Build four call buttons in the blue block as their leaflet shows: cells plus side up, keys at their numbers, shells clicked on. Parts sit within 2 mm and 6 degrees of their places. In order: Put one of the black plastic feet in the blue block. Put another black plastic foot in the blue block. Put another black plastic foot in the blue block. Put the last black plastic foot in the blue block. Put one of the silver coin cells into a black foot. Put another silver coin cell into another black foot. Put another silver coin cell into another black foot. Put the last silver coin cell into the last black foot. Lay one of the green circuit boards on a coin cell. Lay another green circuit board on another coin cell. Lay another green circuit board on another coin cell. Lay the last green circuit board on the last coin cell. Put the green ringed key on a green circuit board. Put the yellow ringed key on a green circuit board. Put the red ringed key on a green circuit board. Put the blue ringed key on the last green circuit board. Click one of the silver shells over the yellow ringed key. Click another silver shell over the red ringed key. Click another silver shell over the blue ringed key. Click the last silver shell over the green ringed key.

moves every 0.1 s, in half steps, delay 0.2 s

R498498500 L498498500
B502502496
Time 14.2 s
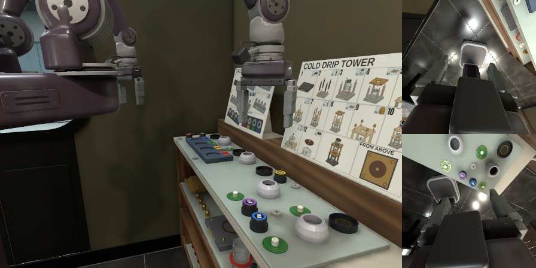C513 R533531384499600500580501440094e491419376 L433526482500600500579500439094e404412455

B508507487
L496500500 B517515475
B525522463
R497498508 B533527452
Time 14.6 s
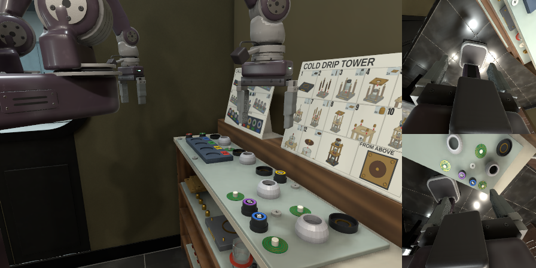C513 R533531383499600500578501438094e491419377 L436526483500600500578500437094e405413457

B539532443
B544536436
B547538430
B550540426
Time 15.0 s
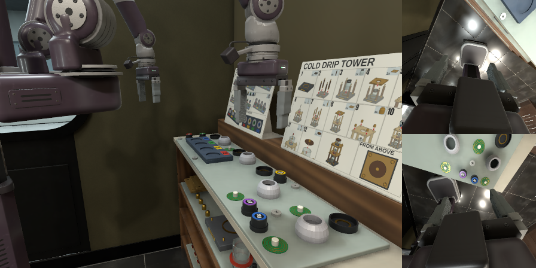C513 R530531383499600500568501426094e488418382 L450526497500600500567500426094e414413474

B551541426
B550540427
B547538430
B543535436
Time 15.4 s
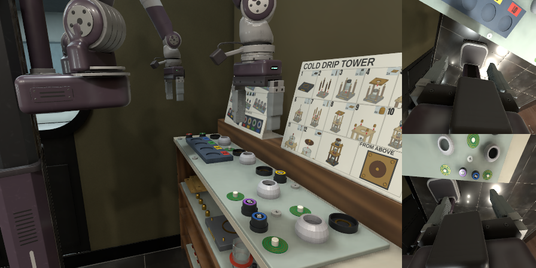C513 R527531382499600500549501413094e486419390 L474526511500600500549500413094e434413496

B538531444
B531526454
B524520465
B516513477
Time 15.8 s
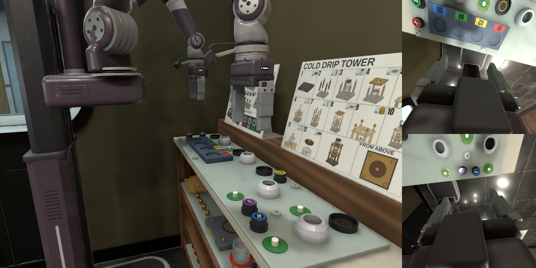C513 R524531381499600500532501405094e485419397 L497527519499600500532500405094e455412512

B507506489
hold
hold
hold
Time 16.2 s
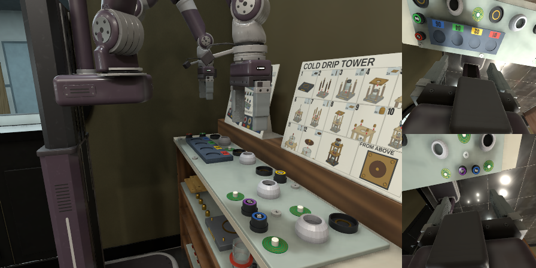C513 R524531381499600500527501404094e485418400 L504527520499600500526500403094e464412516

hold
hold
hold
hold
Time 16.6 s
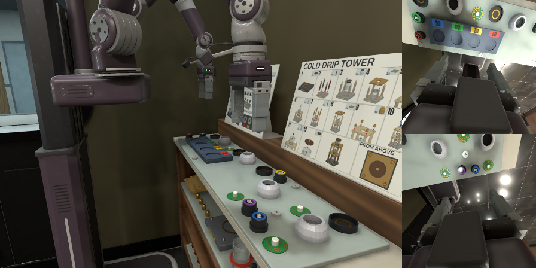C513 R523531381499600501527501404094e485419400 L504526519500600500526500403094e465413516

hold
hold
R522512498500508498500 L515522494
R549530492498516496476 L535546486500500500476
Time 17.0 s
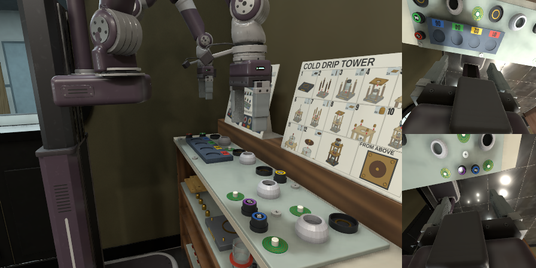C513 R523531381499600501527501404094e485419400 L504526519500600500526500403094e464412516

R567544488497522494500 L550564480
R573550488497524492500 L556574480
R575554487497526490500 L554578478
R573554486497526490500 L552576478
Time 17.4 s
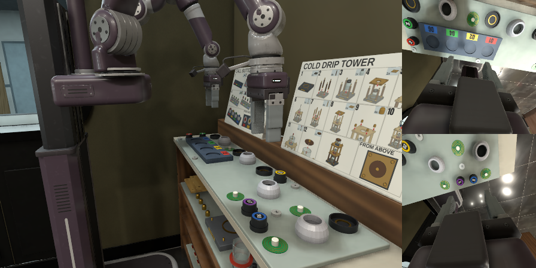C513 R535539379501600499514499401070e492425398 L513537516499600500526501403070e473420515

R571556488499526490500 L552580478
R569556488499524490500 L550580480
R571558488499524488500 L550580480
R571560488499524488500 L550580480
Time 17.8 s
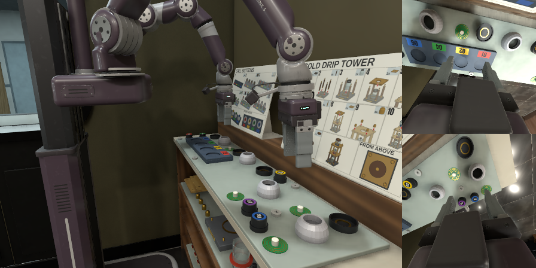C513 R551552376506600497494498400070e504439396 L525555511498600500526501403070e487437512

R569560488499524490500 L542570483
R567560488499522490500 L533558486
R559554489501520490500 L523540491
R547546493501516490500 L513526494
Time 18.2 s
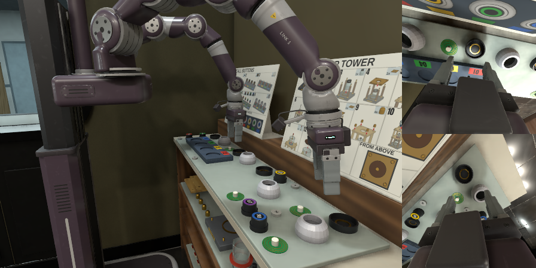C513 R567566373511599495476498403070e512457394 L535572507498600500526501403070e495457509

R532530494499512492500 L506512497
R518518498499508494500
R508506501
hold
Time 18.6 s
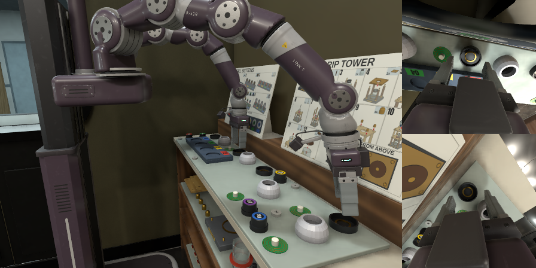C513 R577575372515599494466500406070e516473394 L539577506499600500526501403070e496464508

R498498500
R498498500
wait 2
R496496502 L496496502
R496494502
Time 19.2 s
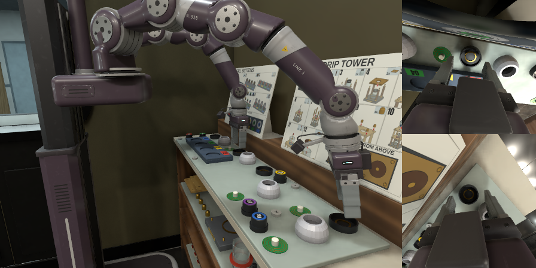C513 R577576372516598494465500406070e517475394 L538577506499600500526500403070e496465508

hold
hold
hold
L502518498
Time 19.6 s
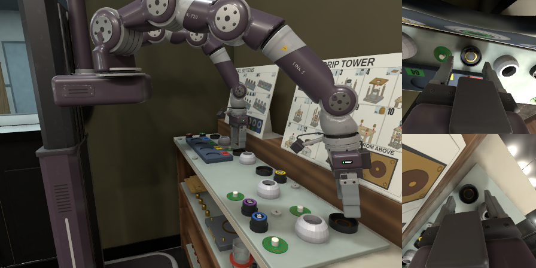C513 R577576372516598494465500406070e516475394 L538577506500600500526500403070e496464509

L504538496
L502536498
L500524500
L500510500
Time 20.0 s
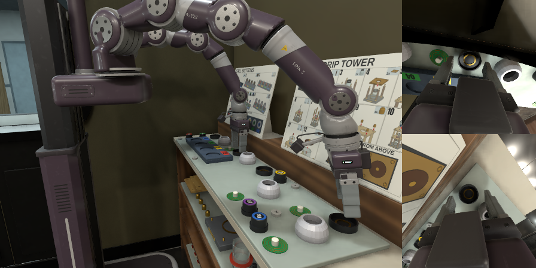C513 R577576372516598494465500406070e516475394 L539582505499600500526500403070e497469508

L498502500500498498500
hold
L496498500500500498476
hold
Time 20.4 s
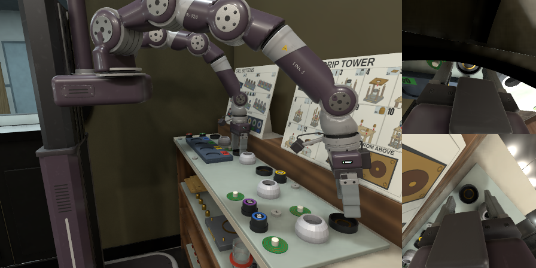C513 R577576372516598494465500406070e516475394 L539585505500600500527500404070e497472508

L498498502
hold
L498492500
L498462500
L494436505
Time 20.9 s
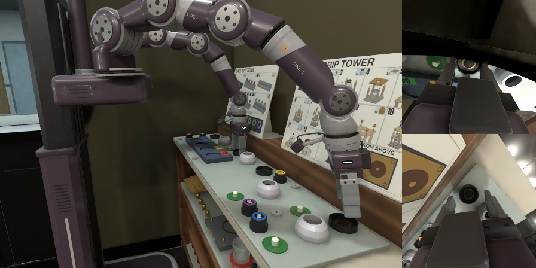C513 R577576372516598494465500406070e516475394 L539585505500600500527500404057e497472508

L474446517
L453472531
L437488545
L426492555
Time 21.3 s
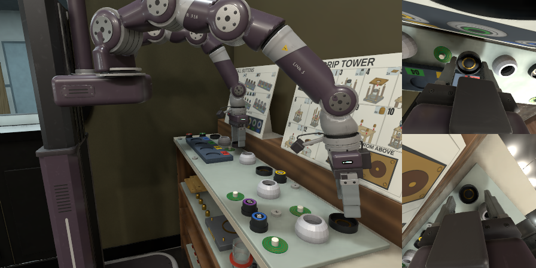C513 R577576372516598494465500406070e516475394 L537575506501600500527500404057e496461509

L422496555
L420498555
L420502555500500502500
L423504553
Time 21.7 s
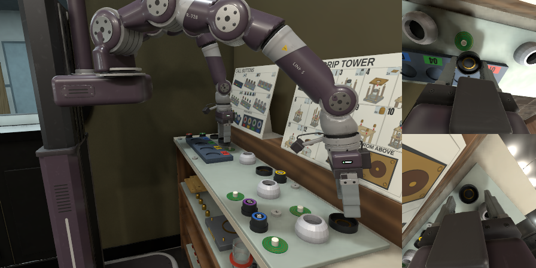C513 R577576372516598494465500406070e517475394 L522573517501600500526499404057e492453516

L429506550
L438508543
L453508531
L468506522
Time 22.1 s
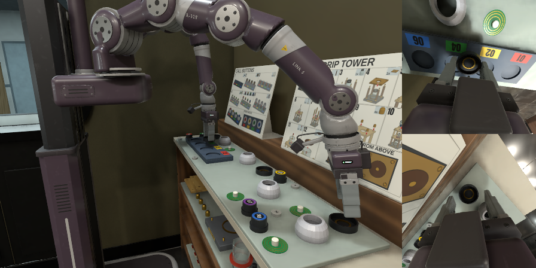C513 R577576372516598494465500406070e516475394 L506574528501600500527499404057e488450526

L479504514
L489502507
hold
hold
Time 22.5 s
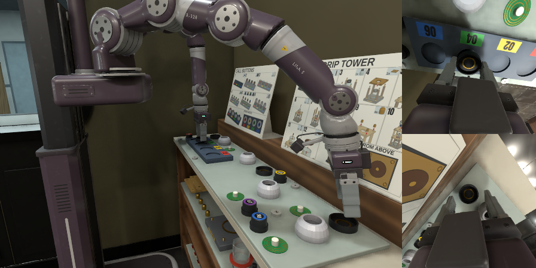C513 R577576372516598494465500406070e516475394 L499576534500600500526500404057e486451531

hold
R498528504 L496512500
R497554508 L494522501
R499548506 L496522500
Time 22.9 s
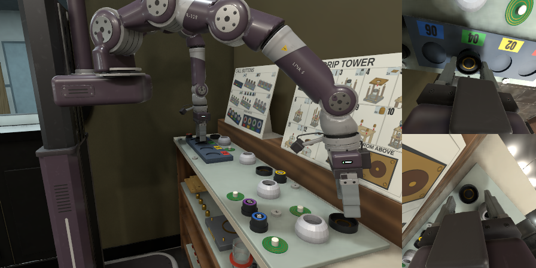C513 R577576372516598494465500406070e516475394 L498576534500600500526500404057e486451531

R498526502 L498518500
R496510502 L496510500
R496500502 L498502502
hold
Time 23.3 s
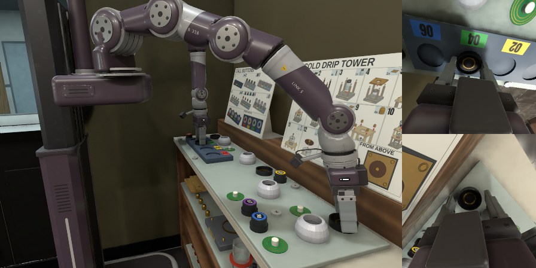C513 R577586373516599494465500406070e517485395 L498581534500600500527500404057e487455531

R498498500500500500476 L498500502500500500511
hold
hold
L498498500
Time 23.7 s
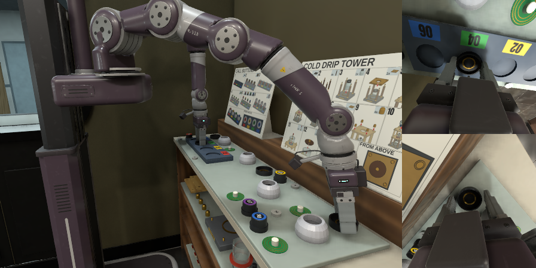C513 R577586373516598494465500406057e517485395 L498582534500600500526500404067e487456531

R498490500 L498496500
R498454500 L498484500
R495420507 L501470506
R483434528498494502500 L509472527
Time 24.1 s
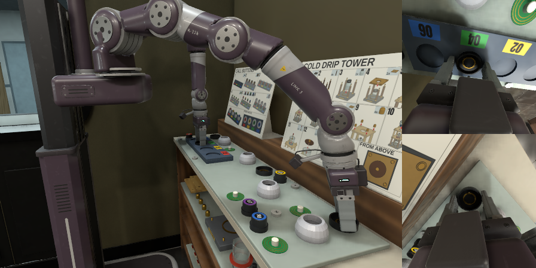C513 R577585373516599494465500406057e517485395 L498581534500600500526500404068e487456531

R470468554498486502500 L520480552
R464484573500480502500 L530486573
R459488585500476502500 L536488585
R456490590500476500500 L538490588
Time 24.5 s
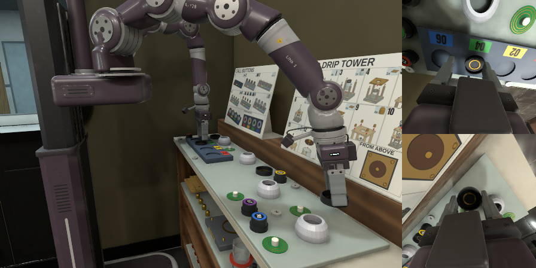C513 R573574380517598494472499404057e516469398 L501576541500600500526500404068e486451535

R454490590500476500500 L536494590
R452492590500476502500 L538496590
R454492590500476502500 L538500588
R456494590500476502500 L533504579
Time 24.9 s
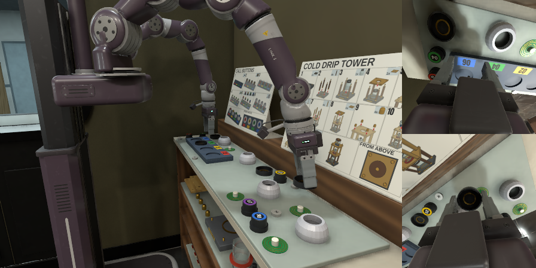C513 R563572399518598496489498401057e514458407 L510574561500600499526499404068e484453546

R456496590500476500500 L528504565
R454496590500476500500 L519504546
R454496588502476502500 L509504527
R454498588502476502500 L503502512
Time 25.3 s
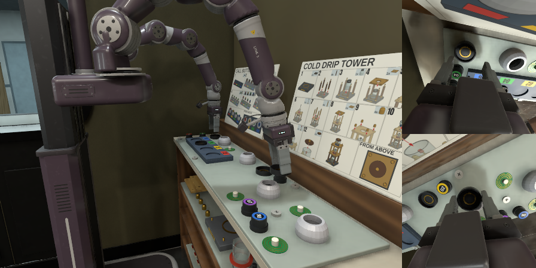C513 R554571419518598498508497400057e512452418 L517575577500600499526499404068e483461555

R454498588502476500500
R456498590502476500500
R454500592500476502500
R454500592500474502500
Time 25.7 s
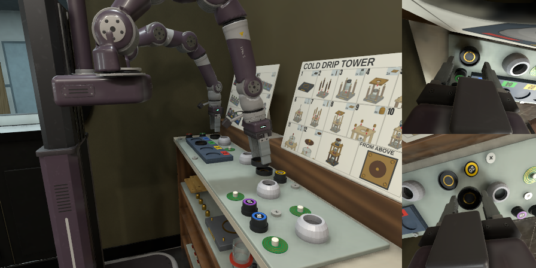C513 R544570437518598502525498403056e509448430 L518576580500600500526500404068e482463556

R454502592502474500500
R454502592502476500500
R450502592502476500500
R450502594502476500500
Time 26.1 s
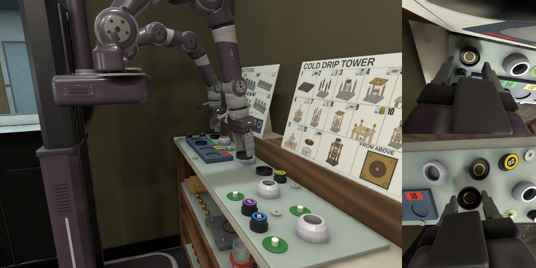C513 R534571456516598506543498410056e504448443 L518576580500600500526500404068e482463556

R450502594502476500500
R450504592500476502500
R450506590500476502500
R450508590502476500500
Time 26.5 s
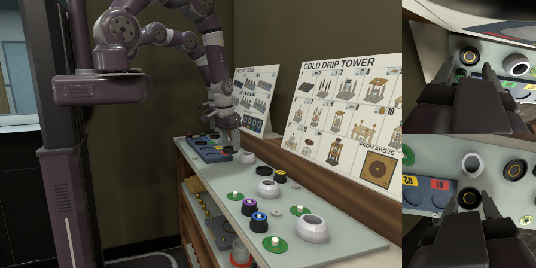C513 R524571476515598509559499419056e497448455 L518576580500600500526500404068e482463556

R450508592502476500500
R450512590502476500500
R452514588502476500500
R456512577502478502500
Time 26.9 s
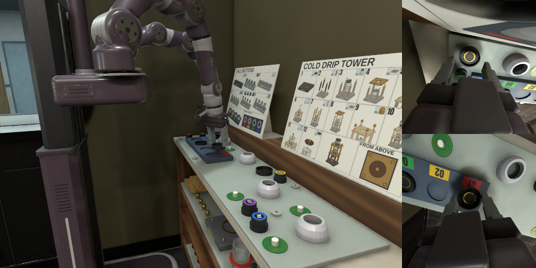C513 R514574495512599511572499431056e490451468 L518576580500600500526500404068e483463556

R463510567502482502500
R472508552502486500500
R480506536502490500500
R488502519502494500500
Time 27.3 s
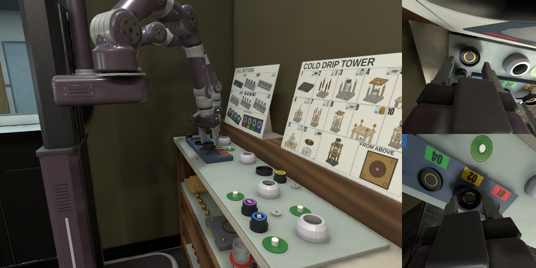C513 R506577511510599513582500443056e484456477 L518576580500600500526500404068e483463556

R493502509
hold
hold
hold
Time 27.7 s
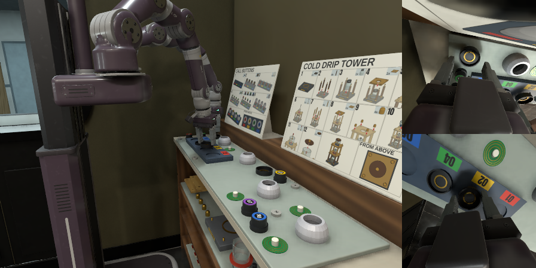C513 R504578515509599514584500446056e482458480 L518576580500600500526500404068e483463556

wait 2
R500498496 L499496494
R499498494
hold
L500498498
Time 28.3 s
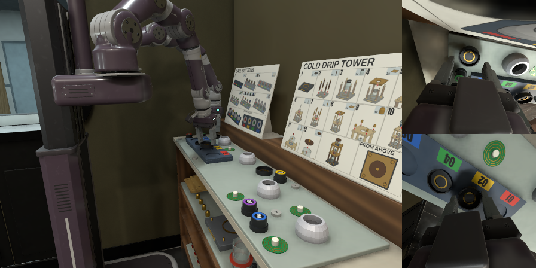C513 R504578515509599514584500446056e482458480 L518576579500600500526500404068e483463556

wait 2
R497502490
R496504482 L498502498
R496504486 L498522498
R497506494 L500542498
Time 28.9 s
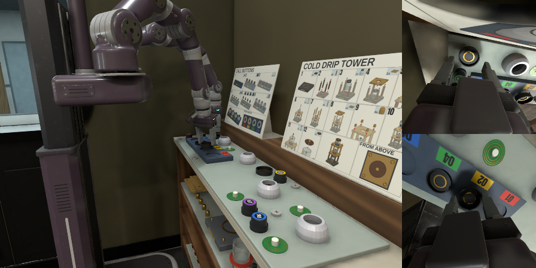C513 R504578514509599514584500446056e482458480 L518576579500600500526500404068e483463556

R498512498 L500538498
R500514500 L498524498
R498510498 L498510498
hold
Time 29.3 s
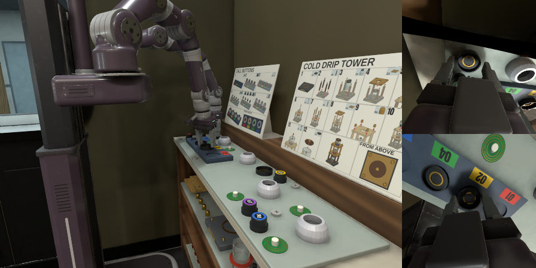C513 R503580513509599514584500446056e482460480 L518583579500600500526500404068e483470556

hold
R498500496500500500511 L500498498500500500478
L500498498
R500498498
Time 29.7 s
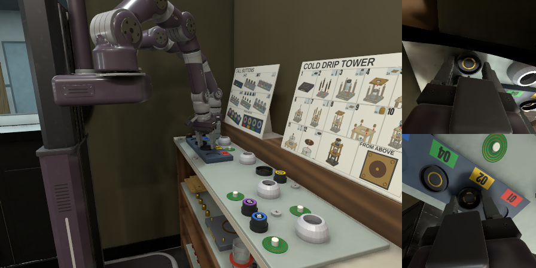C513 R503582513510598515584500446056e482461480 L518585579500600500526500404068e483471556

hold
R500494500 L498492498
R500482500 L498468498
R501470494 L495444494
R513472474498506500500 L482452480
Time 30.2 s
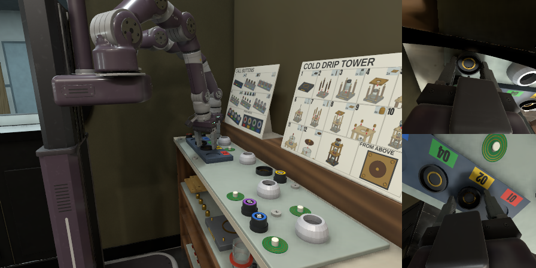C513 R504581513509599514584500446067e482461480 L518584579500600500526500404057e483471556

R531480454498514502500 L464470464
R545484438496520504500 L450484451
R552486430494524505500 L443490444
R556488423494526503500 L437496441
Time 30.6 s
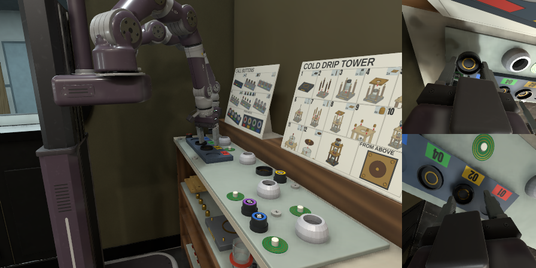C513 R507576508509599513581500442067e485455476 L514575576500600500526500404057e482460555

R556490423496526502500 L437500443
R556492423496524502500 L444504448
R557494421494524505500 L452506453
R556498423494526505500 L464506466
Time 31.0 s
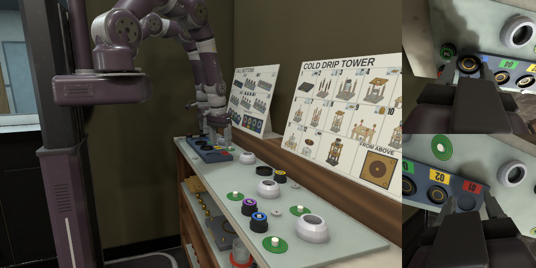C513 R519574493508599509569501427067e494453467 L501575563500600500526500404057e480452550

R556500423494526505500 L475504477
R556502423494526505500 L484502486
R556502423496526502500 L491500493
R556506423496524504500 L496500496
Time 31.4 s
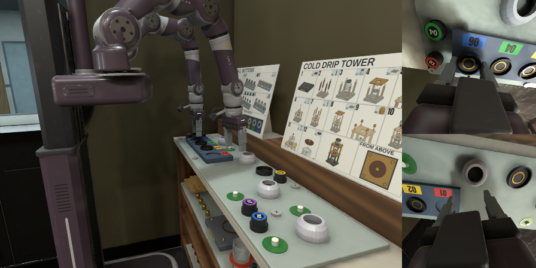C513 R532573476505600504554501416067e503453457 L493576556500600500526500404057e479451548

R556508425496524504500
R549510432496522502500
R540510443498518502500
R526510461498512502500 L498498498
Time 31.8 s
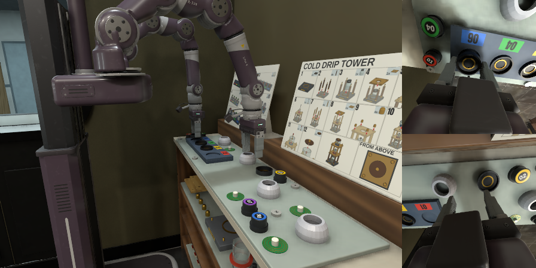C513 R545575460502600501537501407067e510457446 L492577555500600500526500404057e479452548

R515508476498508500500
R507502489
hold
R498498498
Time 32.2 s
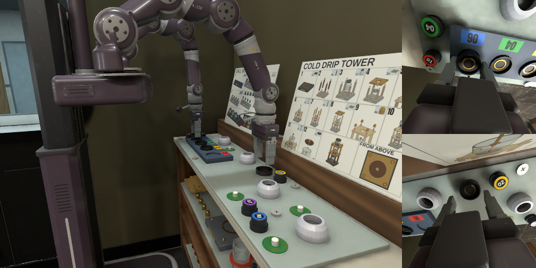C513 R551577451500600500527500404067e514461441 L492577555500600500526500404057e479452548

hold
R500502498
R498524500 L498508500
R496544500 L498518500e511518507
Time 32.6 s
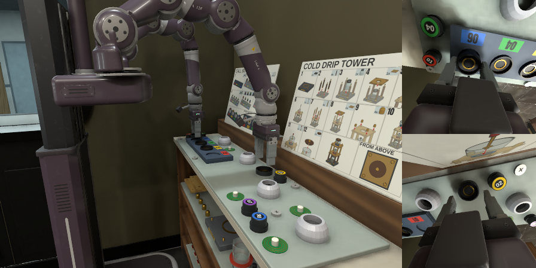C513 R552577451500600500527500404067e514461440 L492577555500600500526500404057e479452548

R496542500 L498522500e513520507
R498526500500500500500 L500518500
R498512498 L498510498
L498500498
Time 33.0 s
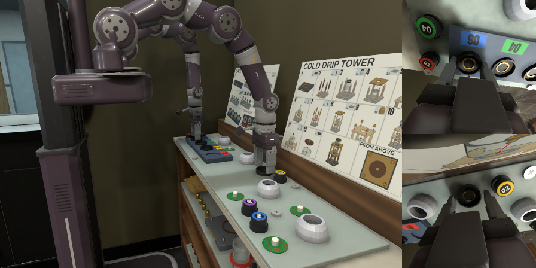C513 R551586451500600500527500404067e515468441 L492581555500600500526500404057e481455549

hold
R500498500500500500479 L498498498500500498511
R500498500
L500498500
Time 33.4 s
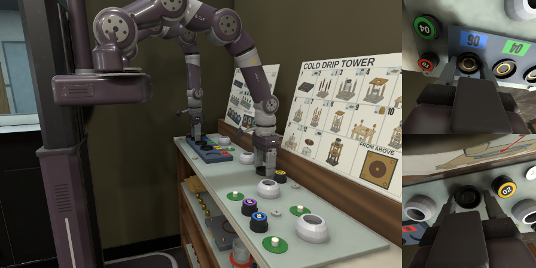C513 R551586451500600500527500404067e516469441 L492582555500600500526500404062e481456549

hold
R498492498 L498496498
R498460498 L498484498
R494432503 L498466500500500500468
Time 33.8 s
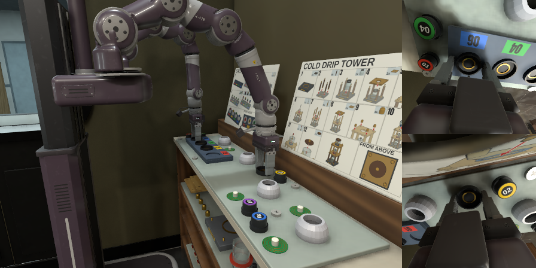C513 R551586451500600500527500404057e516470441 L492582555501600500526500404068e481456549

R478440517 L498450500
R462462535 L498442500
R447476550 L498454498
R434484560 L500470498
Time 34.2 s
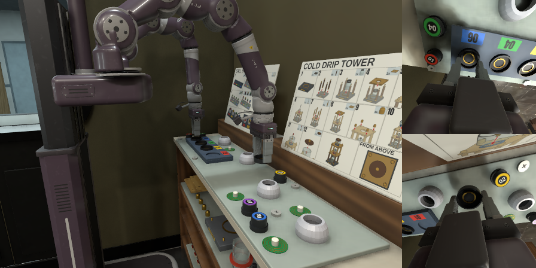C513 R549575453500600500527500404057e513459442 L492573555501600500526500404036e479450548

R433488564 L500486500
R433492564
R431498564
R431502564
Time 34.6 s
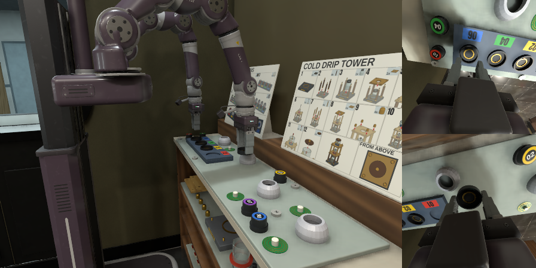C513 R535572467501600499527499404057e507453451 L492568555500600500526500404036e477443547

R429508564502500502500
R433510564
R440516555
R449522546
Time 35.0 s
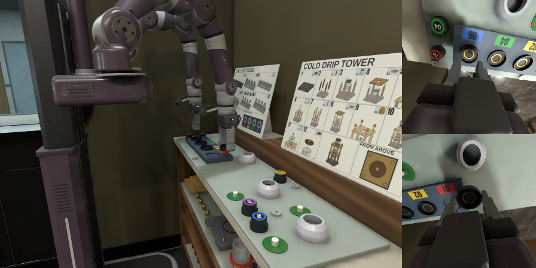C513 R520573481500600499527499404057e499451462 L492568555500600500526500404036e477443547

R461520533
R474514521
R483508512
R491506505
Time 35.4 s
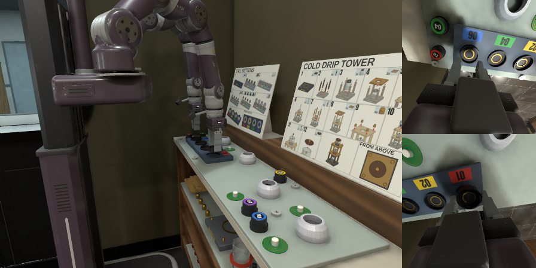C513 R511577490500600499527499404057e492455470 L492568555500600500526500404036e477443547

R496502500
hold
hold
hold
R498508498
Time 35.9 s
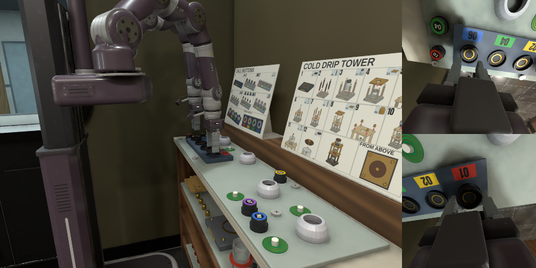C513 R509578491500600500527500404057e491456472 L492568555500600500526500404036e477443547

R498518498
R498520498
R498518498500500500511
R500510498
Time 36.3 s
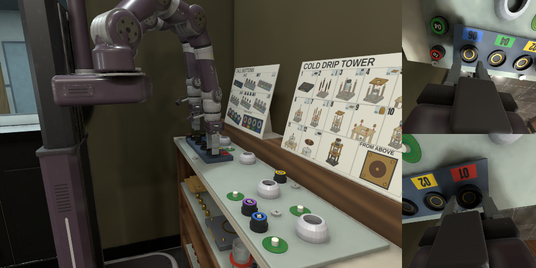C513 R509581491500600499527500404057e491458472 L492568555500600500526500404036e477443547

hold
hold
R498496498 L499496494
R498480498 L500494468503500494500
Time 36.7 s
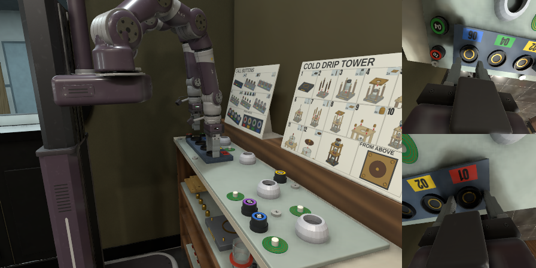C513 R509583491500600499527500404068e492460473 L492568555500600500526500404036e477443547

R499464494 L499492442507500489500
R503470477504502498500 L498492432507500487500
R510484463506506495500 L498494432504500485500
R515490454505508493468 L500496430504502485500
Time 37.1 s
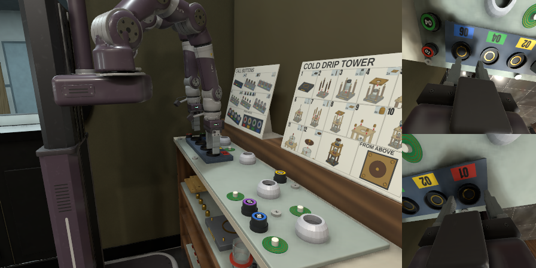C513 R509578490500600500527500404068e491456472 L492567547506600503526501404036e478442542

R521488435505510491500 L501502417508502483500
R525486417507514489500 L501504405512500481500
R528488408507516487500 L499506401514502478500
R529490404506516485500 L499508400511502475500
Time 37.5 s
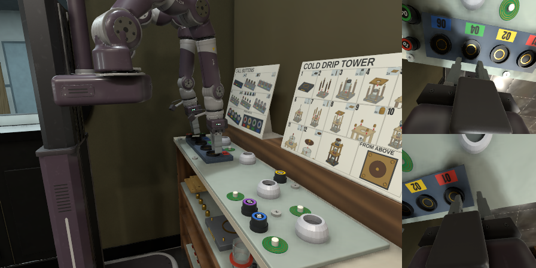C513 R513576478506600505520503402036e494452464 L492568530518598509526504404036e480442527

R530490406504514485500 L499512401505502473500
R530488406502514484500 L499514405499504474500
R525492415500514486500 L499514422495504476500
R524494427501514488500 L499512442494504483500
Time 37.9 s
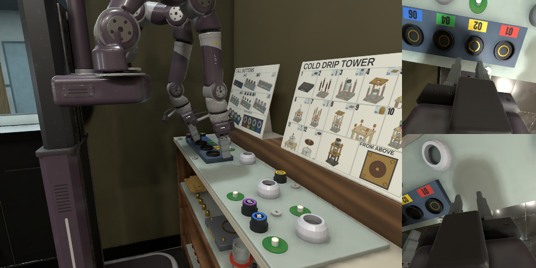C513 R520573458517598509509507401036e497449449 L493570508535592516526507404036e480447500

R522494427498514486500 L501512454494504487500
R525494421496514484500 L500510466495502491500
R526496410496516484500 L498506478497502492500
R528496408494518483500 L497502490
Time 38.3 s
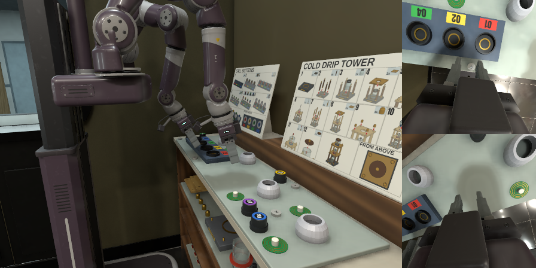C513 R525572442527596508499508400036e500448437 L493573496547587513524501403036e475454485

R528496408494518483500
R528498408492516485500
R528500408490516485500
R528502410490518483500
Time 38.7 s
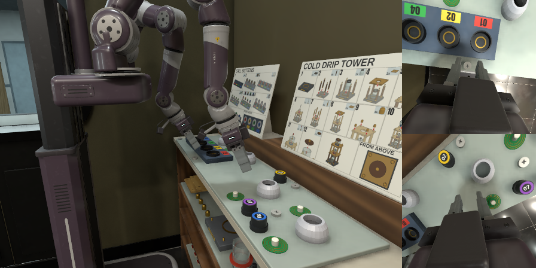C513 R532572422539592501488506401036e501449423 L493574494549586512524500403036e474456481

R528502410490518483500
R528502408490518485500
R526504412490516487500
R521506423492514487500
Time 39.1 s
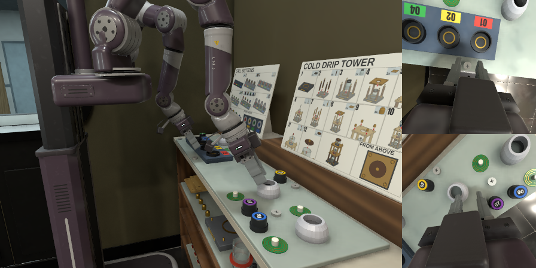C513 R539573402549587490476503403036e502453411 L493574494549586512523500403036e474456482

R517506440493512489500
R512504460495508493500
R508502479496506496500
R501500492
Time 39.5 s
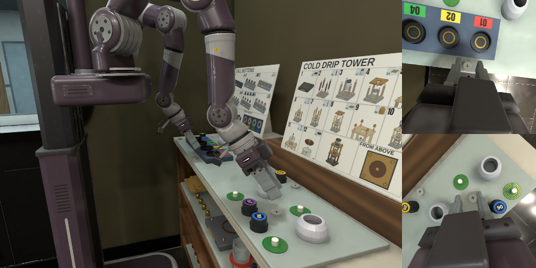C513 R544575387555582482467501406036e501458401 L493574494549586512523500403036e474456482

hold
hold
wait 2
R498498504 L498500502
Re458510517 Le450492534
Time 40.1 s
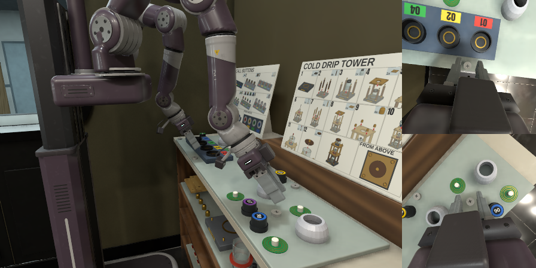C513 R544575385555581479465500406036e502460400 L493574494549586512523500403036e474456482

Re450514518
R496496502
hold
hold
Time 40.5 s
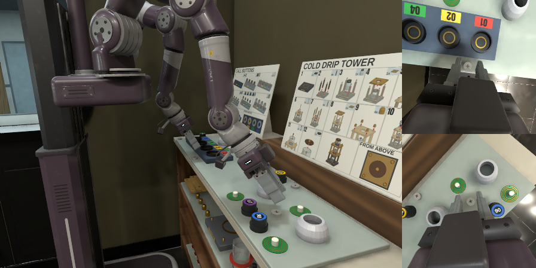C513 R544575385555581479465500406036e496461403 L493574494549586512524500403036e474456482

hold
hold
L498526500
L500550498
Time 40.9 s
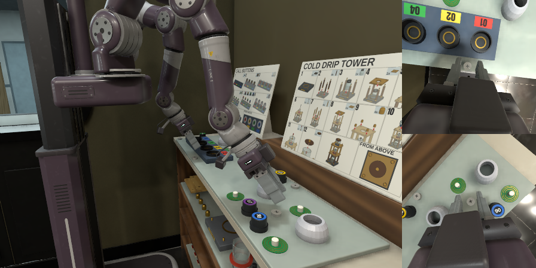C513 R545576385555581479465500406036e495461403 L493574494549586512523500403036e474456482

L500546500
L498532500
L496518500
L496508500
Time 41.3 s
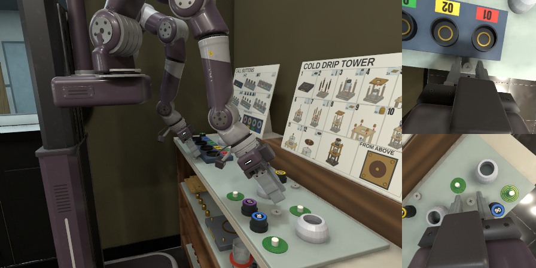C513 R545576385555581479465500406036e495461403 L494583494549586512524500403036e475464481

hold
hold
L498498502500500500478
hold
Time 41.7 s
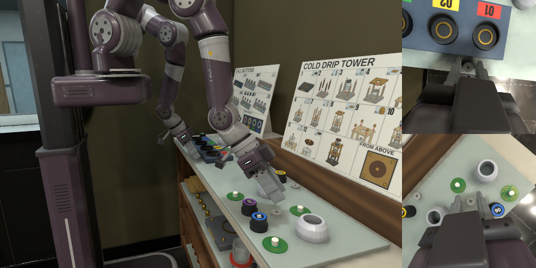C513 R544575385555581479465500406036e495461403 L493585493549586512524500403036e476467481

hold
hold
L498494500
L500472500
L499452506
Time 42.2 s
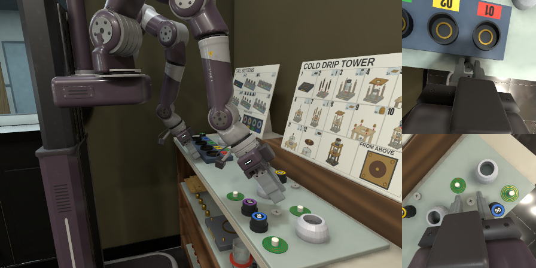C513 R544576385555581479465500406036e495461403 L493585494549587512524500403023e476467481

L497458528500496500500
L498472555500492500500
L501478576500488502500
L500480591500486502500
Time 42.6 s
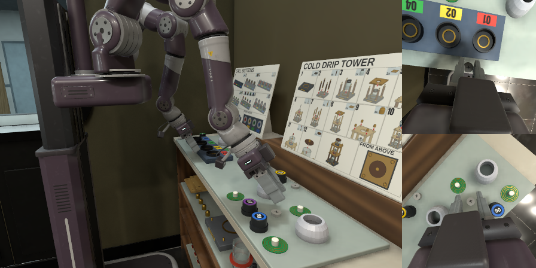C513 R544576385555581479465500406036e495461403 L493577496549587512524500403023e476460484

L499484597502486502500
L499490597502486500500
L499494597502484500500
L499498597502484500500
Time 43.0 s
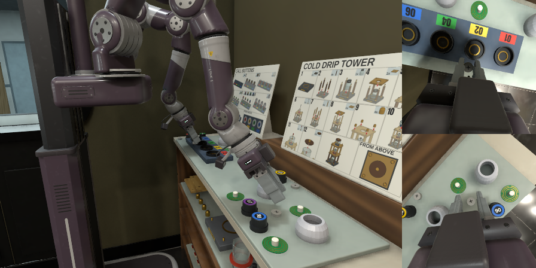C513 R545576385555581479465500406036e495461403 L494573515546587516533500406023e480455504

L499500597502486500500
L499504597502486498500
L498506587500488498500
L498506575500490498500
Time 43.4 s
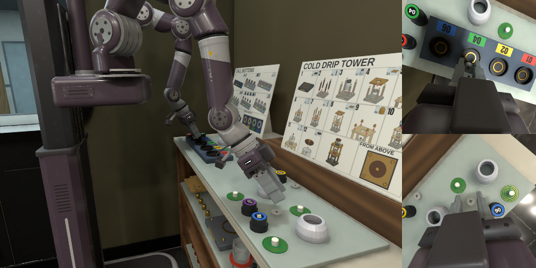C513 R544576385555581479465500406036e495461403 L494573536544587521543500410023e479454527

L500506556502492498500
L498506538502494500500
L499502522500496500500
L499500510
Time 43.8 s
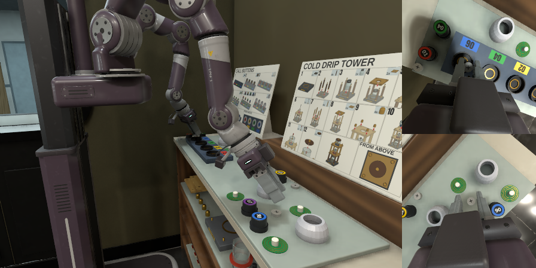C513 R544575385555581479465500406036e495461403 L494574553544587524550499413023e475456542

hold
hold
hold
R500522500
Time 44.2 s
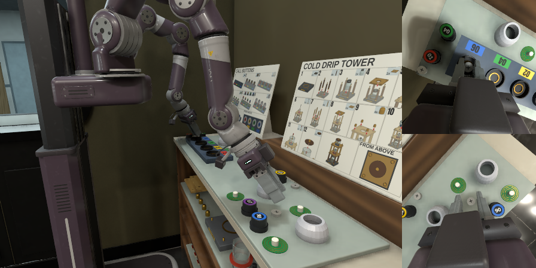C513 R544575385555581479465500406036e495461403 L494575556543587525551499414023e474457545

R500544500 L498500500
R500542500 L500512500
R498530500 L498524502
R498516500 L496522502
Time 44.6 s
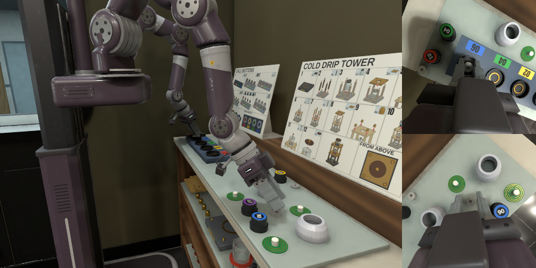C513 R545582385555581479465500406036e497466403 L494575556543587525551499414023e474457545

R498506500 L496514500
hold
R498500500
hold
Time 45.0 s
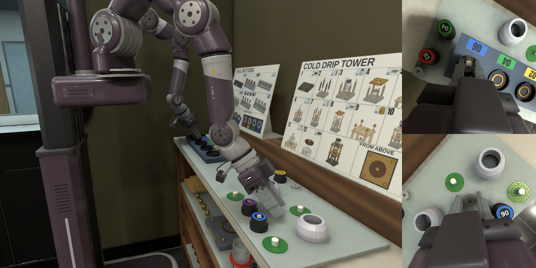C513 R545585385555581479465500406036e498471402 L494580556543587525551499414023e475461546

R498498500500500500478 L498498500500500500510
L498498500500500500503
hold
hold
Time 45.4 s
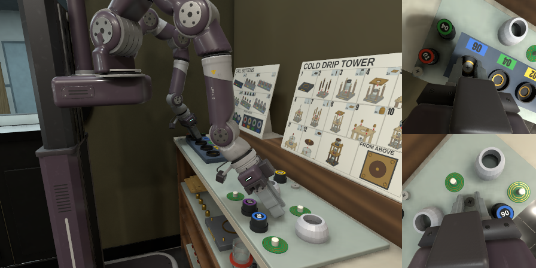C513 R545585385555581479465499406023e498471402 L494580556543587525551499414030e475461546

R498492500 L498496500
R498462500 L498484500
R496434504500498500500 L496472502500498498500
R491440527500492500500 L486474516502490498500
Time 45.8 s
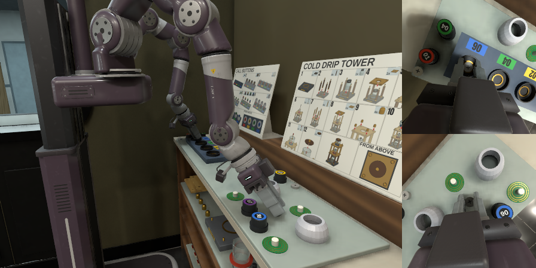C513 R545584385555581479465500406023e497470402 L494579556543587525551499414026e475461546

R484464552498484500500 L471484527502480498504
R478478573498478500500 L462488539504472496500
R475484585498474500500 L457490545504468496500
R472488592498472500500 L455492545504466498500
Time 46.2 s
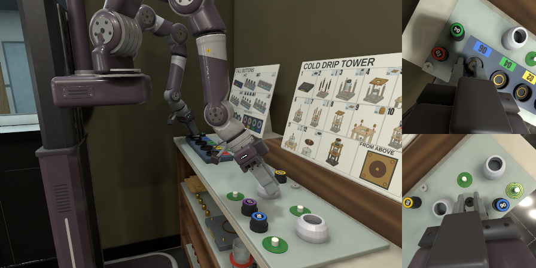C513 R542573393556581483473498404023e495459406 L489574560542586530560499420030e472457547

R470492594500470500500 L453494546506466497500
R470494594500470500500e505490546 L453496546506466497500e491504507
R470496592500470500500 L455498543506466497500
R472498594502470500500 L458500541506470495500
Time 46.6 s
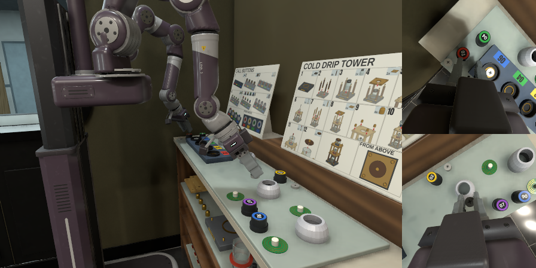C513 R536571412559581493493497400023e493456415 L480573570535584543578499438030e468457552

R471500596504470500500 L464504534506476497500
R468500594504468500500 L474502523504482498500
R470500592504468500500 L485500514502488500500
R472500592504470502500 L493500505
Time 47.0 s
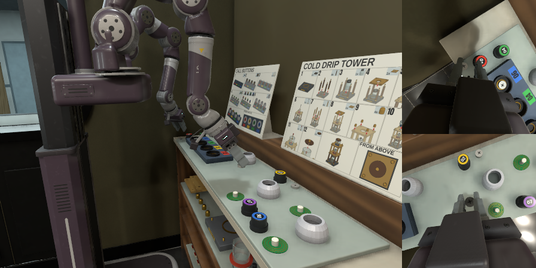C513 R530571433559581506515497401023e493455427 L472574579527581552589499455030e464459556

R472502592504470502500
R470504592502468502500
R468504594502468502500
R470504592504470502500 L498498500
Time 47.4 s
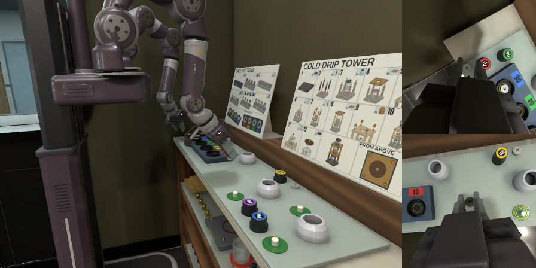C513 R524571452555581520537499407023e490455438 L470574580525581553591499458030e463459557

R470504592504470502500
R468506592502468500500
R470506590502470500500
R473506582502474502500
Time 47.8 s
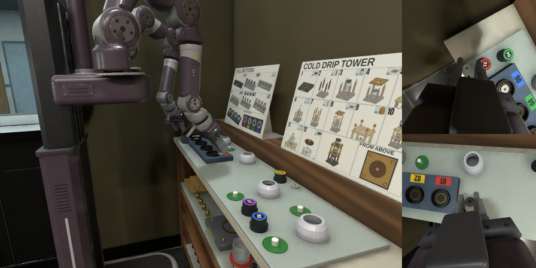C513 R517573473548581533556500417023e486456450 L470574580525581553591499458030e463459557

R478506569500478500500
R482506552500482500500
R486506534502488500500
R492506519502492500500
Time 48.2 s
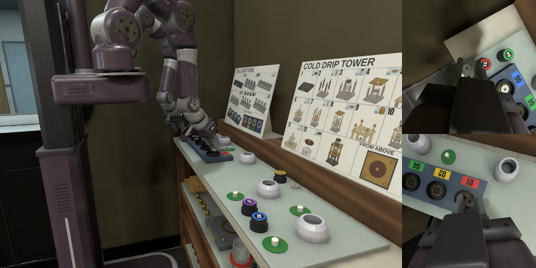C513 R512575489542581541570499429023e482459459 L470574580525581553591499458030e463459557

R495504509
R498500502500498500500
hold
hold
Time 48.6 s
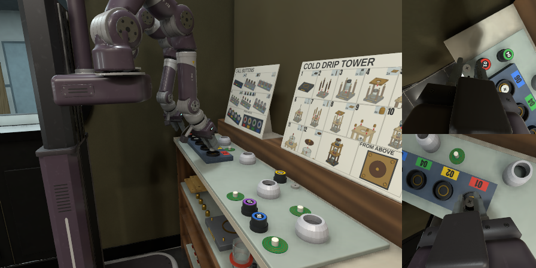C513 R510576493540581543574500432023e481460461 L470574580525581553591499458030e463459557

hold
hold
R498498496 L500498496
hold
R500498496 L498496496
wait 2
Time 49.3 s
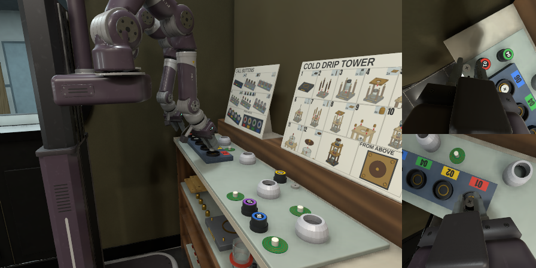C513 R510576493540581543574500433023e481460461 L470574580525581553591499458030e463459556

L500498498
Re505500506 L500512498
L498536496
R500506498 L498544496
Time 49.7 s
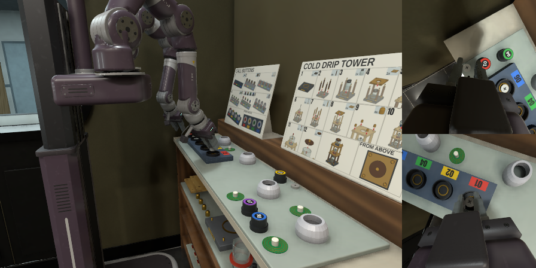C513 R510576493540581543574500433023e481460461 L470574580525581553591499458030e463459556

R500520498 L498536498
R500524496 L498524498
R498516496 L498512496
R498508498
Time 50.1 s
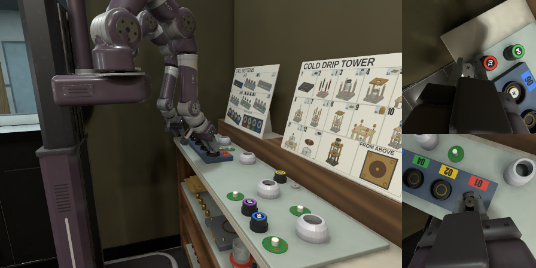C513 R511579493540581543574500433023e482462462 L470583580525581553591499458030e464468557

hold
L500498498
R498498496500500500510 L500498498500500500484
R500500496500500500504
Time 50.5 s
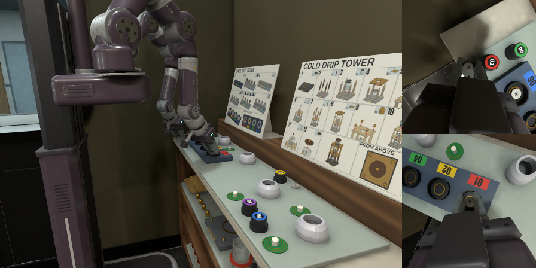C513 R511581493540581543574500433023e483465462 L470584579525581553591499458030e464470557

R500500498
hold
R498496498 L498494498
R498480498 L500466498
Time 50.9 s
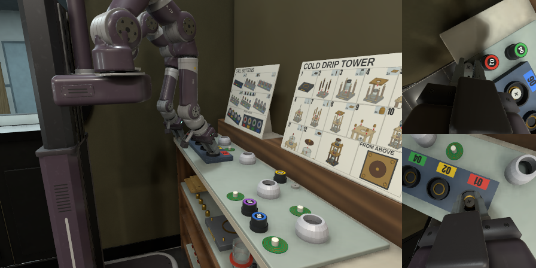C513 R511581493540581543574500433027e483465462 L470584579525581553591499458023e464470557

R501466494500502500500 L502442496500502500500
R517468476500508500500 L512452479500512500500
R535478454500514498503 L525474457502522500500
R551484438500520498500 L540484441502530500500
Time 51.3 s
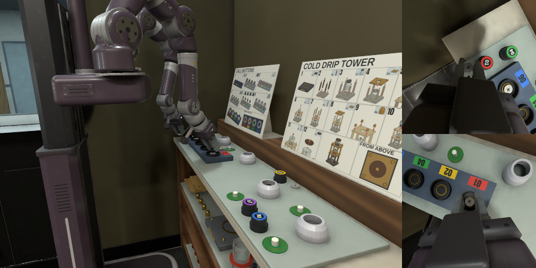C513 R511576492540581542573500432027e482461462 L471576579526581552590499457023e464463557

R560486429498524498500 L545486433500536500500
R560488425498526498500 L546488430498540498500
R560488423498528498500 L544492429498540498500
R559490421498528498500 L544496429498540498500
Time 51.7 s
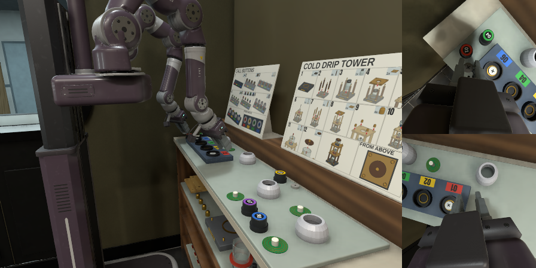C513 R523573478547581535562499421030e488458454 L479573566537581546577500437023e469460549

R562494423498526498500 L544498431500540498500
R562496423498526498500 L544500431500538498500
R561496421498526498500 L546502428498538500500
R562498423498526498500 L541504437498536500500
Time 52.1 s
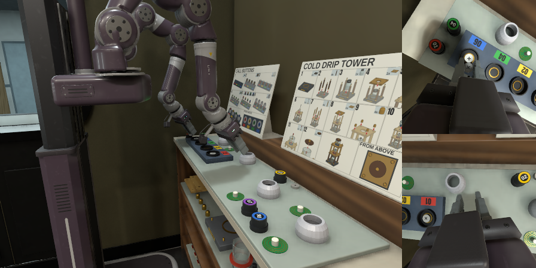C513 R536572462553581525545498411030e494456444 L489573551549581532555500417023e474459539

R560500425498526500500 L534506446500530498500
R560500425500526500500 L524506459500522498500
R560502423500526500500 L517504472498516500500
R562504423500526500500 L510502483498510500500
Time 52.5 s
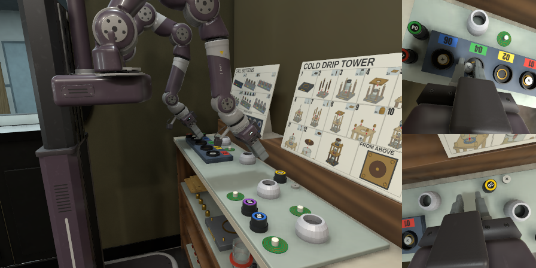C513 R550572445557581514527498404030e500457435 L498574538556581520534500406023e478460531

R560506425502524498500 L505500491500506500500
R551506434502522498500
R544506445502518500500
R530504462502512500500
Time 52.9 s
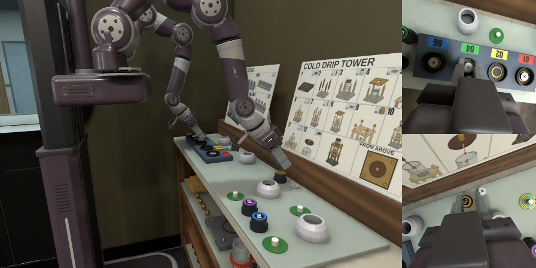C513 R564574429559581505509499400030e505461426 L500575534557581515527499404023e479460529

R515504476500508500500
R507502489
R502498498500502498500
hold
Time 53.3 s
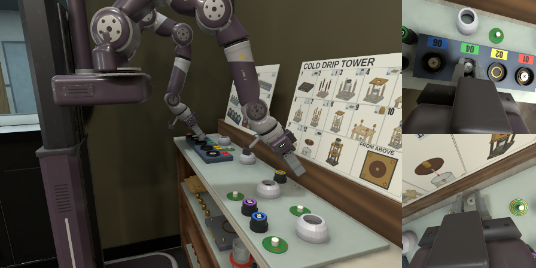C513 R570575422558581501501500400030e508464421 L500575534557581516527499404023e479460529

hold
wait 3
R498498502 L498500502
hold
hold
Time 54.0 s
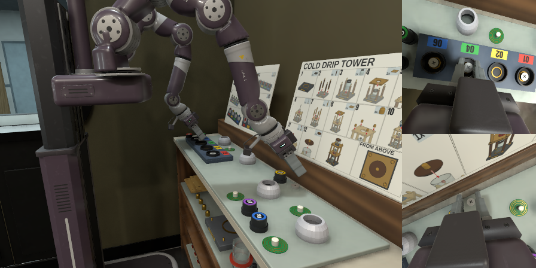C513 R570575422559581500500500400030e508464421 L500575534557581516527499404023e479460529

hold
R496524500
R496546500 L498500498
R498544500 L498512498
R500530500 L496524500
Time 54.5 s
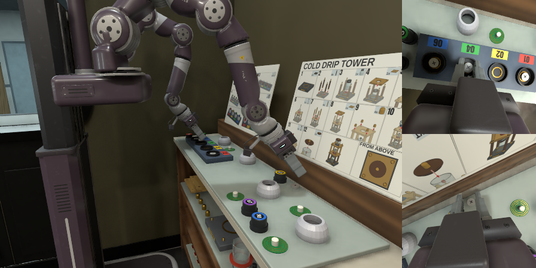C513 R570577422559581500500500400030e508466421 L500575535557581516527499404023e479461529

R498518500 L496520502
R496508500 L498512500
hold
L498500500
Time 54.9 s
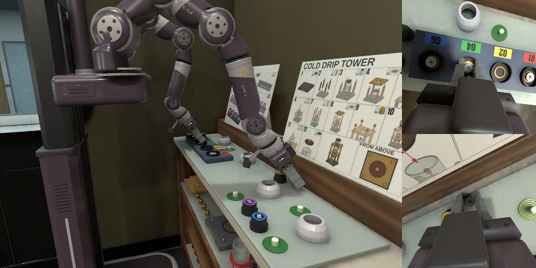C513 R570585422559581500500500400030e509474421 L500579535557581516527499404023e479465529

hold
R500498500500500500484 L498500500500500498510
L498498500500500498503
L498498500500500500500
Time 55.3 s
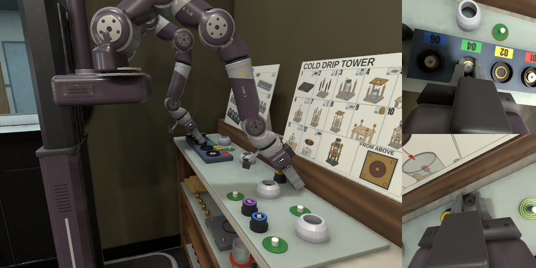C513 R570586422559581500500500400030e509474421 L500580534557581516527499404023e480466529

hold
R498478500 L498490500
R498442500 L498476500
R487434514498496500500 L495468511498496504500
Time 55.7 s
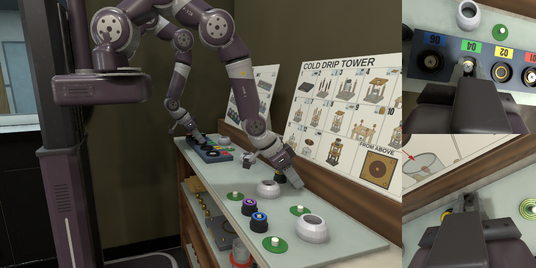C513 R570586422559581500500500400023e510474421 L500580534557581516527499404026e479466529

R474456535498490500500 L491470529497490512500
R462476557498484500500 L487472548494484519500
R454486570498480500500 L485474560493480523500
R446490577498478500500 L483476560491480523500
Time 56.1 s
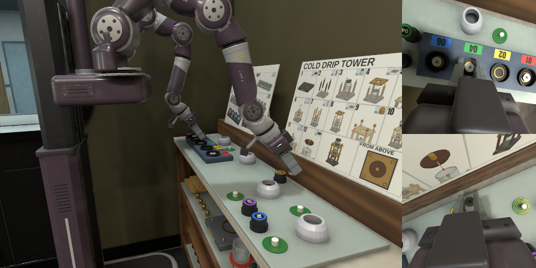C513 R567575425559581502504499400023e507464423 L499574537553583517531499405026e478458531

R443490581500476500500 L484480554492482521500
R443492579500474500500 L487486542494486517500
R443494579500474500500 L491490527495490511500
R443494581500476502500 L496494515499494506500
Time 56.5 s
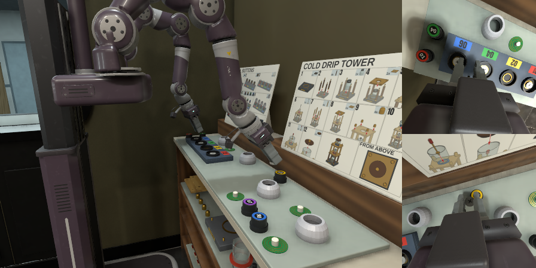C513 R556572441558581509520497402023e503459432 L496569550536592517544499410026e474447540

R445494581502476502500
R443498579502474500500 L498500500
R444498577502474500500e470500538 L498500500500500500500
R443500579502474502500
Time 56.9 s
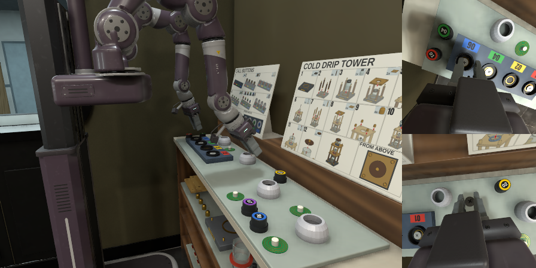C513 R544571458555581519537497407023e498456442 L495568554530594517548500412026e473445542

R443500581502474502500
R443500579502474502500
R443502579502474502500
R442504577502474502500
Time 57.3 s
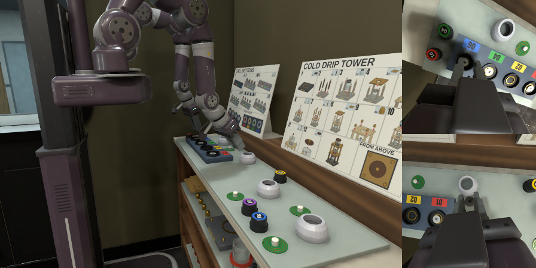C513 R532571475551581530554497416023e491456451 L495568554530594517548500412026e473445542

R443506579502474502500
R442508577502474502500
R442508577502474502500
R446506573502476502500
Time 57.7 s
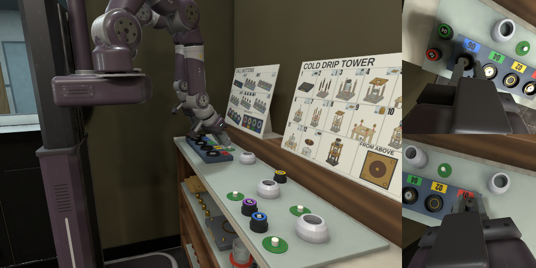C513 R520572492544581539569498427023e485457460 L495568554530594517548500412026e473445542

R451508566502478502500
R459508551502482502500
R472506537502488500500
R480506522500492500500
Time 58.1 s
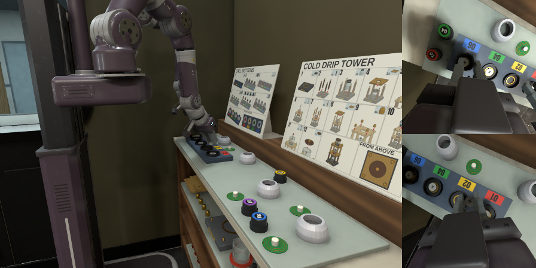C513 R509574508535581547580499440023e479460468 L495568554530594517548500412026e473445542

R489504511500494500500
R494502505
hold
R498498498
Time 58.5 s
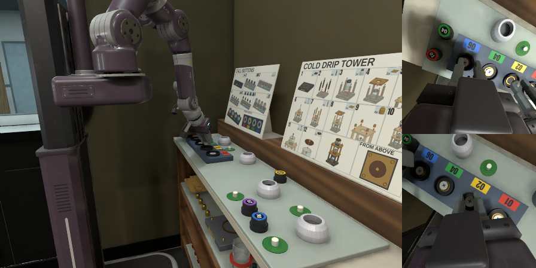C513 R504576514532581549584499446023e477462471 L495568554530594517548500412026e473445542

hold
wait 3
R500498496 L500496496
hold
R500498496 L500498496
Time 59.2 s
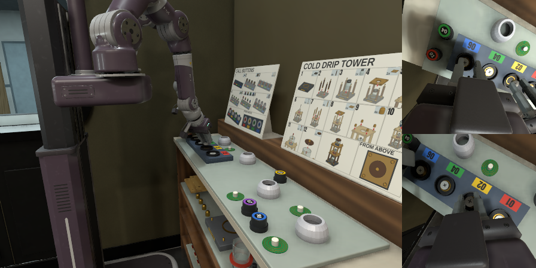C513 R504576514532581549584499446023e476462471 L495568554530594517548500412026e473445542

hold
hold
R498512496
R498526496
R500524496
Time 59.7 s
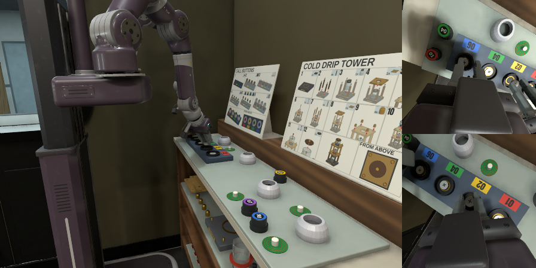C513 R504576514532581549584500446023e477462471 L495568554530594517548500412026e473445542

R500514498500500500510
R498504498500500500504
R498496496
R498480498
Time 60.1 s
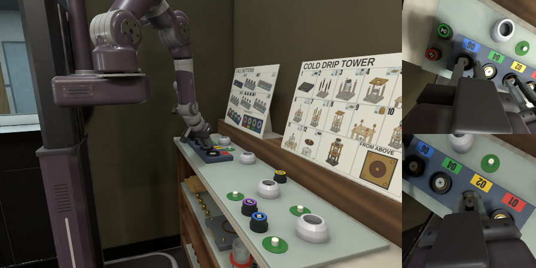C513 R504581514532581549584500446030e477466472 L495568554530594517548500412026e473445542

R499464494 L499498494500502500500
R501468470498504502500 L505494469500508500500
R501480441494508503500 L509492441498514500500
R503488417493512505500 L513492418498520498500
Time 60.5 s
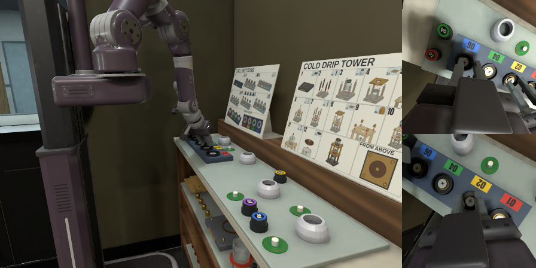C513 R504577513532581549584499446027e477462471 L495568553530594516548500412026e473445542

R503488403491514505500 L515494406498524498500
R503488399489516505500 L517496403496526498500
R503490399487516506500 L515496402496526498500
R503490399487516506500 L515498402496526498500
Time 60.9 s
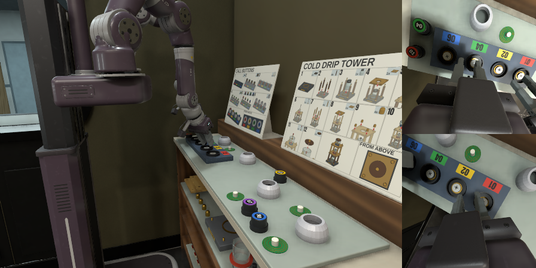C513 R505573497533585542580499440027e479456464 L498567537533594511535499406026e477444530

R505490399486516504500 L517498401494526501500
R505492401486516504500 L517498401494526501500
R503492399487516506500 L515500402496526498500
R503492399487516506500 L515502404496526498500
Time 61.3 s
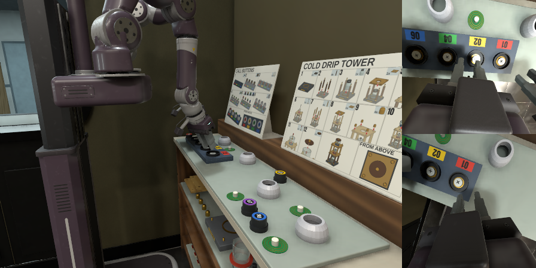C513 R506571475533589530572496431027e484450455 L502567516534594502517497401026e479444515

R503494399485516506500e514484444 L517500403496526500500
R503494399485516506500 L517500403496526500500
R503494399485518508500 L515502402496526500500
R503494399485518510500 L517502401498526500500
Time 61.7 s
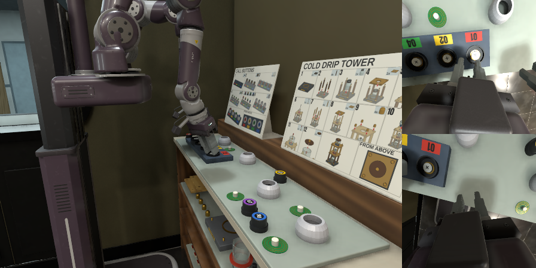C513 R507569454532593518564493424027e488446443 L506567495534594494497495400026e479444500

R500494397487516510500 L517504401498526500500
R501494399487516510500 L517504403498526500500
R503496399487516512500 L517504403498526500500
R501496399491516513500 L515504406500524498500
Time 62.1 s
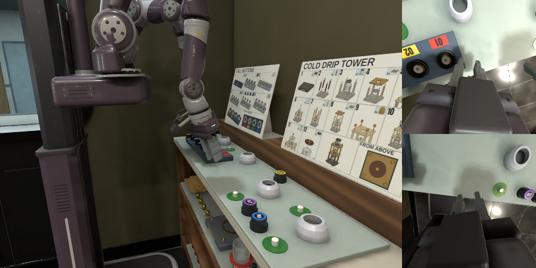C513 R508568432527596506555490417027e492443428 L510568473531594487478494403026e478447487

R501496399493516513500 L515504404500524498500
R500496397493516513500 L515506402500524498500
R501496399495514513500 L515506404502524498500
R501496401497514512500 L515506404502524498500
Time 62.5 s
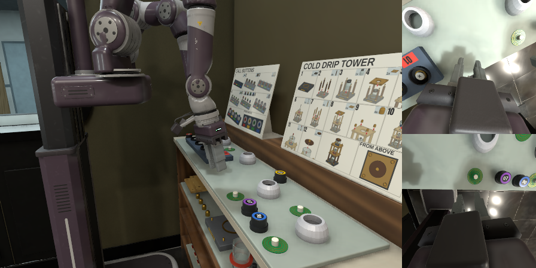C513 R509567410518598499546490412027e493441412 L514569452529594482460494408026e476451476

R501498401499514512500e506502431 L515506404502524498500e493520477
R501498405501514512500 L512508410502522496500
R502498409503512510500 L513508418502522496500
R501496423503510506500 L510506432500518498500
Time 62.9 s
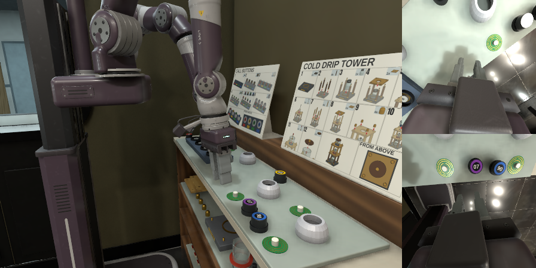C513 R510567389509600496538493408027e494441397 L518571431526594479444496417026e475458467

R500496444500508504500 L507504451500512498500
R497500460500506504500 L504504465500510498500
R498500464500506504500 L504502467500508498500
R496500468502504504500 L505502469500508498500
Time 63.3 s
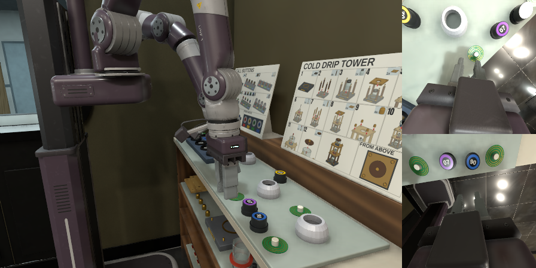C513 R511567373503600499531498405027e493443386 L521573415524594477434499425026e474467461

R499500472502504504500 L503504475500506498500
R498500482 L502502484500504498500
hold
hold
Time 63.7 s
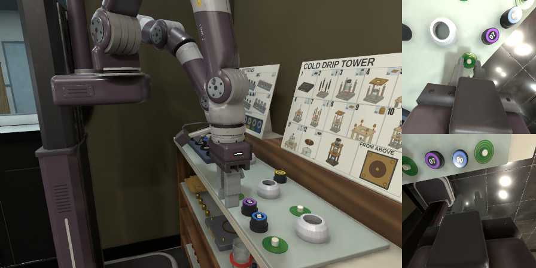C513 R512568366500600501527500404027e492445382 L522574409524594476430500429026e474472458

hold
hold
hold
R498498504 L498498502
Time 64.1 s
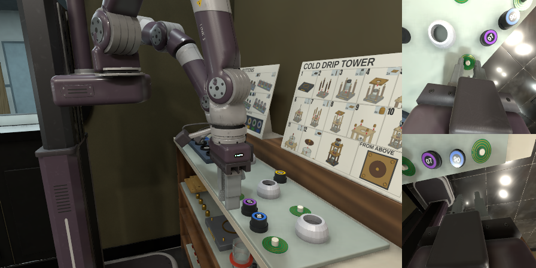C513 R511568365500600500527500404027e492445381 L523574408524594476429500430026e474473458

L496498504
R496498504
hold
hold
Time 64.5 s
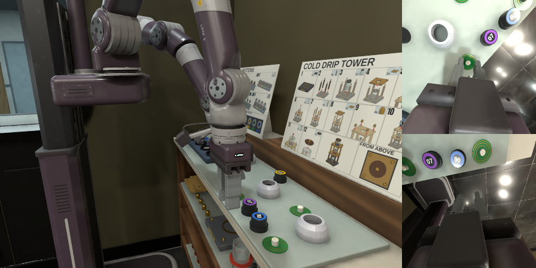C513 R511568365500600500527500404027e492445381 L523575408524594476429500430026e474472458

L498526500
L498550500
L498546502
L498526502
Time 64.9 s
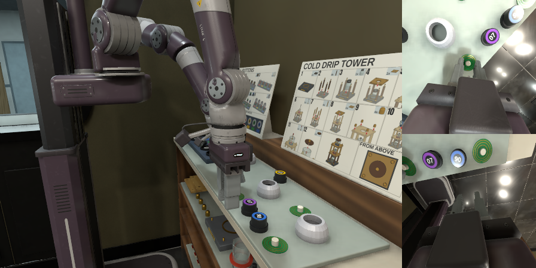C513 R511568365500600500527500404027e492445381 L522579408524594476429500430026e474475458

L496512502
hold
hold
L498498502500500500483
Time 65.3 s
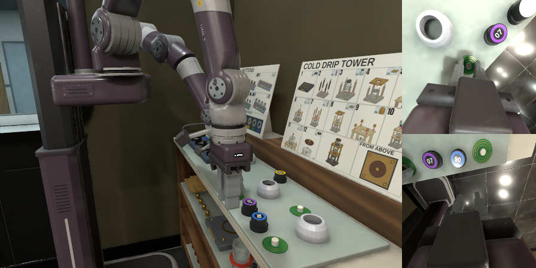C513 R511568365500600500527500404027e492445381 L523584408524594476429500430026e474482458

hold
hold
hold
R502498504 L498492500
R526496515 L498462500
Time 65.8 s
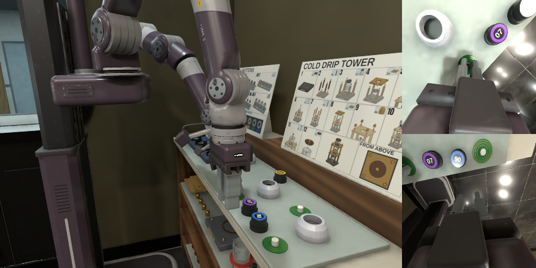C513 R511568365500600500527500404027e492445381 L523584408524594476429500430013e474482458

R554496528 L497434506
R575500538 L493446531498494502500
R588506544 L488474558498486502500
R592510548 L485488580498482502500
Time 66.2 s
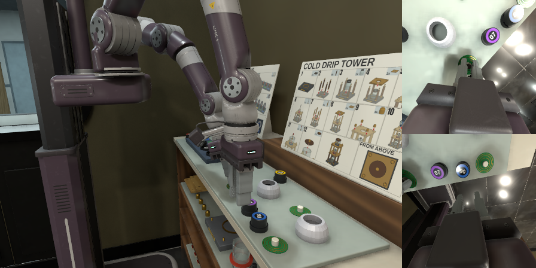C513 R520568369499600500527500404027e496446384 L522575409525594475429500429013e474474458

R592514548 L482490593498478504500
R590518546 L481490599498476504500
R588520544 L481492599500476502500
R577520540 L481494599498478502500
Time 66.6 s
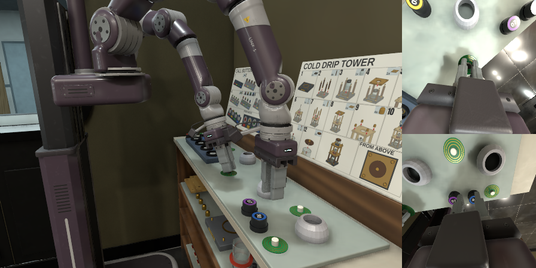C513 R540571380499600500527500404027e506452393 L519573427526594477441497420013e475462464

R564518533 L483494603498478502500
R545514523 L484494605500476502500
R526510515 L481496601500476502500
R511504507 L481496599500476500500
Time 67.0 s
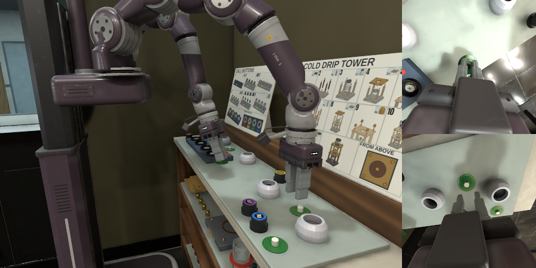C513 R556576387499600500527500404027e514463400 L515572448529594480455495411013e476454473

R502498502 L481498601500476500500
L481498601500476500500
L481500599502474500500
L481500599502476500500
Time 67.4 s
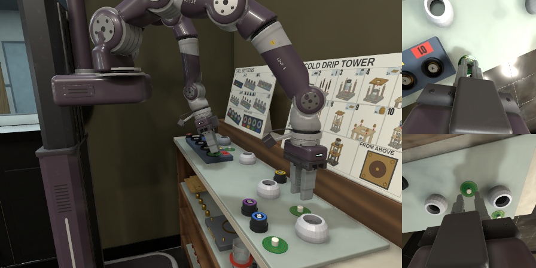C513 R558577389499600500527500404027e516466401 L511571469531594484472494404013e478450484

L481500599502476500500
L481502599504474500500
L481504599504474500500
L481504599504476500500
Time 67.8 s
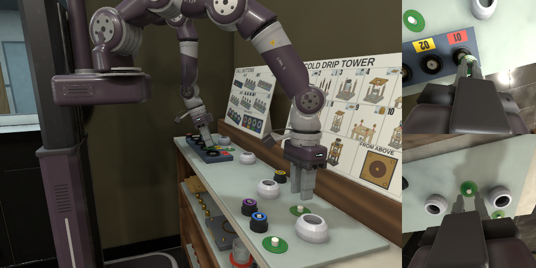C513 R558577389499600500527500404027e515466401 L507571491533594491490494401013e480449496

L483504599504476500500
L479504599504474500500
L481506597506474499500
L482506589506478499500
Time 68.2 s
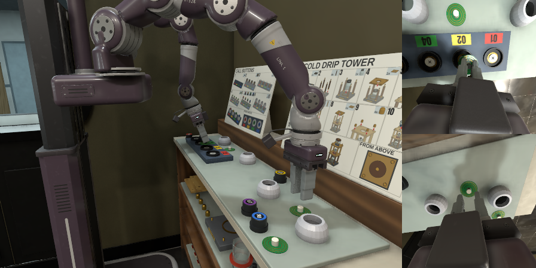C513 R558577389500600500527500404027e515466401 L503573512534594498508496400013e481450511

L485506576504480500500
L488506558504484502500
L491504541504490502500
L493502525502494500500
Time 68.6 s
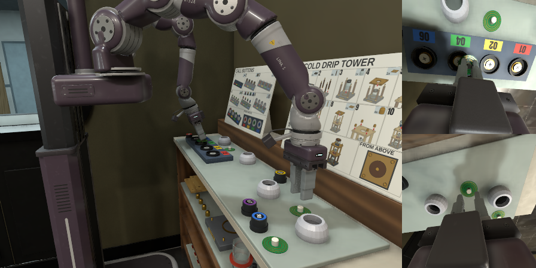C513 R558577389500600500527500404027e515466401 L500574529534594506523498403013e480451525

L495502513
L497500506500498500500
L498498502
hold
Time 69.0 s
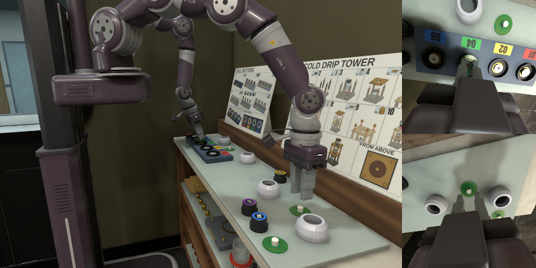C513 R558577389500600500527500404027e515466401 L499575534533594509527499404013e480452529

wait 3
R498498500
hold
hold
R500524500 L498506500
R500550500 L496512500
R498548500 L498514500
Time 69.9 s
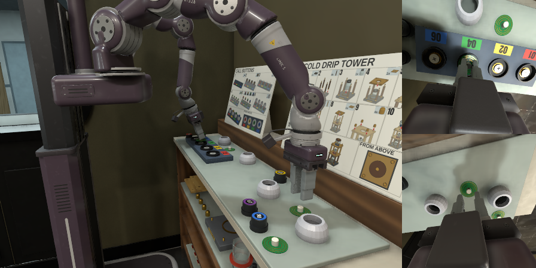C513 R558578388500600500527500404027e515466401 L499575534533594509527499404013e480452529

R498528500 L498510500
R496510502 L496504500
hold
hold
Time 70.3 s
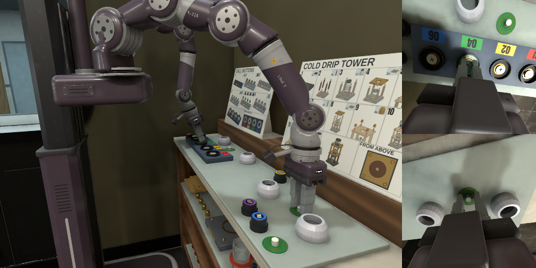C513 R559587388499600500527500404027e516475400 L499578534533594509527499404013e480455530

R498498500500500498482 L498500502500500500512
hold
L500498500
hold
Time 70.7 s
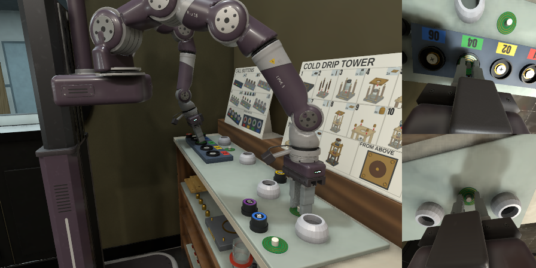C513 R558587388500600500527500404014e516475400 L499578534533594509527499404025e480455530

R498490500 L498496500
R498454500 L496484500
R495422507 L500470502
R483434530 L516472502497500508500
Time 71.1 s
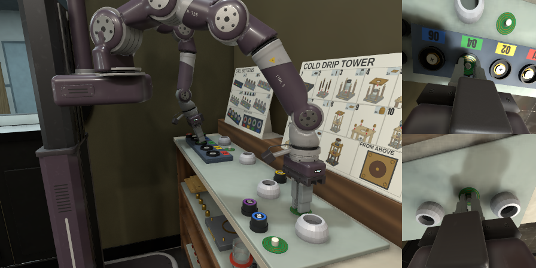C513 R558585388500600500527500404013e516474400 L499578534533594509527499404025e480455530

R472466556 L533478504494500521500
R465484578 L549478505493500527500
R458488591 L557478504491502531500
R455488598502500502500 L551482504491502529500
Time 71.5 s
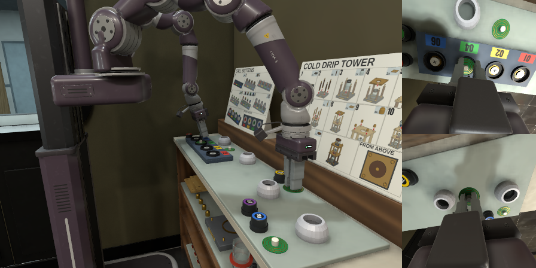C513 R554574396501600499527499404013e515460404 L504572534523597506527500404025e480448529

R453490598 L541486503495500523500
R451492596 L528490501496500517500
R451494596 L516494500497500510500
R453498598 L506496501
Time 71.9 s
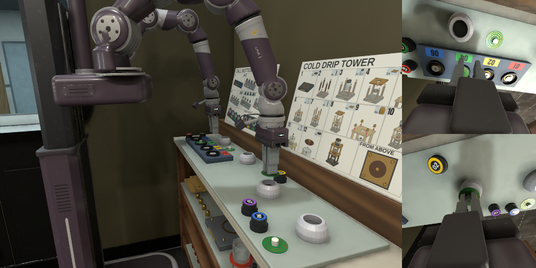C513 R545572417500600499527499404013e512453417 L515568535504600501527500404025e485447528

R455500598
R453500598 L500498502500500500500
R453500598
R453504596
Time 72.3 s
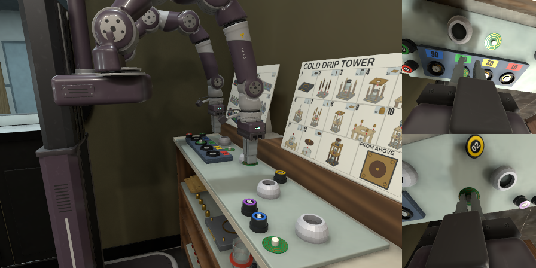C513 R535572438500600499527499404013e509449432 L517568535500600500527500404025e486448528

R453504596
R453506598
R453506598
R453506596 L498498498
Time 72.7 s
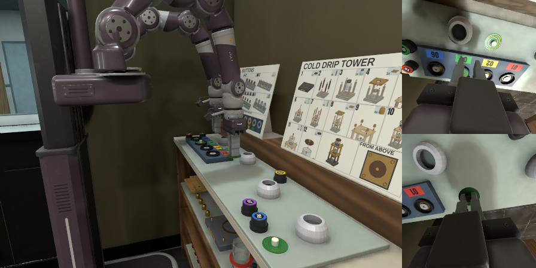C513 R524573459500600499527499404013e504449447 L517568535500600500527500404025e486448529

R453508596
R460510587
R464510575
R472508554504500502500
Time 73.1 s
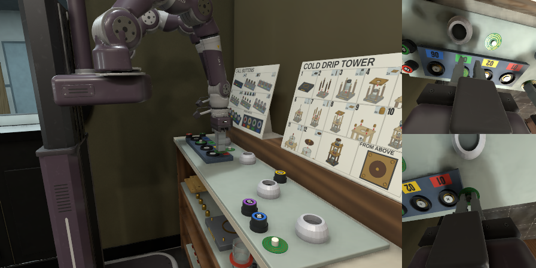C513 R515575479501600499527498404013e496451462 L517568535500600500527500404025e486448528

R480506536
R488504521
R493504511
hold
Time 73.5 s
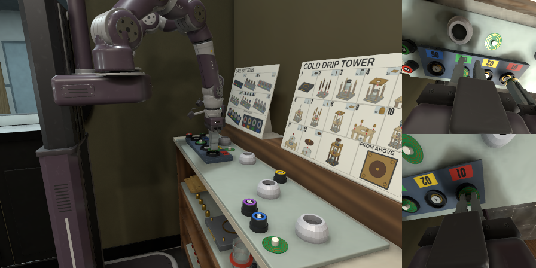C513 R509577490500600500527500404013e491454470 L517568535500600500527500404025e486448528

R498498500
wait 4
R500500498
R500500496 L498500496
hold
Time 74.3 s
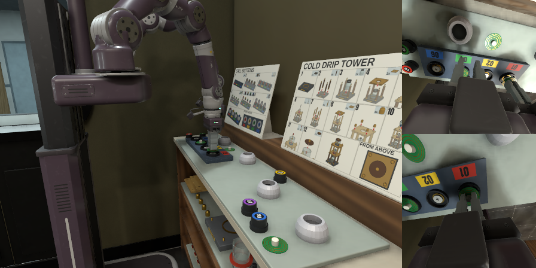C513 R509577491500600500527500404013e491455471 L517568535500600500527500404025e486448528

hold
hold
R498506500
R498514500
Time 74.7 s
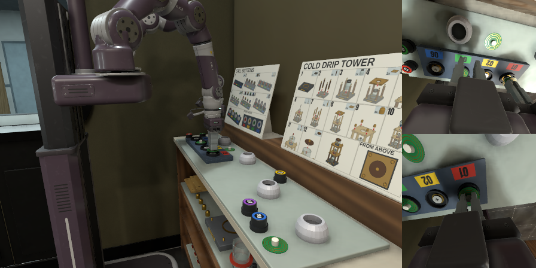C513 R509577491500600500527500404013e491455471 L517568535500600500527500404025e486449528

R498514498
R498510498500500500512
hold
R498500498
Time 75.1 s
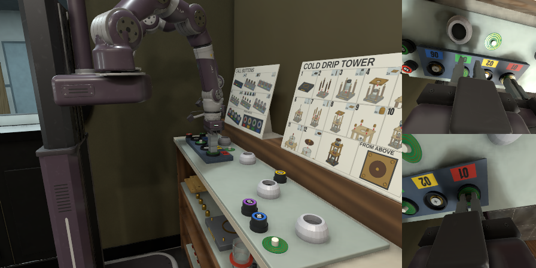C513 R509580491500600500527500404015e491457471 L517568535500600500527500404025e486449528

hold
R500496498 L502498496
R500480498 L514502484
R499466494 L529508473
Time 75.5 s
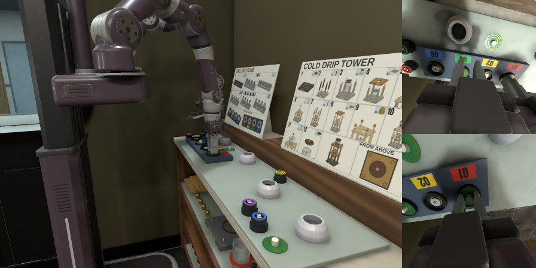C513 R509581491500600500527500404025e491458472 L517568535500600500527500404025e486449528

R502470468 L540516461
R509484439 L544520459
R514490414 L540520461
R517492399 L533518468
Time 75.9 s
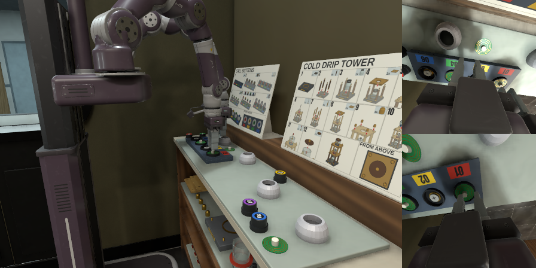C513 R510575486500600500527500404025e491453469 L524571529500600500527500404025e489452524

R516492395 L522514477
R516494395498500498500 L513508486
R516496395 L505504493
R516496394
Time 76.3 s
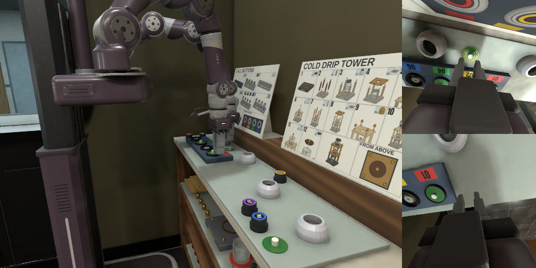C513 R514573465500600501527501404025e497449456 L531575523500600500527500404025e493459520

R516496394
R516498395
R518498393
R518498393
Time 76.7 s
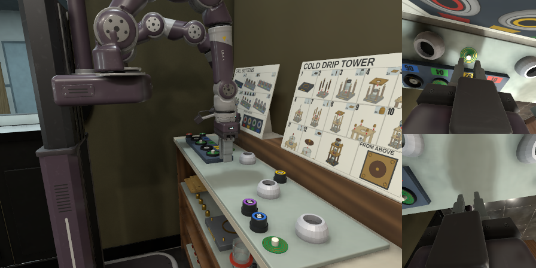C513 R518573442500600501527501404025e503447440 L531575522500600500527500404025e493460519

R516498394
R516500394
R516502394
R516502392
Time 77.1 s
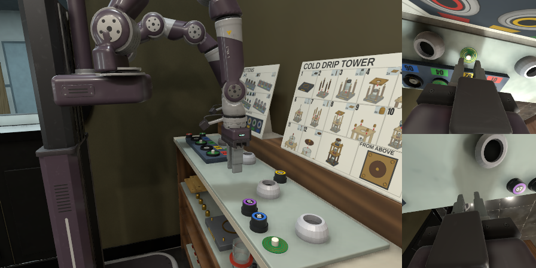C513 R522573419500600501527501404025e506447421 L531575522500600500527500404025e493460519

R516502394
R514502394496500500500
R514504396
R516504395
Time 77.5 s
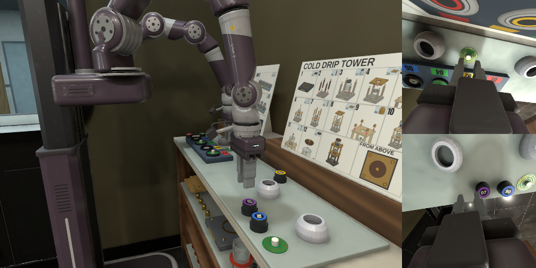C513 R526574396500600502527502404025e506449404 L531575522500600500527500404025e493460519

R516504395
R516506395
R514506408
R512506426
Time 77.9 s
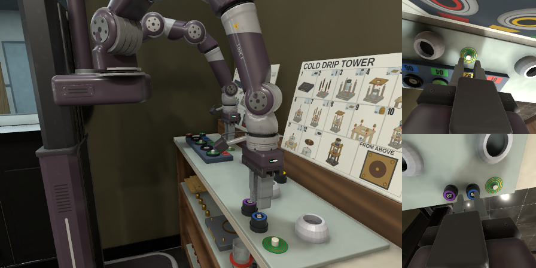C513 R531575373500600501527501404025e504454389 L531575522500600500527500404025e493460519

R508504447
R504502467
R500500486
hold
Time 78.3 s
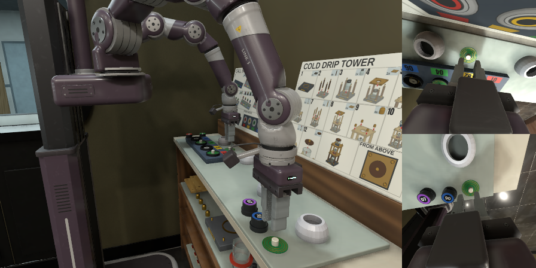C513 R533577359500600501527501404025e503460380 L531575522500600500527500404025e493460519

hold
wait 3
R498496502 L496498502
R498496504
hold
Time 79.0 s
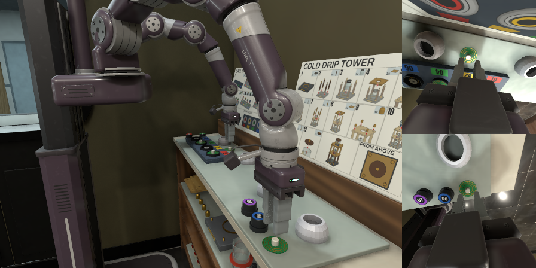C513 R533577358500600500527500404025e502461379 L531575522500600500527500404025e493460519

L498498502
hold
L498502502
R498498500 L498526502
L498550502
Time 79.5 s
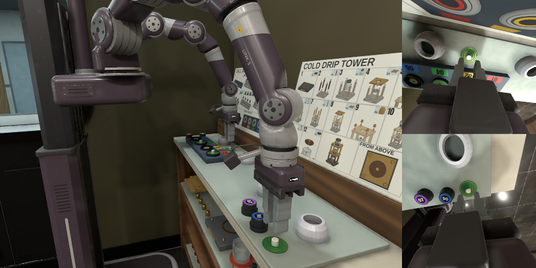C513 R533577358500600500527500404025e503460380 L531575523500600500527500404025e493460520

L498546500
L498528500
L498512500
hold
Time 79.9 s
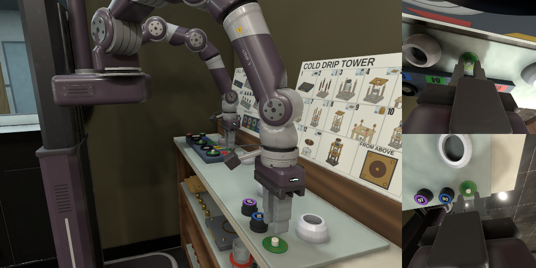C513 R534577358500600500527500404025e503460380 L531584523500600500527500404025e494468520

hold
L498498502500500500485
hold
hold
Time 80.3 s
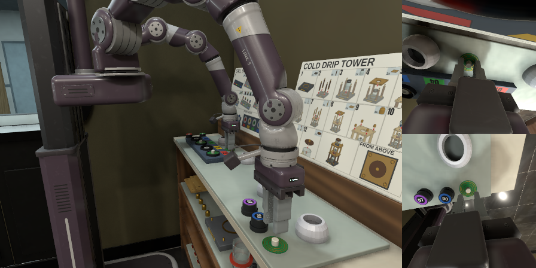C513 R533577358500600500527500404025e503460380 L531585522500600500527500404023e494469520

hold
L496492500500500498496
L498462500
L494436505
L476446519
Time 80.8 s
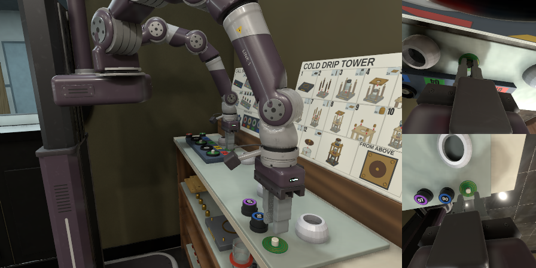C513 R533577358500600500527500404025e503460380 L531585523500600500527500404013e494469520

L456472535
L439486551
L430492560
L424494561500500502500
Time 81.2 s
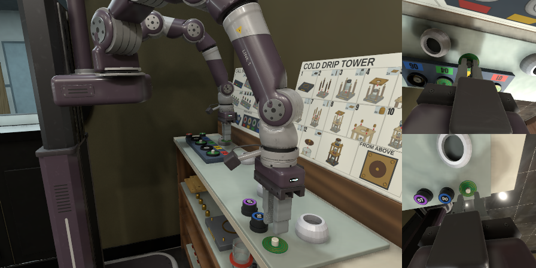C513 R533577358500600500527500404025e503460380 L526575526501600500527500404013e491457522

L424496561
L424500561
L426502561
L432504556
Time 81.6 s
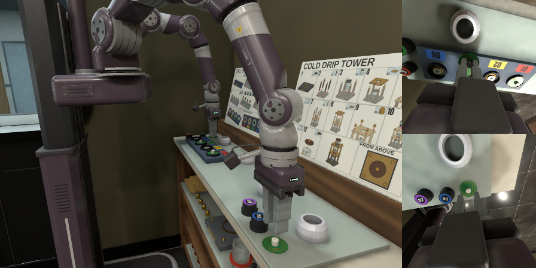C513 R533577358500600500527500404025e503461380 L511573539501600500527499404013e485452533

L441508547
L454508535
L469506526
L480504516
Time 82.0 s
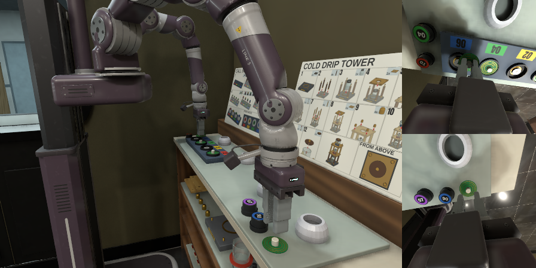C513 R533577358500600500527500404025e503461380 L497575551501600499527499404013e479451543

L489502507
L494500503
hold
hold
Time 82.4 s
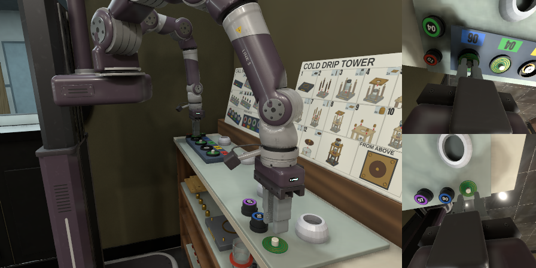C513 R533577358500600500527500404025e503461380 L492576555500600500527500404013e477451547

R500526504 L498506500
R503550506 L498514502
R500546504 L498514502
R498526502 L498510500
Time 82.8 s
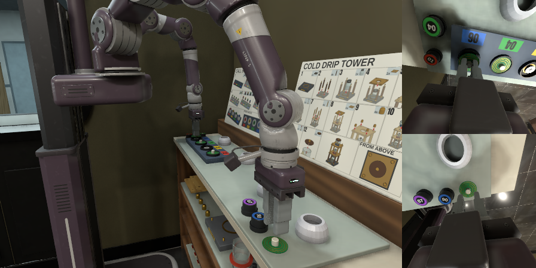C513 R534580358500600500527500404025e503463379 L492576555500600500527500404013e477452547

R498510502
hold
R498498500
R498498500500500500485 L498500502500500500512
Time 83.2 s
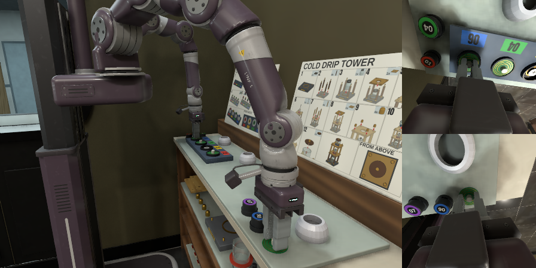C513 R534587359500600500527500404025e504469379 L492579555500600500527500404013e478454547

hold
hold
hold
R498490500500500498496 L498496500
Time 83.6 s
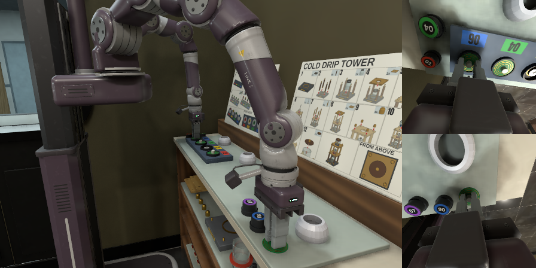C513 R534587359500600500527501404013e504469379 L492579555500600500527500404025e478454548

R498454500 L498484500
R497424506 L498472504
R490438535 L507476525
R485470566500500502500 L516486551500500500517
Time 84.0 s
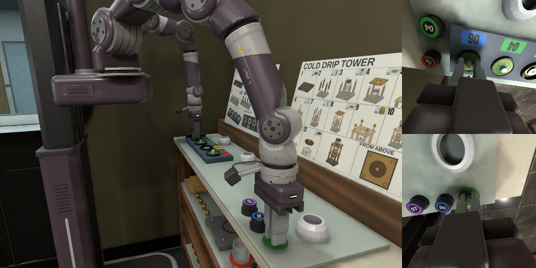C513 R534583359501600500527500404013e503466379 L492578555500600500527500404025e478453547

R482486591 L524494568
R480490605 L527500577
R478492609 L524502572
R476492611 L519504558
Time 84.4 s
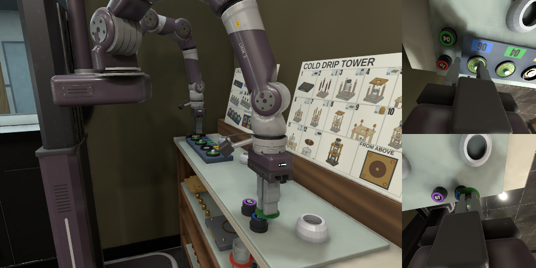C513 R531574371500600499527499404013e504454387 L495574564500600500527500404042e476452552

R476492611 L513504541
R478492609 L507502525
R478494611 L503500512
R476496611
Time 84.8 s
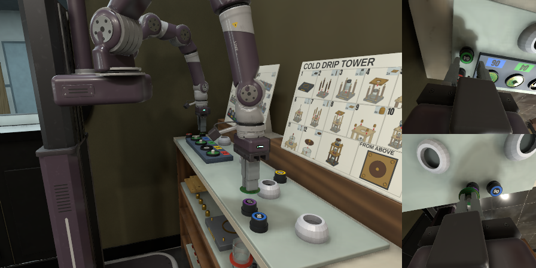C513 R527573395500600499526499404013e506448402 L500575578500600500527500404042e475456558

R476496611
R476496611
R476496609504500500500
R474498610
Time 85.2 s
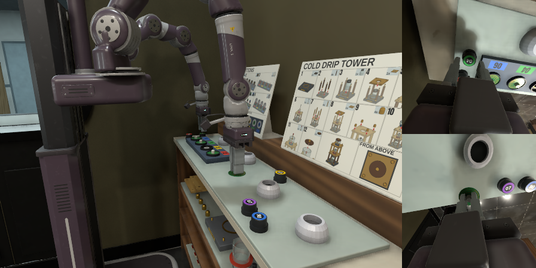C513 R522571419500600499527499404013e506446420 L500575579500600500527500404042e475457559

R476498611
R478498611
R476500611
R476500611
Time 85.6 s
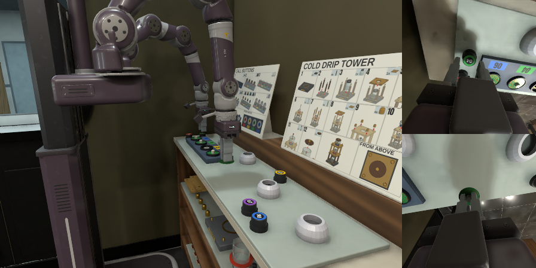C513 R517571443500600499526499404013e503445439 L500575579500600500527500404042e475457559

R476500609
R476500609
R476502609
R476504611
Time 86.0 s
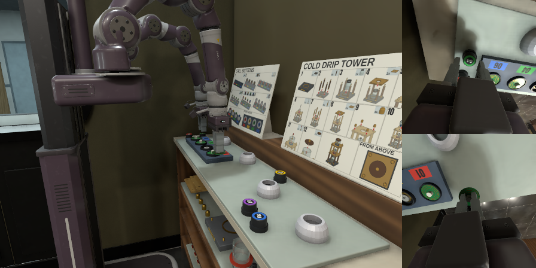C513 R512571467501600499526499404013e496446457 L500575579500600500527500404042e475457559

R476504609
R478504607
R479510597
R483516582
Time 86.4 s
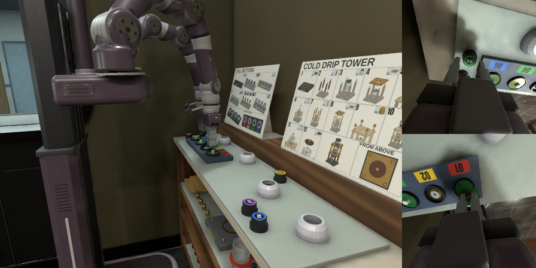C513 R507572491501600498526498404013e489450471 L500576579500600500527500404042e475457559

R487516560
R490512539
R495508523
R497504510
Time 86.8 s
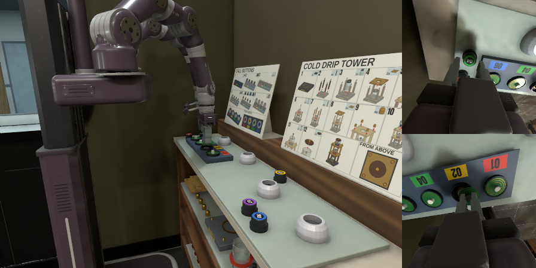C513 R504576509500600499527499404013e484458480 L500576579500600500527500404042e475457558

R498502504
hold
hold
hold
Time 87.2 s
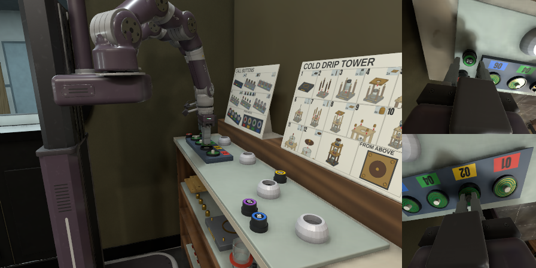C513 R503577512500600499526499404013e483460482 L500575579500600500527500404042e475457558

hold
hold
R499498494 L500498496
L499498494
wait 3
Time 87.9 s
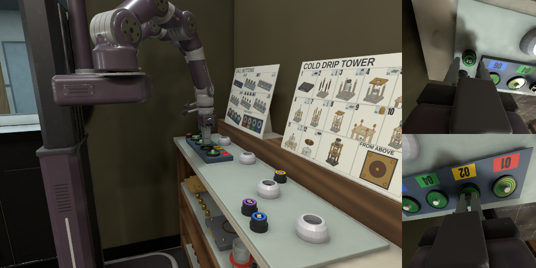C513 R503577512500600500527499404013e483460481 L500576579500600500527500404042e475457558

R498506496 L498516498
R498512496 L498536498
R500514498 L500534498
R500510500 L500522498
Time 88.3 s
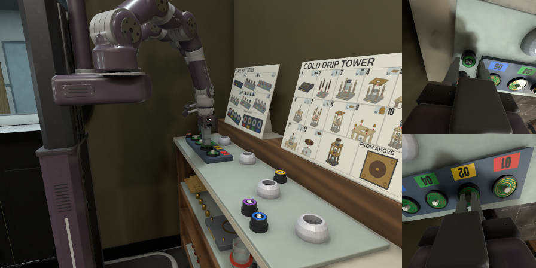C513 R503579512500600499527499404013e483460482 L500579579500600500527500404042e475458558

R500506498502500500500 L498510496
L498500496
hold
R498498498500500500512 L500498498500500500487
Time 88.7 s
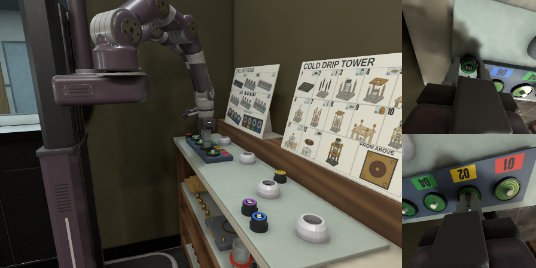C513 R503581512500600500527500404013e484463482 L500583579500600500527500404042e476464559

R498498498
hold
hold
R500494498 L498492498500500500494
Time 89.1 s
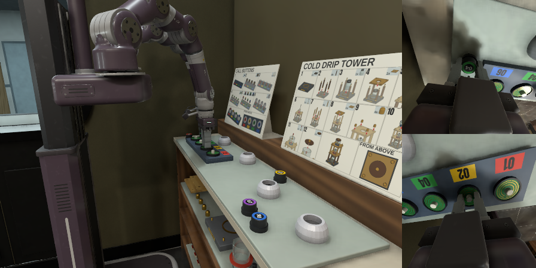C513 R503581512500600500527500404025e484463482 L501583579500600500527500404034e476464559

R498478498 L498466498
R501466494 L499444494
R515470472 L498448468
R532480448500500500521 L495464438
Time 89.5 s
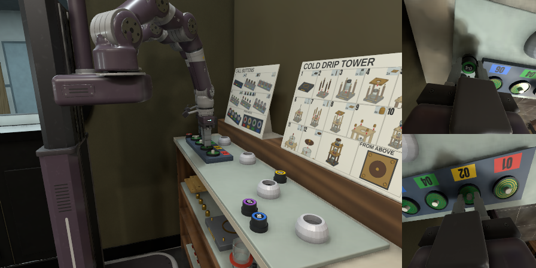C513 R503578512500600500527500404025e483461482 L501579579500600500527500404034e476461559

R548486430 L494472414
R555490419 L494476398
R557492417 L492484392
R559492415 L490494394
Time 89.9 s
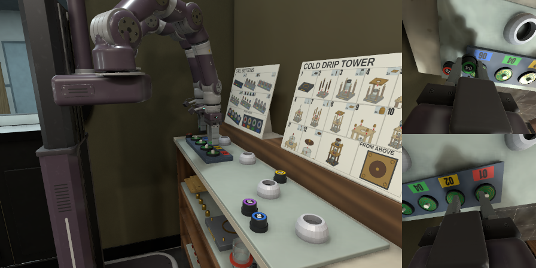C513 R512574500500600501527501404046e488455475 L500571564500600501527501404034e477451551

R559494415 L491500402
R557496415 L493502416
R559498415 L495504434
R559500415 L497504454
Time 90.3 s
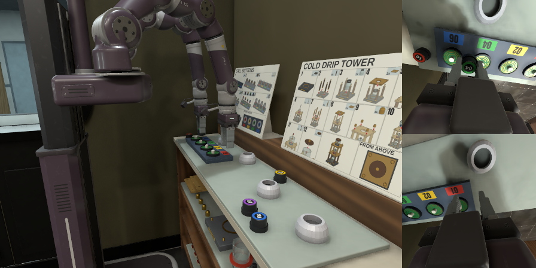C513 R525572482500600501527501404046e498453464 L498570542500600501527501404034e480446537

R559502415 L497504472
R557502417498500498500 L499502488
R557504417 L497500494
R559506417 L498498498
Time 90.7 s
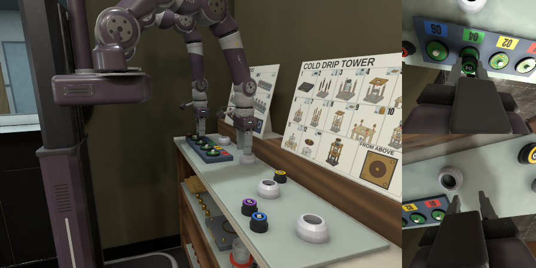C513 R538573464500600501527501404046e507453451 L498571534500600500527500404034e482446530

R559508415
R559508415
R550510426
R539510439
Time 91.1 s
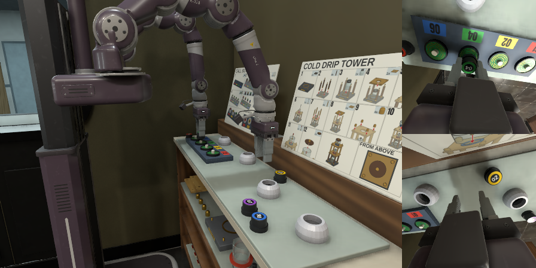C513 R551575446499600501527501404046e513457439 L498571533500600500527500404034e482446530

R529506456
R517504474498500498500
R507502487
hold
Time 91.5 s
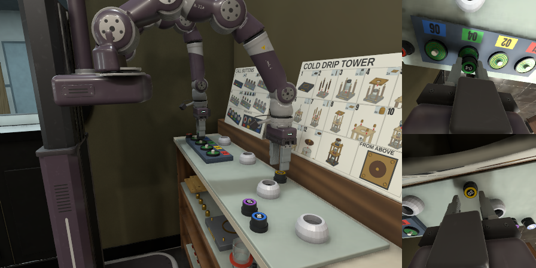C513 R560577434500600501527501404046e517463430 L498571533500600500527500404034e482446530

hold
hold
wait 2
R498498504 L498500502
hold
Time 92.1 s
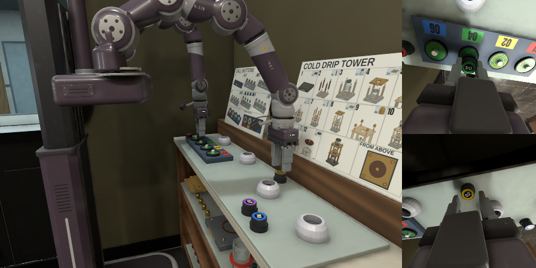C513 R560577434500600500527500404046e518464429 L498571533500600500527500404034e482446530

hold
hold
R498518502 L496504500
R496536502 L496512500
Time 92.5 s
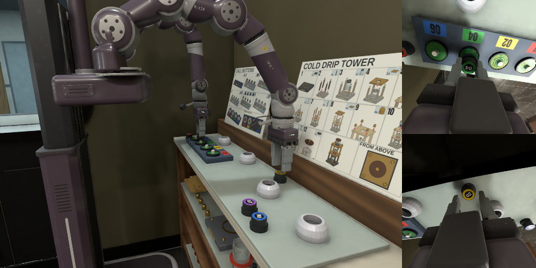C513 R560577434500600500527500404046e518464429 L498571534500600500527500404034e482447530

R496536500 L498518500
R498524500 L498520498
R498512500
hold
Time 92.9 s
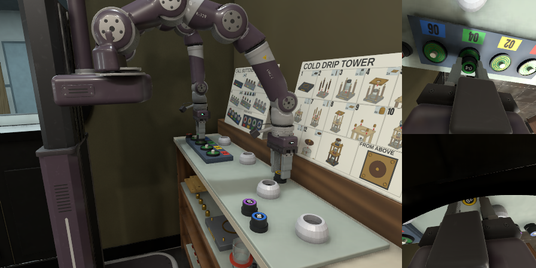C513 R560584434500600500527500404046e518469429 L498575534500600500527500404034e483449530

L498498500
R496498500500500500483 L498500500500500498512
R498498500
L498498500500500500500
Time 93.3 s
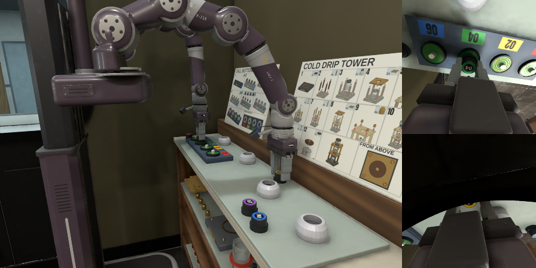C513 R560585434500600500527500404046e519471430 L498576534500600500527500404034e483450530

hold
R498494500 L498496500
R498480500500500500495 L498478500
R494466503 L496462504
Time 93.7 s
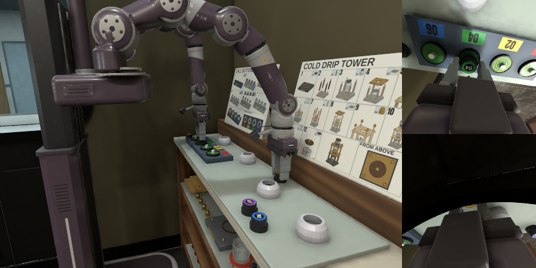C513 R560585434500600500527500404034e519471430 L498576534500600500527500404046e483450530

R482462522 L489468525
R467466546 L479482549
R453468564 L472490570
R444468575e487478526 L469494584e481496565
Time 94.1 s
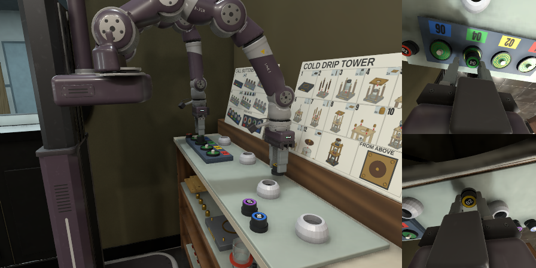C513 R558579438500600500527500404034e517465431 L496570537500600500527500404046e481445532

R443468579 L468502586
R443470581 L468510586
R441480579 L467516584
R439488579 L467518582
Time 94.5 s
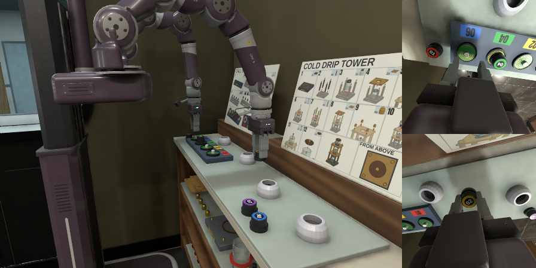C513 R546572454501600499527499404034e511456441 L490569555500600499527499404046e476444545

R439492581 L472520572
R439494583 L477518559
R441496581 L482514540
R441498579 L489508523
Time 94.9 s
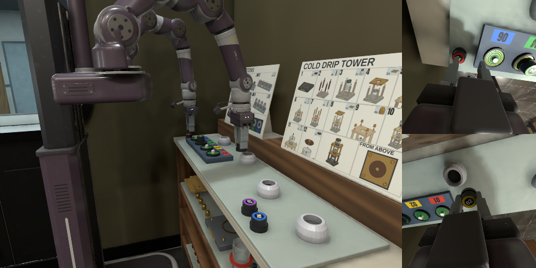C513 R533569471501600499527499404034e504451453 L484574572500600499527499404046e469449558

R441500579 L493502511
R439502581
R439504581
R441506579
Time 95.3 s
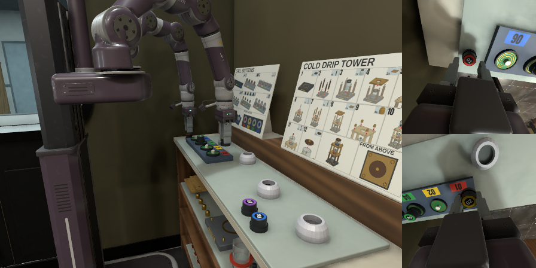C513 R520569489501600499527499404034e495450465 L482576577500600499527499404046e467452562

R448506572
R455508562504500502500
R465508544
R475506531
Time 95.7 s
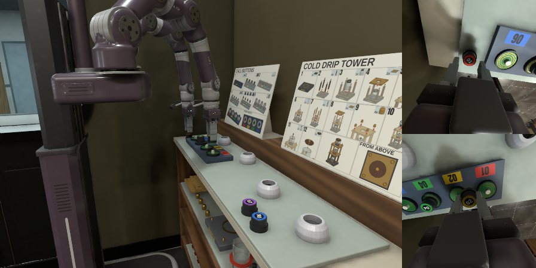C513 R508571506501600499527499404034e486453476 L482576577500600500527500404046e467452562

R486506518
R495504509 L500498498
hold
hold
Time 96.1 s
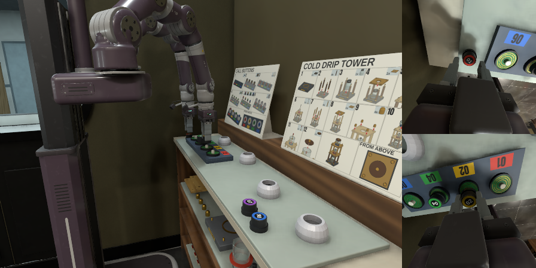C513 R503572512500600500526500404034e483456480 L482576577500600500527500404046e467452562

hold
R498498498
hold
R498498496 L500498496
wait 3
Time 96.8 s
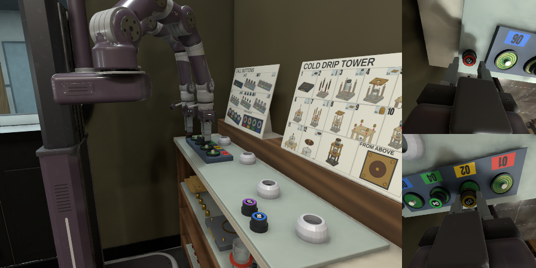C513 R503573512500600500527500404034e483456480 L482576577500600500527500404046e467452562

R500506496 L498516496
R500514496 L498536496
R500520498 L500534498
R498518498 L500522498
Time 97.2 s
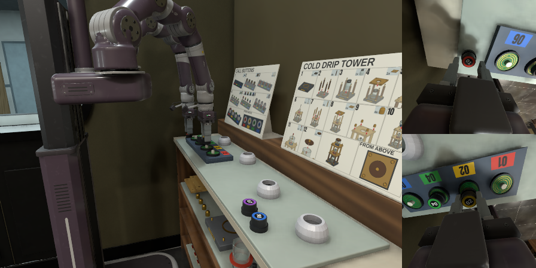C513 R503574512500600500527500404034e483457480 L482579576500600499527499404046e467453562

R498510498 L500510498
hold
hold
R498498496500500500512 L498496498500500500483
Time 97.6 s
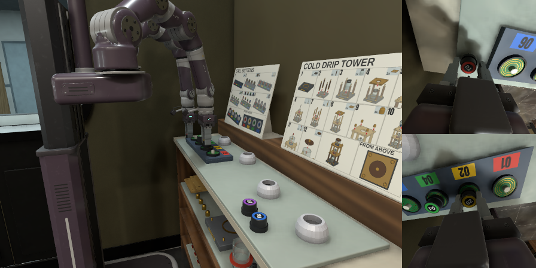C513 R503577512500600500527500404034e483460481 L482583577500600499527499404046e468459563

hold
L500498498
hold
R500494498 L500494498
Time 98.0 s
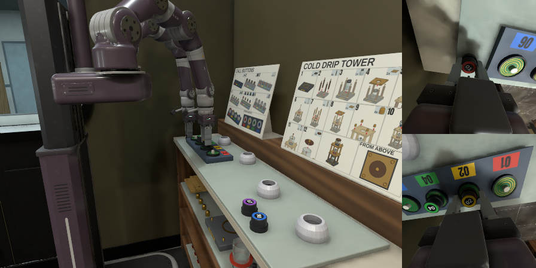C513 R503577512500600500527500404046e483460481 L482583577500600499527499404034e468459563

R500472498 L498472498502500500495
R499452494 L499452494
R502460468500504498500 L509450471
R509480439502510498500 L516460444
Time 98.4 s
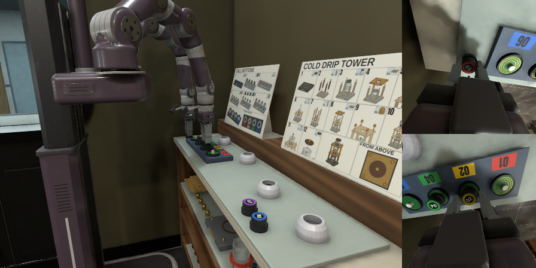C513 R503573512500600500527500404046e483458480 L482579577500600500527500404034e468457563

R515492418502514500500 L523460423
R517496403502516498500 L530458408
R519496397502516498500 L531460402
R518496395502516498500 L531464400
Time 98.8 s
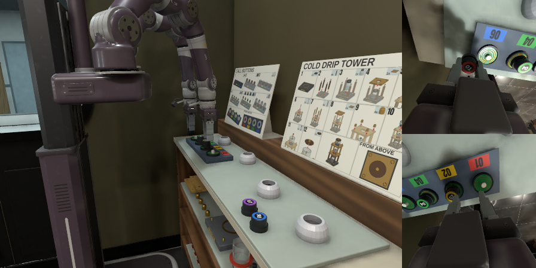C513 R506569498501600501519501402046e485449474 L486570564500600501527501404034e471447554

R517498397502516496500 L531474398
R517500399502516496500 L530484396
R517502397500516496500 L530492396
R518502395500518496500e521498433 L532498394
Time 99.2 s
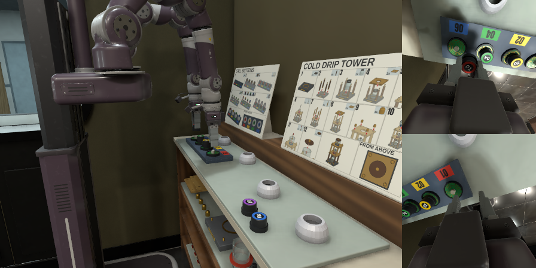C513 R510568476504600504507503400046e491445462 L493563542500600501527501404034e476439537

R519502397500518496500 L532502394
R518502395500516496500 L532504394
R518502395500516496500 L532506396
R520502395498516496500 L531510400
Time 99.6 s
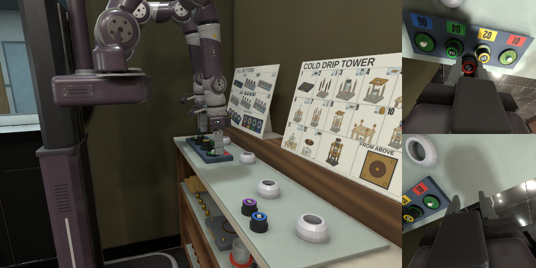C513 R514569454507600503494504400046e496443448 L501563519500600502527501404034e481439519

R522502395498516496500 L528520410
R520504395496516496500 L522528425
R520506395496518496500 L516526444
R520504395495518494500 L510520463
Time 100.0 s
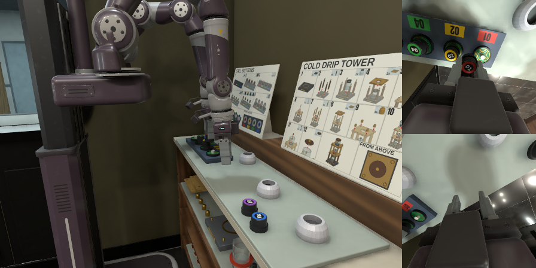C513 R518570432510600502482504402046e500444431 L508567499500600501527501404034e484443504

R518504395495516494500 L506512479
R518504395496516496500 L503506490
R516506394496516496500
R516508394496516496500
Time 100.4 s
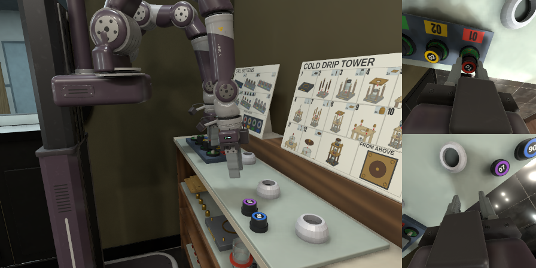C513 R522572410512599499469502405046e500446415 L510571491500600501527501404034e485449497

R516508394496518496500
R516508394496518496500
R515508404496514496500
R511506420498512496500
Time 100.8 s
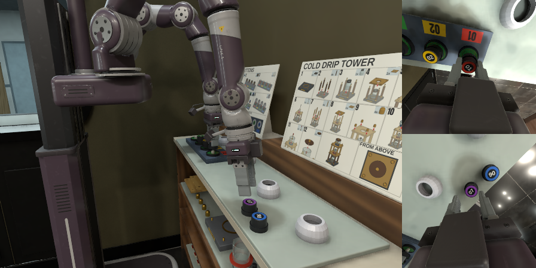C513 R527574388514599494457501410046e500450401 L510571491500600500527500404034e485449497

R508504443498508498500
R504504465498504498500
R500500484
R499498494
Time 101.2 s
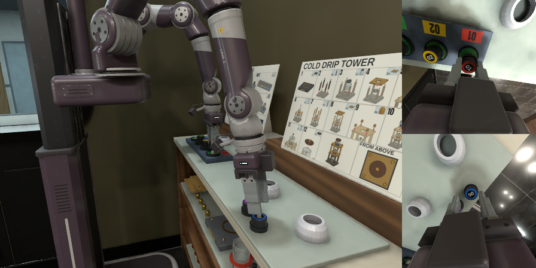C513 R529576374515599492451500413046e499454391 L510571491500600501527500404034e485449497

hold
R498498500
hold
hold
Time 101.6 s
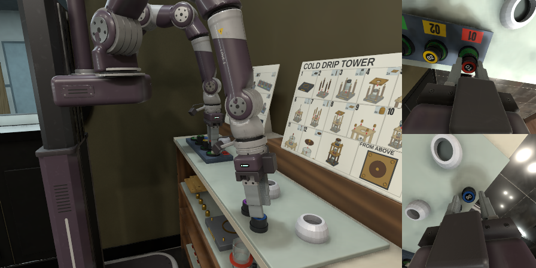C513 R530577372515599491450500413046e499455390 L510571491500600500527500404034e485449497

R498498502 L496498502
R498498504 L496498504
hold
hold
hold
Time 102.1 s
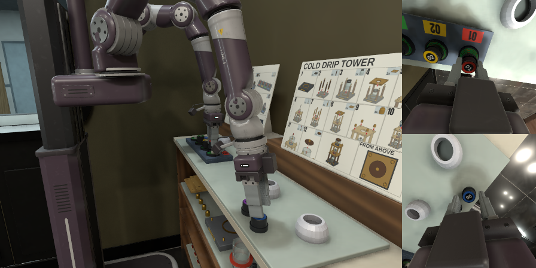C513 R530577373515599491450500413046e499455390 L510571491500600500527500404034e485449497

R498516502 L498506500
R498536502 L496514500
R498534502 L498518500
R498522502e496528504 L498518502e506510499
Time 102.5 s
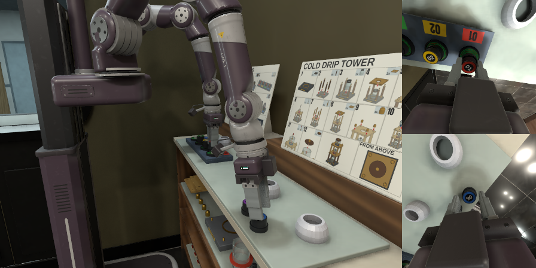C513 R530580373515599491450500413046e499456390 L510572491500600501527501404034e486450497

R498510502 L496510502
hold
L498498500
R498498500500502500484 L498500500498500500512
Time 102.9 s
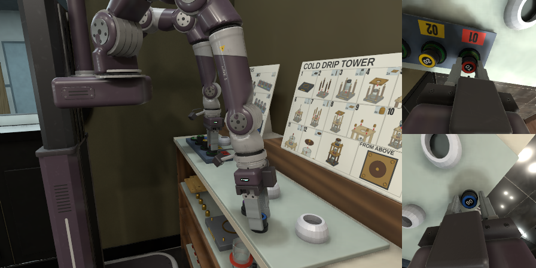C513 R530584373515599491450500413046e500462390 L510575491500600500527500404034e487453497

R498498500
hold
hold
R498492500 L498494502
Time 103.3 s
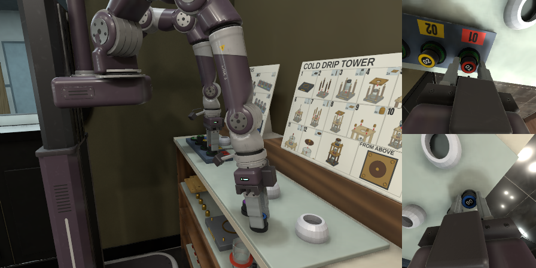C513 R530584373515599491450500414034e500462390 L510575491500600500527500404046e487453497

R498462500500500500494 L498478502
R497434506500498500500 L494464505
R491444531500492500500 L477468527
R487468560500484500500e490466537 L457478551500500500530
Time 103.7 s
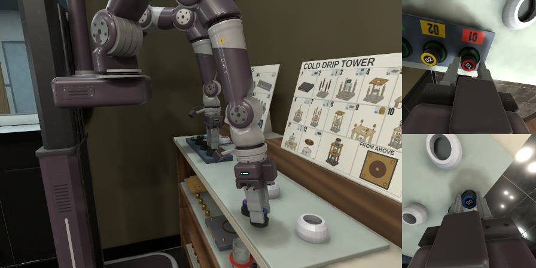C513 R530579373515598491450500414034e499459390 L510572491500600500527500404046e486451497

R483480582500478500500e484480552 L446484571
R481484597500474500500e473486563 L437486582e493488529
R479486603500472500500e467490568 L430488589
R480486605502472500500 L430488589500500500500
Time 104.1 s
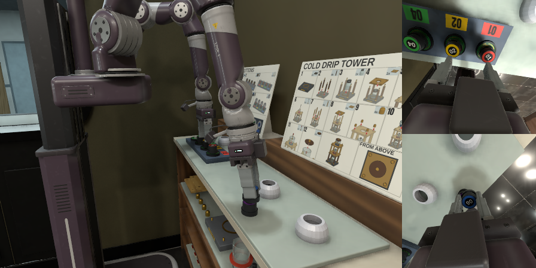C513 R527572386516598493462500408034e496450398 L501568503500600500527499404076e484444504

R480488607502472500500 L431490586
R480490607502472502500 L433492586
R480488607502472502500 L432494588
R480486609502472500500 L432498588
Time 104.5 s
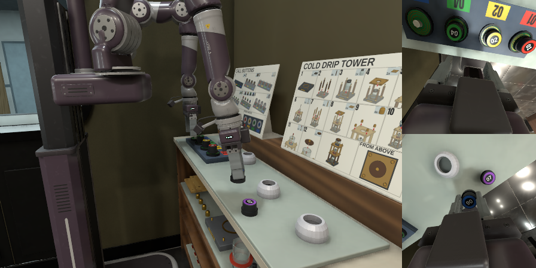C513 R522569408518598497482500402034e491447412 L485566522501600499526499404076e481440520

R480488609502472500500 L432500588
R480488611504472502500 L431500586
R480488611504474502500 L431504584
R478488609504472500500 L431506584
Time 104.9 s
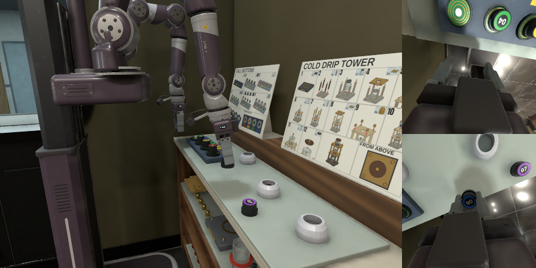C513 R517567429517598501503501400034e490443425 L470565542501600499526499404076e471439540

R480488609504472500500e513484577 L440506575e404510519
R478488609502472502500e519484582 L451506562
R478490609504472502500 L467504542
R480490607504472502500 L479502531
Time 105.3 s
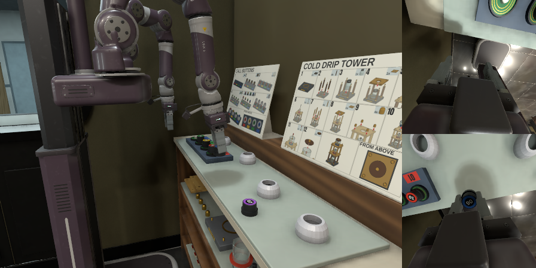C513 R513565451516599506524502403034e489441439 L456567559501600500526499404076e454440555

R476492603502472502500e492496571 L490502515e454512451
R476490605502472500500e488496570 Le463510444
R476494605502472500500e468508554 Le468510445
R476496603502472500500e463514546 Le470510447
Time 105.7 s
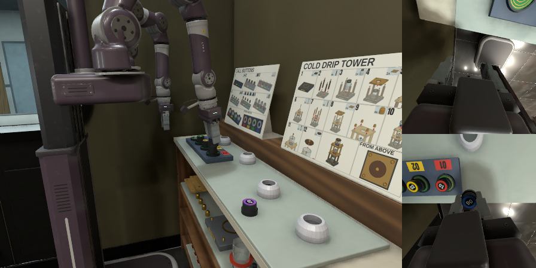C513 R509563473513599510544503410034e488439454 L452568564500600500526499404076e448442559

R472498606500472500500
R474498604500472500500 Le469510453
R475500601502472500500 Le471510453
R477500601502472500500 Le471508453
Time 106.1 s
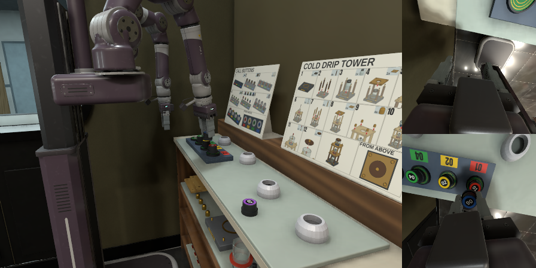C513 R504563496511599512562503421034e482442466 L452568564500600500527500404076e448442558

R477500599502472498500 Le471508453
R477500597502472498500 Le471508453
R477500599502472498500 Le471510453
R479502599502474498500 Le471510455
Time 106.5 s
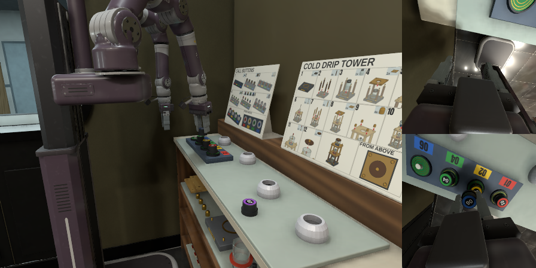C513 R499564518509599514577502436034e477447476 L452568564500600500527500404076e448442558

R479504601502472498500 Le471510455
R479506597500472498500 Le471510455
R481516583502476498500 Le471510455
R484526568502482500500 Le471510455
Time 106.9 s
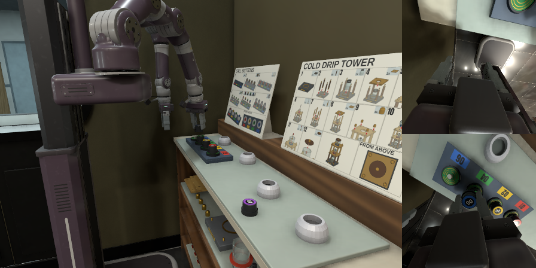C513 R494565540507599515589501454034e473456486 L452568564500600500527500404076e448442558

R489526548502486500500 Le471510455
R491522531502490498500 Le471510455
R494512519 Le471510455
R497506508502498500500 Le471510455
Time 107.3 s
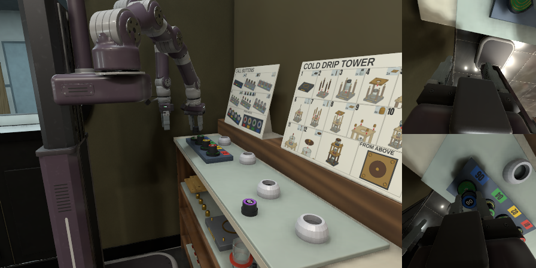C513 R492571553506599515594500465034e470469492 L452568565500600500527500404076e448442558

R498502502502498500500 Le471510455
Le471510455
Le471510453
Le471510453
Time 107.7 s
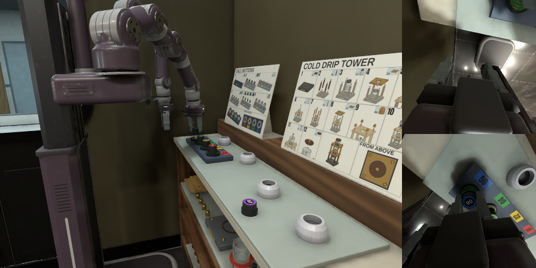C513 R491573555506598516594500467034e470473493 L452568564500600500527500404076e448442558

Le471510453
Le471510453
L500498496
R499498494 L501498494
Le472508451
Le471508453
Le471508455
Le471508455
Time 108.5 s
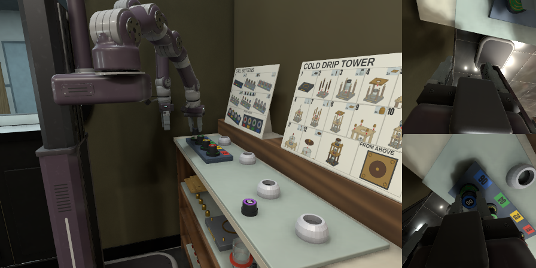C513 R491573555506598516594500467034e470473493 L452568564500600500527500404076e448442558

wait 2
R498506498
R496514500
R498518498
R500518498502500500512
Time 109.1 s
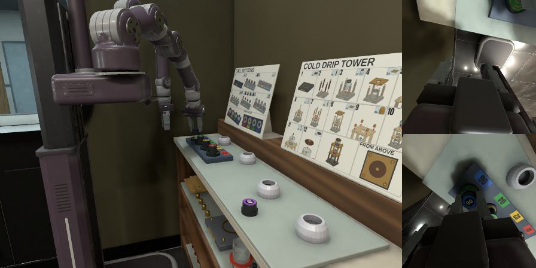C513 R491573555506599516594500467034e470474493 L452568564500600500527500404076e448442558

R500510498
hold
R498498496
R498494496
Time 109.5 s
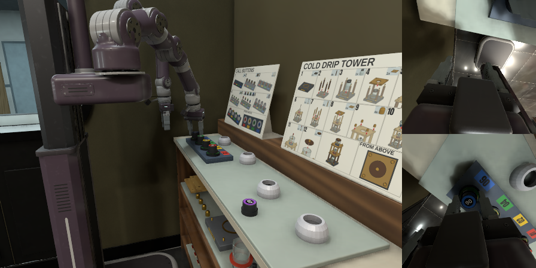C513 R491577555506598517594500467046e470477493 L452568564500600500527500404076e448442558

R498470498
R501450494
R509460469498506500500
R520478441496510502530
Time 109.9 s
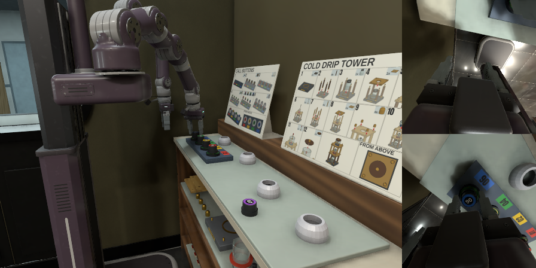C513 R491574555506598517594500467046e470475493 L452568564500600500527500404076e448442558

R527488420496514502500
R532490408496518502500 L503496494
R535492401496520502500 L521494475e517498474
R535494401496518500500 L543490455e531494452
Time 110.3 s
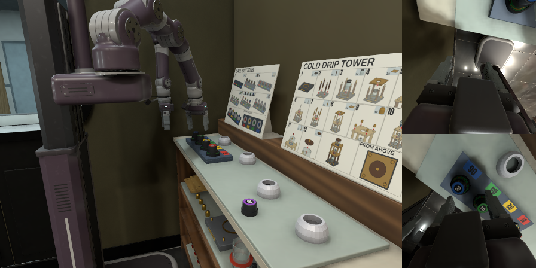C513 R495569545506599515592500461076e473463489 L452568564500600500527500404076e448442558

R535494401496518500500 L562490441
R533494402496518502500 L571492430
R533498402494518503500 L574496425
R535498401494520501500 L572496425
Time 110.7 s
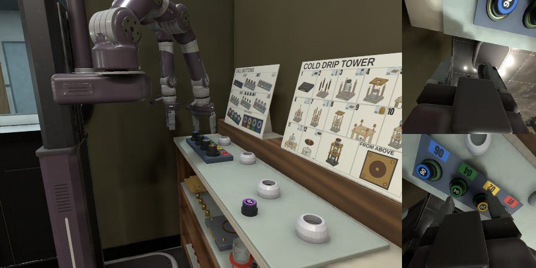C513 R503567524507599513585501448076e479453480 L462566556500600500527500404076e455441548

R535496401496520500500 L572496425
R533496402496518500500 L576496425
R533498400494518503500 L580496426
R535500401494518503500 L580498426
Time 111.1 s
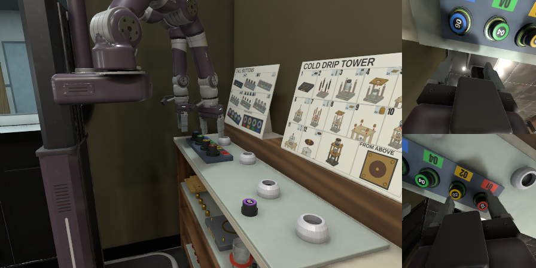C513 R511566503507599509577501436076e485448471 L478566540500600500527500404076e469440536

R535502401496520500500 L580498426
R535504399496520500500 L580500424
R535506401496518502500 L578502423
R535510401496518502500 L578504425
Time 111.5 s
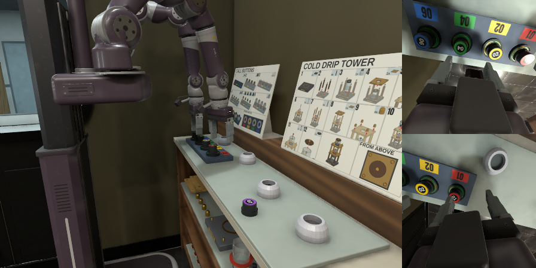C513 R519566482506600506567500426076e492445460 L496566524500600501526501404076e478442521

R533512402496520502500 L576506427
R533512402496520502500 L576508425
R533512402496518500500 L578510425
R533512404496518500500 L576514427
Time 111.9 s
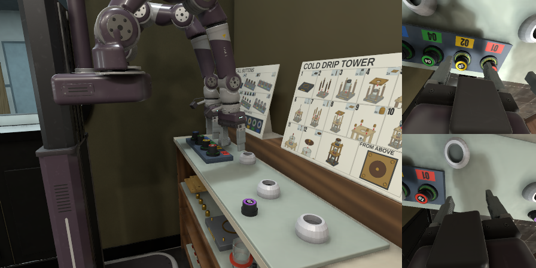C513 R527568461505600504556500417076e500446447 L513567508499600501526501404076e484447509

R533512402496520502500 L576518427
R535512401496520502500 L575518431
R533514404496518502500 L565516438
R532514406496518502500e510514467 L553516450e529544471
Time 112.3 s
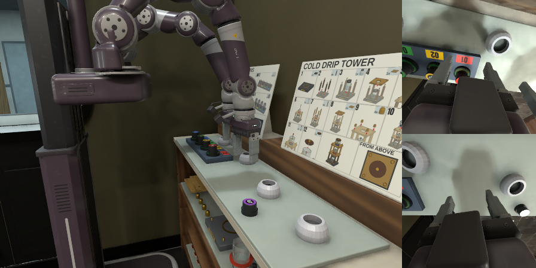C513 R534571440503600502544500410076e506449433 L530570491499600501526501404076e489458499

R529512414498516502500e512528444 L538512463e521518486
R524512429498514502500 L522508479
R516508450498510500500 L509504491
R509504471498506500500
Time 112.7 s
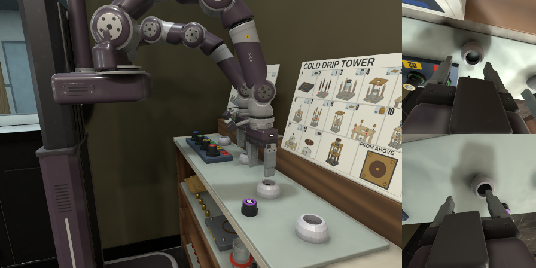C513 R542575420501600501531501405076e510454420 L542574480500600500526500404076e495468493

R503502488
hold
hold
hold
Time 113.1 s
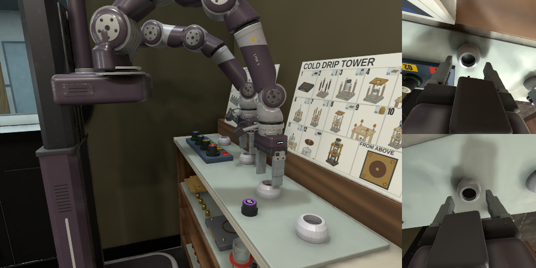C513 R545576412500600500527500404076e511457415 L544575479500600500526500404076e495469492

R498498500
hold
R498498504 L496498504
hold
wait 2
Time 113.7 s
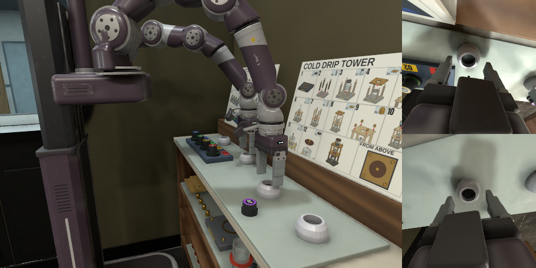C513 R545576412500600500526500404076e512457415 L544575479500600500526500404076e495469492

L498528500
L498556500
L496550502
L496530502
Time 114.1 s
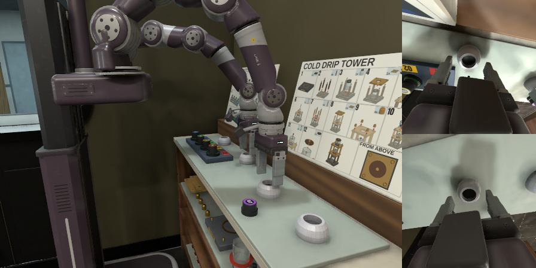C513 R545576413500600500527500404076e512457415 L544577479500600500527500404076e495472492

L498512500
L498502500
hold
L498498502500500500478
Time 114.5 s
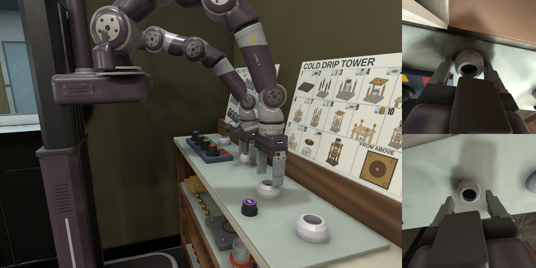C513 R545576413500600500527500404076e512457415 L544585479500600500527500404076e495480492

hold
hold
hold
L496494500
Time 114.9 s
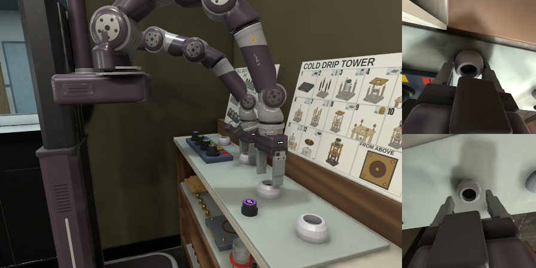C513 R545576413500600500527500404076e512457415 L544585479500600500527500404065e495480493

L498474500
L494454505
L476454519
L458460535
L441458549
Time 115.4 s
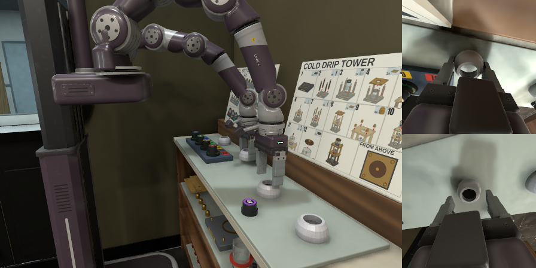C513 R545577413500600500527500404076e512457415 L544580479501600500526500404065e495474493

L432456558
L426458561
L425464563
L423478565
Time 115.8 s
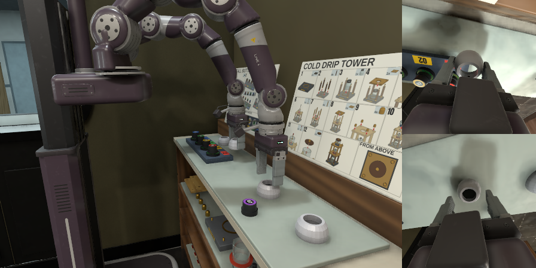C513 R545576413500600500527500404076e512457415 L532571489501600500526499404066e493457498

L423494565
L426502561
L438504553
L452506540
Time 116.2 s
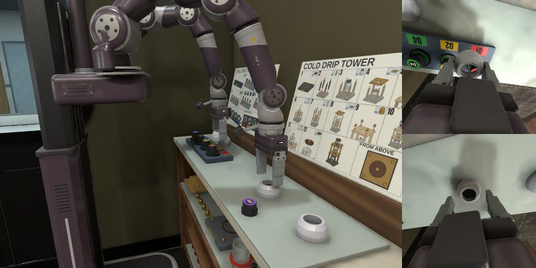C513 R545576413500600500527500404076e512457415 L516567503501600500527499404065e488445506

L465506528
L480504516
L489502509
hold
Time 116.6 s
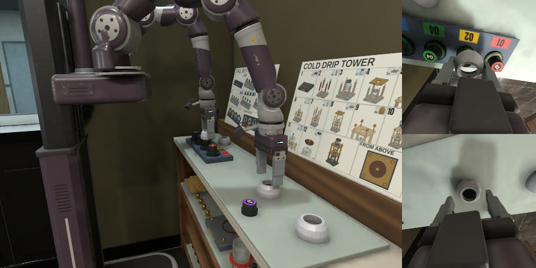C513 R545576413500600500527500404076e512457415 L505568511500600500527500404065e487444512

hold
hold
L496524500
L496548500
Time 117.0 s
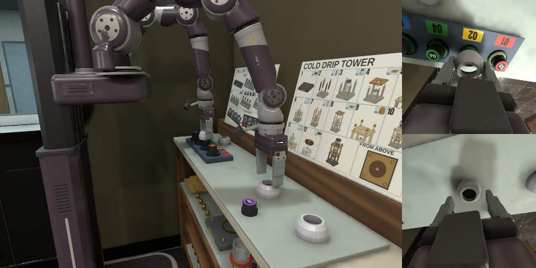C513 R545576413500600500527500404076e512457415 L504568513500600500526500404065e487444513

L498544500
L498526502500498498500
L498514500500484498500
L496512498500470500500
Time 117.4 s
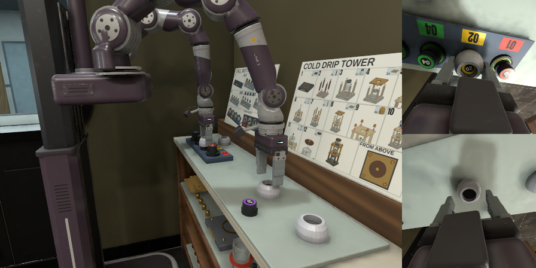C513 R545576413500600500527500404076e512457415 L504577513500600500527500404065e489451513

L498512498500466500500
L498514498500468500500
L498512500500480500500
L496510502
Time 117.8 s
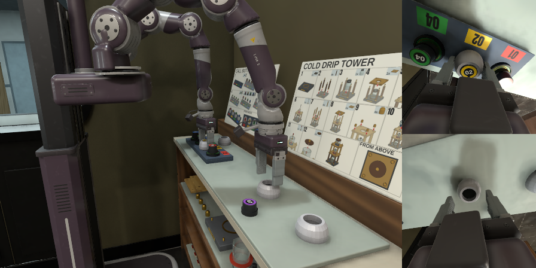C513 R545576413500600500527500404076e512457415 L504580512500600500547500412065e490454513

L496500502
L496492502
L496490502500500500500
R496496500
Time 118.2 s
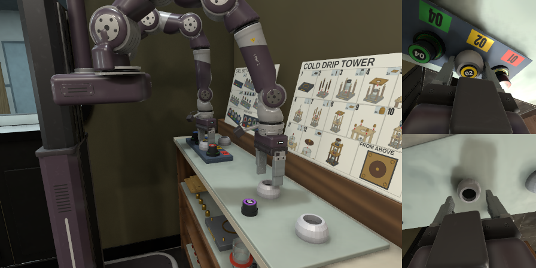C513 R545577413500600500526500404076e512457415 L504580512500600500552500414065e490455513

hold
L498498500
R498504500
R498528500
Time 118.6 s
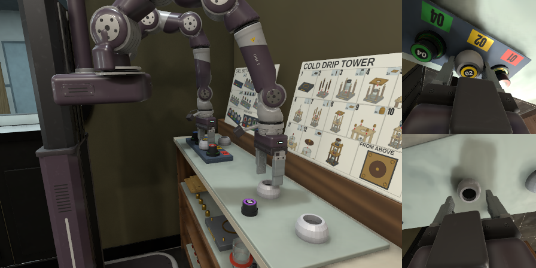C513 R545576413500600500527500404076e512457415 L504579512500600500552500414065e490454513

R496552500
R496546500 L498502500
R498528500 L498506500
R498512500
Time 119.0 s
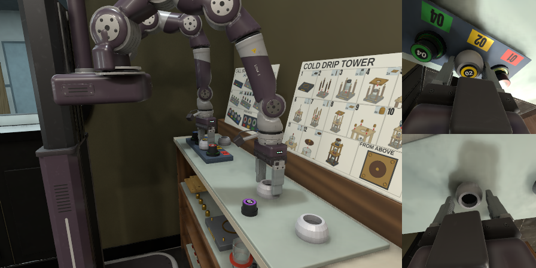C513 R544584413499600500527500404076e513463415 L504579512500600500552500414065e490454513

hold
hold
R496496500500500500478 L498498500500500500510
L498498500500500500508
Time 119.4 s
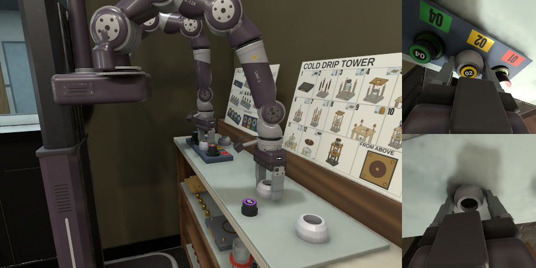C513 R545587412500600500527500404076e513466415 L504580512500600500552500414065e490455513

R498498500
hold
R498496502 L498494502
R498482502 L498466502e484472502
R496468504 L500438504
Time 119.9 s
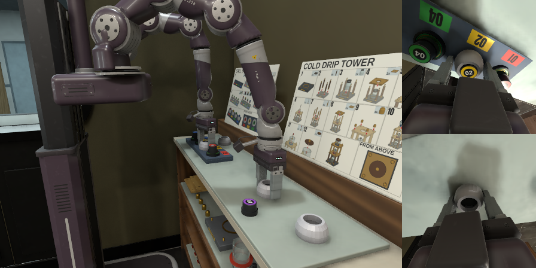C513 R544587412500600500527500404065e513466415 L504580512500600500552500414073e490455513

R485466526 L510448521500504500500
R476470553 L525472539500508500500
R468472576 L537486558500512500500
R462472589 L544492567500516500500
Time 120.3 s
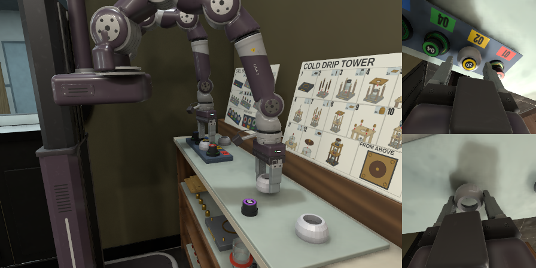C513 R543582414500600500526500404065e512461417 L505571514500600500551500414073e487446514

R458472593 L544500569500516500500
R458472593 L544506569500516500500
R456476594 L544512569502516500500
R458478591 L544516565502514500500
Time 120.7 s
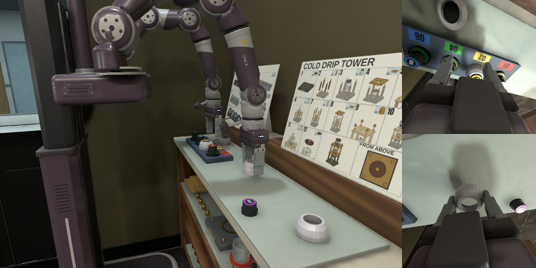C513 R536576432500600499526499404065e509453429 L514569528500600499541499409073e488448524

R456480594 L539516558502512500500
R456480594 L532514549502512498500
R456482594 L520512532502508498500
R456484594 L512508519502504498500
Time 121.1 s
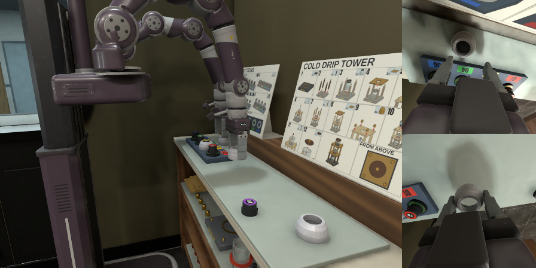C513 R526571452500600499526499404065e502448444 L524573542499600499531500405073e490456533

R456486594504500502500 L505502507
R458490593
R461498583
R466506572 L500500498500500500500
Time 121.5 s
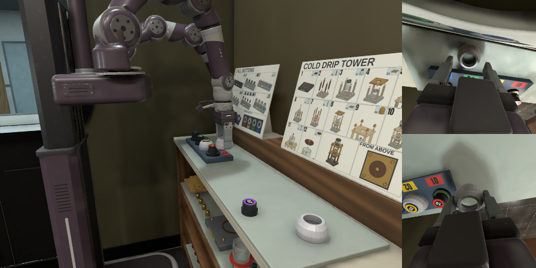C513 R517567473500600499526499404065e494445457 L527575547500600500527500404073e490460536

R474508553
R484508536 L498498498
R490508519
R495504509
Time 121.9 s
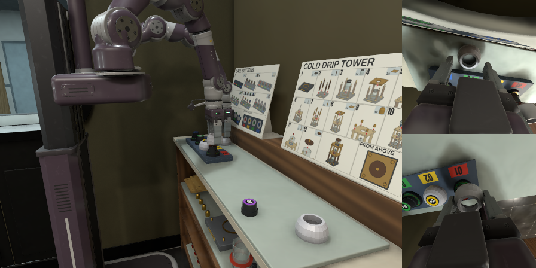C513 R510568488500600499526499404065e489448467 L527575547500600500526500404073e491460536

hold
hold
hold
hold
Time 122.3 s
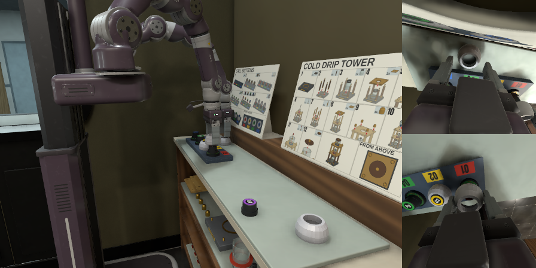C513 R509570491500600500526500404065e488449468 L527575547500600500527500404073e490460536

hold
R500500496 L500498496
hold
L500498498
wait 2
R496524500
R494546501
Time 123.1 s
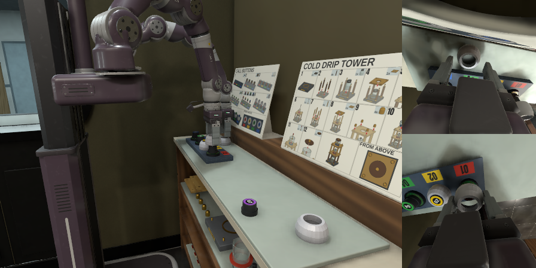C513 R509570491500600500526500404065e488449468 L528575547500600500527500404073e491460536

R496542500
R498526498500496498500
R498516496500484498500
R500512496502472500500
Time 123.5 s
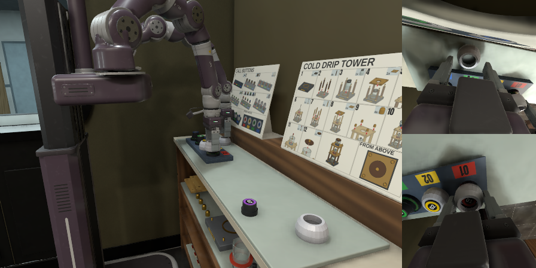C513 R508577491500600500526500404065e489456470 L528575547500600500527500404073e491460536

R500512496500464500500
R500514498500466500500
R500512498500480500500
R498510498
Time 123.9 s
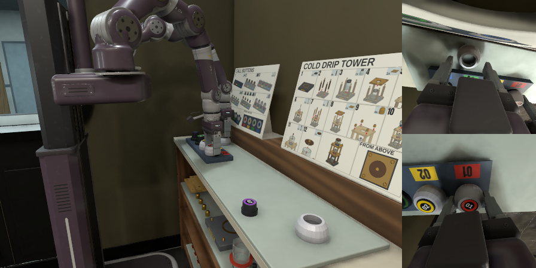C513 R508581491500600500544500410065e490459471 L527575547500600500527500404073e491460536

R498500500
R498492498
R498490498
L498496498
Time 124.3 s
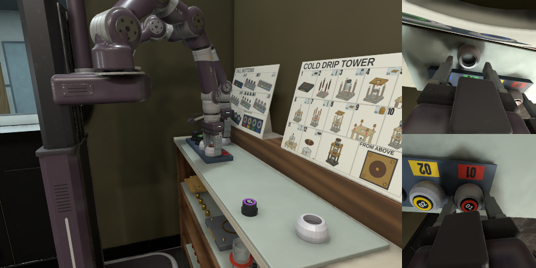C513 R509582491500600500552500415065e490460471 L527575547500600500527500404073e491460536

hold
hold
L498528498
L498556498
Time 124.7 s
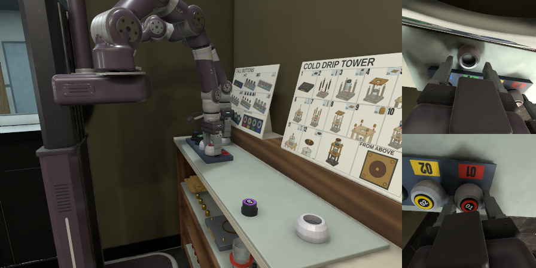C513 R508581491500600500552500415065e490458471 L528575547500600500527500404073e491460536

R500502498 L498550498
R500506498 L498528498
L498510498
L498502498
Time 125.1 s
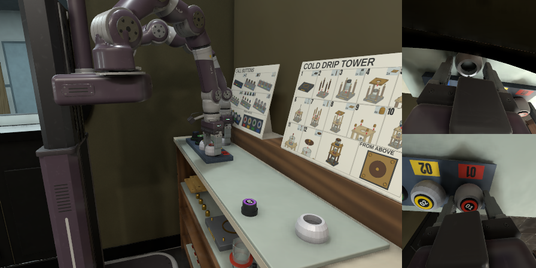C513 R509581491500600500552500415065e490459471 L528584547500600500527500404073e492468536

hold
R500498498500500500510 L498498498500500500481
R500498498500500500508
hold
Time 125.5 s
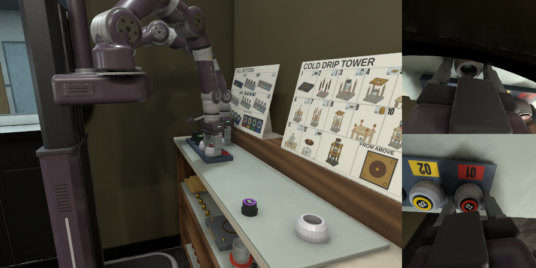C513 R509582491500600500552500414065e490459471 L527585547500600500527500404073e492469536

hold
R498478498 L500484498
R498440498 L500462498
R502430484 L486452502
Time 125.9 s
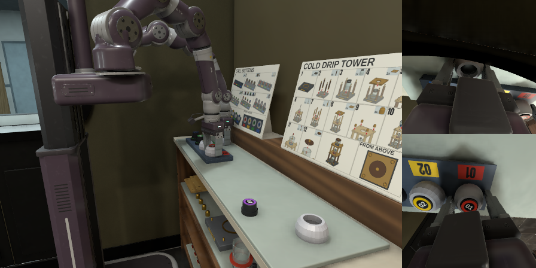C513 R509581491500600500552500414073e490459471 L527585547500600500527500404064e492469536

R513454456500502500500 L464456506
R524478429500504500500 L443462511
R530488412500506500500 L429460514
R533492404498506500500 L421460515
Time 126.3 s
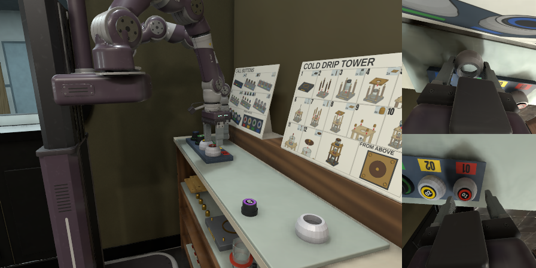C513 R510570487500600500551500414073e490449466 L524577548501600500526500404064e490460537

R535496397498506500500 L417464515
R535498397498506498500 L417474517
R535500397498508498500 L423490517
R535500397498508500500 L437500513
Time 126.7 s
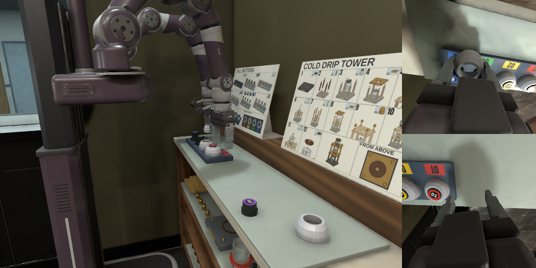C513 R518568467500600501548501412073e497445453 L508569551501600500526499404064e482447541

R535502397498506500500 L455504509
R537502397498506498500 L472502505
R537502397498506498500 L482500502
R535504399498508500500 L492500501
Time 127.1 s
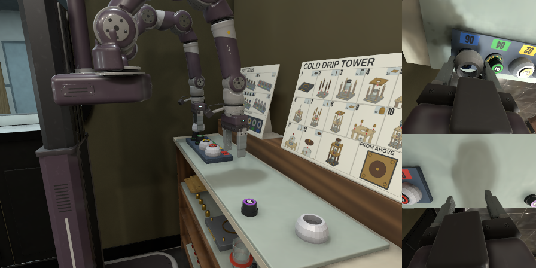C513 R526568445500600501543501410073e503445438 L494568554500600500527499404064e477444545

R535504397498508500500
R533506398498506498500
R533506398498506498500 L498498498
R535506399498506498500
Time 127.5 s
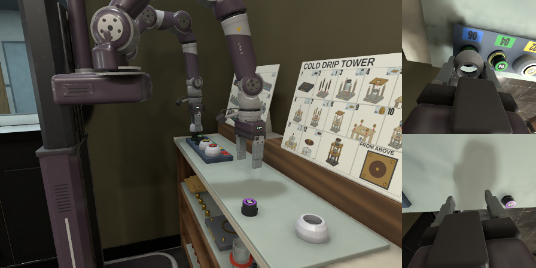C513 R534569424499600501539501408073e507447422 L492569555500600500527500404064e476444546

R535506399498506500500
R533508400496508500500
R533510400496508498500
R535510401498506498500
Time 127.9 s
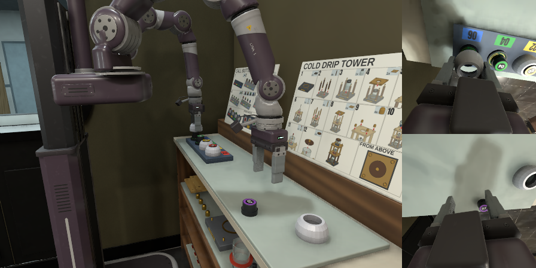C513 R542571402499600501535501406073e510452408 L492569555500600500527500404064e476444546

R535510401498506498500
R530510408498506498500
R525510421498506500500
R519508439
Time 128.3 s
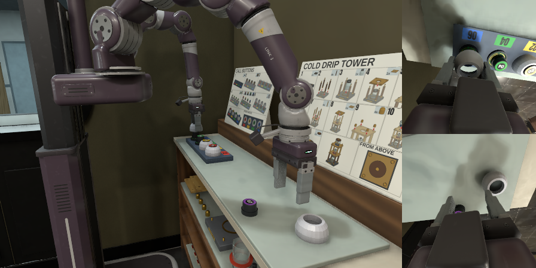C513 R551574381500600501530501405073e511460395 L492569555500600500527500404064e476444546

R512506460498502498500
R505504477
hold
hold
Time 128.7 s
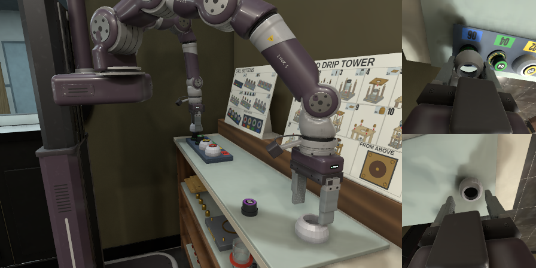C513 R555576367499600501527501404073e511469388 L492568554500600500527500404064e476444546

hold
hold
hold
R500496502 L498500502
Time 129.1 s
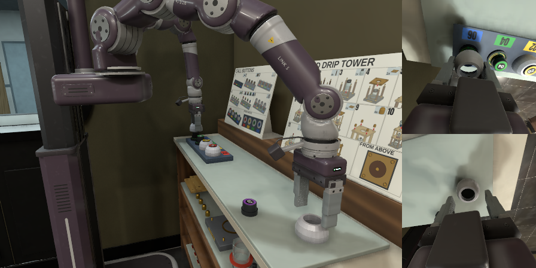C513 R556577366500600500527500404073e511469388 L492569554500600500527500404064e476444546

L496500504
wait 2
L498498500
L498502500
L496526500
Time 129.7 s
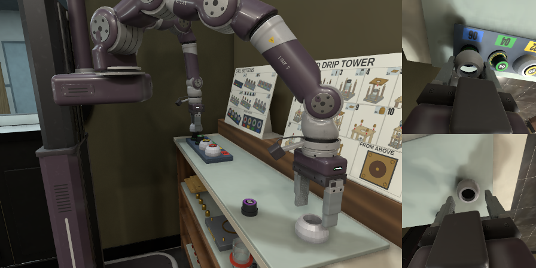C513 R556576366500600500527500404073e511469388 L492569555500600500527500404064e476444546

L496548500
R498498502 L496542502
L498526500502498498500
L498516498502484498500
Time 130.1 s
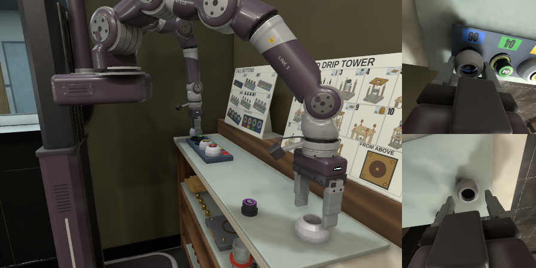C513 R556576366500600500527500404073e511469388 L492576555499600500526500404064e478450547

L498514496500470500500
L498512498500466500500
L498512500500468500500
L498512500500480500500
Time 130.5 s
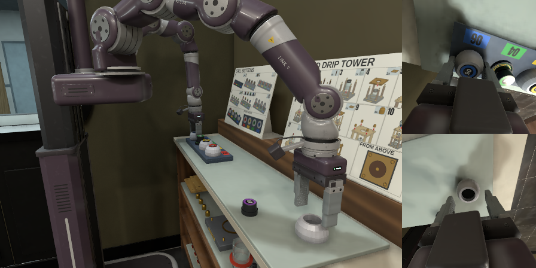C513 R556576366500600500527500404073e511469388 L492580555500600500541500409064e479454548

L496512502
L498502502
L498494502
L498492502
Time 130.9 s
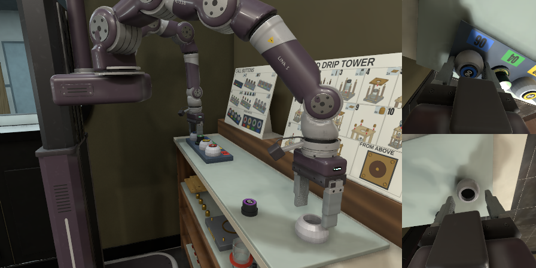C513 R556577366500600500527500404073e512469388 L492580555500600501552500414064e479455548

hold
hold
hold
hold
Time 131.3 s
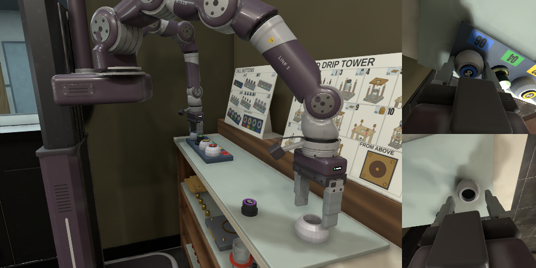C513 R556576366500600500527500404073e512469388 L492580555500600500552500414064e479454548

R498504502
R496530502
R494554503
R496548502 L498502500
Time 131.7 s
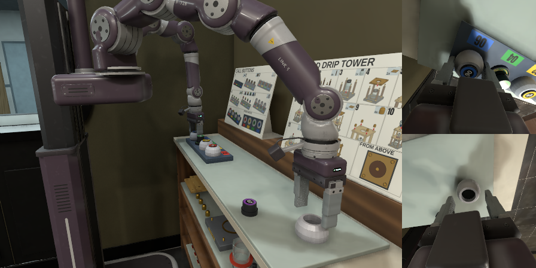C513 R556578366500600500527500404073e512470388 L492580555500600500552500414064e479454548

R496530502 L498504500
R498512500
hold
hold
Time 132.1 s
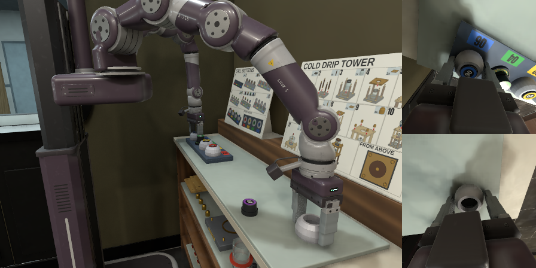C513 R555587367500600500527500404073e512479388 L492580555500600500552500414064e479455548

R498498502500500500481 L498500500500498500510
R498498502 L498500500500498500508
hold
hold
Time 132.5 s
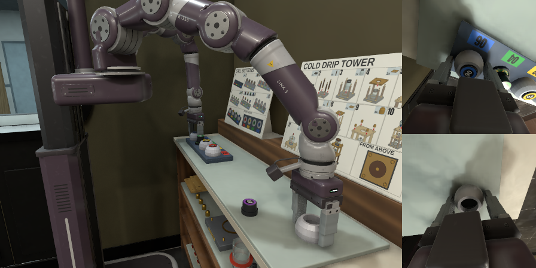C513 R556587367500600500527500404065e512479388 L492580555500600501552501415074e479455548

R498494500 L498492500
R498482500 L498460500
R496468504 L496430504500502500500
R487462530 L488434515498506500500
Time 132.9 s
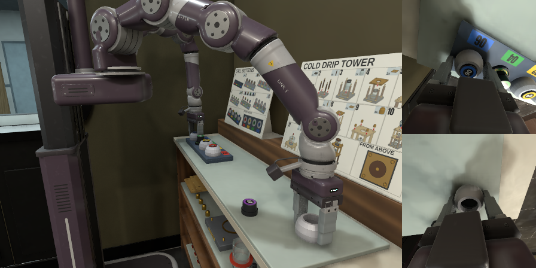C513 R556587367500600500527500404065e512479388 L491579555500600500552501415072e479455548

R478464557 L475454531498510500522
R473462580e493442545 L467460546500516500500e481484514
R466462594 L462456553500518500500
R463472603 L458454555500520500500
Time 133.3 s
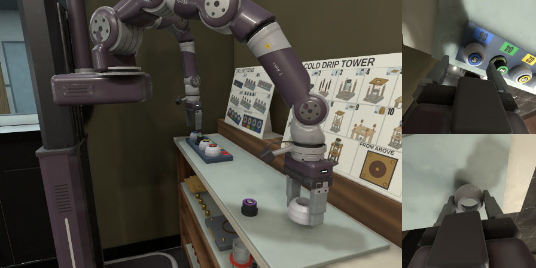C513 R553579375500600500527499404065e512469391 L488566559500600500547500412094e474443549

R464482605 L458458553500520500500
R464484605 L463462548500518502500
R463486603 L468470540500514502500
R465488603 L477482529500510502500
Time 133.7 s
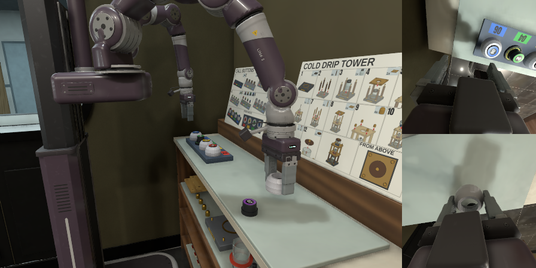C513 R545574397500600499527499404065e510457404 L480557571501600500533499406094e464434555

R464488605 L486490520500506500500
R464488605 L493494509502504500500
R464488605504500500500 L496496502
R464488605
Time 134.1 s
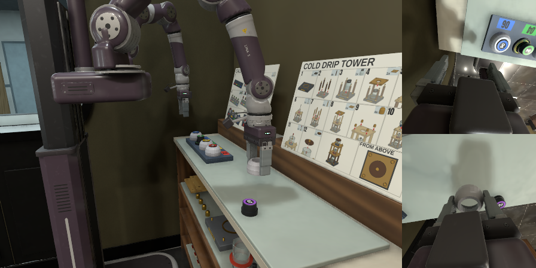C513 R537571419500600499527499404065e508450418 L476553576500600499527499404094e459431558

R463490603
R463490603
R464490605
R464490605
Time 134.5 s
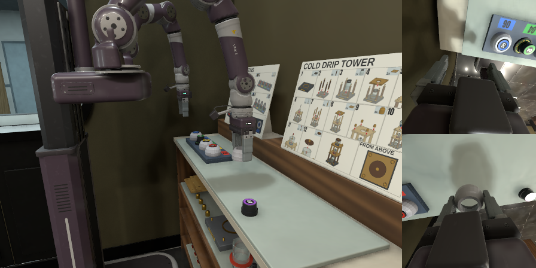C513 R529569442501600499526499404065e504446434 L475553576500600500526500403094e459431558

R462490605
R462492605
R464492605 L498498498
R463494603
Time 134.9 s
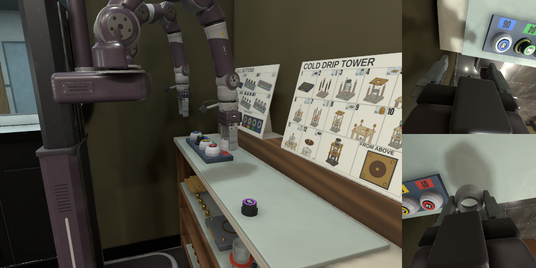C513 R521567465501600499526499404065e498445450 L475553577500600500526500404094e459431558

R463498603
R464500605
R462502605
R463502603
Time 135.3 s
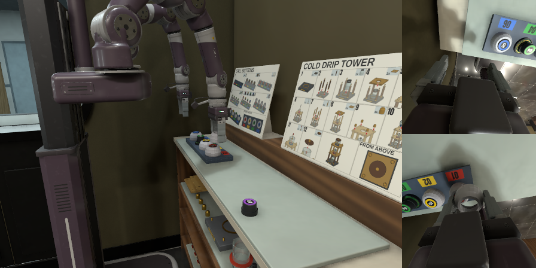C513 R513566487501600499526498404065e491446464 L475553577500600500526500404094e459431558

R463502603
R464504605504500502500
R465504601
R466504592
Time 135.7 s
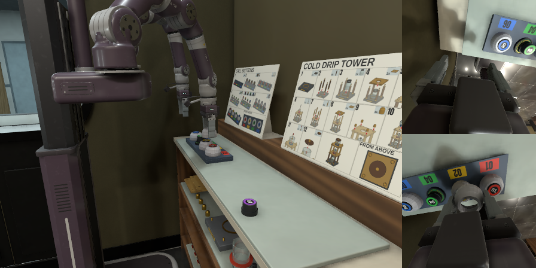C513 R505567510501600499526499404065e483451476 L475553577500600500526500404094e459431558

R471504580
R478504559
R486506538
R490506521
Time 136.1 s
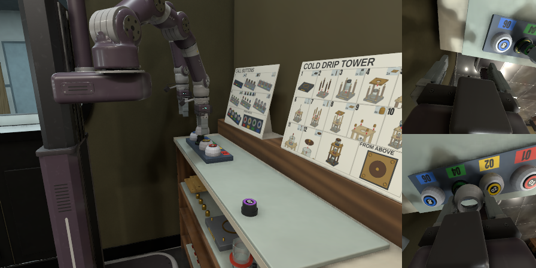C513 R498568529500600499526499404065e477459486 L475553577500600500526500404094e459431558

R495504511
hold
hold
hold
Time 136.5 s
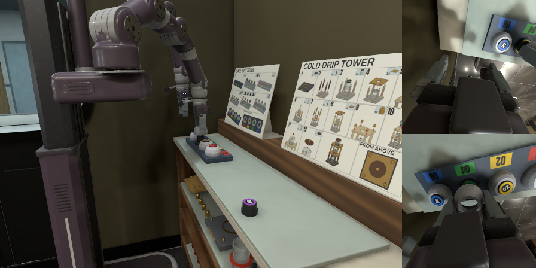C513 R497570534500600500526500404065e476463488 L475553577500600500526500404094e459431558

hold
hold
R500498496 L500498496
hold
R500498496 L500496496
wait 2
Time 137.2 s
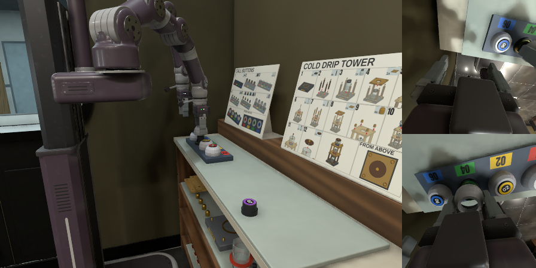C513 R497570533500600500526500404065e476463488 L475553576500600500526500404094e459431558

R498498498
R498514498
R498540498
R498548498
R498534500
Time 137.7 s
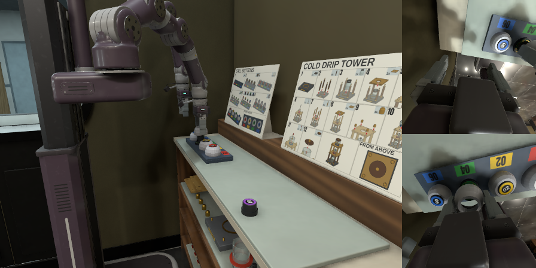C513 R497571533500600500526500404065e476464488 L476553576500600500526500404094e459431557

R498520498500492500500
R500512496500476500500
R499512494500466500500
R500516496502464500500
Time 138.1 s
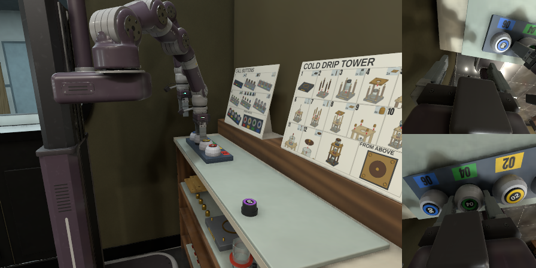C513 R497580533500600500529500404065e476472489 L476553576500600500526500404094e459431557

R500512498502472500500
R498510498
R498506500
R500496498500498500500
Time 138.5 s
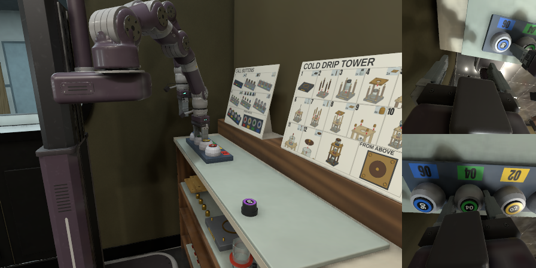C513 R497582533500600500551500414065e477474489 L475553576500600500526500404094e459431557

R500490498
hold
hold
hold
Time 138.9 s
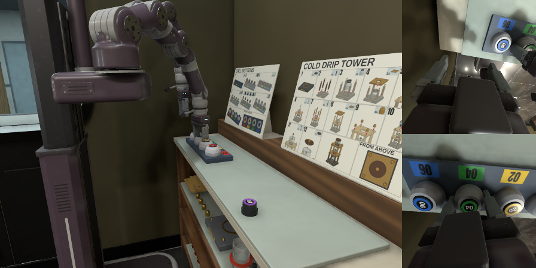C513 R497582533500600500553500415065e476474489 L476553576500600500526500404094e459431557

hold
hold
R498502498
R498504498502500500510
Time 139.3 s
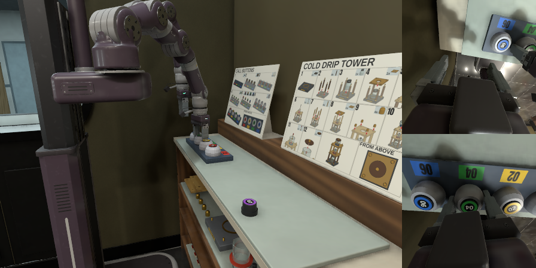C513 R497581533500600500552500415065e476473489 L475553576500600500526500404094e459431557

R500502498502500500508
hold
hold
R498490498
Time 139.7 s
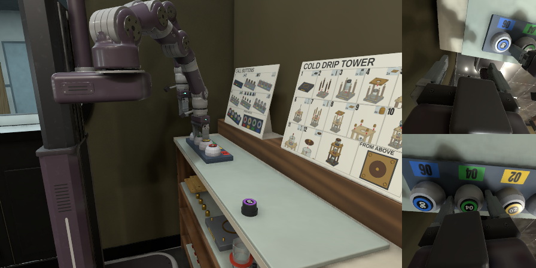C513 R497582533500600500552500415073e477474489 L476553576500600500526500404094e459431557

R498454496
R497418494
R492422487
R487442475498500500521
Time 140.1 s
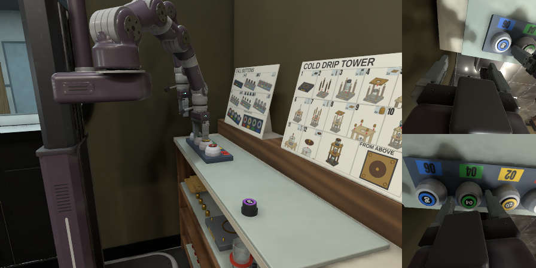C513 R497575533500600501552501415073e476470489 L476553576500600500526500404094e459431557

R484446468
R482444462
R482448462
R484456468
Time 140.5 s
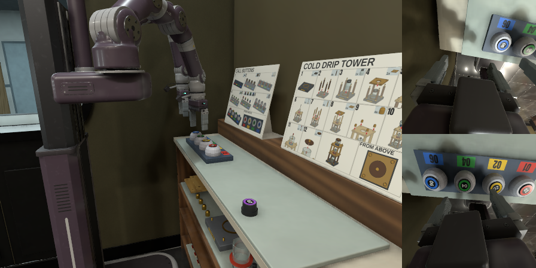C513 R494562528500600501552500415094e475454485 L476553576500600500526500404094e459431557

R489470477
R492480485
R495490491
hold
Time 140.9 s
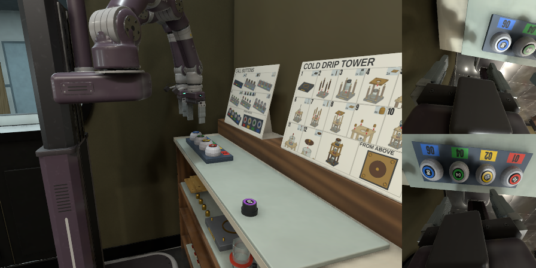C513 R492554522500600500552500415094e472443481 L475553576500600500526500404094e459431557

hold
hold
hold
hold
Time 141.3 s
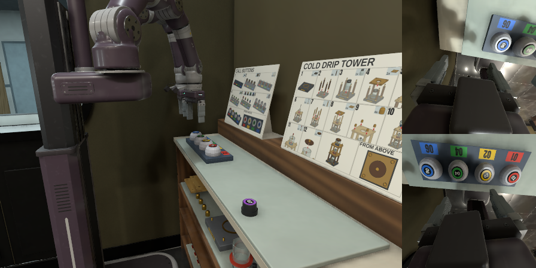C513 R491553522500600500552500415094e472442480 L476553576500600500526500404094e459431557

R500498498
hold
hold
hold
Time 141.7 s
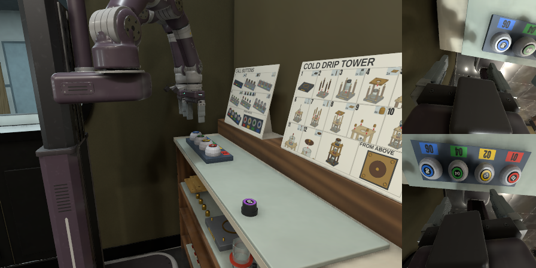C513 R491553522500600500552500415094e472442480 L476553576500600500526500404094e459431557

done
